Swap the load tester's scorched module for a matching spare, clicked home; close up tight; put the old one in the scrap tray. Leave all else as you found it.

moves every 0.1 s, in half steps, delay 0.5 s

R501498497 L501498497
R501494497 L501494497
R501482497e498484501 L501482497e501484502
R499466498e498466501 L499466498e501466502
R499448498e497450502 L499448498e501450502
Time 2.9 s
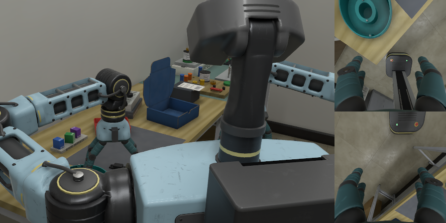C522 R558623486500600500402500479112t519434631i519566631m481566631r481434631e624579449 L470634469500600500598500522112t519566631i519434631m481434631r481566631e418588414

R501434497e497442502 L501434497e501444502
R501432497e497442502 L501432497e502442503
R501436497e497440502 L501436497e501442502
R499438498e497442502 L501440497e501440502
R499442498e498442501 L499444498e501442502
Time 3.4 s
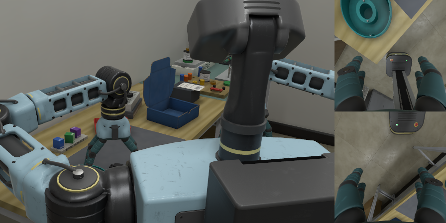C522 R558620486500600500402500479112t519434631i519566631m481566631r481434631e624577449 L470631469500600500598500522112t519566631i519434631m481434631r481566631e418586414

R501442497e498444501 L499444498e501442502
R501446497e498444501 L499446498e501446502
R501456497e500448500 L501454497e501450502
R501472497e498464501 L501470497e501466502
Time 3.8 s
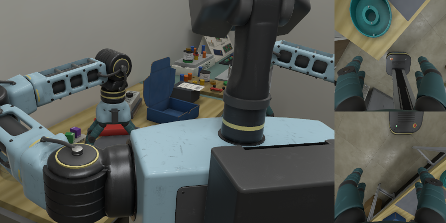C522 R558610486500600500402500479112t519434631i519566631m481566631r481434631e624567449 L470620469500600500598500522112t519566631i519434631m481434631r481566631e418576414

hold
hold
hold
hold
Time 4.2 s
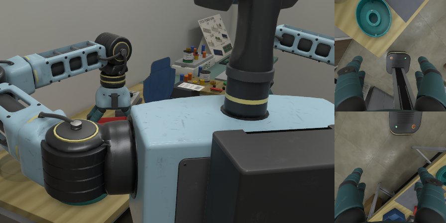C522 R558600486500600500402500479112t519434631i519566631m481566631r481434631e624558449 L470611469500600500598500522112t519566631i519434631m481434631r481566631e418567414

hold
L501498497
B502498501
B506495503
R500498500 B511491506
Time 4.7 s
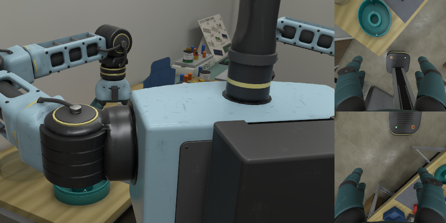C522 R558597486500600500402500479112t519434631i519566631m481566631r481434631e624553449 L470608469500600500598500522112t519566631i519434631m481434631r481566631e418562414

B515487508
B519484511
B523481513
B526478515
B530474516
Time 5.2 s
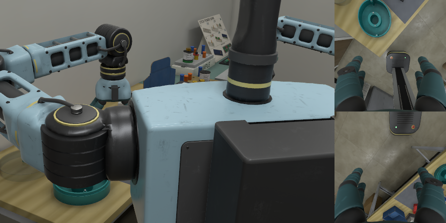C522 R558596487500600500402500478112t519434631i519566631m481566631r481434631e624553450 L470607470500600500598500522112t519566631i519434631m481434631r481566631e419562415

B533472518
B537469520
B540466522
B544464524
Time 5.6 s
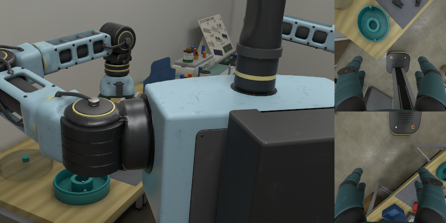C522 R559597498500600500403500475112t519434631i519566631m481566631r481434631e626553461 L472608478500600500597500525112t519566631i519434631m481434631r481566631e422562420

R502500499 B547462525
B549460527
B551457528
B553456529
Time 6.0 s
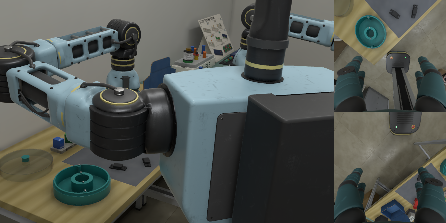C522 R561596516500600500405500470112t519434631i519566631m481566631r481434631e629553482 L475607491500600500595500530112t519566631i519434631m481434631r481566631e427562430

B556454530
B557453531
B559452532
B560451533
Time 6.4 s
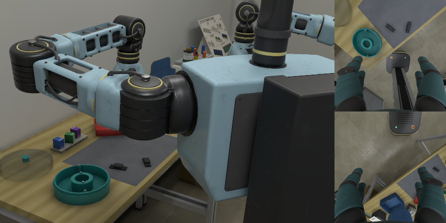C522 R560597540500600500407500463112t519434631i519566631m481566631r481434631e631553510 L477608509500600500593500537112t519566631i519434631m481434631r481566631e434562444

B561450533
B561450533
B561450533
B561450533
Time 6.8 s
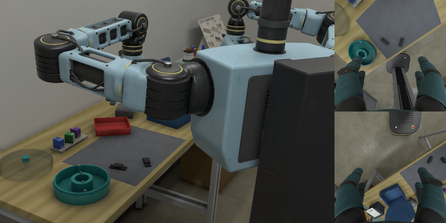C522 R558597569500600500411500455112t519434631i519566631m481566631r481434631e631553545 L478608531500600500589500545112t519566631i519434631m481434631r481566631e440562462

B561451533
B560451533
B559452532
B558452532
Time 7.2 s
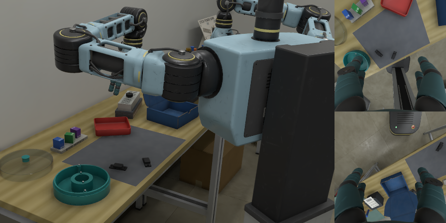C522 R553597600500600500415500447112t519434631i519566631m481566631r481434631e628553582 L476608554500600500584500554112t519566631i519434631m481434631r481566631e445562482

B557454531
B554455530
B552457528
B550458527
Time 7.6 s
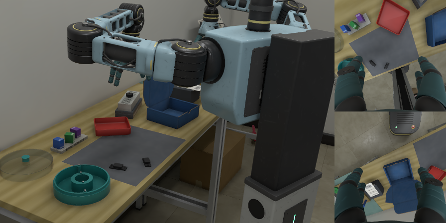C522 R545597630500600500421500439112t519434631i519566631m481566631r481434631e621553620 L472608577500600500579500561112t519566631i519434631m481434631r481566631e449562502

B548460526
B545463525
B542465523
B539468521
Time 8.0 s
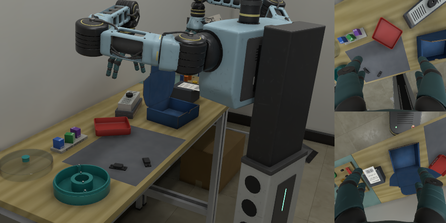C522 R534597657500600500427500432112t519434631i519566631m481566631r481434631e611553654 L467608598500600500573500568112t519566631i519434631m481434631r481566631e450562522

B536470520
B532473518
B528476516
B524480513
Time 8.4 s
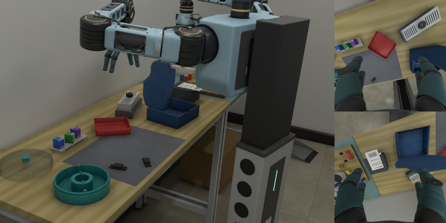C522 R524597679500600500432500427112t519434631i519566631m481566631r481434631e601553683 L461608616500600500568500573112t519566631i519434631m481434631r481566631e450562538

B521483511
B517486509
B513489507
B508492505
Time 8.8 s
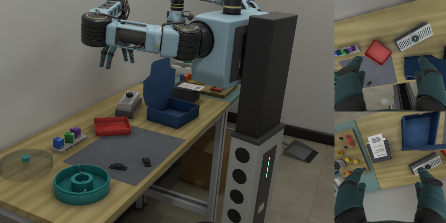C522 R516597693500600500435500424112t519434631i519566631m481566631r481434631e591553704 L457608627500600500564500577112t519566631i519434631m481434631r481566631e449562551

B504496503
hold
hold
hold
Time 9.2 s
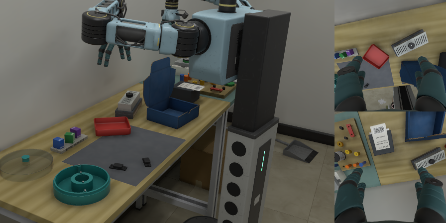C522 R510597704500600500438500421112t519434631i519566631m481566631r481434631e585553716 L453608635500600500561500579112t519566631i519434631m481434631r481566631e448562558

hold
hold
hold
hold
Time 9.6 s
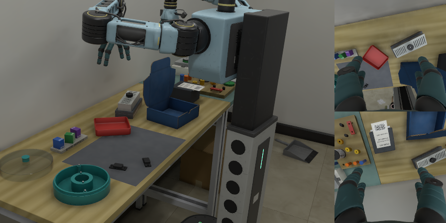C522 R509597705500600500439500421112t519434631i519566631m481566631r481434631e583553719 L452607636500600500561500579112t519566631i519434631m481434631r481566631e448562560

hold
hold
hold
R496506498500480500500t500507500i500493500m500493500r500507500 L503508505500522500500t500493500i500507500m500507500r500493500
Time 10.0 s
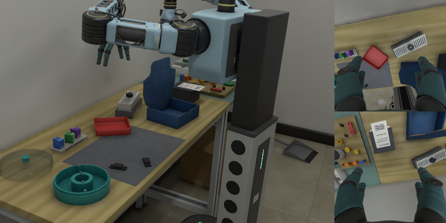C522 R509597705500600500439500421112t519434631i519566631m481566631r481434631e583553719 L452608636500600500561500579112t519566631i519434631m481434631r481566631e448562560

R491512497500456500500t500512500i500488500m500488500r500512500 L508518512499546498500t500488500i500512500m500512500r500488500
R484520494500430500500t500511500 L512530521499574498500t500488500i500512500m500512500r500488500
R479526494500416500500t500511499i500489499m500489499r500511499 L514536524499592498500t500489500i500511500m500511500r500489500
R478530493500406500500t500510500i500489500m500489500r500511500 L514540529497602499500t500489500i500511500m500511500r500489500
R477530494501400502500t500504501i500493501m500493501r500507501 L516542528497606499500t500489500i500511500m500511500r500489500
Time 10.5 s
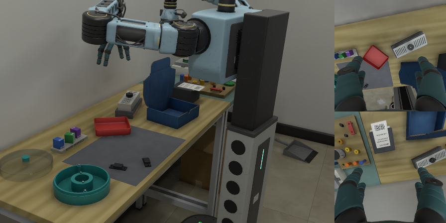C522 R509597705500600500439500421112t519434631i519566631m481566631r481434631e583553719 L452608636500600500561500579112t519566631i519434631m481434631r481566631e448562560

R477530491501398502500t500517500i500474499m500474499r500526499 L517544529497608499500t500489500i500511500m500511500r500489500
R477532494501398502500t500504500i500495500m500495500r500505500 L516544528497608499500t500489500i500511500m500511500r500489500
R476532492500398500500t500518498i500475497m500475497r500525497e473510496 L517542529497608499500t500489500i500511500m500511500r500489500
R476532492500398500500t500494499i500509499m500509499r500491499 L516542530498608501500t500495500i500511500m500511500r500489500
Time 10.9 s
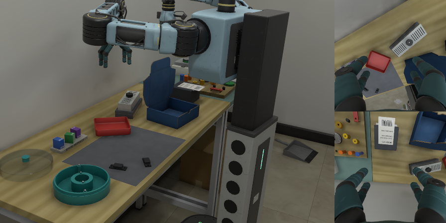C522 R507599705501600500461500408093t519446631i519555631m481555631r481445631e581555719 L453611638500600499580500560093t519554631i519445631m481445631r481555631e448564563

R476530492500398500500 L516544530498608501500t500495500i500505500m500505500r500495500
R477530491501398502500 L516544528499610503500i500505500m500505500r500495500
R478528493501402502500 L516542528499610503500t500490498i500512497m500512497r500488497
R479526494501410502500 L516542528498608504500t500499499i500502499m500502499r500498499
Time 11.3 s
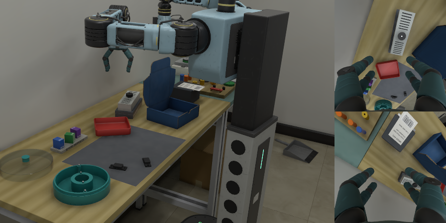C522 R502605704500600500525500403059t519461632i519536632m481536632r481464632e577558719 L456619644500600496600500494065t519540631i519458631m481458631r481542631e448568569

R482522495500424500500 L516540528498604504500
R487518494500440500500 L515538526499598503500t500503501i500496501m500496501r500504501
R492510496500462500500 L512532521499584503500
L510526515501566502500
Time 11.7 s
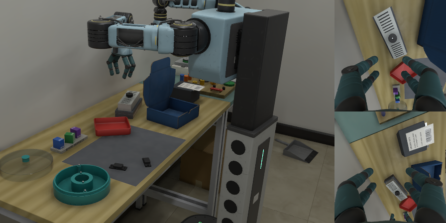C522 R498610703501600500575499434070t519456631i519542631m481542631r481458631e572559718 L458627649497600496577500437049t519532631i519467632m481467632r481533632e450570575

R501500497 L506514508501540502500
L504506502
hold
hold
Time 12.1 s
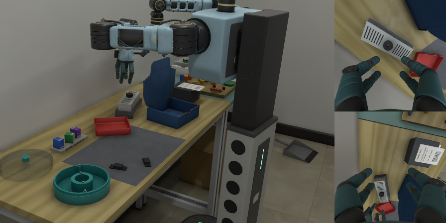C522 R494615703501600500597499475074t519455631i519545631m481545631r481455631e569562718 L461634654493600498527500404044t519530631i519470631m481470631r481530630e451573580

L502500499500500500500
hold
hold
L502498496
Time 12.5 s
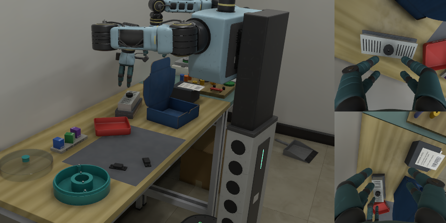C522 R494615702501600500599499483074t519455631i519545631m481545631r481455631e569562718 L462637656492600500497500400045t519530631i519469631m481469631r481531631e452574581

R502496496
hold
L502498496
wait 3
L501526504500508500500t500497499i500505499m500505499r500495499
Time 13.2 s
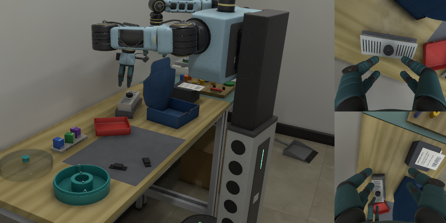C522 R494615702501600500599499483074t519455631i519545631m481545631r481455631e569562718 L462637656492600500497500400045t519530631i519469631m481469631r481531631e452574581

L499550510500516500500t500489497i500517496m500517496r500483496
L499562510500518500500t500495499i500507499m500507499r500493499
L500554507t500501501i500498501m500498501r500502501
L501544502501506502500
L502534499
L501522497
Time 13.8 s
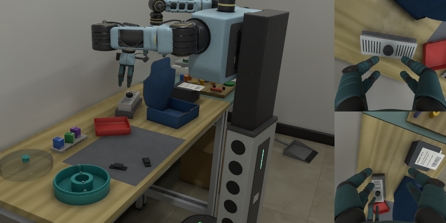C522 R494615702501600500599499483074t519455631i519545631m481545631r481455631e569562718 L462638656492600500496500400044t519530631i519470631m481470631r481530631e452574581

hold
hold
hold
hold
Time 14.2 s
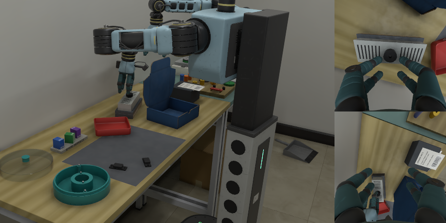C522 R494615702501600500599499483074t519455631i519545631m481545631r481455631e569562718 L462647658492600500488499401036t519527631i519474631m481474631r481526631e453578584

L502500499t500489500i500512500m500512500r500488500
Lt500491498i500513497m500513497r500487497
L502500499500498500500t500496500i500504500m500504500r500496500
L501500497i500500499m500505500r500495500
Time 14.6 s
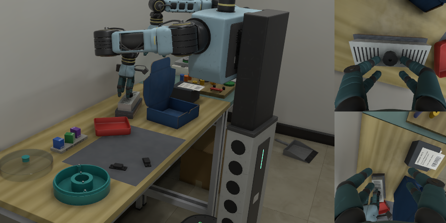C522 R494615702501600500599499483074t519455631i519545631m481545631r481455631e569562718 L462650658491600501488500401040t519528631i519472631m481472631r481528631e453580584

Lt500485496i500521493m500517494r500483494
L501500497502498499500t500473488i500538480m500535481r500465481
L501506497502496499500t500466481i500547468m500542469r500458469
L502510499500492500500t500468482m500529477r500471477
L502510496500480500500t500468482m500529478r500471478
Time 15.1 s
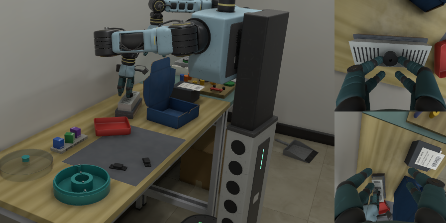C522 R494615702501600500599499483074t519455631i519545631m481545631r481455631e569562718 L462651658491600501488500401028t519522631i519478631m481481630r481519630e453580584

L504510495500470500500i500547468
L504508495500472500500i500547467m500529477r500471477
hold
hold
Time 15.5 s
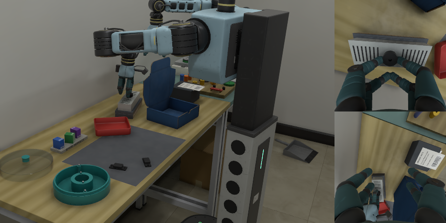C522 R494615702501600500599499483074t519455631i519545631m481545631r481455631e569562718 L462651658492600501490500401023t518519630i519480631m481495626r481505626e453580583

hold
hold
L503508498498490501500
L503508498498480501500
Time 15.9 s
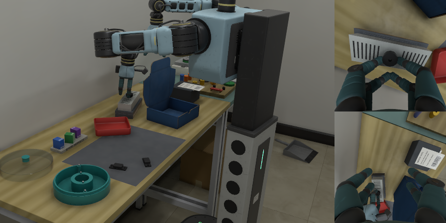C522 R494615702501600500599499483074t519455631i519545631m481545631r481455631e569562717 L462651657492600500504501400023t518519630i519480630m481495626r481505626e453580583

L504508495498466501500
L506508494498452501500
L506508491498436501500
L509508489498420501500
L513508487500394500500e502506503
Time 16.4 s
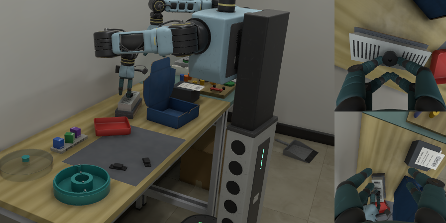C522 R494615702501600500599499483074t519455631i519545631m481545631r481455631e568562717 L462651657492600500506501400023t518519630i519480630m481495626r481505626e453581583

L516508487500372500500
L519508489497356499500
L522508493497348499500
L525508498497346499500
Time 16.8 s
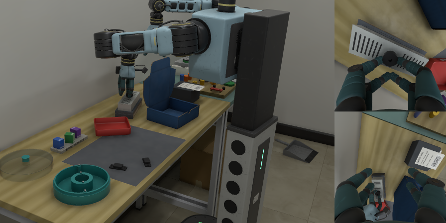C522 R494615702501600500599499483074t519455631i519545631m481545631r481455631e568562717 L462651656492600498530500405023t518519630i519480630m481495626r481505626e453581583

L523508502497346499500
L522508507497346499500
L519508511497346499500
L517508515499346498500
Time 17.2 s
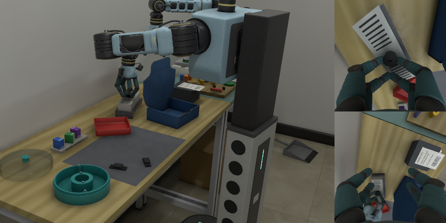C522 R494615702501600500599500483074t519455631i519545631m481545631r481455631e568562717 L464651653496600494582500443023t518520630i519480630m481495626r481505626e453582583

L514508517499348498500
L508508519499348498500
L503508519499348498500
L497508521499346498500
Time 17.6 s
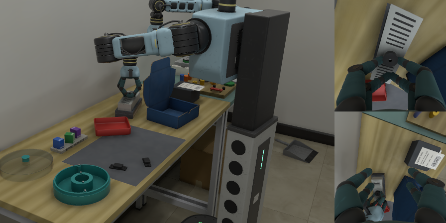C522 R494615702500600500599500483074t519455631i519545631m481545631r481455631e568562717 L468651653503600493596499527023t518520630i519480630m481495626r481505626e454585583

L493508519499346498500t501467483i499546467
L488508518499346498500i499547467
L484508513501346497500i499547467
L479508509502346499500i499546467
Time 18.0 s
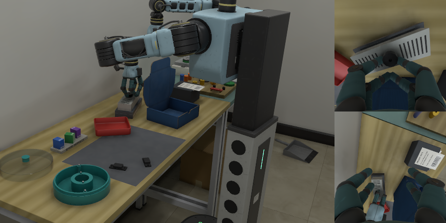C522 R494615702500600500599500483074t519455631i519545631m481545631r481455631e568562717 L471651656508600497541499591023t518519630i519480630m481495626r481505626e455588582

L479508504502346499500i498547467
L477508498500346500500i498547467
L477508494499348498500i498547467
L478508488499348498500i498546467
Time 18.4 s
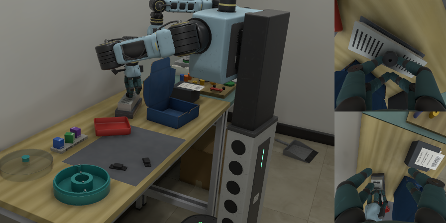C522 R494615702500600500599500483074t519455631i519545631m481545631r481455631e568562718 L471651660507600504456500590023t518519630i519480630m481495626r481505626e456590582

L480508484500346500500i498547467
L482508481500346500500i498547467
L486508478500354500500i498547467
L492508481500396500500i498547467
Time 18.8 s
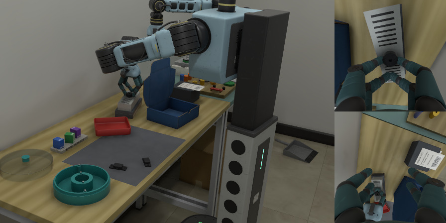C522 R494615702500600500599500483074t519455631i519545631m481545631r481455631e568562718 L468651663502600509403500523023t518519630i519480630m481495626r481505626e456593582

L498508487500442500500i498547467
Lt501468483i498547467
L504508495i498547467
Li498547467
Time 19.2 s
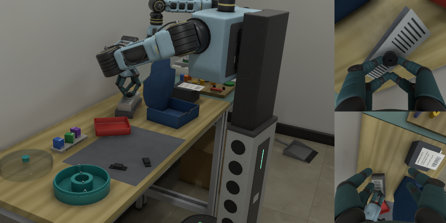C522 R494615702501600500599499483074t519455631i519545631m481545631r481455631e569562718 L463651662495600507420500440023t518519630i519480630m481495626r481505626e457596581

Li498547467
L505504497t500482493i499527487m500517490r500484490
L505498497498502501500t499500500i500499500m500501500r500501500
L505496497498510501500t500502500i500498500m500498500r500502500
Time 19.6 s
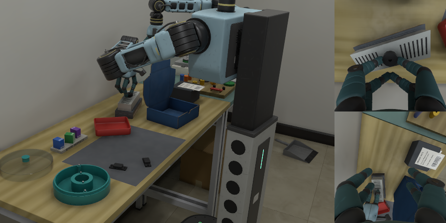C522 R494615702501600500599499483074t519455631i519545631m481545631r481455631e569562718 L462651660493600504455501411023t518519630i519480630m481495626r481505626e458598581

L506496498501522502500t500504500i500496500m500496500r500504500
L508496504501552502500t500507500i500494500m500487502r500511502
L513498508501594502500t500508500i500494500m500485503r500515503
L516498509500628500500t500504501i500497500m500485504r500515504
L518500509500646500500t500500501m500489503r500511503
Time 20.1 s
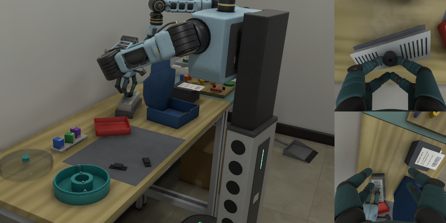C522 R494615702501600500599499483074t519455631i519545631m481545631r481455631e569562718 L462651660493600504455500411025t518520630i519479630m481495626r481506626e458598581

L521498506500652500500i500501500m500493502r500507502
L523498502500654500500
L524498496502654499500
L522498490502654499500m500498500
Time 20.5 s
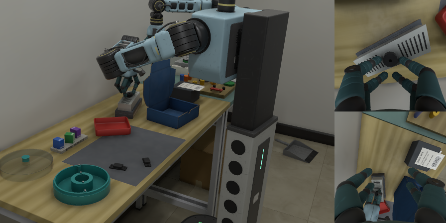C522 R494615702501600500599499483074t519455631i519545631m481545631r481455631e569562718 L463650661493600506434500425038t518527630i519473631m481485628r481515628e458597581

L520500487502654499500r500501500
L517500482501656502500
L513500479501654502500
L511500476501654502500
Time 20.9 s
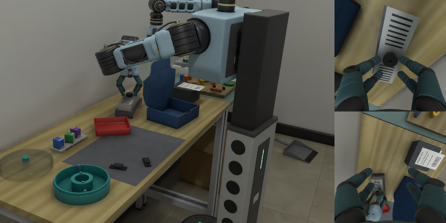C522 R494615702501600500599499483074t519455631i519545631m481545631r481455631e569562718 L467650662500600508400500501038t518527631i519472631m481475631r481525631e456593581

L503498476500654500500
L499498474500656500500
L494498477500654500500
L490500478500654500500
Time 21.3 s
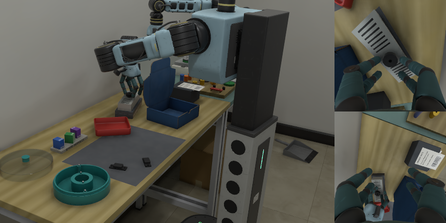C522 R494615702501600500599499483074t519455631i519545631m481545631r481455631e569562718 L470650660507600505438500579038t518527631i519473631m481473631r481526631e455591582

L486500483500654500500
L481498486500654500500
L480498492500654500500
L478498496500654500500
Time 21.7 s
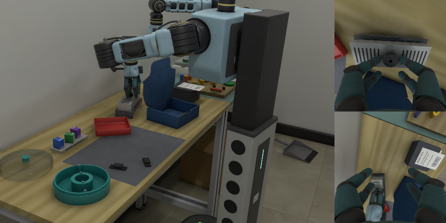C522 R494615702501600500599499483074t519455631i519545631m481545631r481455631e569562718 L471650656508600498523500597038t518527631i519473631m481473631r481527631e455588582

L480500499500656500500
L479500504500656500500
L482500509500654500500
L484498513500654500500
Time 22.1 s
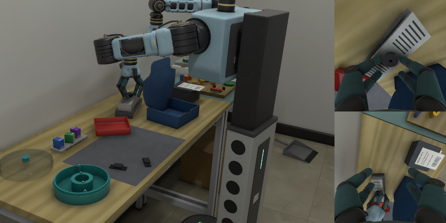C522 R494615702501600500599499483074t519455631i519545631m481545631r481455631e569562718 L468651653504600493590500543038t518527631i519473631m481473631r481527631e454585583

L489498517500654500500
L493498519500654500500
L497498517502628499500
L499498510502580499500
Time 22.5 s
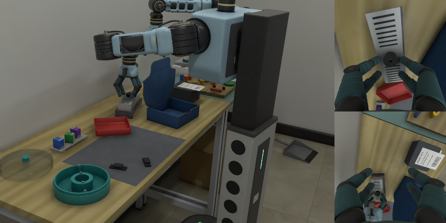C522 R494615702501600500599499483074t519455631i519545631m481545631r481455631e569562718 L465651653496600492590500457038t518527631i519473631m481473631r481527631e454582583

hold
L502500499500510500500
hold
hold
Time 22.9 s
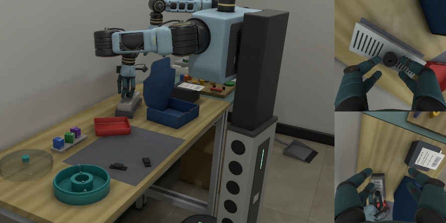C522 R494615702501600500599499483074t519455631i519545631m481545631r481455631e569562718 L462651657492600498523500403038t518527631i519473631m481473631r481527631e453580584

Lt500494500i500505500m500505500r500495500
L499500498501498502500t500498500i500501500m500502500r500498500
L499500498501496502500t500493498i500509498m500509498r500491498
L501500497500494500500t500495500i500504500m500504500r500496500
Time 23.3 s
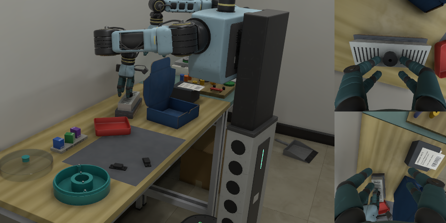C522 R494615702501600500599499483074t519455631i519545631m481545631r481455631e569562718 L462650658492600501488500401038t518527631i519473631m481473631r481527631e453579584

L502498496500484500500
L501498494500468500500t500502501i500498501m500502501r500498501
L504498488500430500500m500503501r500497501
L505500482500390500500m500504500r500496500
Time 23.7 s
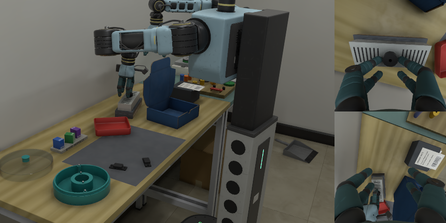C522 R494615702501600500599499483074t519455631i519545631m481545631r481455631e569562718 L462651658492600501488500401032t518524631i519475631m481475631r481524631e453579584

L510500479500362500500t500494499i500505499m500504499r500496499
L513500479500350500500t500488497i500514496m500511496r500489496
L517498482500346500500t500483494i500523492m500519492r500482492
L520498487500344500500t500483494i500522492m500518492r500482492
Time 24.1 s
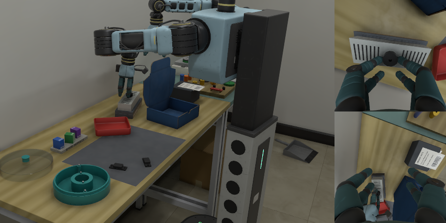C522 R494615702501600500599499483074t519455631i519545631m481545631r481455631e569562718 L462651658491600500500500400030t518522632i519477631m481480631r481520631e453579584

R502500499 L522498493500344500500t500482494i500523491m500513494r500487494
L522498497500346500500
L521498503500346500500
L522498507500346500500t501483494
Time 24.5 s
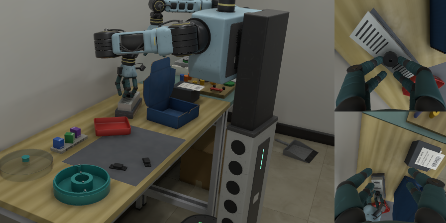C522 R494615702501600500599499483074t519455631i519545631m481545631r481455631e569562718 L463651654494600494569500428026t518521631i519479631m481487629r481513629e453581583

L518498512500344500500
L516498516500344500500
L511498519500344500500
L506498520500346500500
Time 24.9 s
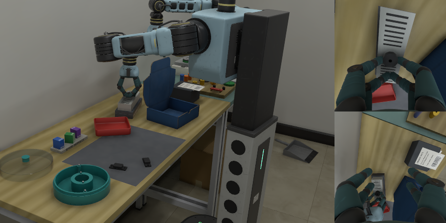C522 R494615702501600500599500483074t519455631i519545631m481545631r481455631e569562718 L467651653501600492600500509025t518520631i519479631m481494626r481506626e454584583

L500498522500346500500
L494498521501346502500
L492498520501344502500
L487498516501344502500
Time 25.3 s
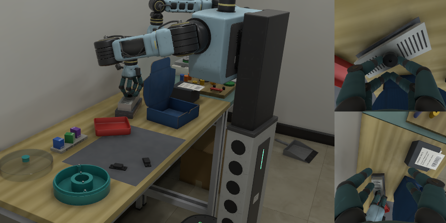C522 R494615702501600500599499483074t519455631i519545631m481545631r481455631e569562718 L470651655507600495564500577025t518520631i519479631m481494626r481506626e454587582

L483498514500344500500
L479498509500346500500
L477498506500346500500
L476498499500346500500
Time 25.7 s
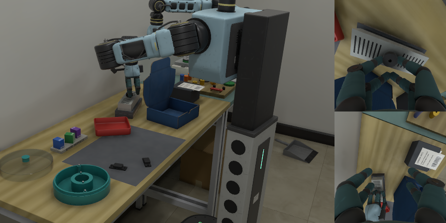C522 R494615702501600500599499483074t519455631i519545631m481545631r481455631e569562718 L471651659508600502470500595025t519520631i519479631m481494626r481506626e455590582

L477498494500346500500
L479498490500346500500
L483498485500346500500
L486498483500354500500
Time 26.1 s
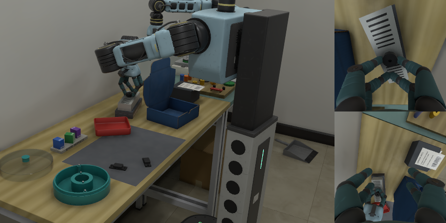C522 R494615702501600500599499483074t519455631i519545631m481545631r481455631e569562718 L468651662503600508407500536025t519520631i519479631m481494626r481506626e456592582

L491498487500394500500
hold
hold
Lt500489496i501518494m500502499r500498499
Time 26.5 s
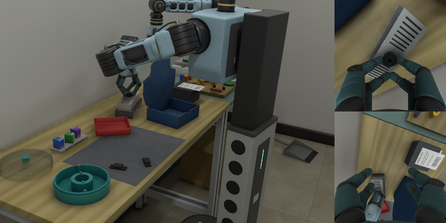C522 R494615702501600500599499483074t519455631i519545631m481545631r481455631e569562718 L464651662496600507413500450025t519519631i519478631m481494626r481506626e457595581

Lt500490497i501515495m500500501r500500501
Lt500489496i501518494m500502499r500498499
Lt500494498i500509497m500502499r500498499
Lt500499500i500499500m500501499r500499499
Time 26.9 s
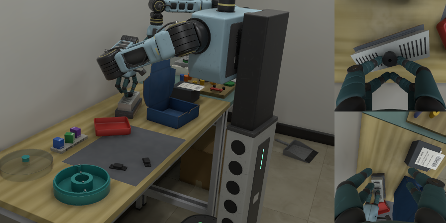C522 R494615702501600500599499483074t519455631i519545631m481545631r481455631e569562718 L462651660493600504453500412025t519519631i519478631m481494626r481506626e458597581

L502498499500508500500t500502500i500498500m500498500r500502500
L503498501500520500500t500504500i500496500m500496500r500504500
L506498506501552502500t500507500i500492500m500488502r500513502
L511498509501594502500t500507500i500493500m500485503r500515503
L516498509501628502500t500503500i500498500m500486503r500514503
L520498508500646500500i500501500m500490502r500510502
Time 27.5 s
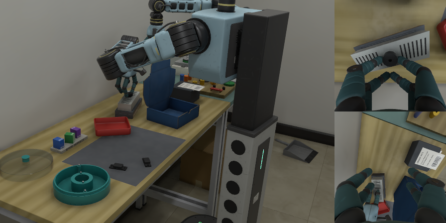C522 R494615702501600500599499483074t519455631i519545631m481545631r481455631e569562718 L462650660493600504455500411027t519521631i519478631m481493627r481507627e458598581

L521498506500652500500
L523500502500654500500m500496501r500504501
L524498496500654500500i500501500
L522498490500654500500
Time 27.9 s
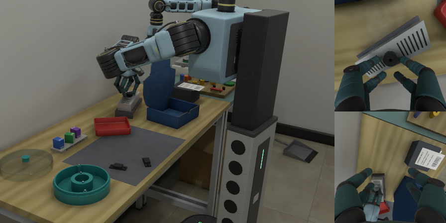C522 R494615702501600500599499483074t519455631i519545631m481545631r481455631e569562718 L463650661494600507427500432041t519528631i519471631m481482629r481518629e458596581

L522498486500654500500
L517500482500654500500
L514500478500656500500
L509498477502656499500
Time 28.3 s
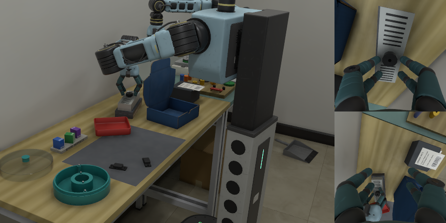C522 R494615702501600500599499483074t519455631i519545631m481545631r481455631e569562718 L467650662501600508401500512039t519528631i519472631m481474631r481526631e456593582

L503498476502654499500
L498498475502654499500
L494498477500654500500
L490500478500654500500
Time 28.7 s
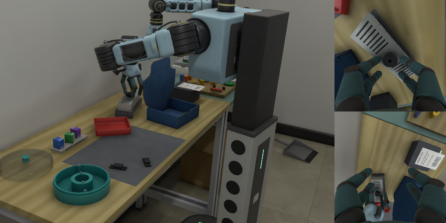C522 R494615702501600500599499483074t519455631i519545631m481545631r481455631e569562718 L470650660507600504447500585039t519528631i519473631m481473631r481526631e456591582

L486500483500654500500
L483500485500654500500
L479498490500654500500
L478498496500654500500
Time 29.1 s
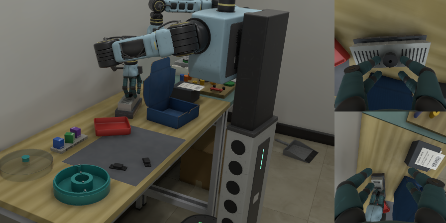C522 R494615702501600500599499483074t519455631i519545631m481545631r481455631e569562718 L470650656508600498533500594039t519528631i519473631m481473631r481526631e455588582

L478498500500654500500
L480498506500656500500
L482498509500656500500
L484498513500654500500
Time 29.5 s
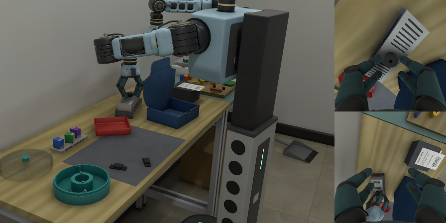C522 R494615702501600500599499483074t519455631i519545631m481545631r481455631e569562718 L468650653503600492594500533039t519528631i519473631m481473631r481526631e454585583

L488498515502654499500
L493500519502654499500
L497498517500628500500
L499500510501580502500
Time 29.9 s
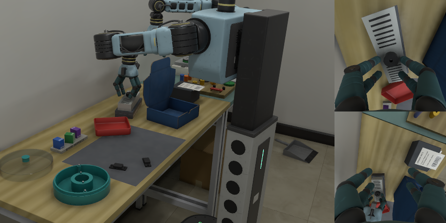C522 R494615702501600500599499483074t519455631i519545631m481545631r481455631e569562718 L464650654496600493585500447039t519528631i519473631m481473631r481526631e454582583

hold
hold
L501498497500502500500
hold
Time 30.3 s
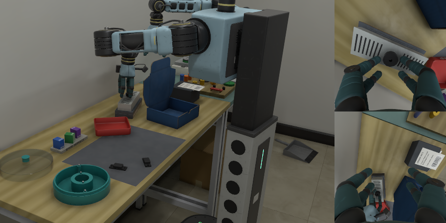C522 R494615702501600500599499483074t519455631i519545631m481545631r481455631e569562718 L462650657492600499512500401039t519528631i519473631m481473631r481526631e453580584

hold
Lt500494500i500506500m500506500r500494500
L502500499500498500500t500498500i500502500m500502500r500498500
L502500499500496500500t500493498i500510498m500510498r500490498
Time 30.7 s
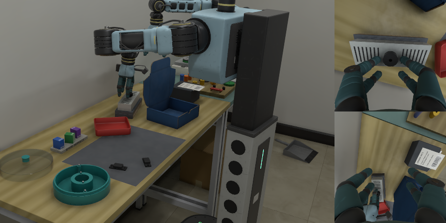C522 R494615702501600500599499483074t519455631i519545631m481545631r481455631e569562718 L462650658491600501487500401039t519528631i519473631m481473631r481526631e453579584

L502500496500494500500t500494500i500505500m500505500r500495500
L501498494500484500500t500495500
L502498492500468500500t500501501i500499501m500503501r500497501
L504500488500430500500t500497499i500505499m500503500r500498500
L505500482500390500500t500492497i500514495m500511496r500489496
L508500480500362500500t500485494i500522491m500518492r500482492
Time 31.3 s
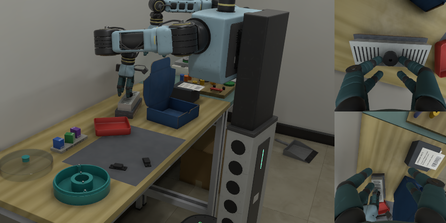C522 R494615702501600500599499483074t519455631i519545631m481545631r481455631e569562718 L462650658492600501488500401031t519524631i519476631m481477631r481523631e453579584

L513498479500350500500t500484494i500523490m500518491r500481491
L518498483500346500500t500484495i500524491m500513494
L520498487500346500500t500484495r500492497
L522498493500346500500
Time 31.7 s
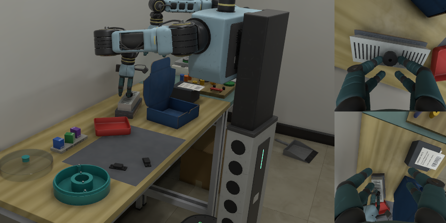C522 R494615702501600500599499483074t519455631i519545631m481545631r481455631e569562718 L462650657492600499505500400028t519522631i519478632m481482631r481518631e453579584

L522498497500346500500
L523498502500346500500
L522498507500346500500
L519498511500346500500
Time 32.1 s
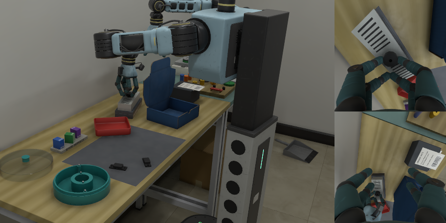C522 R494615702501600500599499483074t519455631i519545631m481545631r481455631e569562718 L464650654495600494577500436025t519521631i519480631m481494626r481506626e453582583

L516498516500346500500
L512498518500344500500
L507498522500344500500
L502498521500346500500
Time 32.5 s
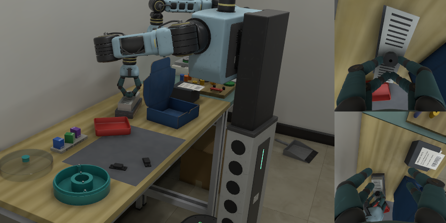C522 R494615702501600500599500483074t519455631i519545631m481545631r481455631e569562718 L467650653502600492598500519025t519521631i519480631m481494626r481506627e454584583

L497498521500346500500
L492498520500346500500
L486498519500346500500
L483498514500346500500
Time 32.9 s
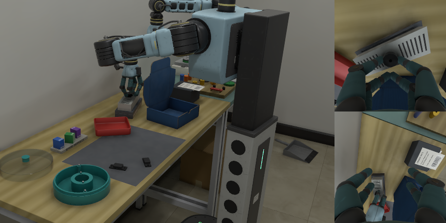C522 R494615702501600500599500483074t519455631i519545631m481545631r481455631e569562718 L471650655508600496547500588025t519521631i519480631m481494626r481506627e455587582

L481498511501346502500
L477498506501346502500
L477498501500346500500
L477498494500346500500
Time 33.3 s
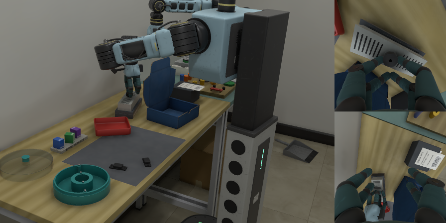C522 R494615702501600500599499483074t519455631i519545631m481545631r481455631e569562718 L471650659508600503460500592025t519520631i519479631m481494626r481506627e455590582

L479498490500346500500
L481498486498346501500
L484498484498354501500
L490496485500392500500
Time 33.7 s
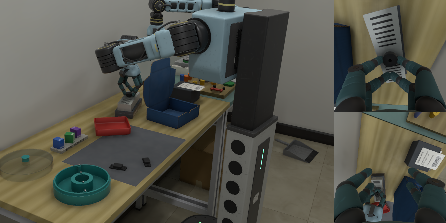C522 R494615702501600500599499483074t519455631i519545631m481545631r481455631e569562718 L468650662502600508404500527025t519520631i519479631m481494626r481506627e456593581

L496494491500440500500
L499494496500476500500
hold
Li499525489r500492496
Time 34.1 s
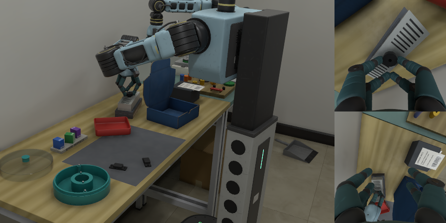C522 R494615702501600500599499483074t519455631i519545631m481545631r481455631e569562718 L464650661495600507419500442025t519520631i519479632m481494626r481506627e457595581

hold
hold
L502496499500502500500t500492498i500513496m500504498r500496498
L502498499500504500500t500499500i500499500m500501500r500500501
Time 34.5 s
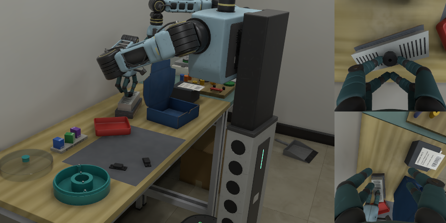C522 R494615702501600500599499483074t519455631i519545631m481545631r481455631e569562718 L462650660493600504455500411025t519520631i519479632m481494626r481506627e458597581

L503500501500516500500t500502500i500498500m500498500r500502500
L504500502500534500500t500504500i500496500m500496500r500504500
L507500507500572500500t500508500i500493500m500487502r500513502
L511500509500612500500t500508499i500494499m500485503r500516503
L518500509500640500500t500503499i500497499m500486503r500515503
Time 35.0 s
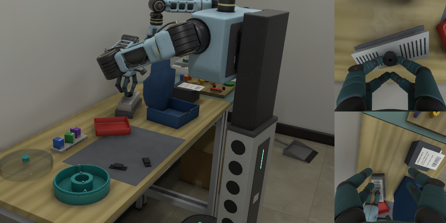C522 R494615702501600500599499483074t519455631i519545631m481545631r481455631e569562718 L462650660492600504455500411025t519521631i519479632m481494626r481506627e458597581

L522498507500650500500t500499500m500490503r500510502
L523498502500654500500i500501500m500494502r500506501
L522498497502654499500m500496501
L522498493502654499500
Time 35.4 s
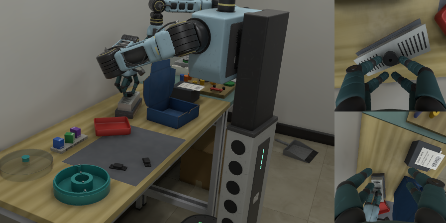C522 R494615702501600500599499483074t519455631i519545631m481545631r481455631e569562718 L463650661493600505440500420033t519525631i519475632m481490627r481510627e458596581

L521498488502654499500
L519498485501654502500m500499500
L517500482501654502500
L512500478500654500500r500501500
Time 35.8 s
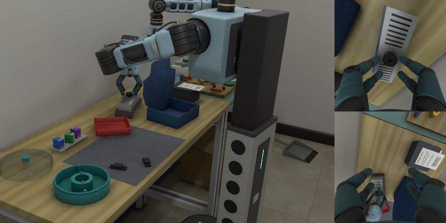C522 R494615702501600500599499483074t519455631i519545631m481545631r481455631e569562718 L466650662500600508400500502039t519527631i519472631m481475631r481525631e457594582

L508498476500654500500
L502498474500654500500
L496498476500654500500
L490500478500654500500
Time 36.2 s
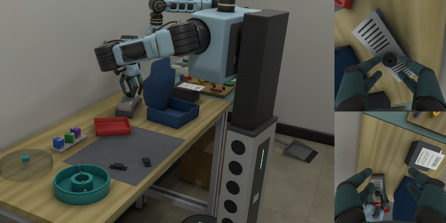C522 R494615702501600500599499483074t519455631i519545631m481545631r481455631e569562718 L470650660506600505438500579038t519527631i519473631m481473631r481526631e455591582

L487500480500654500500
L484498484500656500500
L482498488500656500500
L480498492500654500500
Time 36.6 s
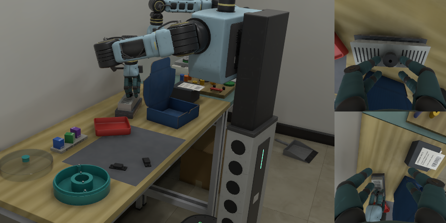C522 R494615702501600500599499483074t519455631i519545631m481545631r481455631e569562718 L471650657508600498523500597038t519527631i519473631m481473631r481527631e455588582

L479498497500654500500
L479500502500654500500
L481498508500654500500
L483500511500654500500
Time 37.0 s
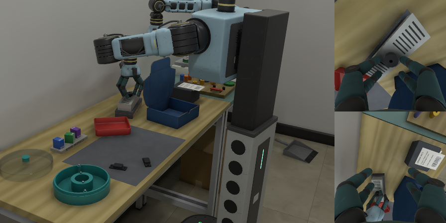C522 R494615702501600500599499483074t519455631i519545631m481545631r481455631e569562718 L468650654503600493590500543038t519527631i519473631m481473631r481527631e454585583

L487498516500654500500
L491500518500654500500
L493498519500646500500
L497498514500606500500
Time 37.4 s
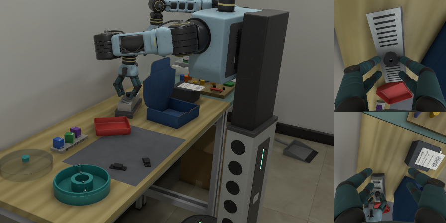C522 R494615702501600500599499483074t519455631i519545631m481545631r481455631e569562718 L464650654496600492590500457038t519527631i519473631m481473631r481527631e454582583

hold
hold
hold
hold
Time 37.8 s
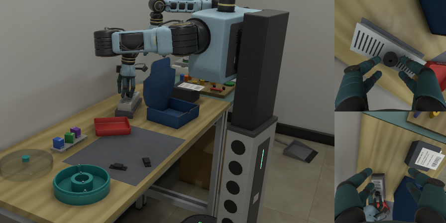C522 R494615702501600500599499483074t519455631i519545631m481545631r481455631e569562718 L462650657492600498523500403038t519527631i519473631m481473631r481527631e453580584

Lt500494500i500506500m500506500r500495500
Lt500498500i500502500m500502500r500499500
L502500496500498500500t500493498i500510498m500510498r500491498
L502500496500494500500t500494500i500505500m500505500r500496501
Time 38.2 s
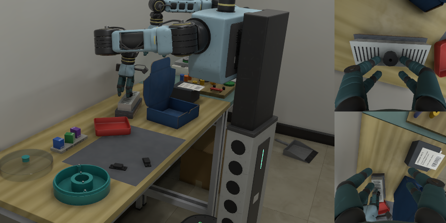C522 R494615702501600500599499483074t519455631i519545631m481545631r481455631e569562718 L462650658492600501488500401038t519527631i519473631m481473631r481527631e453579584

L501500494500484500500t500495500
L501498494500468500500t500501500i500499500m500503501r500498501
L504500488500430500500i500499500m500503501r500496501
L506500484500390500500t500493498i500509498m500507498r500492498
L510500479500362500500t500487496i500518494m500514494r500485494
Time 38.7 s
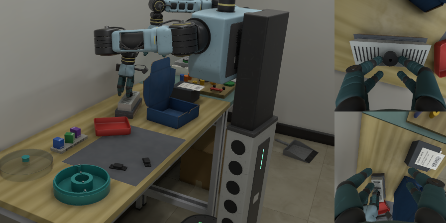C522 R494615702501600500599499483074t519455631i519545631m481545631r481455631e569562718 L462650658492600501488500401029t519522631i519478631m481479630r481522630e453579584

L513498479500350500500t500482494i500525490m500520490r500480490
L517498482500346500500m500516492r500484492
L520498487500346500500m500509495
L522498493500346500500m500508497r500492497
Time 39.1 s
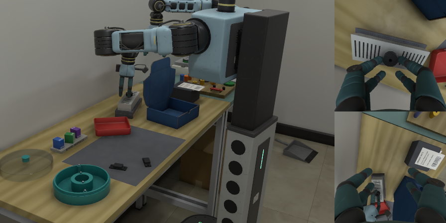C522 R494615702501600500599499483074t519455631i519545631m481545631r481455631e569562718 L462650657492600499513500401030t519523631i519477631m481483631r481519631e453579584

L522498497500346500500
L523498502498346501500
L522498507500346500500
L519498511500346500500
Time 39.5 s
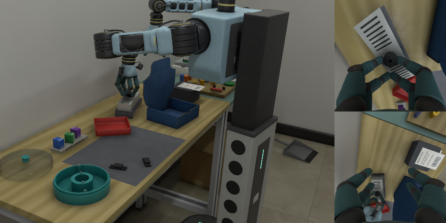C522 R494615702501600500599499483074t519455631i519545631m481545631r481455631e569562718 L464650654496600493583499445025t519520631i519479631m481495626r481506626e453581583

L514498514500344500500
L512498518500344500500
L506498520500346500500
L502498521500346500500
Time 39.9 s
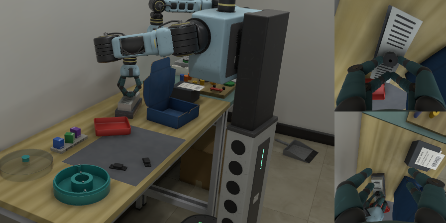C522 R494615702501600500599500483074t519455631i519545631m481545631r481455631e569562718 L468650653503600492595500530025t519520631i519479631m481495627r481506627e454584583

L497498521500346500500
L492498520500346500500
L488498518500346500500
L484498513500346500500
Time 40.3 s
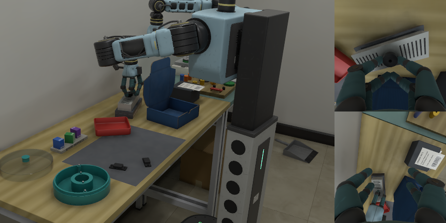C522 R494615702501600500599499483074t519455631i519545631m481545631r481455631e569562718 L471650656508600497536500593025t519520631i519479631m481495627r481506627e455587582

L481498511500346500500
L479498504500346500500
L478498500500346500500
L478498496500346500500
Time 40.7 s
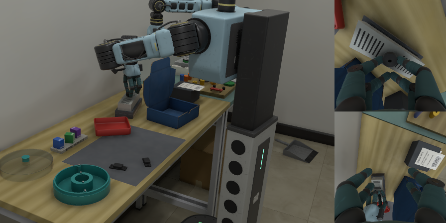C522 R494615702501600500599499483074t519455631i519545631m481545631r481455631e569562718 L470650660508600504450500587025t519520630i519479631m481495627r481506627e455590582

L480498492500346500500
L481498486500346500500
L484498484500354500500
L491496487500392500500
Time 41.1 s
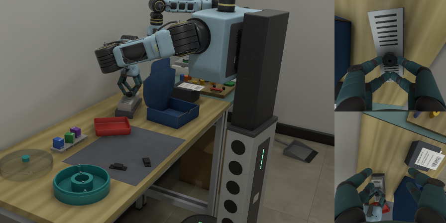C522 R494615702501600500599499483074t519455631i519545631m481545631r481455631e569562718 L467650662502600509401500516025t519520630i519479631m481495627r481506627e456592581

L496494491500438500500
L499492496
hold
hold
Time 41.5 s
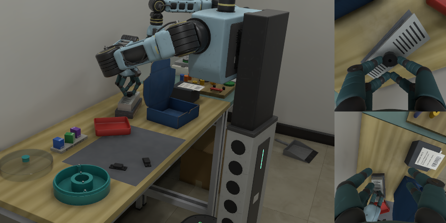C522 R494615702501600500599499483074t519455631i519545631m481545631r481455631e569562718 L463650661495600507425500433025t519520630i519479631m481495627r481506627e457595581

hold
L500496500t500492498i500513496m500504498r500496498
L500498500500504500500t499500500i500501500m500500499r500499500
L501498502500516500500t500502500i500498500m500498500r500502500
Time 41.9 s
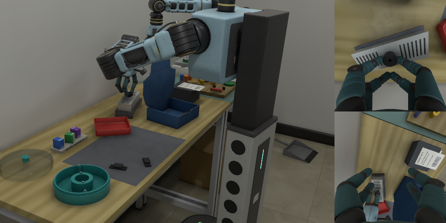C522 R494615702501600500599499483074t519455631i519545631m481545631r481455631e569562718 L462650660492600504455500411025t519520630i519479631m481495627r481506627e458597581

L504498502500534500500t500504499i500496499m500496500r500504500
L509500506500574500500t500507500i500493500m500487502r500513502
L514500510500612500500t500508500i500494500m500484503r500515503
L518500509500640500500t500503500i500498500m500485503r500514503
L522498507500650500500m500490502r500510502
L523500502500654500500t500498500m500494501r500506501
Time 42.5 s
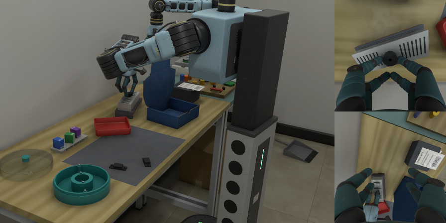C522 R494615702501600500599500483074t519455631i519545631m481545631r481455631e569562718 L462650660492600505451500413029t519522631i519477631m481493627r481508627e458597581

L523498499500654500500m500496501r500504501
L522500493500654500500
L522498490500654500500
L521498484503654501500
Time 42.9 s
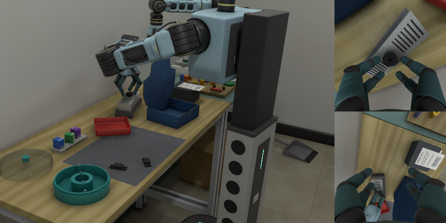C522 R494615702501600500599499483074t519455631i519545631m481545631r481455631e569562718 L465650662496600508409500458041t519529631i519472631m481478630r481522630e457595581

L517498482502654499500
L511498476502654499500
L506498477500654500500
L502500474501654502500
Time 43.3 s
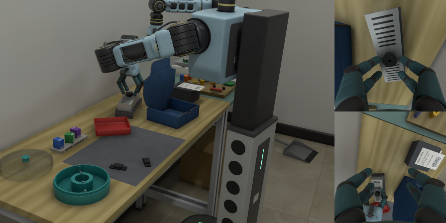C522 R494615702501600500599499483074t519455631i519545631m481545631r481455631e569562718 L468650662504600507410500545038t519527631i519473631m481474631r481526631e456592582

L496500476501654502500
L492500477500654500500
L487498480500654500500
L484498484500654500500
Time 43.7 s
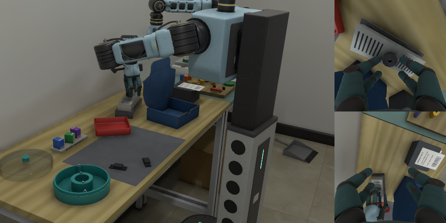C522 R494615702501600500599499483074t519455631i519545631m481545631r481455631e569562718 L471650659509600502478500598038t519527631i519473631m481473631r481527631e455589582

L482498488500656500500
L478498493500656500500
L479498497500654500500
L478500503500654500500
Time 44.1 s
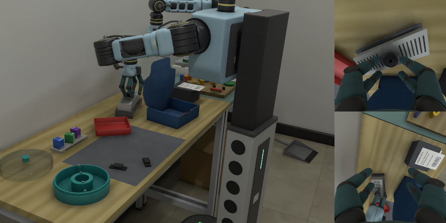C522 R494615702501600500599499483074t519455631i519545631m481545631r481455631e569562718 L470650655506600495562500578038t519527631i519473631m481473631r481527631e454587582

L481500508500654500500
L483500511500654500500
L487498516500654500500
L491498518500654500500
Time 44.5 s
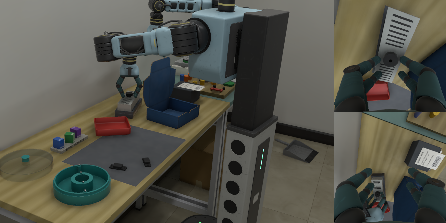C522 R494615702501600500599499483074t519455631i519545631m481545631r481455631e569562718 L466650653500600492600500500038t519527631i519473631m481473631r481527631e454584583

L495498518502646499500
L499498513502604499500
L501498504500558500500
L501498502501520502500
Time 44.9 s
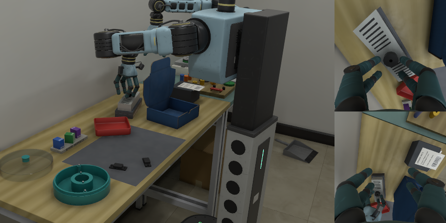C522 R494615702501600500599499483074t519455631i519545631m481545631r481455631e569562718 L463650655494600495563500422038t519527631i519473631m481473631r481527631e453581584

hold
hold
hold
L501500497t500489500i500511500m500510500r500490500
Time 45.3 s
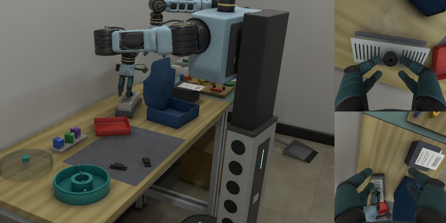C522 R494615702501600500599499483074t519455631i519545631m481545631r481455631e569562718 L462650658492600500492500400038t519527631i519473631m481473631r481527631e453579584

L501500497500498500500t500497500i500505499m500505499r500494499
Lt500497500i500503500m500503500r500496500
L501500497500494500500t500502500m500504500r500495500
L502500496500484500500
L503500493500468500500
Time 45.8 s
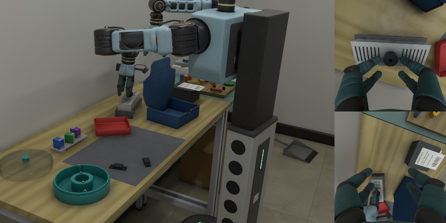C522 R494615702501600500599499483074t519455631i519545631m481545631r481455631e569562718 L462650658491600501488500401038t519527631i519473631m481473631r481527631e453579584

L504498488500430500500t500498499i500503499r500497499
L505498482500390500500t500491498i500513497m500510497r500489496
L510498479500362500500t500495500i500504500m500502500r500499500
L513500479500350500500t500498499i500503499m500503499r500497499
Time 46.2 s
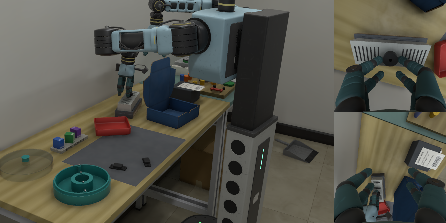C522 R494615702501600500599499483074t519455631i519545631m481545631r481455631e569562718 L462650658491600501490500401030t519523631i519477631m481479631r481519631e453579584

L517498482500346500500t500492498i500512496m500508497r500492497
L520500487500346500500t500487495i500521492m500517492r500483492
L523500492500346500500t500486495i500522491m500517492r500483492
L524498496500346500500t500485495i500523491m500513494r500487494
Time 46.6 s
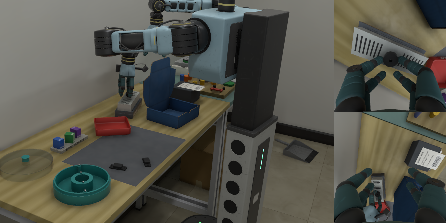C522 R494615702501600500599499483074t519455631i519545631m481545631r481455631e569562718 L462650656492600497532500405027t519522631i519479631m481485630r481513629e453580584

L523498502500346500500
L522498507500346500500
L519498511500346500500
L517498515500346500500
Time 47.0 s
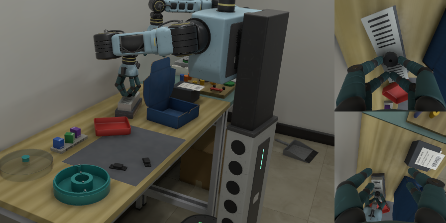C522 R494615702501600500599499483074t519455631i519545631m481545631r481455631e569562718 L465650653497600492594500465026t519522630i519480630m481493627r481505627e454582583

L512498518500346500500
L509498521500346500500
L503498522500346500500
L498498523500346500500
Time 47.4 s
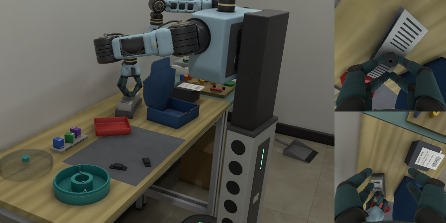C522 R494615702501600500599499483074t519455631i519545631m481545631r481455631e569562718 L469650654504600493586500551025t519521630i519480630m481493627r481505627e454585583

L493498522500346500500
L488498518500346500500
L484498516500346500500
L481498511501346502500
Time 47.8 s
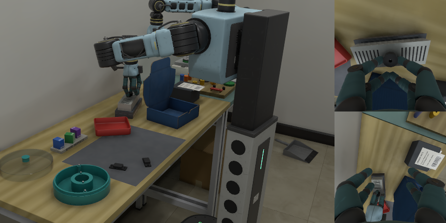C522 R494615702501600500599499483074t519455631i519545631m481545631r481455631e569562718 L471650657508600499515500599025t519521630i519480631m481493627r481505627e455588582

L478498507501346502500
L479500502500346500500
L478500496500346500500
L479500490500346500500
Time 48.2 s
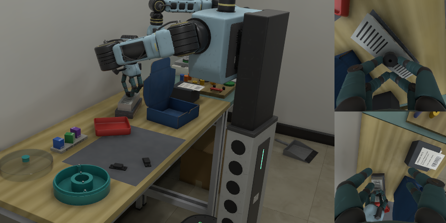C522 R494615702501600500599499483074t519455631i519545631m481545631r481455631e569562718 L470650661507600505432501574025t519520630i519479631m481493627r481505627e456590582

L481498486500346500500
L484498484500354500500
L491496487500394500500
L496494491500440500500
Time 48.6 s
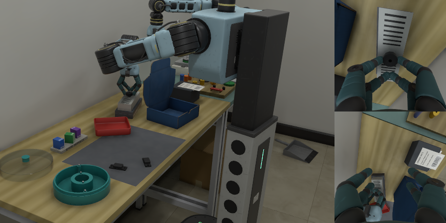C522 R494615702501600500599499483074t519455631i519545631m481545631r481455631e569562718 L466650662500600509400500494025t519520630i519479631m481493627r481505627e456593582

L499494496500476500500
hold
hold
hold
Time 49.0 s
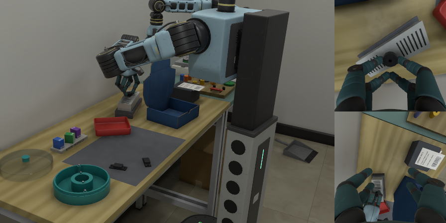C522 R494615702501600500599499483074t519455631i519545631m481545631r481455631e569562718 L463650660493600505440500420025t519520630i519479631m481493627r481505627e457596581

R494506484 L501492497
R487514473 L501484497
R479522458 L501472497
R475528452 L498462497
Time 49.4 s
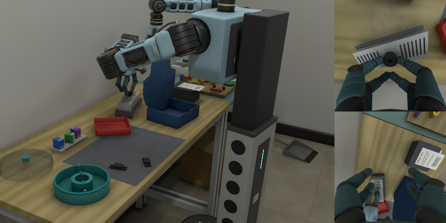C522 R494615702501600500599499483074t519455631i519545631m481545631r481455631e569562718 L462649660493600504455500411025t519520630i519479631m481493627r481505627e458597581

R469532443 L489450488500502500500
R467536440499500503500e452506479 L473446475500506500500
R464536435e447510475 L446468447500512500500
R464538432 L418498425500516500500
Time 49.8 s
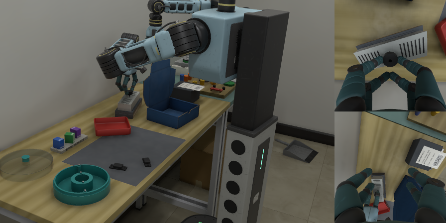C522 R493617700501600500599499483074t519455631i519545631m481545631r481455631e567562717 L462648660493600504455500411025t519520630i519479631m481493627r481505627e458596581

R463538431 L400522408501520502500
R463540431 L391532402503520501500
R462540432 L390534400503520501500
R463540433 L392536404503520501500
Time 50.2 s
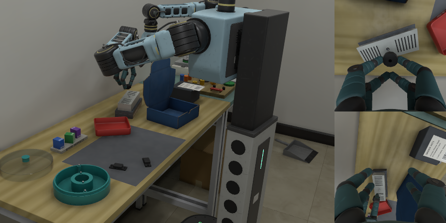C522 R487622691500600500599500483074t519455631i519545631m481545631r481455631e561564715 L460640658493600504453500412025t519520630i519479631m481493627r481505627e456594580

R463540433 L407554415501518502500
R466540434498498501500 L427574433501514502500
R468538437 L458586458498508501500
R469534443 L481584479
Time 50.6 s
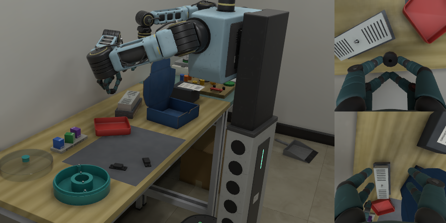C522 R480629680500600500599500483074t519455631i519545631m481545631r481455631e552566710 L443643644493600506444501417025t519520630i519479631m481493627r481505627e452592566

R474530450 L497568495t500487496i500524490
R477526455 L504550499
R482522462 L504532499
R486518468501500502500 L506524501
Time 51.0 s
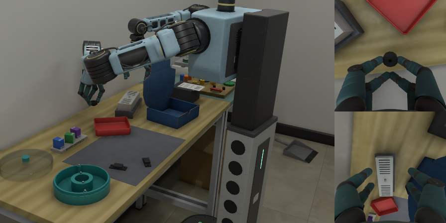C522 R473636669500600500599500483074t519455631i519545631m481545631r481455631e543570703 L427653630494600508436502423025t519520630i519479631m481493627r481505627e452592553

R492510481 L503514501
hold
hold
hold
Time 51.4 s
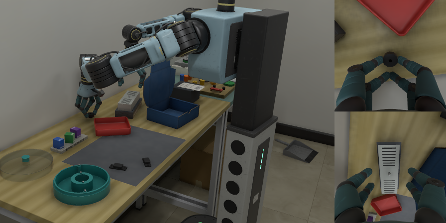C522 R468641661500600499599500484074t519455631i519545631m481545631r481455631e536573696 L425664629494600507435502424025t519521630i519479631m481493627r481505627e454596553

hold
hold
hold
R504498502
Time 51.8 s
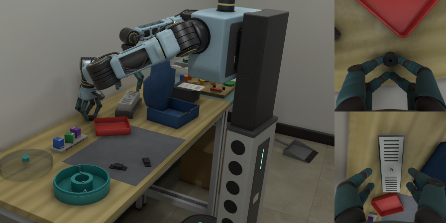C522 R466643657500600500599500484074t519455631i519545631m481545631r481455631e533575693 L425667629494600507435502424025t519521630i519480631m481493627r481505627e454597554

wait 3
R504518502t500502500i500498500m500498500r500502500 Lt500490497i500518493m500509496r500492496
R507538503t500506500i500491500m500491500r500509500 Lt500497499i500506498m500503499r500497499
R508548502t500502500i500498500m500498500r500502500 Lt500501500i500499500m500499500r500501500
R507546500 L503496501t500503500i500497500m500497500r500503500
R506538501 L503474501t500505500i500495500m500495500r500505500
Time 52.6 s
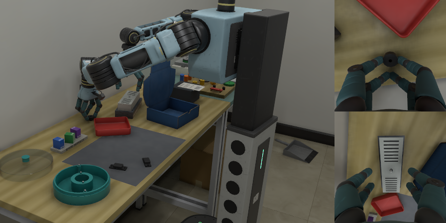C522 R466643658500600500599500484074t519455631i519545631m481545631r481455631e533575693 L425667629494600507435502424025t519521630i519480631m481493627r481505627e454597554

R503534501 L503452501t500510500i500491500m500484502r500518502
R503530501 L503436501t500507501i500493500m500483503r500519503
R504530499 L503438501t500502501i500497500m500485503r500517503
L502456499
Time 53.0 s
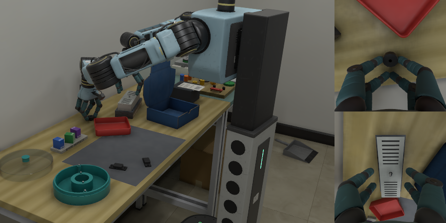C522 R467648658500600500599500484065t519459631i519540631m481540631r481460631e534577693 L425667629494600507435502424027t519522630i519478631m481492628r481505628e454597554

R503510501 Lm500495501r500505501
hold
R503500501 Lr500502500
hold
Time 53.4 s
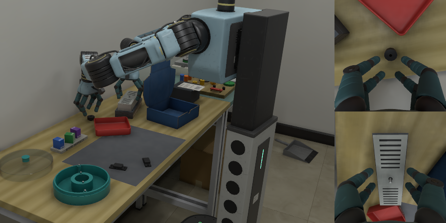C522 R467655658500600500599500484069t519457631i519542631m481542631r481458631e533580692 L425660629494600507435502424044t519531631i519471631m481478630r481521630e453595553

Lm500499500
hold
hold
L504498502
hold
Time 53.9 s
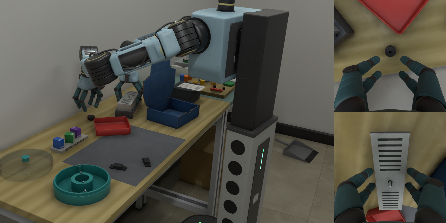C522 R467657658500600500599500484069t519457631i519542631m481542631r481458631e533581691 L425656629494600507435502424042t519529631i519471631m481472631r481528631e453594552

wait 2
Rt500506500i500495500m500495500r500505500 L512482499500520500500
L521466496500542500500
Ri500495500m500495500r500505500 L532446493500566500500
Rt500505500i500495500m500495500r500505500 L539436491500578500500
Rt500505500i500495500m500495500r500505500 L539432491500582500500
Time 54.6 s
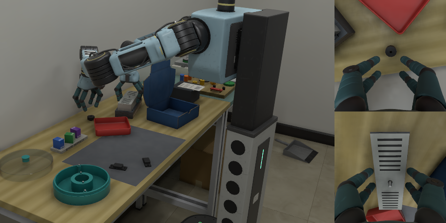C522 R467657658500600500599500484069t519457631i519542631m481542631r481458631e533581691 L426656629494600507435502424042t519529631i519471631m481471631r481529631e453594552

R503498501i500495500m500495500r500505500 L539436491500580500500
R503492501t500513498i500480497m500480497r500520497 L533444492500570500500
R503484501t500526493i500461487m500461487r500539487 L527456494500556500500
R503468501t500536487i500448475m500448475r500551475 L518470498500534500500
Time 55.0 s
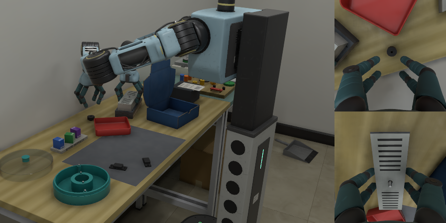C522 R467657658500600500599500484059t519463631i519538631m481538631r481462631e533581691 L429650628496600509419501442042t519529631i519471631m481471631r481529631e452592550

R504452502t500533488i500451477m500451477r500548477 L511486498499518498500
R506428508t500529491i500455481m500455481r500543482
R512412521t500526493i500459484m500459484r500539485
R527414554t500524494i500461486m500462486r500537487
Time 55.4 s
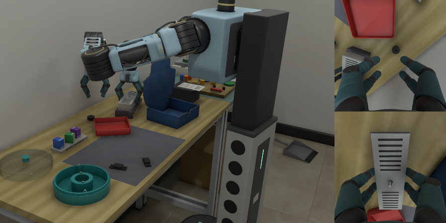C522 R467657658500600500599500484053t519466631i519535631m481535631r481465631e533581691 L435640627499599510402501483042t519529631i519471631m481471631r481529631e451588547

R546428590t500522494i500463487m500463487r500535488
R559446617t500522495i500464488m500464488r500534489
R563456631t500521495i500465489m500465489r500533489
R566462634
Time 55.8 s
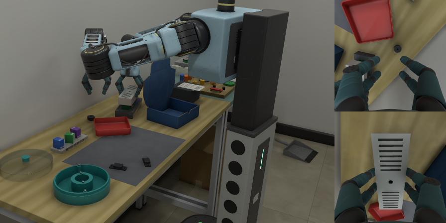C522 R467648659500600500599501484052t519467630i519535631m481535631r481467631e534578693 L436637626501600510400502494042t519529631i519471631m481471631r481529631e451586546

R564464633
R563466626
R557468618e576482538 Le498500504
R551474601e562486528
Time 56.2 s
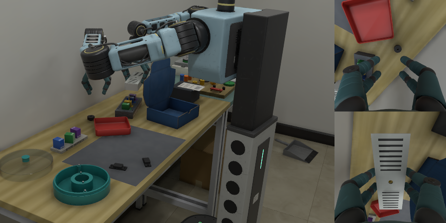C522 R474637673499600500599501484052t519467630i519535631m481535631r481466631e542572703 L436637627501600510400502494042t519529631i519471631m481471631r481529631e451586546

R541478579e547490519
R525484548e526496509
R514492522e509496503
R506498506
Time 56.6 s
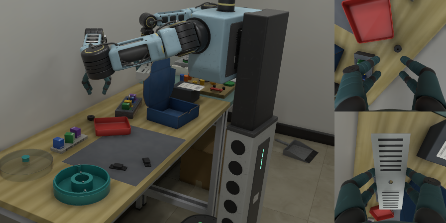C522 R485631694499600500599501484052t519467630i519535631m481535631r481466631e558569713 L436637627501600510400502494042t519529631i519471631m481471631r481529631e451586546

L502498499
hold
hold
hold
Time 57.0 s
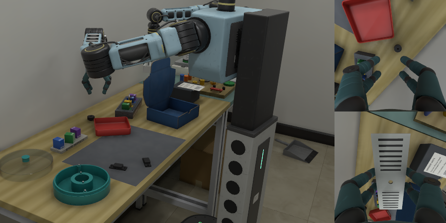C522 R491628707499600500599501484052t519467630i519535631m481535631r481466631e567567717 L436637627501600510400502494042t519529631i519471631m481471631r481529631e451586546

hold
hold
R501496497
hold
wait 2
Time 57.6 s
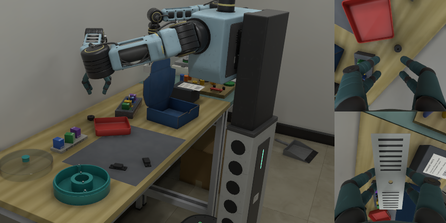C522 R492628707500600500599500484052t519467630i519535631m481535631r481466631e568566718 L436637627501600510400502494042t519529631i519471631m481471631r481529631e451586546

L521502524508504502500t500502500i500498500m500498500r500502500
L542506552517508503500
L567510583526512502500
L582512601533516502500
L590514613534518501500e503528548
L593514618537520502500
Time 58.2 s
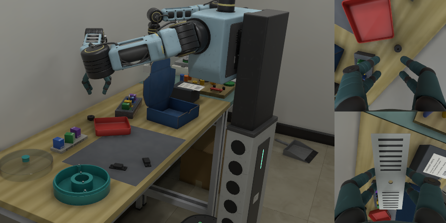C522 R491628707500600500599500484052t519467630i519535631m481535631r481466631e567566717 L436637627501600510400502494042t519529631i519471631m481471631r481529631e451586546

L591512615538518499500
L587512608535518498500
L574510593531514499500
L559508574525512498500
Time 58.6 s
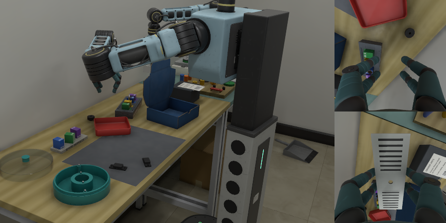C522 R491628707500600500599500484052t519467630i519535631m481535631r481466631e567566717 L447639641501597523400501501045t519530631i519469631m481470631r481530631e451589550

L537506545
L519502521509504499500
hold
hold
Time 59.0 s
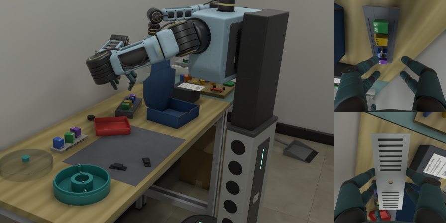C522 R491628707500600500599500484052t519467630i519535631m481535631r481466631e567566717 L462642660505591542401500512045t519530631i519469631m481470631r481530631e453595559

hold
hold
hold
L501498494
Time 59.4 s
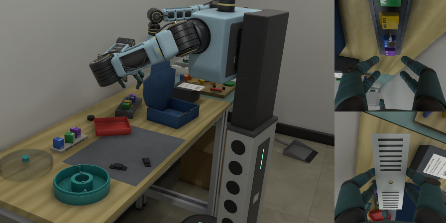C522 R492628707500600500599500484052t519467630i519535631m481535631r481466631e567566717 L468643668508587549401500516045t519530631i519469631m481470631r481530631e455598565

hold
hold
L501500497
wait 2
L502524499t500497499i500504499m500504499r500496499
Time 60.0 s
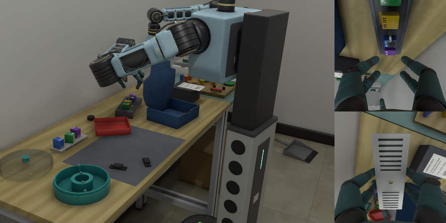C522 R491628707500600500599500484052t519467630i519535631m481535631r481466631e567566717 L468643667508587549401500516045t519530631i519469631m481470631r481530631e455598564

L502548499t500491498i500512498m500512498r500488498
L502560499t500496499i500505499m500506499r500495499
L502554499t500501501i500499501m500498501r500502501
L501546497
L501538497m500495501
L502526496
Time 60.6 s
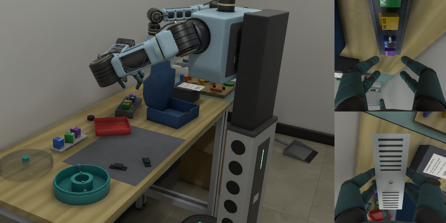C522 R491628707500600500599500484052t519467630i519535631m481535631r481466631e567566717 L468643667508587549401500516044t519530631i519470631m481470631r481530631e455599564

hold
hold
hold
hold
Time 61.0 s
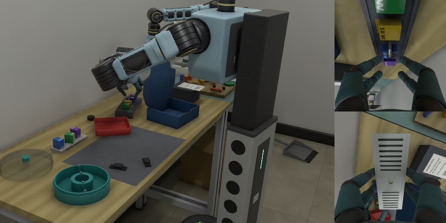C522 R491628707500600500599500484052t519467630i519535631m481535631r481466631e567566717 L468653668508587549401500516038t519527631i519473631m481473631r481527631e457602564

Lt499487500i500512500m500512500r500488500
hold
Lt500493499i500511500m500512500r500488500
Lt500499499i500500499m500506500r500494500
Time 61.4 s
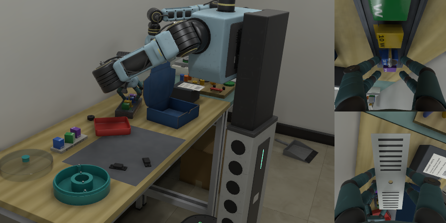C522 R491628707500600500599500484052t519467630i519535631m481535631r481466631e567566717 L468656667508587549401500516040t519528632i519472631m481471631r481529631e457603564

Lt500490497i500512496m500509497r500491497
L502498499498500501500t500477491i500530486m500525487r500475487
L503498501489500502500t500467483i500545473m500538474r500463474
L503500505478502503500t500465480i500548467m500534473r500466473
R503498498 L504500507469502504500t500468483i500545471m500526480r500474481
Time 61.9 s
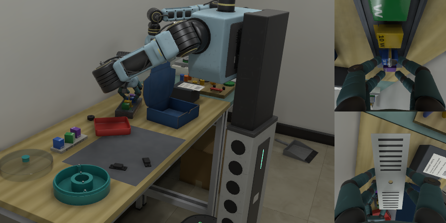C522 R491628707500600500599500484052t519467630i519535631m481535631r481466631e567566717 L468656667508587549401500516028t519521632i519477632m481483631r481518631e457603564

L504500507466500506500t500470484i500544473m500525482r500476483
L504500507468500507500i500543473
L504500507472500504500m500524483
L503500505476500504500t500471485
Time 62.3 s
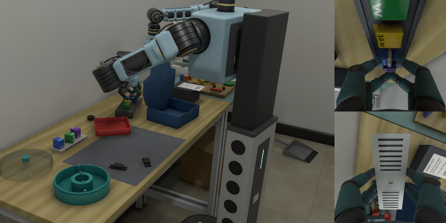C522 R491628707500600500599500484052t519467630i519535631m481535631r481466631e567566717 L468657667508588547401500516025t519519631i519478631m481495626r481505626e457603565

L503500505478500503500
L503500505478500503500t500470484i500544472m500525482r500475482
L503500505478500503500
L504500502482500502500
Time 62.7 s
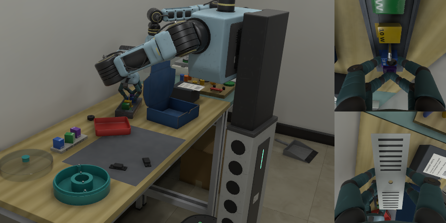C522 R492628707500600500599500484052t519467630i519535631m481535631r481466631e568566717 L468657668505595530401500517024t518518631i519478631m481495626r481505626e458601574

hold
hold
hold
L501474494513500498500
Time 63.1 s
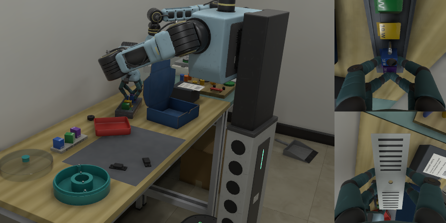C522 R492628707500600500599500484052t519467630i519535631m481535631r481466631e568566717 L468656669503598518401500517024t518518631i519478631m481495626r481505626e459599582

L500444493528500496500
L496416483554500488500
L488410465569500485500
L471428428558506486500
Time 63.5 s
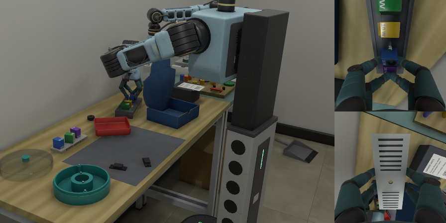C522 R492628707500600500599500484052t519467630i519535631m481535631r481466631e568566717 L468656670502599512401500517024t518518631i519478631m481495626r481505626e460597586

L454454391535514491500e485482344
L441482369512518497500
L439498358504520499500
L448506354500520500500
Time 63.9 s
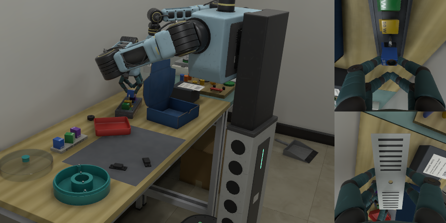C522 R492628707500600500599500484052t519467630i519535631m481535631r481466631e568566718 L468647669506595530401501517024t518518631i519478631m481495626r481505626e457597579

L461510348500520500500
L478512344499520498500
L490516345499520498500
L498532357499520498500
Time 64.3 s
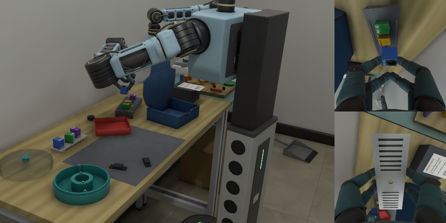C522 R491628707500600500599500484052t519467630i519535631m481535631r481466631e568566717 L460640653514586548403502524024t518518631i519478631m481495626r481505626e453596552

L500550377498518501500
L500570418
L502578456
L502570484
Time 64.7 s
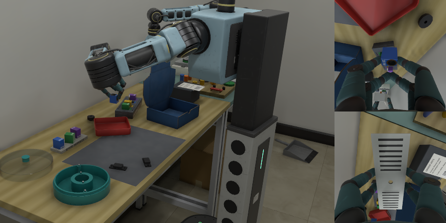C522 R491628707500600500599500484052t519467630i519535631m481535631r481466631e568566718 L454641631518586547406501534024t518518631i519478631m481495626r481505626e457588529

L502552496
L502536499
L503524498
L502516499
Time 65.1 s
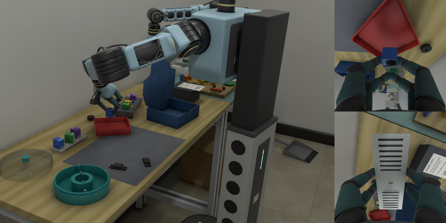C522 R492628707500600500599500484052t519467630i519535631m481535631r481466631e567566717 L453648610523586545410501543024t518518631i519478631m481495626r481505626e464580515

Lt501471485i500545471
hold
hold
Lt500477490i500536481m500520487r500481487
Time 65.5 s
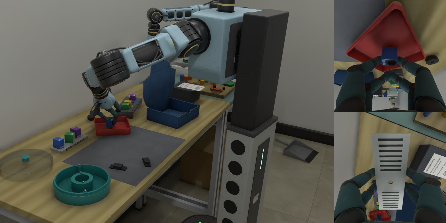C522 R491628707500600500599500484052t519467630i519535631m481535631r481466631e567566717 L453659608523586545410502544024t518518631i519478631m481495626r481505626e464583516

Lt500492498i500514496m500507497r500493497
Lt500501500i500499500m500499500r500501500
L503494501t500503500i500497500m500497500r500503500
L504470499t500505500i500495500m500495500r500504500
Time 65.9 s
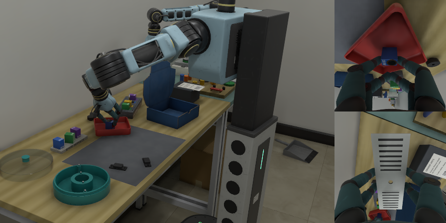C522 R492628707500600500599500484052t519467630i519535631m481535631r481466631e567566717 L453661608523587544410502543024t519518631i519478631m481495626r481505626e464584517

L499440496t500512500i500489499m500482503r500517503
L482420473m500480504r500519504
L463420448t500506500i500497500m500482504r500518504
Rt500520496i500464488m500465488 L440442417i500501500m500489502r500512502
L424466397m500494501
L414482386
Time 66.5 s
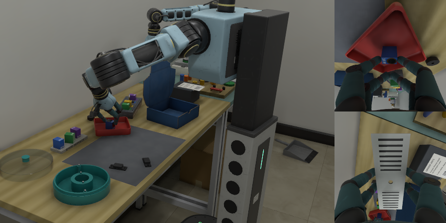C522 R491628707500600500599500484052t519467630i519535631m481535631r481466631e567566717 L453659608523587544410502543033t519523631i519474632m481491627r481509626e464584516

L409488382501500502500m500498500
L409488382
L412488383r500501500
L418488389
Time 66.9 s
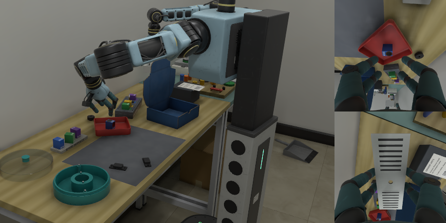C522 R492628707500600500599500484052t519467630i519535631m481535631r481466631e567566717 L448647601523587544410501543047t519531631i519468631m481473631r481527631e467575511

L424488397499500503500
L435490414
L450494432
L471496457
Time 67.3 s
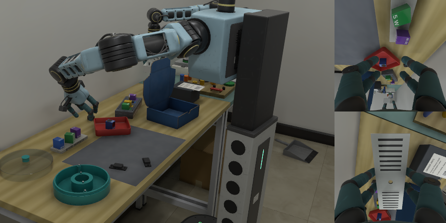C522 R491628707500600500599500484052t519466630i519535631m481535631r481466631e567566717 L430645580523586545410501543046t519531631i519469631m481470631r481530631e470569507

hold
L498498494
hold
hold
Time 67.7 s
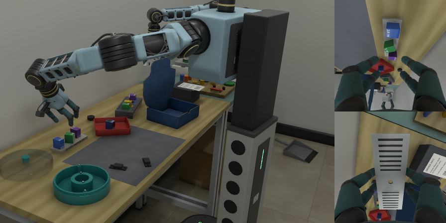C522 R491628707500600500599500484052t519466630i519535631m481535631r481466631e567566717 L418643565522586546410500543046t519531631i519469631m481470631r481530631e470569507

hold
hold
L504498502
hold
hold
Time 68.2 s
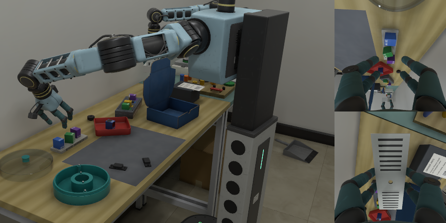C522 R491628707500600500599500484052t519466630i519535631m481535631r481466631e567566717 L414643560522587545410500543046t519531631i519469631m481470631r481530631e470570508

hold
L503528501500506500500t500499500i500501500m500501500r500499500
L506554501500510500500t500493499i500510498m500510498r500491499
L506568501500510500500t500499500i500502500m500501500r500499500
L504560499t500491498i500514497m500513497r500487497
L504550499501504502500t500502501i500498501m500497501r500503501
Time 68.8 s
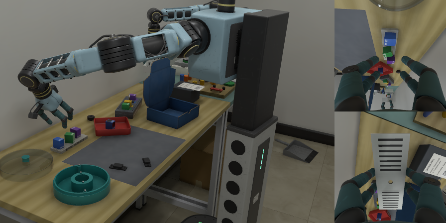C522 R491628707500600500599500484052t519466630i519535631m481535631r481466631e567566717 L414643560522587545410500543046t519531631i519469631m481470631r481530631e470570508

L503540501r500503501
L503526501t500504501
hold
Li500498500
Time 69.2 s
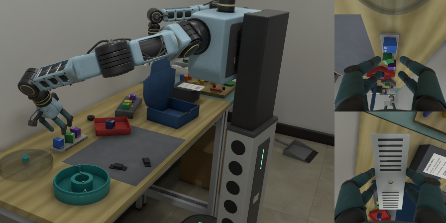C522 R491628707500600500599500484052t519466630i519535631m481535631r481466631e567566717 L414651560524586544412500548038t519527631i519473631m481474630r481526630e468574510

hold
hold
L503498501500498500500t500487500i500513500m500512500r500488500
Li500513500
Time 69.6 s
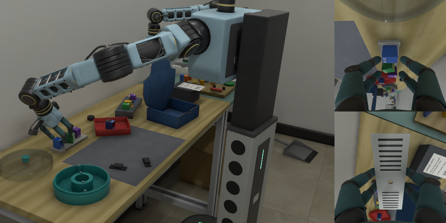C522 R491628707500600500599500484052t519466630i519535631m481535631r481466631e568566717 L414658560524586544413500549040t519528631i519473631m481472631r481528631e466578512

Lt500491500i500509500m500509500r500491500
Lt499492496i500515494m500513495r500487495
Lt499480489i500534482m500528484r500472484
L504498499t500470482i500545469m500539472r500461472
L504490499t500469482i500545468m500532476r500468476
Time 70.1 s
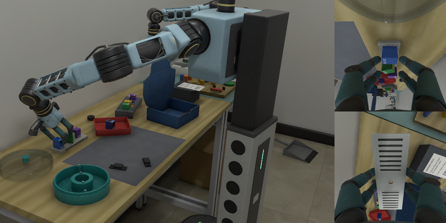C522 R491628707500600500599500484052t519466630i519535631m481535631r481466631e567566717 L414658560524586544412500548031t519523632i519476632m481476631r481524631e466578512

L504480499t500467483i500547467m500528479r500472479
L503462501t500468483i500547466m500528479
L503446505
L514432524
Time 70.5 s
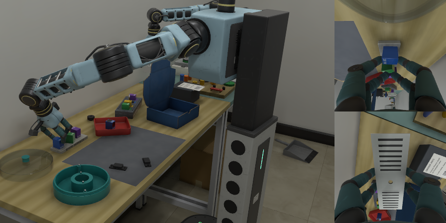C522 R491628707500600500599500484052t519466630i519535631m481535631r481466631e567566717 L414658560524586544412500548025t518520630i519479631m481494625r481506625e466578512

L527430552500496500500
L546446590500492500500
L560468619500490500500
L571486638500488500500
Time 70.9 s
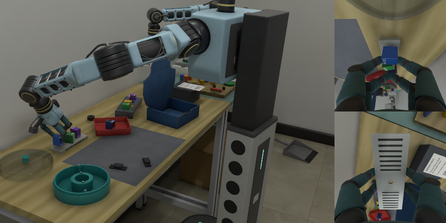C522 R491628707500600500599500484052t519466630i519535631m481535631r481466631e567566717 L414655560524586544412500548024t518519630i519479631m481495625r481505625e467576511

L573494646502488499500
L574496647502488499500
L573496646502488499500e468538536
L573494646502486499500
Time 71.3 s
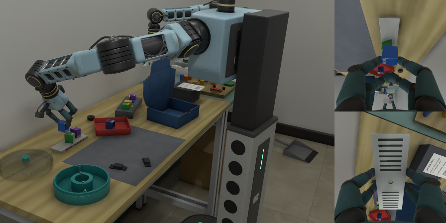C522 R491628707500600500599500484052t519466630i519535631m481535631r481466631e567566717 L419644569522587545411499545024t519519629i519479631m481495625r481505625e469571508

L572494647502486499500
L573494646502486499500
L573494646500488500500
L573494646501488502500
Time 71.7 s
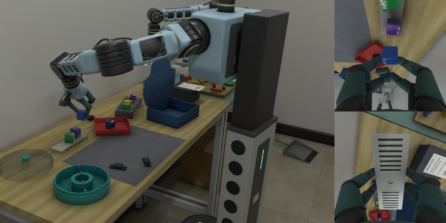C522 R491628707500600500599500484052t519466630i519535631m481535631r481466631e567566717 L429644590520587545408500540024t519519629i519479631m481495625r481505625e468573510

L573494646501486502500
L572494644503486501500
L571494643502486499500
L571494638500488500500
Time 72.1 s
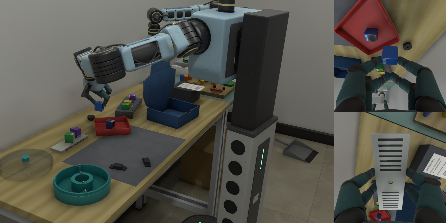C522 R491628707500600500599500484052t519466630i519535631m481535631r481466631e567566717 L443643617516587547405500532024t519519629i519479631m481495625r481505625e461581519

L565496630500488500500
L556496609500490500500t500469484i499548465
L545496585501490502500
L527498552
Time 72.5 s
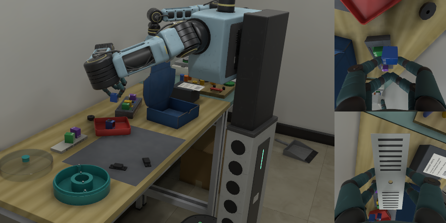C522 R491628707500600500599500484052t519466630i519535631m481535631r481466631e567566717 L455642642512587548403500525024t519519629i519479631m481495625r481505625e455591536

L514498524
hold
hold
hold
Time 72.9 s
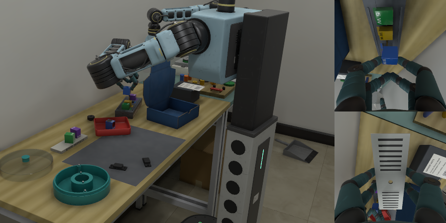C522 R492628707500600500599500484052t519466630i519535631m481535631r481466631e568566717 L466642663510587549402500519024t519519630i519479631m481495625r481505625e454598558

hold
hold
L502500496
L501500494
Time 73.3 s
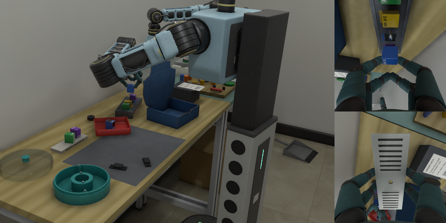C522 R492628707500600500599500484052t519466630i519535631m481535631r481466631e568566717 L468642668508587549401500517024t519519630i519479631m481495625r481505625e455599565

hold
hold
L501498497
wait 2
L502522499499500498500t500469485i499548465e501500504
L500546500497500495500i499548465
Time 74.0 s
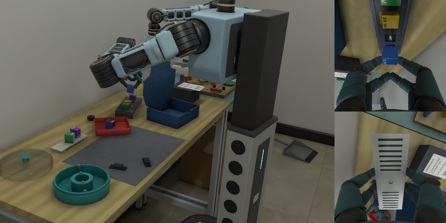C522 R492628707500600500599500484052t519466630i519535631m481535631r481466631e568566717 L468642667508587549401500517024t519519630i519479631m481495625r481505625e455599564

L500556500497498495500i499548464
L500548500
L501532497499498498500i499548464
L501520497i499548464
L501514497i499548464
L502510499i499548464
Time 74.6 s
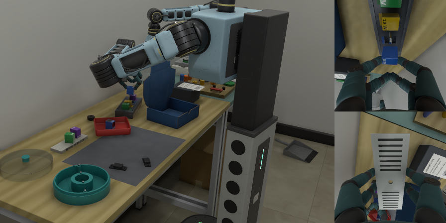C522 R492628707500600500599500484052t519466630i519535631m481535631r481466631e568566717 L468645668509587549401501517024t519519630i519479631m481495625r481505625e455599564

L502510499i499548464
L502510499i499548464
Li499548464
L501504497i499548464
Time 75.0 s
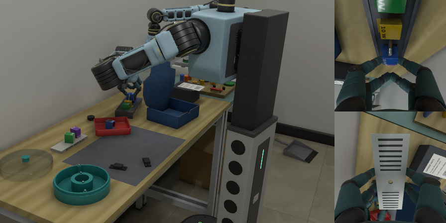C522 R492628707500600500599500484052t519466630i519535631m481535631r481466631e568566717 L468652668510587548401503516024t519519630i519479631m481495625r481505625e456602565

Li499548464
Li499548464
Li498548464
Li498548464
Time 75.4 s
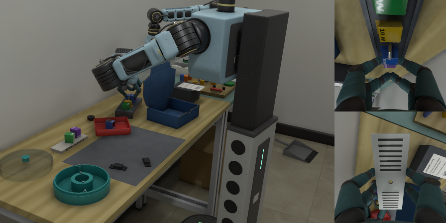C522 R492628707500600500599500484052t519466630i519535631m481535631r481466631e568566717 L468654668510587548401503516024t519519630i519479631m481495625r481505625e457602565

L501502497i498548464
L501506497i498548464
L501510497i498548464
L502514499i498548464
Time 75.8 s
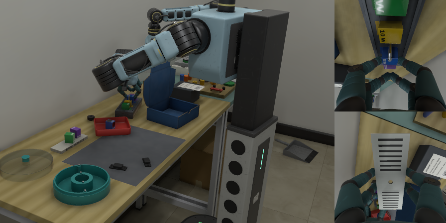C522 R492628707500600500599500484052t519466630i519535631m481535631r481466631e568566717 L468654668510587548401503516024t519519630i519479631m481495625r481505625e457603565

L502516499i498548464
L502516499i498548464
L501514497i498548464
Li498548464
Li498548464
Li498547464
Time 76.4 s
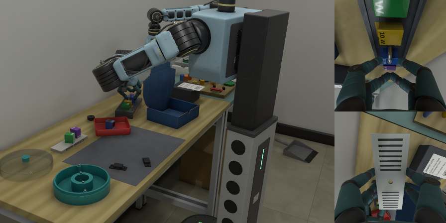C522 R492628707500600500599500484052t519466630i519535631m481535631r481466631e568566717 L468655668510587548401503516024t519519630i519479631m481495625r481505625e457603565

Li498547464
Li498547464
Li498547464
L501506497i498547464
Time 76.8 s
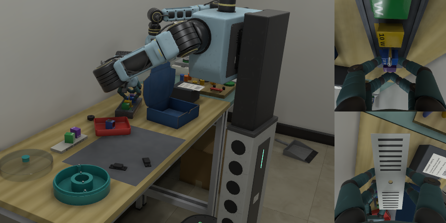C522 R492628707499600500599500484052t519466630i519535631m481535631r481466631e567566717 L468656668510587548401502516024t518519630i519479631m481495625r481505625e457603565

L501498497i498547464
L501496497i498547464
L502492499i498547464
Li498548464
Li498547464
Li498547464
L501494497i498547464
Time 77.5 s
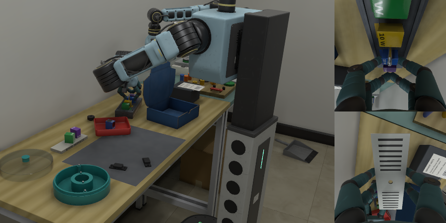C522 R492628707500600500599500484052t519466630i519535631m481535631r481466631e567566717 L468656668510588547401503516024t518519630i519479631m481495625r481505625e457603565

Li498547464
Li498547464
L501500497i498547464
L501508497i498547464
L501510497i498547464
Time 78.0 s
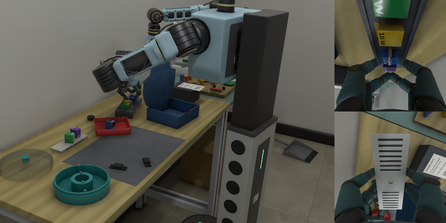C522 R491628707500600500599500484052t519466630i519535631m481535631r481466631e568566717 L468656668510587547401503516024t519520630i519479631m481495625r481505625e457603565

L501504497i498547464
L501500497i498547464
Li498547464
Li498547464
Li498547464
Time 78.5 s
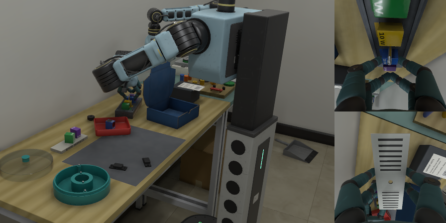C522 R492628707500600500599500484052t519466630i519535631m481535631r481466631e568566717 L468656668510587548401503516024t519520630i519479631m481495625r481505625e457603565

Li498547464
Li497547464
Lt500476490i498539476m500522485r500478485
Lt500491498i499515495m500508496r500492496
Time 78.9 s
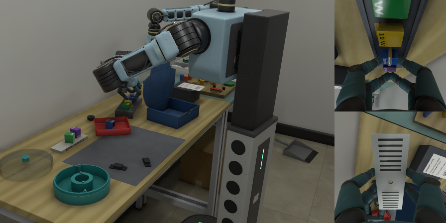C522 R492628707500600500599500484052t519466630i519535631m481535631r481466631e567566717 L468656668510587548401503516024t519520630i519479631m481495625r481505625e457603565

Lt500501500i500499500m500499500r500501500
Lt500503500i500497500m500497500r500503500
R499498496 L502496499t500505500i500496500m500496500r500505500
R493502483 L502470499t500510500i500491499m500484503r500516503
R488506467 L497444495500498500500i500491500m500482505r500518505
R479512451 L476434475493484500500t500504500i500496500m500483504r500517504
R474516440 L453446452487466502500m500489503r500511503
R469520429 L428472428478448500500m500493501
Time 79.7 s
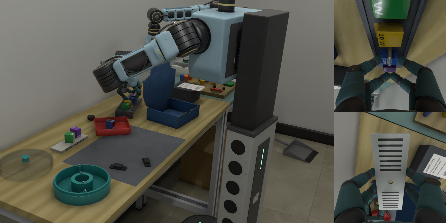C522 R492628707500600500599500484052t519466630i519535631m481535631r481466631e568566717 L468656668510587548401503516029t519522630i519477631m481493626r481507626e457603565

R467522421 L412498415474436501500i500501500m500496501r500504501
R464522418 L403514406472432497500
R464522418 L398522402471428496500
R464524418 L398524402472428490500m500499500
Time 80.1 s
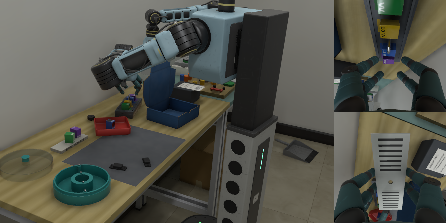C522 R489630702500600500599500484052t519466630i519535631m481535631r481466631e565567717 L466648666508588546401503511045t519530630i519469631m481476630r481525630e456601564

R464524418498500501500 L397524403472428487500t500500501e496486479
R464524418 L403524409474432486500e496486486
R463522419 L410520416477438487500e494486492
R465522422 L426516429481448489500
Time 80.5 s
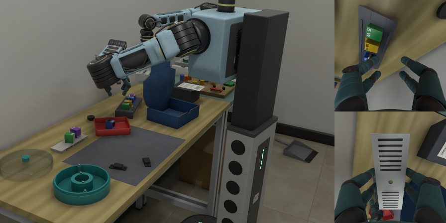C522 R483634690500600500599500484052t519466630i519535631m481535631r481466631e557569713 L451648652494594534403502476044t519530630i519470631m481471631r481529631e454597558

R467520426 L442512442486458490500
R473518434 L467506465491474494500
R477516441 L486502483
R482512452
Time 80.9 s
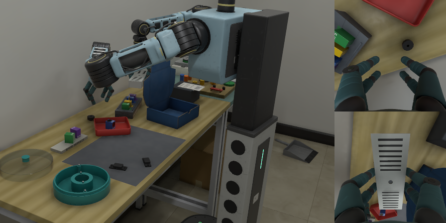C522 R476638676500600500599500484052t519466630i519535631m481535631r481466631e547571707 L433652637491598515421502439044t519530631i519470631m481470631r481529631e453595553

R486510461
R492504477 L503498501
hold
hold
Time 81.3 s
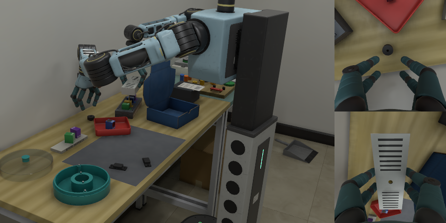C522 R470642664500600500599500484052t519466630i519535631m481535631r481466631e538574699 L423654627494600506437501423044t519530631i519470631m481470631r481530631e453594552

hold
hold
hold
L503498501
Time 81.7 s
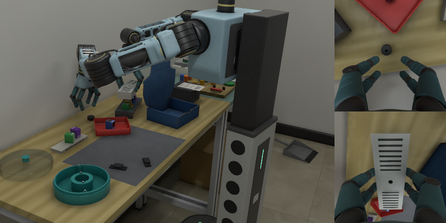C522 R467644658500600500599500484052t519466630i519535631m481535631r481466631e534575694 L423654627494600505437500422044t519530631i519470631m481470631r481530631e453594552

R504498502 L504498502
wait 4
R504500499
R504504499
R504510499
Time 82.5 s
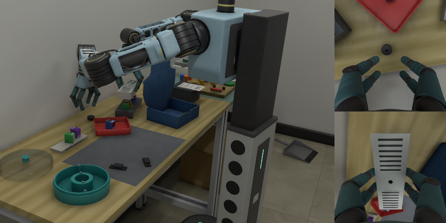C522 R467644658500600500599500484052t519466630i519535631m481535631r481466631e534575694 L423654627494600505437500422044t519530631i519470631m481470631r481530631e453594552

R503512501
R503512501
R503512501
R504512499
R504512499
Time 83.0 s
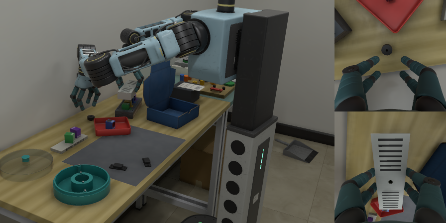C522 R467644658500600500599500484052t519466630i519535631m481535631r481466631e534576694 L423654627494600505437500422044t519530631i519470631m481470631r481530631e453594552

R503512498
R502512499
R503512501
R503512501
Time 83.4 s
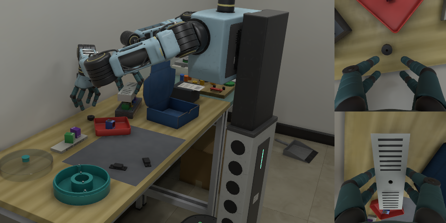C522 R467647658500600499599500484052t519466630i519535631m481535631r481466631e534577693 L423654627494600505437500422044t519530631i519470631m481470631r481530631e453594552

R504512499500500500500
R504512499
R503512501
R503512501
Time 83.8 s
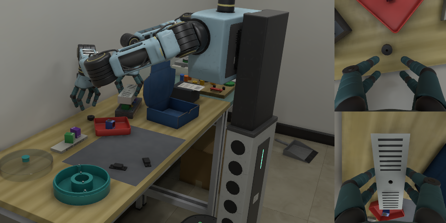C522 R467649658500600499599500484052t519466630i519535631m481535631r481466631e534578693 L423654627494600505437500422044t519530631i519470631m481470631r481530631e453594552

R503512501
R503512501
R503512501
R503512501
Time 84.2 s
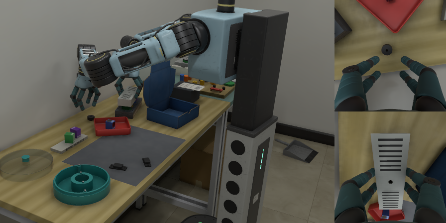C522 R467652658500600500599500484052t519466630i519535631m481535631r481466631e534579692 L423654627494600505437500422044t519530631i519470631m481470631r481530631e453594552

R504512499
R504512499
hold
hold
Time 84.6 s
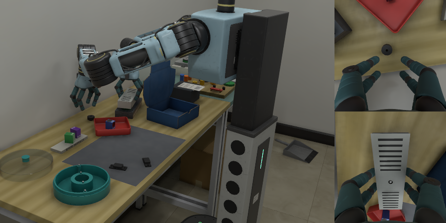C522 R467654658500600500599500484052t519466630i519535631m481535631r481466631e533580692 L423654627494600505437500422044t519530631i519470631m481470631r481530631e453594552

hold
R503500501t500516498i500471492m500471491r500527493 L504508502t500499500r500499500
R503500501500498500500t500506499i500489498m500489498r500511498 L508516504t500495499i500506499m500506499r500494499
Rt500499500i500501500m500501500r500499500 L509526506t500499500i500501500m500501500r500499500
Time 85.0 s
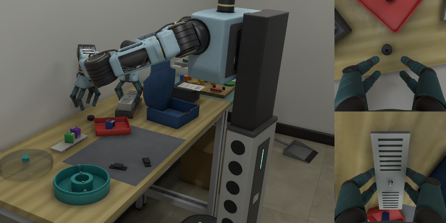C522 R467657658500600499599500484052t519466630i519535631m481535631r481466631e533582691 L423654627494600505437500422044t519530631i519470631m481470631r481530631e453594552

R503496501500500500500t500497500i500503500m500503500r500497500 L512528507i500501500m500501500
R503468501t500496500i500505500m500505500r500496500 L509526506
R504438507t500489500i500510500m500511500r500490500 L509522506
R518414534m500509500e521452539 L508518504
R534412566t500494500i500506500m500506500r500493500e539450558 L507516503
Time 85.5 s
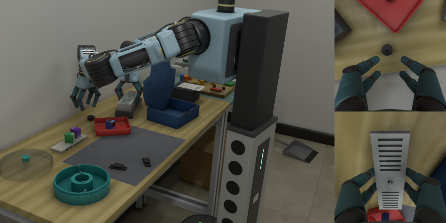C522 R467657658500600500599500484053t519466631i519535631m481535631r481466631e533582691 L423655628494600505437500422042t519529631i519471631m481471631r481529631e453594553

R549422599i500502500r500497500e559454574 L506514501
R561436620e578464580 L506512501
R565444630e588468578 L504510502
R567448633 L503510501
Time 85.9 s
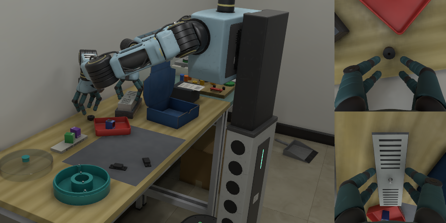C522 R467653658500600500599500484063t519461631i519540631m481540631r481461631e534580692 L425660629494600505437500422040t519528631i519472631m481472631r481528631e453596554

R566452627 L503510501
R560454619 L502510499
R552462600 L502510499
R542470580 L502510499
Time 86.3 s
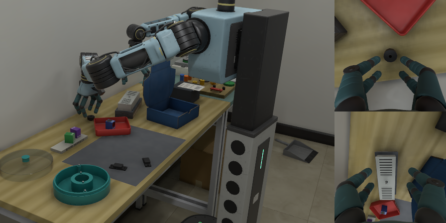C522 R474640671499600500599501484075t519454631i519546631m481546631r481455631e543572703 L425663629494600505437500422040t519528631i519472631m481472631r481528631e454597555

R526482550 L502508499
R514490524 L502504499
hold
hold
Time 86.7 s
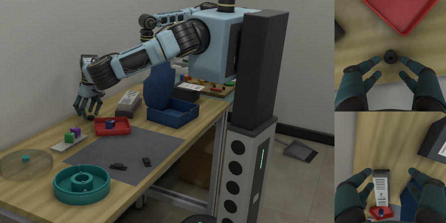C522 R485632692499600499599501484075t519454631i519546631m481546631r481455631e558568714 L425665629494600505437500422040t519528631i519472631m481472631r481528631e454598555

hold
hold
hold
hold
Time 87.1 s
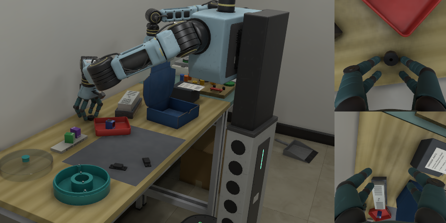C522 R490628703500600499599500484075t519454631i519546631m481546631r481455631e565566717 L425666629494600505437500422040t519528631i519472631m481472631r481528631e454598555

R501500497
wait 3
L502498499500498500500t500493500i500506500m500505500r500494500
Lt500488500i500512500m500511500r500488500
Lt500497500i500503500m500503500r500497500
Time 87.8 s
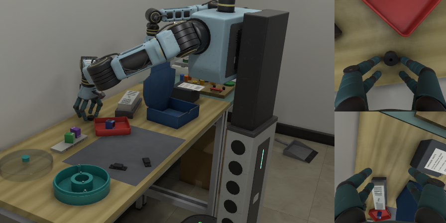C522 R490628703500600499599500484075t519454631i519546631m481546631r481455631e565566717 L425666629494600505437500422040t519528631i519472631m481472631r481528631e454598555

Lt500493497i500511497m500512497r500489497
Lt500489495i500518493m500517494r500484494
Lt500484494i500523491m500521491r500479491
L502492499t500486495m500515493r500484493
L502480499t500485495i500523491m500509496r500490496
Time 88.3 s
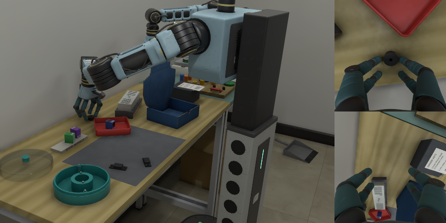C522 R490628703500600499599500484075t519454631i519546631m481546631r481455631e565566717 L425666629494600505438500422031t519523632i519476631m481476631r481524631e454598555

L502460499m500506498r500493498
L504440499
L511412505i500524491
L523394516
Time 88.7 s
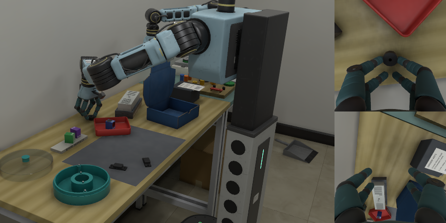C522 R490628703500600499599500484075t519454631i519546631m481546631r481455631e565566717 L425666629494600505438500422026t519520630i519479630m481488628r481512628e454599555

L553404544500498500500
L588430571500494500500
L615458594500490500500
L625476601500488500500
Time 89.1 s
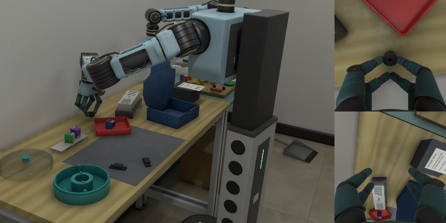C522 R490628703500600499599500484075t519454631i519546631m481546631r481455631e565566717 L425661629494600505438500422025t519520630i519479630m481494626r481506626e454597554

L625484601500488500500
L620488593500490500500
L602490581500492500500
L581492564502494499500
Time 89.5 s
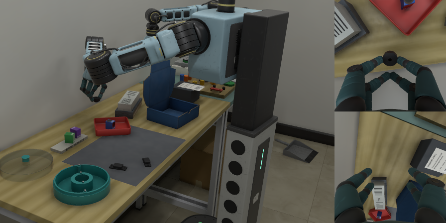C522 R490628702500600499599500484075t519454631i519546631m481546631r481455631e565566717 L432646635493600505439500421025t519520630i519479631m481494626r481506626e452593557

L550494539502496499500
hold
L508498502
hold
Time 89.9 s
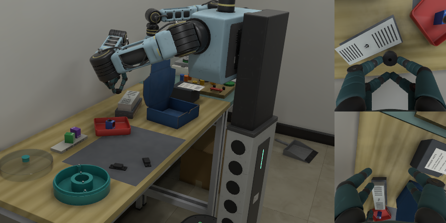C522 R490628703500600499599500484075t519454631i519546631m481546631r481455631e565566717 L453643651493600504444500417025t519520630i519479631m481494626r481506626e455596573

hold
hold
hold
hold
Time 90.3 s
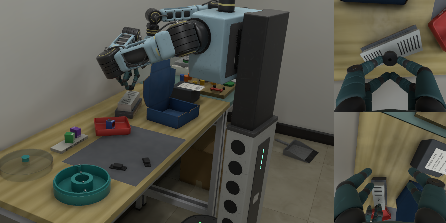C522 R490628703500600499599500484075t519454631i519546631m481546631r481455631e565566717 L464642660493600504447500415025t519520630i519479631m481494626r481506626e458596582

L499500496
hold
hold
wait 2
L494512499499490498500
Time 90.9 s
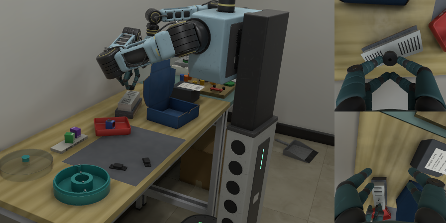C522 R490628703500600499599500484075t519454631i519546631m481546631r481455631e565566717 L464642660493600505447500415025t519520630i519479631m481494626r481506626e458597582

L490524499498480497500
L490528499498480497500
L494522499t500486496i500524490m500507497
L499516498
L501516497
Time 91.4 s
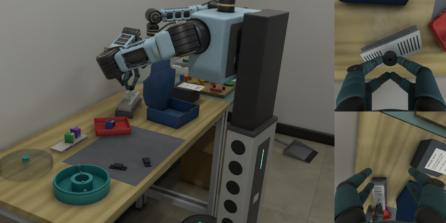C522 R490628703500600499599500484075t519454631i519546631m481546631r481455631e565566717 L464642659493600505447500415025t519520630i519479631m481494626r481506626e458597581

L501514497
L501514497
hold
hold
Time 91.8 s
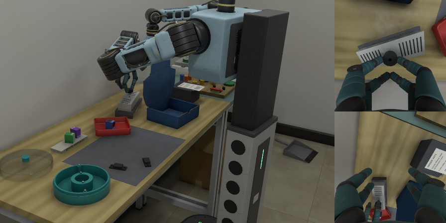C522 R490628703500600499599500484075t519454631i519546631m481546631r481455631e565566717 L462646660494600503455500411025t519520630i519479631m481494626r481506626e459598582

L502500499
hold
hold
hold
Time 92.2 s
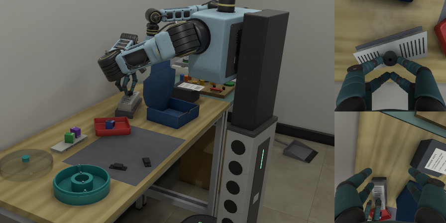C522 R490628703500600499599500484075t519454631i519546631m481546631r481455631e565566717 L462648660494600503455500411025t519520631i519479631m481494626r481506626e459599582

hold
L502498499502506499500
L503500501502512499500
L504500502500526500500
L505500504500544500500
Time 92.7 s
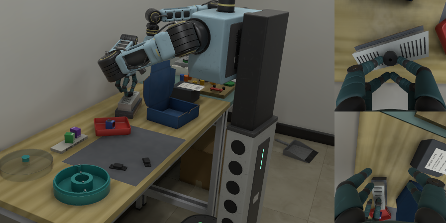C522 R490628703500600499599500484075t519454631i519546631m481546631r481455631e565566717 L462650660494600503455500411025t518520631i519479631m481494626r481506626e459599582

L510500508500580500500
L514500510500614500500
L518500509500638500500
L523498506500648500500
L524500501500652500500
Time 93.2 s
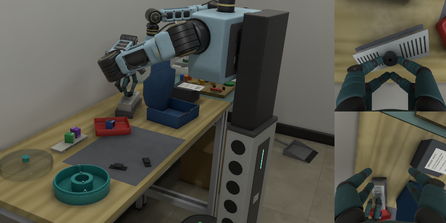C522 R490628703500600499599500484075t519454631i519546631m481546631r481455631e565566717 L462650660495600504452501412025t519520631i519479630m481494626r481506626e459599582

L524500496500654500500
L522500490502654499500
L520498487502652499500
L517500482502652499500
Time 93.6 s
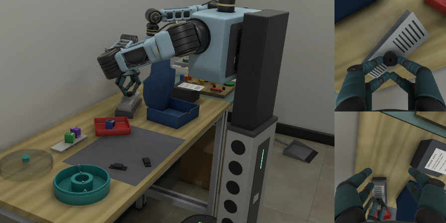C522 R490628703500600499599500484075t519454631i519546631m481546631r481455631e565566717 L464650662497600506411500454025t519520631i519479630m481494626r481506626e458597582

L513500479500652500500
L508500476500654500500
L502500474500652500500
L497500473500652500500
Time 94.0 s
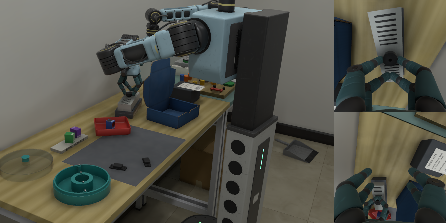C522 R490628703500600499599500484075t519454631i519546631m481546631r481455631e565566717 L468650662503600505408500539025t519520631i519479630m481494626r481506626e457594583

L492500477500652500500
L487500477500654500500
L482500481500654500500
L480500484502652499500
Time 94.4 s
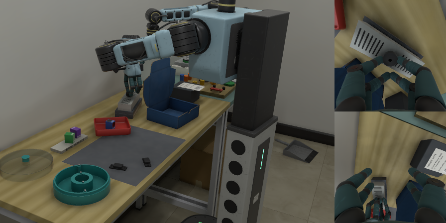C522 R490628703500600499599500484075t519454631i519546631m481546631r481455631e565566717 L471650660506600502461501592025t519520631i519479631m481494626r481506626e456591583

L476500489500652500500
L475500495500652500500
L476500499500652500500
L477500506500652500500
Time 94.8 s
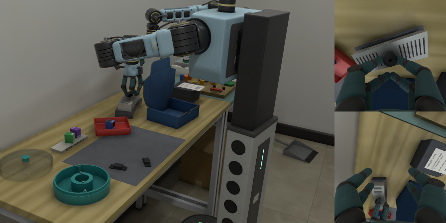C522 R490628703500600499599500484075t519454631i519546631m481546631r481455631e565566717 L471650656505600496546501589025t518520631i519479630m481494626r481506626e455588582

L478500510500652500500
L481498515501654502500
L486500519503654501500
L490500521500654500500
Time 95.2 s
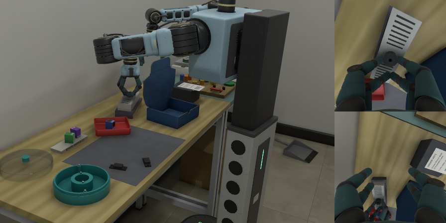C522 R490628703500600499599500484075t519454631i519546631m481546631r481455631e565566717 L467650653500600494600501509025t518520631i519479630m481494626r481506626e454585582

L494500521500644500500
L498500516500604500500
hold
hold
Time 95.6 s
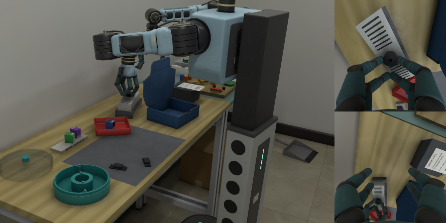C522 R490628703500600499599500484075t519454631i519546631m481546631r481455631e565566717 L463650654496600495578500437025t518520631i519479630m481494626r481506626e453582582

hold
hold
Lt500489496i500518493m500505497r500495497
L502500499501496502500t500496499i500506498m500502499r500498499
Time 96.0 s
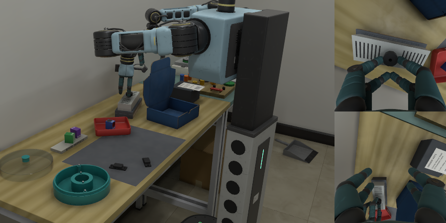C522 R490628703500600499599500484075t519454631i519546631m481546631r481455631e565566717 L462650658494600500496500400025t519520631i519479630m481494626r481506626e453580583

L502500496501486502500t500501500i500499500m500499500r500501500
L503500493500466500500t500503500i500497500m500497500r500503500
L504500488500426500500t500505500i500495500m500495501r500505501
L507500481500388500500t500507500i500492500m500486503r500514503
L510498479500360500500i500494501m500485504r500516504
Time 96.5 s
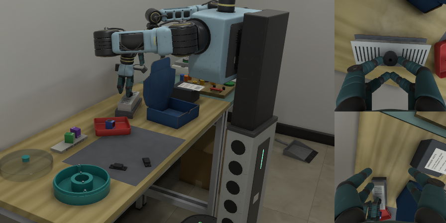C522 R490628703500600499599500484075t519454631i519546631m481546631r481455631e565566717 L462650658494600501488500401025t519520631i519479630m481494626r481506626e453580583

L514498478500350500500t500501500i500499500m500486503r500514503
L517500482500346500500m500491502r500509502
L519500485500346500500i500502500r500505501
L522498490500346500500m500497501
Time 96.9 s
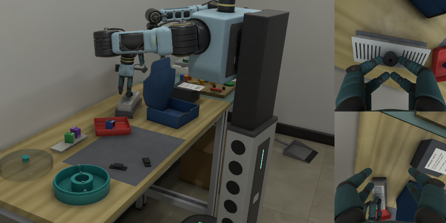C522 R490628703500600499599500484075t519454631i519546631m481546631r481455631e565566717 L462650658494600500506500400031t519524631i519476630m481491626r481509627e453580583

L524498496500346500500
L524498501500346500500r500501500
L523500506500346500500r500501500
L521500510500346500500
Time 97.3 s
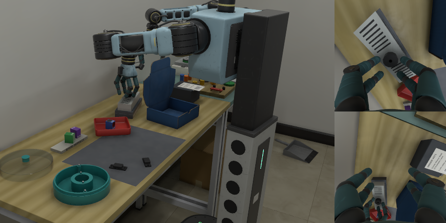C522 R490628703500600499599500484075t519454631i519546631m481546631r481455631e565566717 L464650654496600496577501437039t519528631i519472631m481476630r481524630e453582582

L517500515500344500500
L514500517500344500500
L509498521500346500500
L503498519500346500500
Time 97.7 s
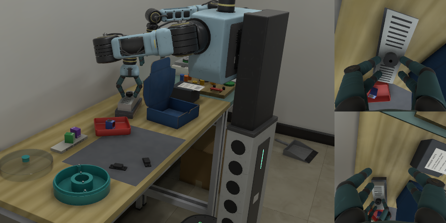C522 R490628703500600499599500484075t519454631i519546631m481546631r481455631e565566717 L467650653501600494598501520038t519527631i519473631m481474631r481526631e454585582

L499498520500346500500
L493500519500346500500
L489500517500346500500
L486500514500346500500
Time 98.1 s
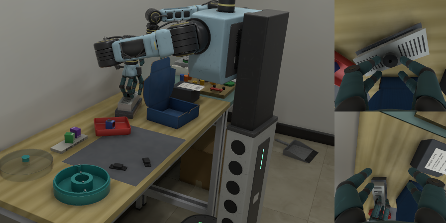C522 R490628703500600499599500484075t519454631i519546631m481546631r481455631e565566717 L470650656505600497545500589038t519527631i519473631m481474631r481527631e455588582

L482498512500346500500
L480498506500346500500
L478498500500346500500
L479500494500346500500
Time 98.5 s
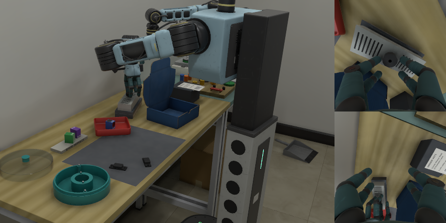C522 R490628703500600499599500484075t519454631i519546631m481546631r481455631e565566717 L470650660506600502459501591038t519527631i519473631m481474631r481527631e456591583

L479500490500346500500
L481500486500346500500
L484498484500352500500
L491498487500394500500
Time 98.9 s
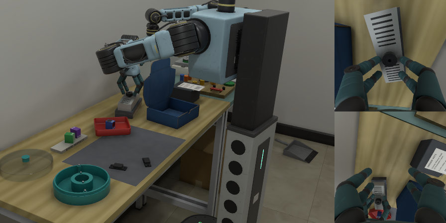C522 R490628703500600499599500484075t519454631i519546631m481546631r481455631e565566717 L468650662503600505407501536038t519527631i519473631m481474631r481527631e457593583

hold
L499500496499480503500
hold
hold
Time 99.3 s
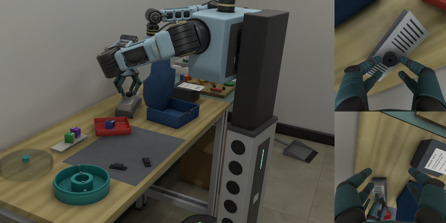C522 R490628703500600499599500484075t519454631i519546631m481546631r481455631e565566717 L464650661497600505420501440038t519527631i519473631m481474631r481527631e458597582

hold
L502498499500502500500t500489500i500510500m500510500r500490500
Lt500496499i500505499m500506499r500495499
L502500499500504500500t500496500i500504500m500504500r500496500
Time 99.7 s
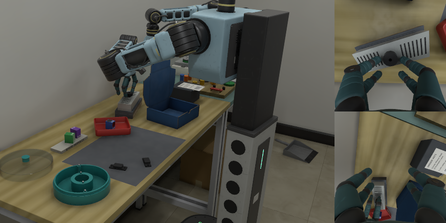C522 R490628703500600499599500484075t519454631i519546631m481546631r481455631e565566717 L462650660495600503455501411038t519527631i519473631m481474631r481527631e459598582

L502500499502506499500t500501500i500499500m500505500r500495500
L503500501502516499500r500496500
L504498502500532500500
L509498506500570500500t500495498i500507498m500505498r500495498
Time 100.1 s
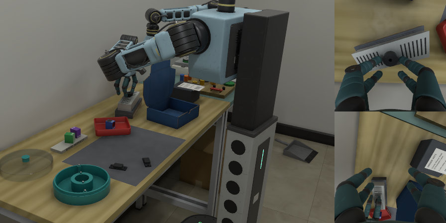C522 R490628703500600499599500484075t519454631i519546631m481546631r481455631e565566717 L462650660494600503455500411030t519523631i519477631m481477631r481523631e459598582

L514498510500610500500t500488497i500517495m500513495r500487495
L518498509500638500500t500483494i500524491m500520490r500480491
L522498507500650500500m500517492
L524498503500654500500t500485495i500524491m500511495r500489495
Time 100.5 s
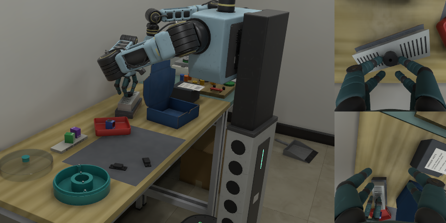C522 R490628703500600499599500484075t519454631i519546631m481546631r481455631e565566717 L462650660495600504450501413030t519523631i519477631m481482631r481518631e459598582

L523498499502656499500
L523498492502656499500
L521498488502654499500
L518498483500654500500
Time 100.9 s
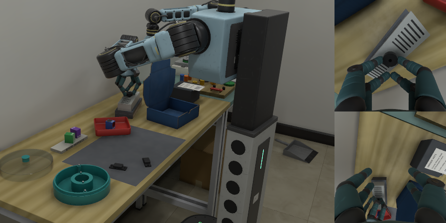C522 R490628703500600499599500484075t519454631i519546631m481546631r481455631e565566717 L464650662498600506409500458025t519520630i519479630m481494626r481506626e458596582

L516498480501654502500
L511498476501654502500
L505500475500654500500
L499498474500654500500
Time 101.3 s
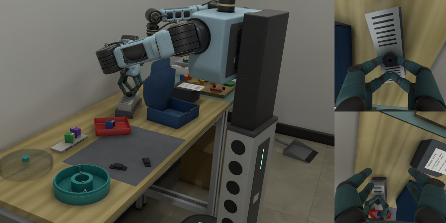C522 R490628703500600499599500484075t519454631i519546631m481546631r481455631e565566717 L469650662503600505410501544025t519520630i519479631m481495627r481506626e457593583

L495500474500654500500
L489498476502656499500
L484500479500656500500
L480498484500654500500
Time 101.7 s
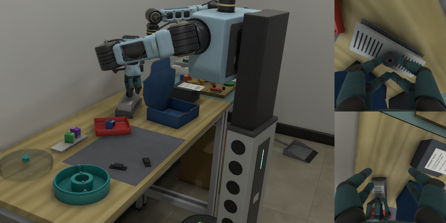C522 R490628703500600499599500484075t519454631i519546631m481546631r481455631e565566717 L471650659506600501478500598025t519520630i519479631m481495627r481506626e456590583

L478500488500654500500
L477500494500654500500
L476500499502654499500
L476500504502654499500
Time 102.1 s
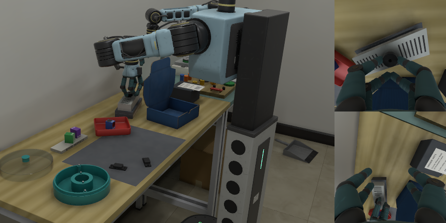C522 R490628703500600499599500484075t519454631i519546631m481546631r481455631e565566717 L470650655505600496562500578025t519520630i519479631m481495627r481506626e455587582

L478498510503654501500
L483498514501654502500
L485498517501654502500
L490498521500654500500
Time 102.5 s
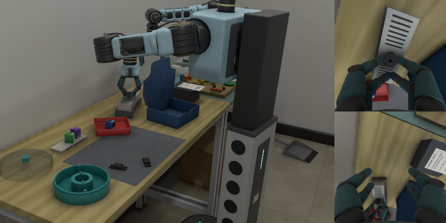C522 R490628703500600499599500484075t519454631i519546631m481546631r481455631e565566717 L467650653500600493599500511024t519520631i519480631m481495627r481506626e454584582

L494500521500646500500
L498500516500606500500
L500498507501558502500
hold
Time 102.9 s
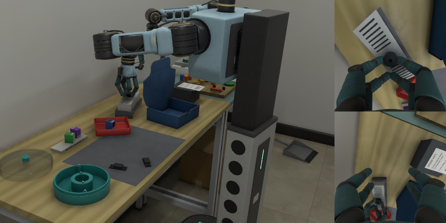C522 R490628703500600499599500484075t519454631i519546631m481546631r481455631e565566717 L463650655495600496563500422024t519520631i519480631m481495627r481506626e453582582

hold
hold
Lt500488496i500518493m500507497r500493497
L501498497500496500500t500496499i500506498m500502499r500498499
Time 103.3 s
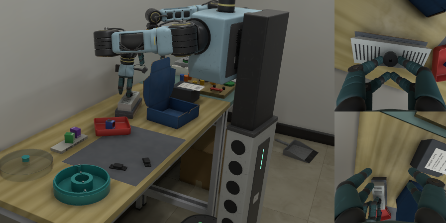C522 R490628703500600499599500484075t519454631i519546631m481546631r481455631e565566717 L462650658494600501492500400024t519520631i519480631m481495627r481506626e453580584

L501498497500484500500t500501500i500499500m500499500r500501500
L501498494500466500500t500503500i500497500m500497500r500503500
L504498488500426500500t500505500i500495500m500495500r500505500
L507498481500388500500t500507500i500493500m500485503r500514503
L512498478500360500500t500506500i500496500m500484503r500515503
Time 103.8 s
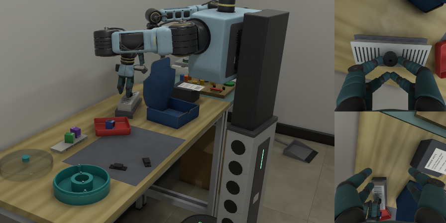C522 R490628703500600499599500484075t519454631i519546631m481546631r481455631e565566717 L462650658493600501488500401025t519521631i519480631m481494627r481506627e453580584

L514498478500350500500t500501500m500486503r500514503
L517500482500346500500m500491502r500509502
L519500485500346500500
L522500490500346500500m500497501
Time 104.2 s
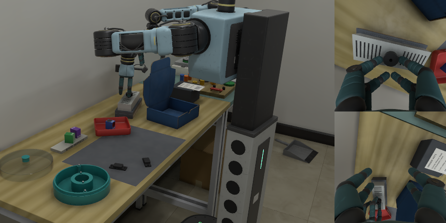C522 R490628703500600499599500484075t519454631i519546631m481546631r481455631e565566717 L462650658493600500506500400031t519524631i519477631m481492627r481509627e453580583

L524500496500346500500
L524500501500346500500
L523498506500346500500m500499500
L521498510500346500500r500501500
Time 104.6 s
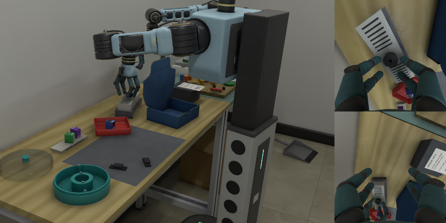C522 R490628703500600499599500484075t519454631i519546631m481546631r481455631e565566717 L464650654496600495584500446039t519528631i519473631m481476630r481525630e453582582

L517498515500346500500
L512500518500344500500
L509500521500344500500
L504500521500346500500
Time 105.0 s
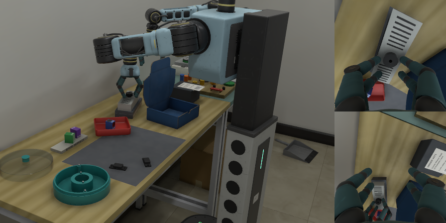C522 R490628703500600499599500484075t519454631i519546631m481546631r481455631e565566717 L468650654502600494595500531038t519527631i519473631m481474631r481526631e454585582

L499500520500346500500
L493498519500346500500
L489498517500346500500
L486498514500346500500
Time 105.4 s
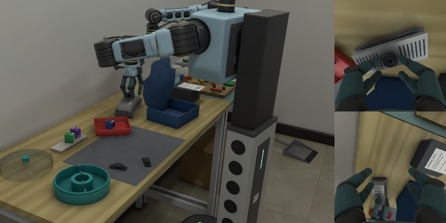C522 R490628703500600499599500484075t519454631i519546631m481546631r481455631e565566717 L470650656506600497535500594038t519527631i519473631m481473631r481527631e455588582

L482500509500346500500
L479500504500346500500
L478498500500346500500
L478498496500346500500
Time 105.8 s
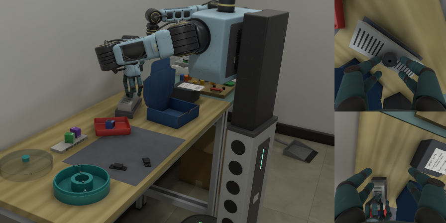C522 R490628703500600499599500484075t519454631i519546631m481546631r481455631e565566717 L470650660506600503449500586038t519527631i519473631m481473631r481527631e456591583

L480500492500346500500
L481500486500344500500
L486500483500354500500
L491498487500394500500
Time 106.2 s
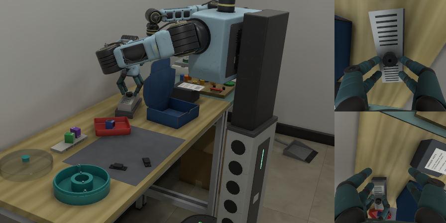C522 R490628703500600499599500484075t519454631i519546631m481546631r481455631e565566717 L467650662502600506403500525038t519527631i519473631m481473631r481527631e457593583

hold
hold
hold
hold
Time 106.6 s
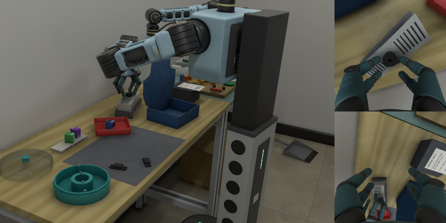C522 R490628703500600499599500484075t519454631i519546631m481546631r481455631e565566717 L464650661497600505420501440038t519527631i519473631m481473631r481527631e458596582

Lt500494500i500506500m500506500r500495500
L501500497t500498500i500502500m500502500r500498500
L501500497500502500500t500494499i500510498m500510498r500491498
L502500499500506500500t500495500i500505500m500505500r500496500
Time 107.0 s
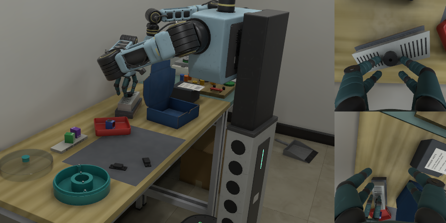C522 R490628703500600499599500484075t519454631i519546631m481546631r481455631e565566717 L462650660495600503455501411038t519527631i519473631m481473631r481527631e459598582

L503500501500516500500
L504498502500532500500t500501500i500498500m500503500r500498501
L509500506500570500500t500502500m500503501r500497501
L514500510500610500500i500499500r500496501
L519500511500640500500t500495499i500507499m500504499r500496499
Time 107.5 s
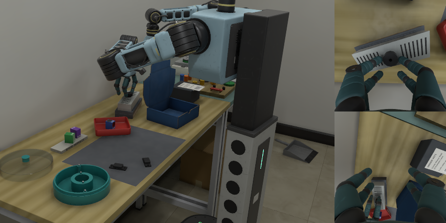C522 R490628703500600499599500484075t519454631i519546631m481546631r481455631e565566717 L462650660495600503455501411031t519524631i519476631m481477631r481524631e459598582

L520498508500650500500t500489497i500516496m500512495r500488495
L524498503502654499500t500483494i500524491m500520490r500481491
L523498499502654499500i500523491
L523498494502654499500t500484494i500524490m500512494r500488494
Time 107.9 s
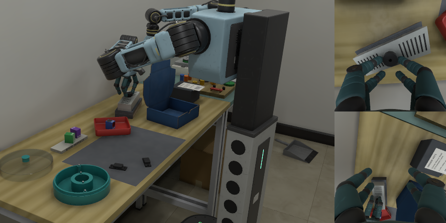C522 R490628703500600499599500484075t519454631i519546631m481546631r481455631e565566717 L463650660495600504440500420030t519523631i519477631m481482631r481520631e458597582

L521498488500654500500t500485495m500509496r500491496
L518498483501654502500
L516498480500656500500
L511498476502656499500
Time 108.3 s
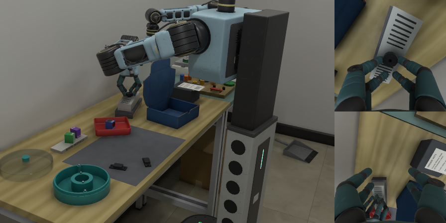C522 R490628703500600499599500484075t519454631i519546631m481546631r481455631e565566717 L465651662499600506402500479026t519521631i519479631m481489629r481512629e457594583

L505498475500654500500
L499498474500654500500
L495498474500654500500
L489498476500656500500
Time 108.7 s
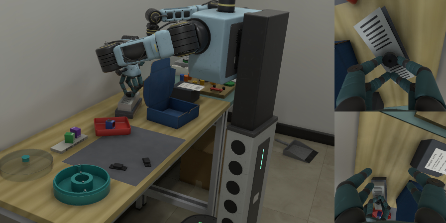C522 R490628703500600499599500484075t519454631i519546631m481546631r481455631e565566717 L470651661505600504430501571025t519520630i519479631m481495626r481507627e456592583

L486498478500654500500
L482498483500654500500
L478498488500654500500
L477498494502654499500
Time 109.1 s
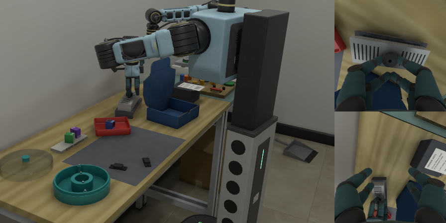C522 R490628703500600499599500484075t519454631i519546631m481546631r481455631e565566717 L471651657506600499511501599025t519520630i519479631m481495626r481507627e455589583

L474498498502654499500
L476498504500654500500
L478498510501654502500
L483498514501654502500
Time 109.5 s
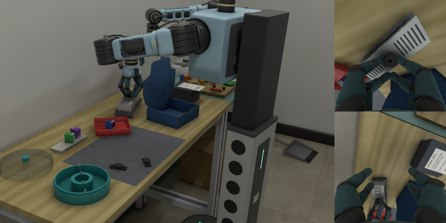C522 R490628703500600499599500484075t519454631i519546631m481546631r481455631e565566717 L469651654503600494585501553025t519520630i519479631m481495626r481507627e454586582

L485498517502654499500
L489498519502656499500
L494498521500648500500
L498498516501606502500
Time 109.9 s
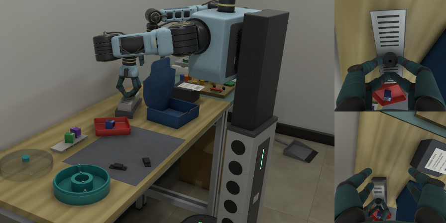C522 R490628703500600499599500484075t519454631i519546631m481546631r481455631e565566717 L465651653498600494595500468025t519520631i519480631m481495626r481507627e453583582

hold
hold
L500498500500504500500
hold
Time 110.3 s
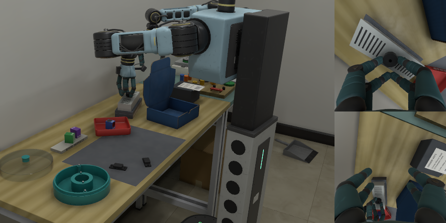C522 R490628703500600499599500484075t519454631i519546631m481546631r481455631e565566717 L462651656494600497544500410025t519520631i519480631m481495626r481507627e453581583

hold
hold
Lt500492498i500512496m500505498r500495498
L501496497500494500500t499500500i500501500m500499500r500499500
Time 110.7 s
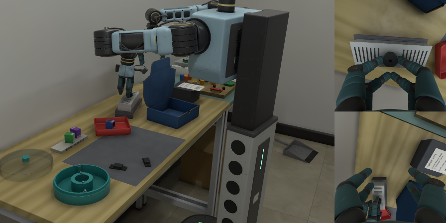C522 R490628703500600499599500484075t519454631i519546631m481546631r481455631e565566717 L462651658493600501488500401025t519520631i519480631m481495626r481507627e453580584

L501496497500484500500t500502500i500498500m500498500r500502500
L500498493500466500500t500504500i500496500m500496500r500504500
L503498486500426500500t500507500i500493500m500487502r500512502
L506498479500388500500t500507500m500484503r500515503
L510498479500360500500t500503500i500497500m500485503r500514503
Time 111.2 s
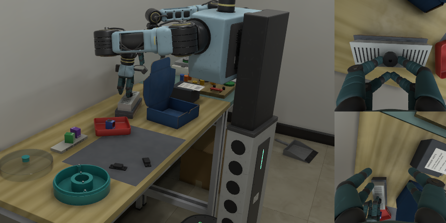C522 R490628703500600499599500484075t519454631i519546631m481546631r481455631e565566717 L462651658493600501487500401025t519521631i519479631m481495627r481507627e453580584

L514500478500350500500t500499500m500490502r500510502
L518500483500346500500m500494501
L522500486500346500500m500496501r500504501
L523498492500346500500
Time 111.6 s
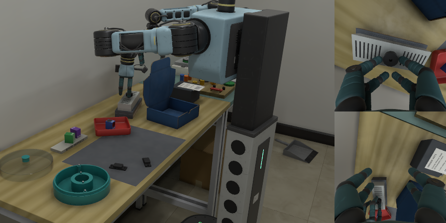C522 R490628703500600499599500484075t519454631i519546631m481546631r481455631e565566717 L462650657493600499514500401036t519527631i519474631m481488628r481513628e453580583

L523498494500346500500
L524500501500344500500
L522500504498344501500
L521500510498346501500
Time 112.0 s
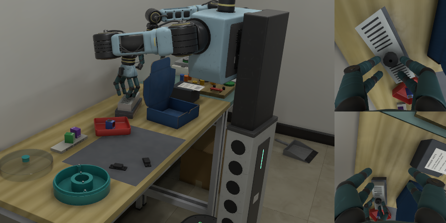C522 R490628703500600499599500484075t519454631i519546631m481546631r481455631e565566717 L464651654496600495584500446039t519527631i519472631m481475630r481525630e453582582

L517498515500346500500
L512498518500346500500
L509498521500346500500
L504498521500346500500
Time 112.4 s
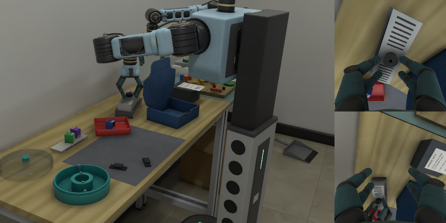C522 R490628703500600499599500484075t519454631i519546631m481546631r481455631e565566717 L468650654502600494595500531038t519527631i519472631m481474631r481527631e454585582

L500500522500346500500
L493500519500346500500
L489500517500346500500
L484500513500346500500
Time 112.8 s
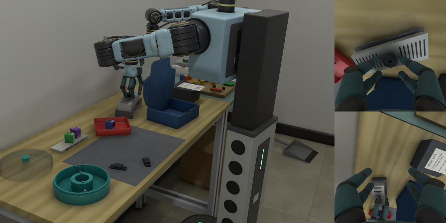C522 R490628703500600499599500484075t519454631i519546631m481546631r481455631e565566717 L470650656506600497535501594038t519527631i519472631m481474631r481527631e455588582

L482498509500344500500
L480498506500344500500
L478498500500346500500
L478498496498346501500
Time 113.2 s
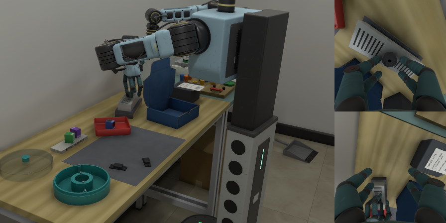C522 R490628703500600499599500484075t519454631i519546631m481546631r481455631e565566717 L470650660506600502459501591038t519527631i519472631m481474631r481527631e456590583

L480500492500346500500
L482500488500346500500
L486500483500354500500
L490498485500396500500
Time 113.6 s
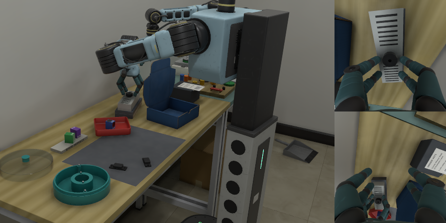C522 R490628703500600499599500484075t519454631i519546631m481546631r481455631e565566717 L467650662502600506403501525038t519527631i519472631m481474631r481527631e457593583

L496498491500444500500
L499498496500480500500
hold
hold
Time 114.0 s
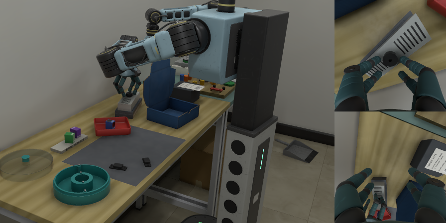C522 R490628703500600499599500484075t519454631i519546631m481546631r481455631e565566717 L463650661496600505427501432038t519527631i519472631m481474631r481527631e458596582

hold
L502500499t500489500i500511500m500510500r500490500
L502500499501502502500t500492498i500512497m500512497r500488497
Lt500496500i500504500m500504500r500496500
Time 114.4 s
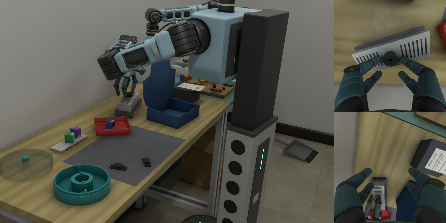C522 R490628703500600499599500484075t519454631i519546631m481546631r481455631e565566717 L462650660495600503455501411038t519527631i519472631m481474631r481527631e458598582

L502500499500504500500t500501500m500504500r500496500
L502498499500504500500t500487496i500518494m500515495r500485495
L502500499500506500500t500474489i500536482m500533483r500467482
L501506502500516500500t500466481i500547468m500541469r500458469
L504510502500534500500m500530476r500470476
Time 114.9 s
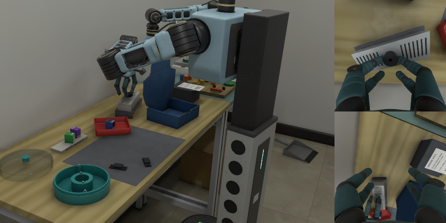C522 R490628703500600499599500484075t519454631i519546631m481546631r481455631e565566717 L462650660495600504455501411028t519522631i519478631m481482630r481519630e458598582

L509510506500570500500t500467482i500547467m500529477r500470477
L516510509500606500500t500468483
L521508510500632500500
L523508506498642501500
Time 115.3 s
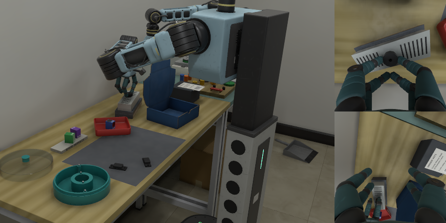C522 R490628703500600499599500484075t519454631i519546631m481546631r481455631e565566717 L462651660495600504453501412024t519520630i519479631m481495626r481505626e458598582

L524508501501646502500
L524508496500646500500
L523508492500646500500
L520508487500646500500
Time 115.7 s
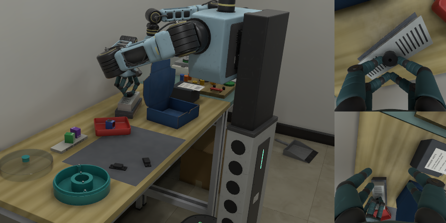C522 R490628703500600499599500484075t519454631i519546631m481546631r481455631e565566717 L463651661496600505427501431023t519519629i519480631m481495625r481505625e458596582

L517508482500646500500
L514508478502646499500
L509508477502646499500
L505508475502646499500
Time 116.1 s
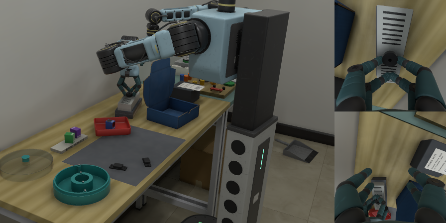C522 R490628703500600499599500484075t519454631i519546631m481546631r481455631e565566717 L467651663502600506402501517023t519519629i519480631m481495625r481505626e457593583

L499508474500646500500
L493508476500646500500
L489508476500646500500
L483508478501646497500
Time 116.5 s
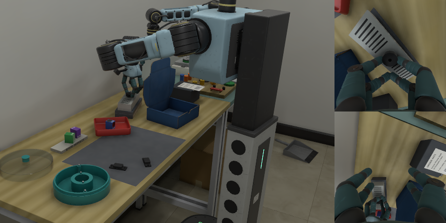C522 R490628703500600499599500484075t519454631i519546631m481546631r481455631e565566717 L471651661505600502447501585023t519519629i519480631m481495625r481505626e456591584

L482508481501646497500
L478508486499646498500
L476508489499646498500
L477508494499646498500
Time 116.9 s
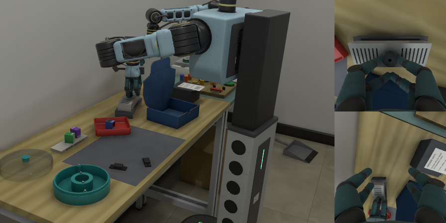C522 R490628703500600499599500484075t519454631i519546631m481546631r481455631e565566717 L471651657505600497528501596023t519519629i519479631m481495625r481505626e455588583

L476508499499646498500
L477508506500646500500
L481508511500646500500t500469484r500471477
L483508514498646501500
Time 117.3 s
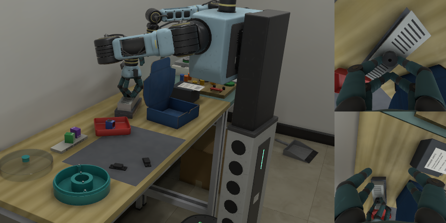C522 R490628702500600499599500484075t519454631i519546631m481546631r481455631e565567717 L469651653501600494590501544023t519519629i519480631m481495625r481505626e454586582

L488508518497646499500
L492508520497644499500
L496508519497638499500
L502508518498622501500
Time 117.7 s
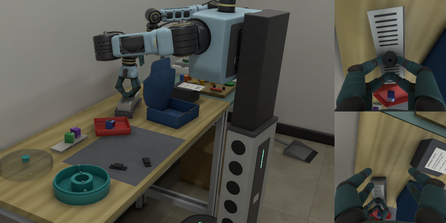C522 R490628702500600499599500484075t519454631i519546631m481546631r481455631e565566717 L464651653497600495593501462023t519519629i519480631m481495625r481505626e453583582

L505508511498586501500
L506508506
hold
hold
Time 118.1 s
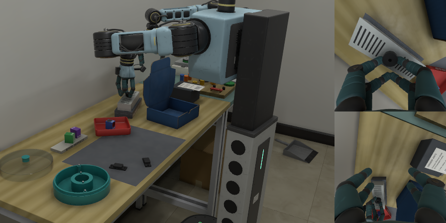C522 R490628702500600499599500484075t519454631i519546631m481546631r481455631e565566717 L461651656494600499535501406023t519519630i519480631m481495625r481505626e453581583

hold
L508502497t500476489i500538477m500523484r500477484
L508496497500496500500t500491498i500515495m500508496r500491496
L507494496500486500500t500501500i500499500m500499500r500501500
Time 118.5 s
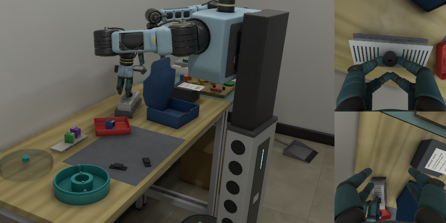C522 R490628703500600499599500484075t519454631i519546631m481546631r481455631e565566717 L461651658494600501490501401023t519519630i519480631m481495625r481505626e453579584

L507496493500466500500t500503500i500497500m500497500r500503500
L507496486500428500500t500504500i500495500m500496500r500505500
L508498480500388500500t500507500i500494500m500487503r500514503
L510498479498360501500t500507501m500485504r500516504
L513500479498348501500t500503501i500499500m500485504r500514504
L517500482498346501500m500490502r500510502
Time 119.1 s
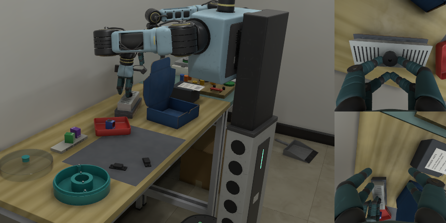C522 R490628703500600499599500484075t519454631i519546631m481546631r481455631e565566717 L461651658494600501491501400026t519520630i519478631m481494626r481506626e453579584

L522500486500346500500t500498500m500494501r500506501
L522500490500346500500t500499500m500496501
L524500496500346500500
L523500502500346500500
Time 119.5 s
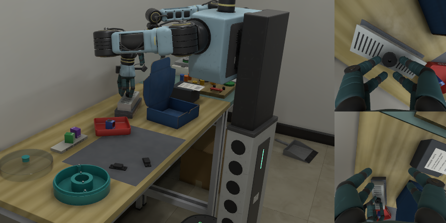C522 R490628703500600499599500484075t519454631i519546631m481546631r481455631e565566717 L462651656494600498543501410038t519527630i519473631m481484628r481516628e453580583

L523500506500346500500
L521498510500346500500
L519500514500346500500
L514498517500346500500
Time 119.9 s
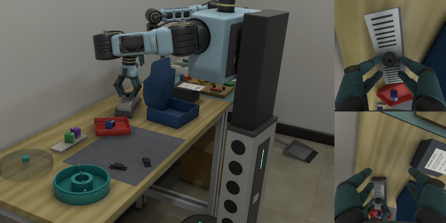C522 R490628703500600499599500484075t519454631i519546631m481546631r481455631e565566717 L465651654498600494597500476038t519527631i519473631m481475630r481526630e453583582

L509500521498344501500
L503498522498344501500
L499500520500346500500
L493500519501346502500
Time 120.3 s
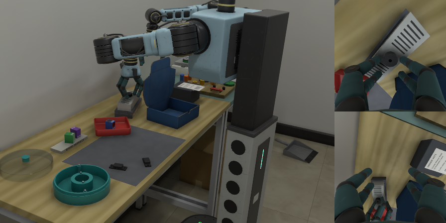C522 R490628703500600499599500484075t519454631i519546631m481546631r481455631e565566717 L469651654503600495579500561038t519527631i519473631m481473631r481526631e454586582

L489500517501346502500
L486498514500346500500
L482500509500346500500
L480498506500346500500
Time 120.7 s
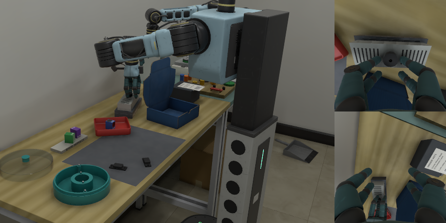C522 R490628703500600499599500484075t519454631i519546631m481546631r481455631e565566717 L471651658506600499502501600038t519527631i519473631m481473631r481526631e455588583

L478500500500346500500
L478498496500346500500
L479498490501346502500
L481498486501346502500
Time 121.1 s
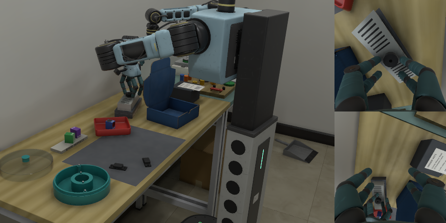C522 R490628703500600499599500484075t519454631i519546631m481546631r481455631e565566717 L469651661504600504424501564038t519527631i519473631m481473631r481526631e456591583

L486500483501354502500
L491500487500394500500
L496500491500442500500
hold
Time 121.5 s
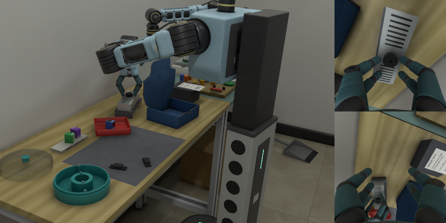C522 R490628703500600499599500484075t519454631i519546631m481546631r481455631e565566717 L465651662500600506402501481038t519527631i519473631m481473631r481526631e457593583

hold
L502498499
hold
Lt500489500i500511500m500510500r500490500
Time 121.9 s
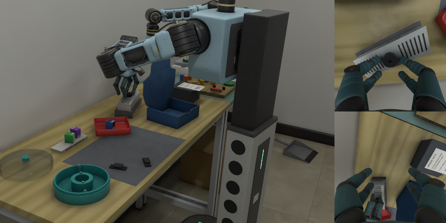C522 R490628703500600499599500484075t519454631i519546631m481546631r481455631e565566717 L463651660495600504442500419038t519527631i519473631m481473631r481526631e458596582

L500498500500502500500t500492498i500512497m500512497r500489498
Lt500496500i500503500m500504500r500497500
L500500500i500499500m500504500r500496501
L500498500500502500500t500497500i500505499m500503500r500497500
L500498500500504500500t500483494i500526490m500523490r500477490
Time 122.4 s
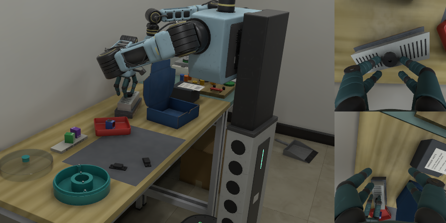C522 R490628703500600499599500484075t519454631i519546631m481546631r481455631e565566717 L462651660494600503455500410038t519527631i519473631m481473631r481526631e458597582

L501502502500512500500t500472486i500541476m500537476r500463476
L502510503500524500500t500467482i500546469m500539471r500461471
L505512504500546500500m500529478r500471478
L508510509500576500500t500467482i500546468m500529478r500470478
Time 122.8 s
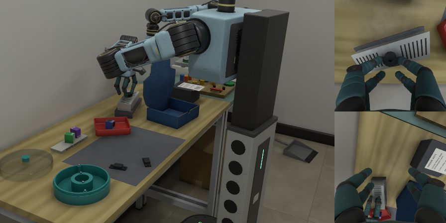C522 R490628703500600499599500484075t519454631i519546631m481546631r481455631e565566717 L462651660494600503455500411029t519522631i519477631m481481630r481520630e458597582

L511510509500600500500
L514508510500614500500
L517508508503618501500
L519508504503618501500
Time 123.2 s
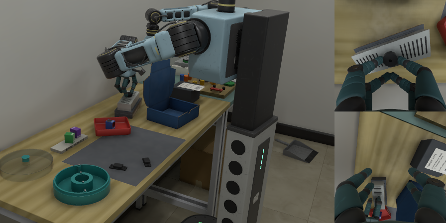C522 R490628703500600499599500484075t519454631i519546631m481546631r481455631e565566717 L462651660495600503451500413024t519520630i519480630m481495625r481505625e458597582

L519508499503618501500
L519508497501618502500
L518510495500618500500
L516510492500618500500
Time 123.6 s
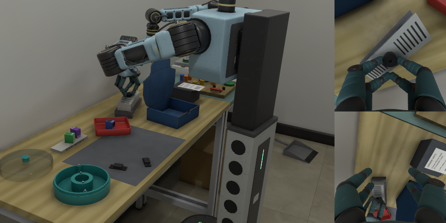C522 R490628703500600499599500484075t519454631i519546631m481546631r481455631e565566717 L464651662497600505415500448023t519519630i519480630m481495626r481504626e458595583

L517508489500618500500
L514508486502620499500
L511508483502620499500
L509508482502618499500
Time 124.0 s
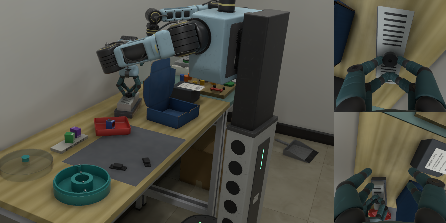C522 R490628703500600499599500484075t519454631i519546631m481546631r481455631e565566717 L466651663501600506400501505023t519519630i519480630m481495626r481504626e457593583

L506508479502618499500
L503508479502618499500
L498508479502620499500
L497510481500620500500
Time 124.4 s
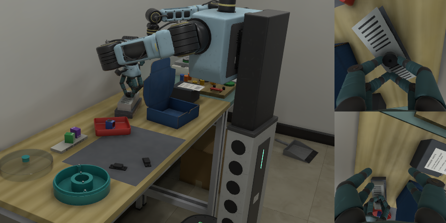C522 R490628703500600499599500484075t519454631i519546631m481546631r481455631e565566717 L469651662504600504425501566023t519519630i519480630m481495626r481504626e456591584

L492510481500618500500t500469483i500546467m500530476
L491508482499618498500
L487508484499618498500
L484508487499620498500
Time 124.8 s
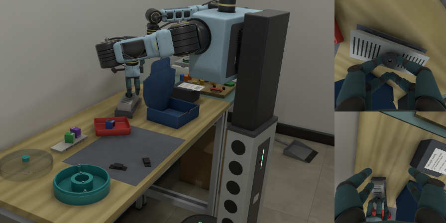C522 R490628703500600499599500484075t519454631i519546631m481546631r481455631e565566717 L471651659506600500492501600023t519519630i519480630m481495626r481504626e455589583

L483508489499620498500
L483508492499618498500
L481508496499618498500
L480508499499618498500
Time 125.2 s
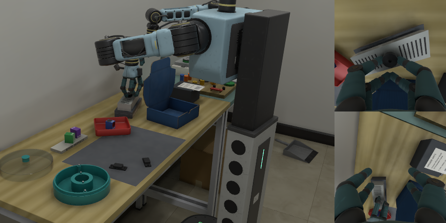C522 R490628703500600499599500484075t519454631i519546631m481546631r481455631e565566717 L470651656504600496557501582023t519519630i519480630m481495626r481504626e455587583

L479508502500620500500
L482508505500620500500
L484508508500620500500
L485508510498618501500
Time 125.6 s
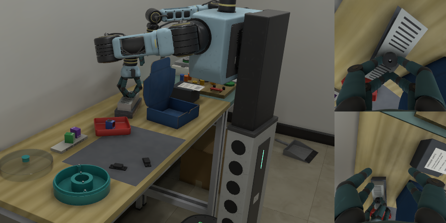C522 R490628702500600499599500484075t519454631i519546631m481546631r481455631e565566717 L468651654501600494596501528023t519519630i519480630m481495626r481504626e454584583

L487508513498618501500
L491508516498618501500
L492508517498620501500
L495508518498620501500
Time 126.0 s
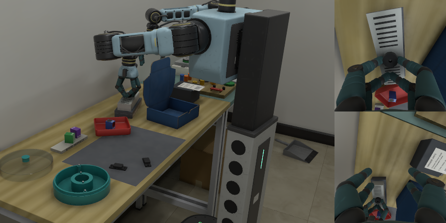C522 R490628702500600499599500484075t519454631i519546631m481546631r481455631e565566717 L465651654497600495595501469023t519520630i519480630m481495626r481504626e453582582

L498508516498600501500
L506498494500468500500
Li501544469r500471477
Lt500480489i500528479m500532475r500469475
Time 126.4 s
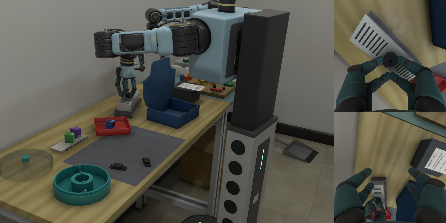C522 R490628702500600499599500484075t519454631i519546631m481546631r481455631e565566717 L462651656495600498548501412023t520520630i519480630m481495626r481504626e453581583

hold
hold
L502480499500492500500t499521506i500475507m500477505r500523505
L507462500500482500500t499524505i500473506m500474505r500526505
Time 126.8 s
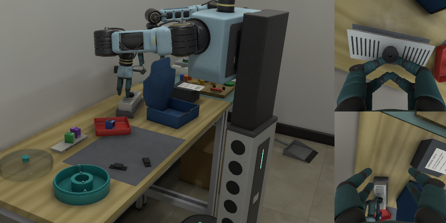C522 R490628703500600499599500484075t519454631i519546631m481546631r481455631e565566717 L460652658494600500502500400000t519507625i519497624m481495626r481504626e453580584

L513458498500454500500i500473506
L519472497498428501500
L524484496498408501500
L525492498498400501500
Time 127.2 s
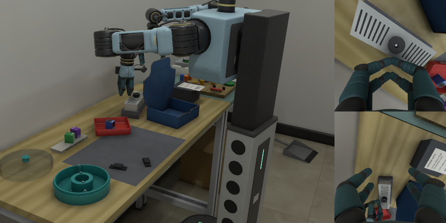C522 R490628703500600499599500484075t519454631i519546631m481546631r481455631e565566717 L462651657494600499530501405000t519506626i519497625m481495626r481505626e453580583

L527494497498396501500i500499500m500499500r500501500
L527494497498394501500
L527494497500394500500
L527494497500396500500
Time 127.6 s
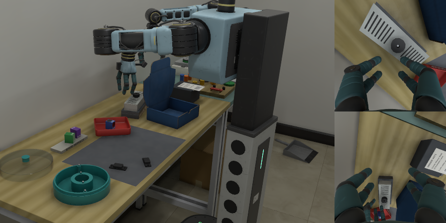C522 R490628703500600499599500484075t519454631i519546631m481546631r481455631e565566717 L463646657495600498549501413041t518529631i519472631m481472631r481528631e453578583

L528494498499396498500
L528494498499396498500
L527494497499394498500
L526496495498396501500
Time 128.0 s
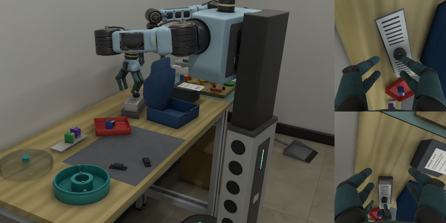C522 R490628703500600499599500484075t519454631i519546631m481546631r481455631e565566717 L467645656496600494590501455044t518530631i519470631m481470631r481530631e454579585

L526494495497400499500
L524494496499406498500
L522496497499420498500
L518496498500438500500
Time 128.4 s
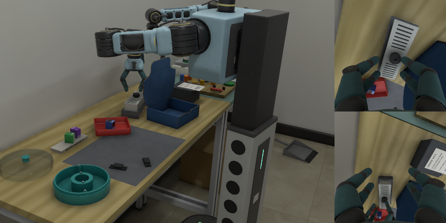C522 R490628703500600499599500484075t519454631i519546631m481546631r481455631e565566717 L472644656501600493599500515044t518530631i519470631m481470631r481530631e454581586

L511498498500462500500
hold
L502500496500494500500
L501498497
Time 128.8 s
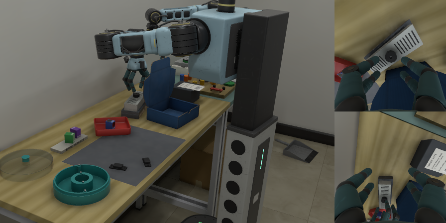C522 R490628703500600499599500484075t519454631i519546631m481546631r481455631e565566717 L476643656505600494574500567044t518530631i519470631m481470631r481530631e454582585

hold
hold
hold
L503514498i500501500m500501500r500499500
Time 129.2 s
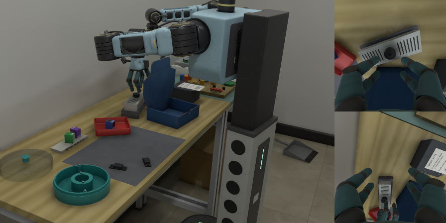C522 R490628703500600499599500484075t519454631i519546631m481546631r481455631e565566717 L478643656507600495553500585044t518530631i519470631m481470631r481530631e454583584

L503526498t500493499i500511498m500511498r500489498
L503534498t500499500i500501500m500501500r500499500
L502530499t500490498i500515496m500515496r500485496
L502528499t500502501i500497501m500497501r500503501
L502524499
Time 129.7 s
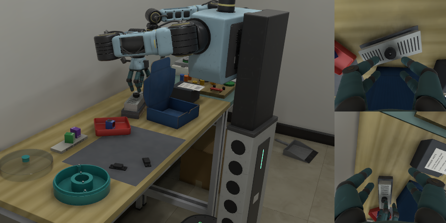C522 R490628703500600499599500484075t519454631i519546631m481546631r481455631e565566717 L478643656507600495552500585044t518530631i519470631m481470631r481530631e454583584

L501516497
L501508497i500495501
Li500498500
hold
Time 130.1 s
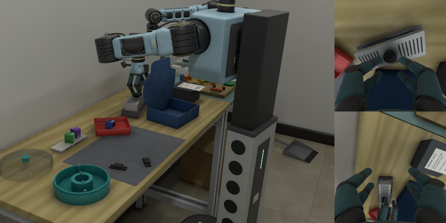C522 R490628703500600499599500484075t519454631i519546631m481546631r481455631e565566717 L478648656507600495552500585030t518524630i519478630m481478630r481522629e455585585

hold
Lt500488500i500512500m500511500r500489500
Lt500491498i500513497m500513497r500487497
L499498498500502500500t500496500i500504500m500504500r500496500
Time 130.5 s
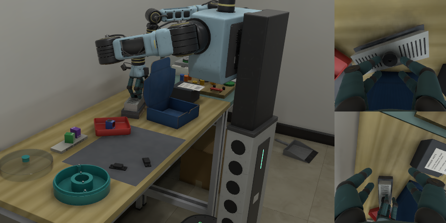C522 R490628703500600499599500484075t519454631i519546631m481546631r481455631e565566717 L478651656507600495552500585040t518528631i519472631m481473631r481527631e455586585

Lt501500500m500505500r500495500
Lt500487496i500518494m500515495r500485495
L502500499500502500500t500474489i500536482m500534482r500467482
L502506499500504500500t500466481i500547468m500542469r500458469
L501510497500506500500t500468482m500530476r500470476
L499510496500514500500t500468482i500547467m500530477r500470477
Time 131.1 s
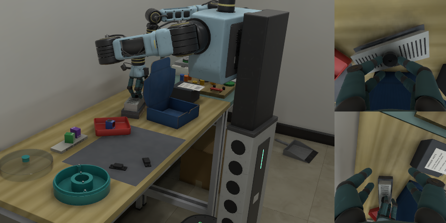C522 R490628703500600499599500484075t519454631i519546631m481546631r481455631e565566717 L478651656507600495552500585027t518521631i519478631m481481630r481519630e455586585

L498510494502520499500t500469483
L498510494502526499500
L497508495502526499500
L497508495500524500500
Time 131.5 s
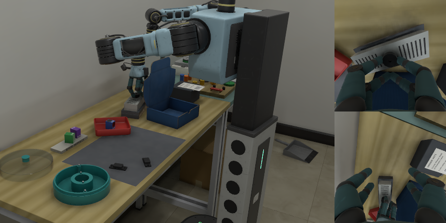C522 R490628703500600499599500484075t519454631i519546631m481546631r481455631e565566717 L478651656507600495554500584024t518519630i519479631m481495626r481505626e455586585

L500500500500498500500
hold
hold
hold
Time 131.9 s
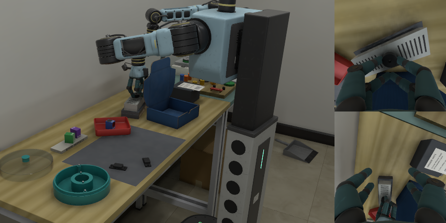C522 R490628703500600499599500484075t519454631i519546631m481546631r481455631e565566717 L478651656506600495560500580023t519518630i519479631m481495626r481505626e455586585

hold
L499500498t499474488i501541476m500525482r500475483
L499498498t500490497i500517494m500510495r500490495
Lt500501500i500499500m500499500r500501500
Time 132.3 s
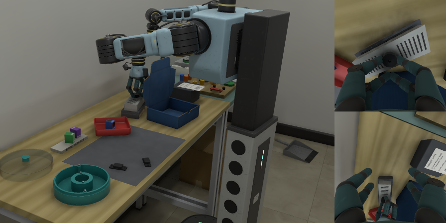C522 R490628703500600499599500484075t519454631i519546631m481546631r481455631e565567717 L478651655505600495563500577023t519518630i519479631m481495626r481505626e455586585

L499494498t500503500i500497500m500497500r500503500
L499474498t500504500i500495500m500496500r500504500
L498448497t500511500i500489500m500482503r500517503
L486424483t500512501i500491500m500480504r500519504
L469412465t499506501i500496500m500482504r500518504
L445418443m500489502r500512502
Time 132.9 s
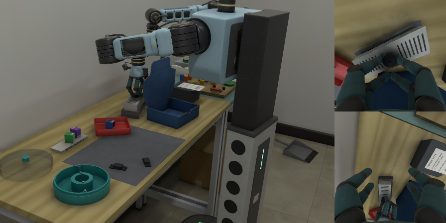C522 R490628703500600499599500484075t519454631i519546631m481546631r481455631e565566717 L478651655506600495563500578027t519520630i519477631m481494627r481507627e455586585

L428428428m500494501
L422442422
L425450427m500498500
L437460438r500501500
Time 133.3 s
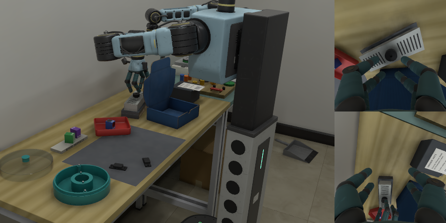C522 R490628703500600499599500484075t519454631i519546631m481546631r481455631e565566717 L476642654506600495563500578046t519531631i519469631m481478630r481521629e454583584

L451468451m500499500
L470478470
hold
hold
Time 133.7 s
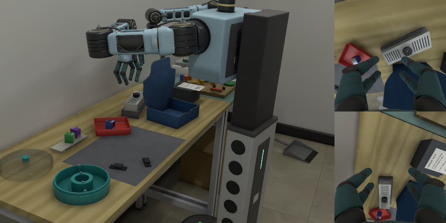C522 R490628703500600499599500484075t519454631i519546631m481546631r481455631e565566717 L465631644506600496563499578045t518530631i519469631m481471631r481529631e449577572

hold
hold
hold
hold
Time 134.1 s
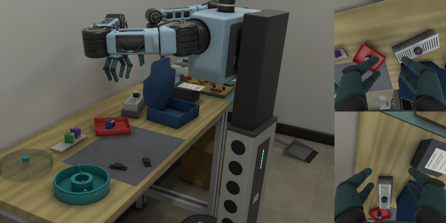C522 R490628703500600499599500484075t519454631i519546631m481546631r481455631e565566717 L456625636506600496563499578045t518530631i519469631m481470631r481530631e448574563

hold
hold
hold
hold
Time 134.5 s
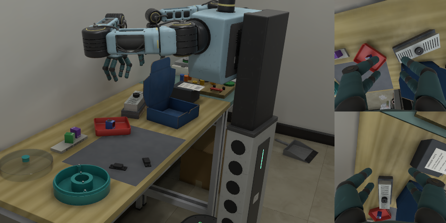C522 R490628703500600499599500484075t519454631i519546631m481546631r481455631e565566717 L456625636506600495563500578045t518530631i519469631m481470631r481530631e448574563

hold
hold
hold
hold
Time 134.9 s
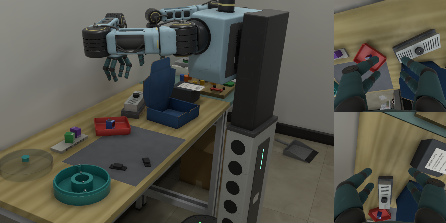C522 R490628703500600499599500484075t519454631i519546631m481546631r481455631e565566717 L456625636506600495563500578045t518530631i519469631m481470631r481530631e448574563

done
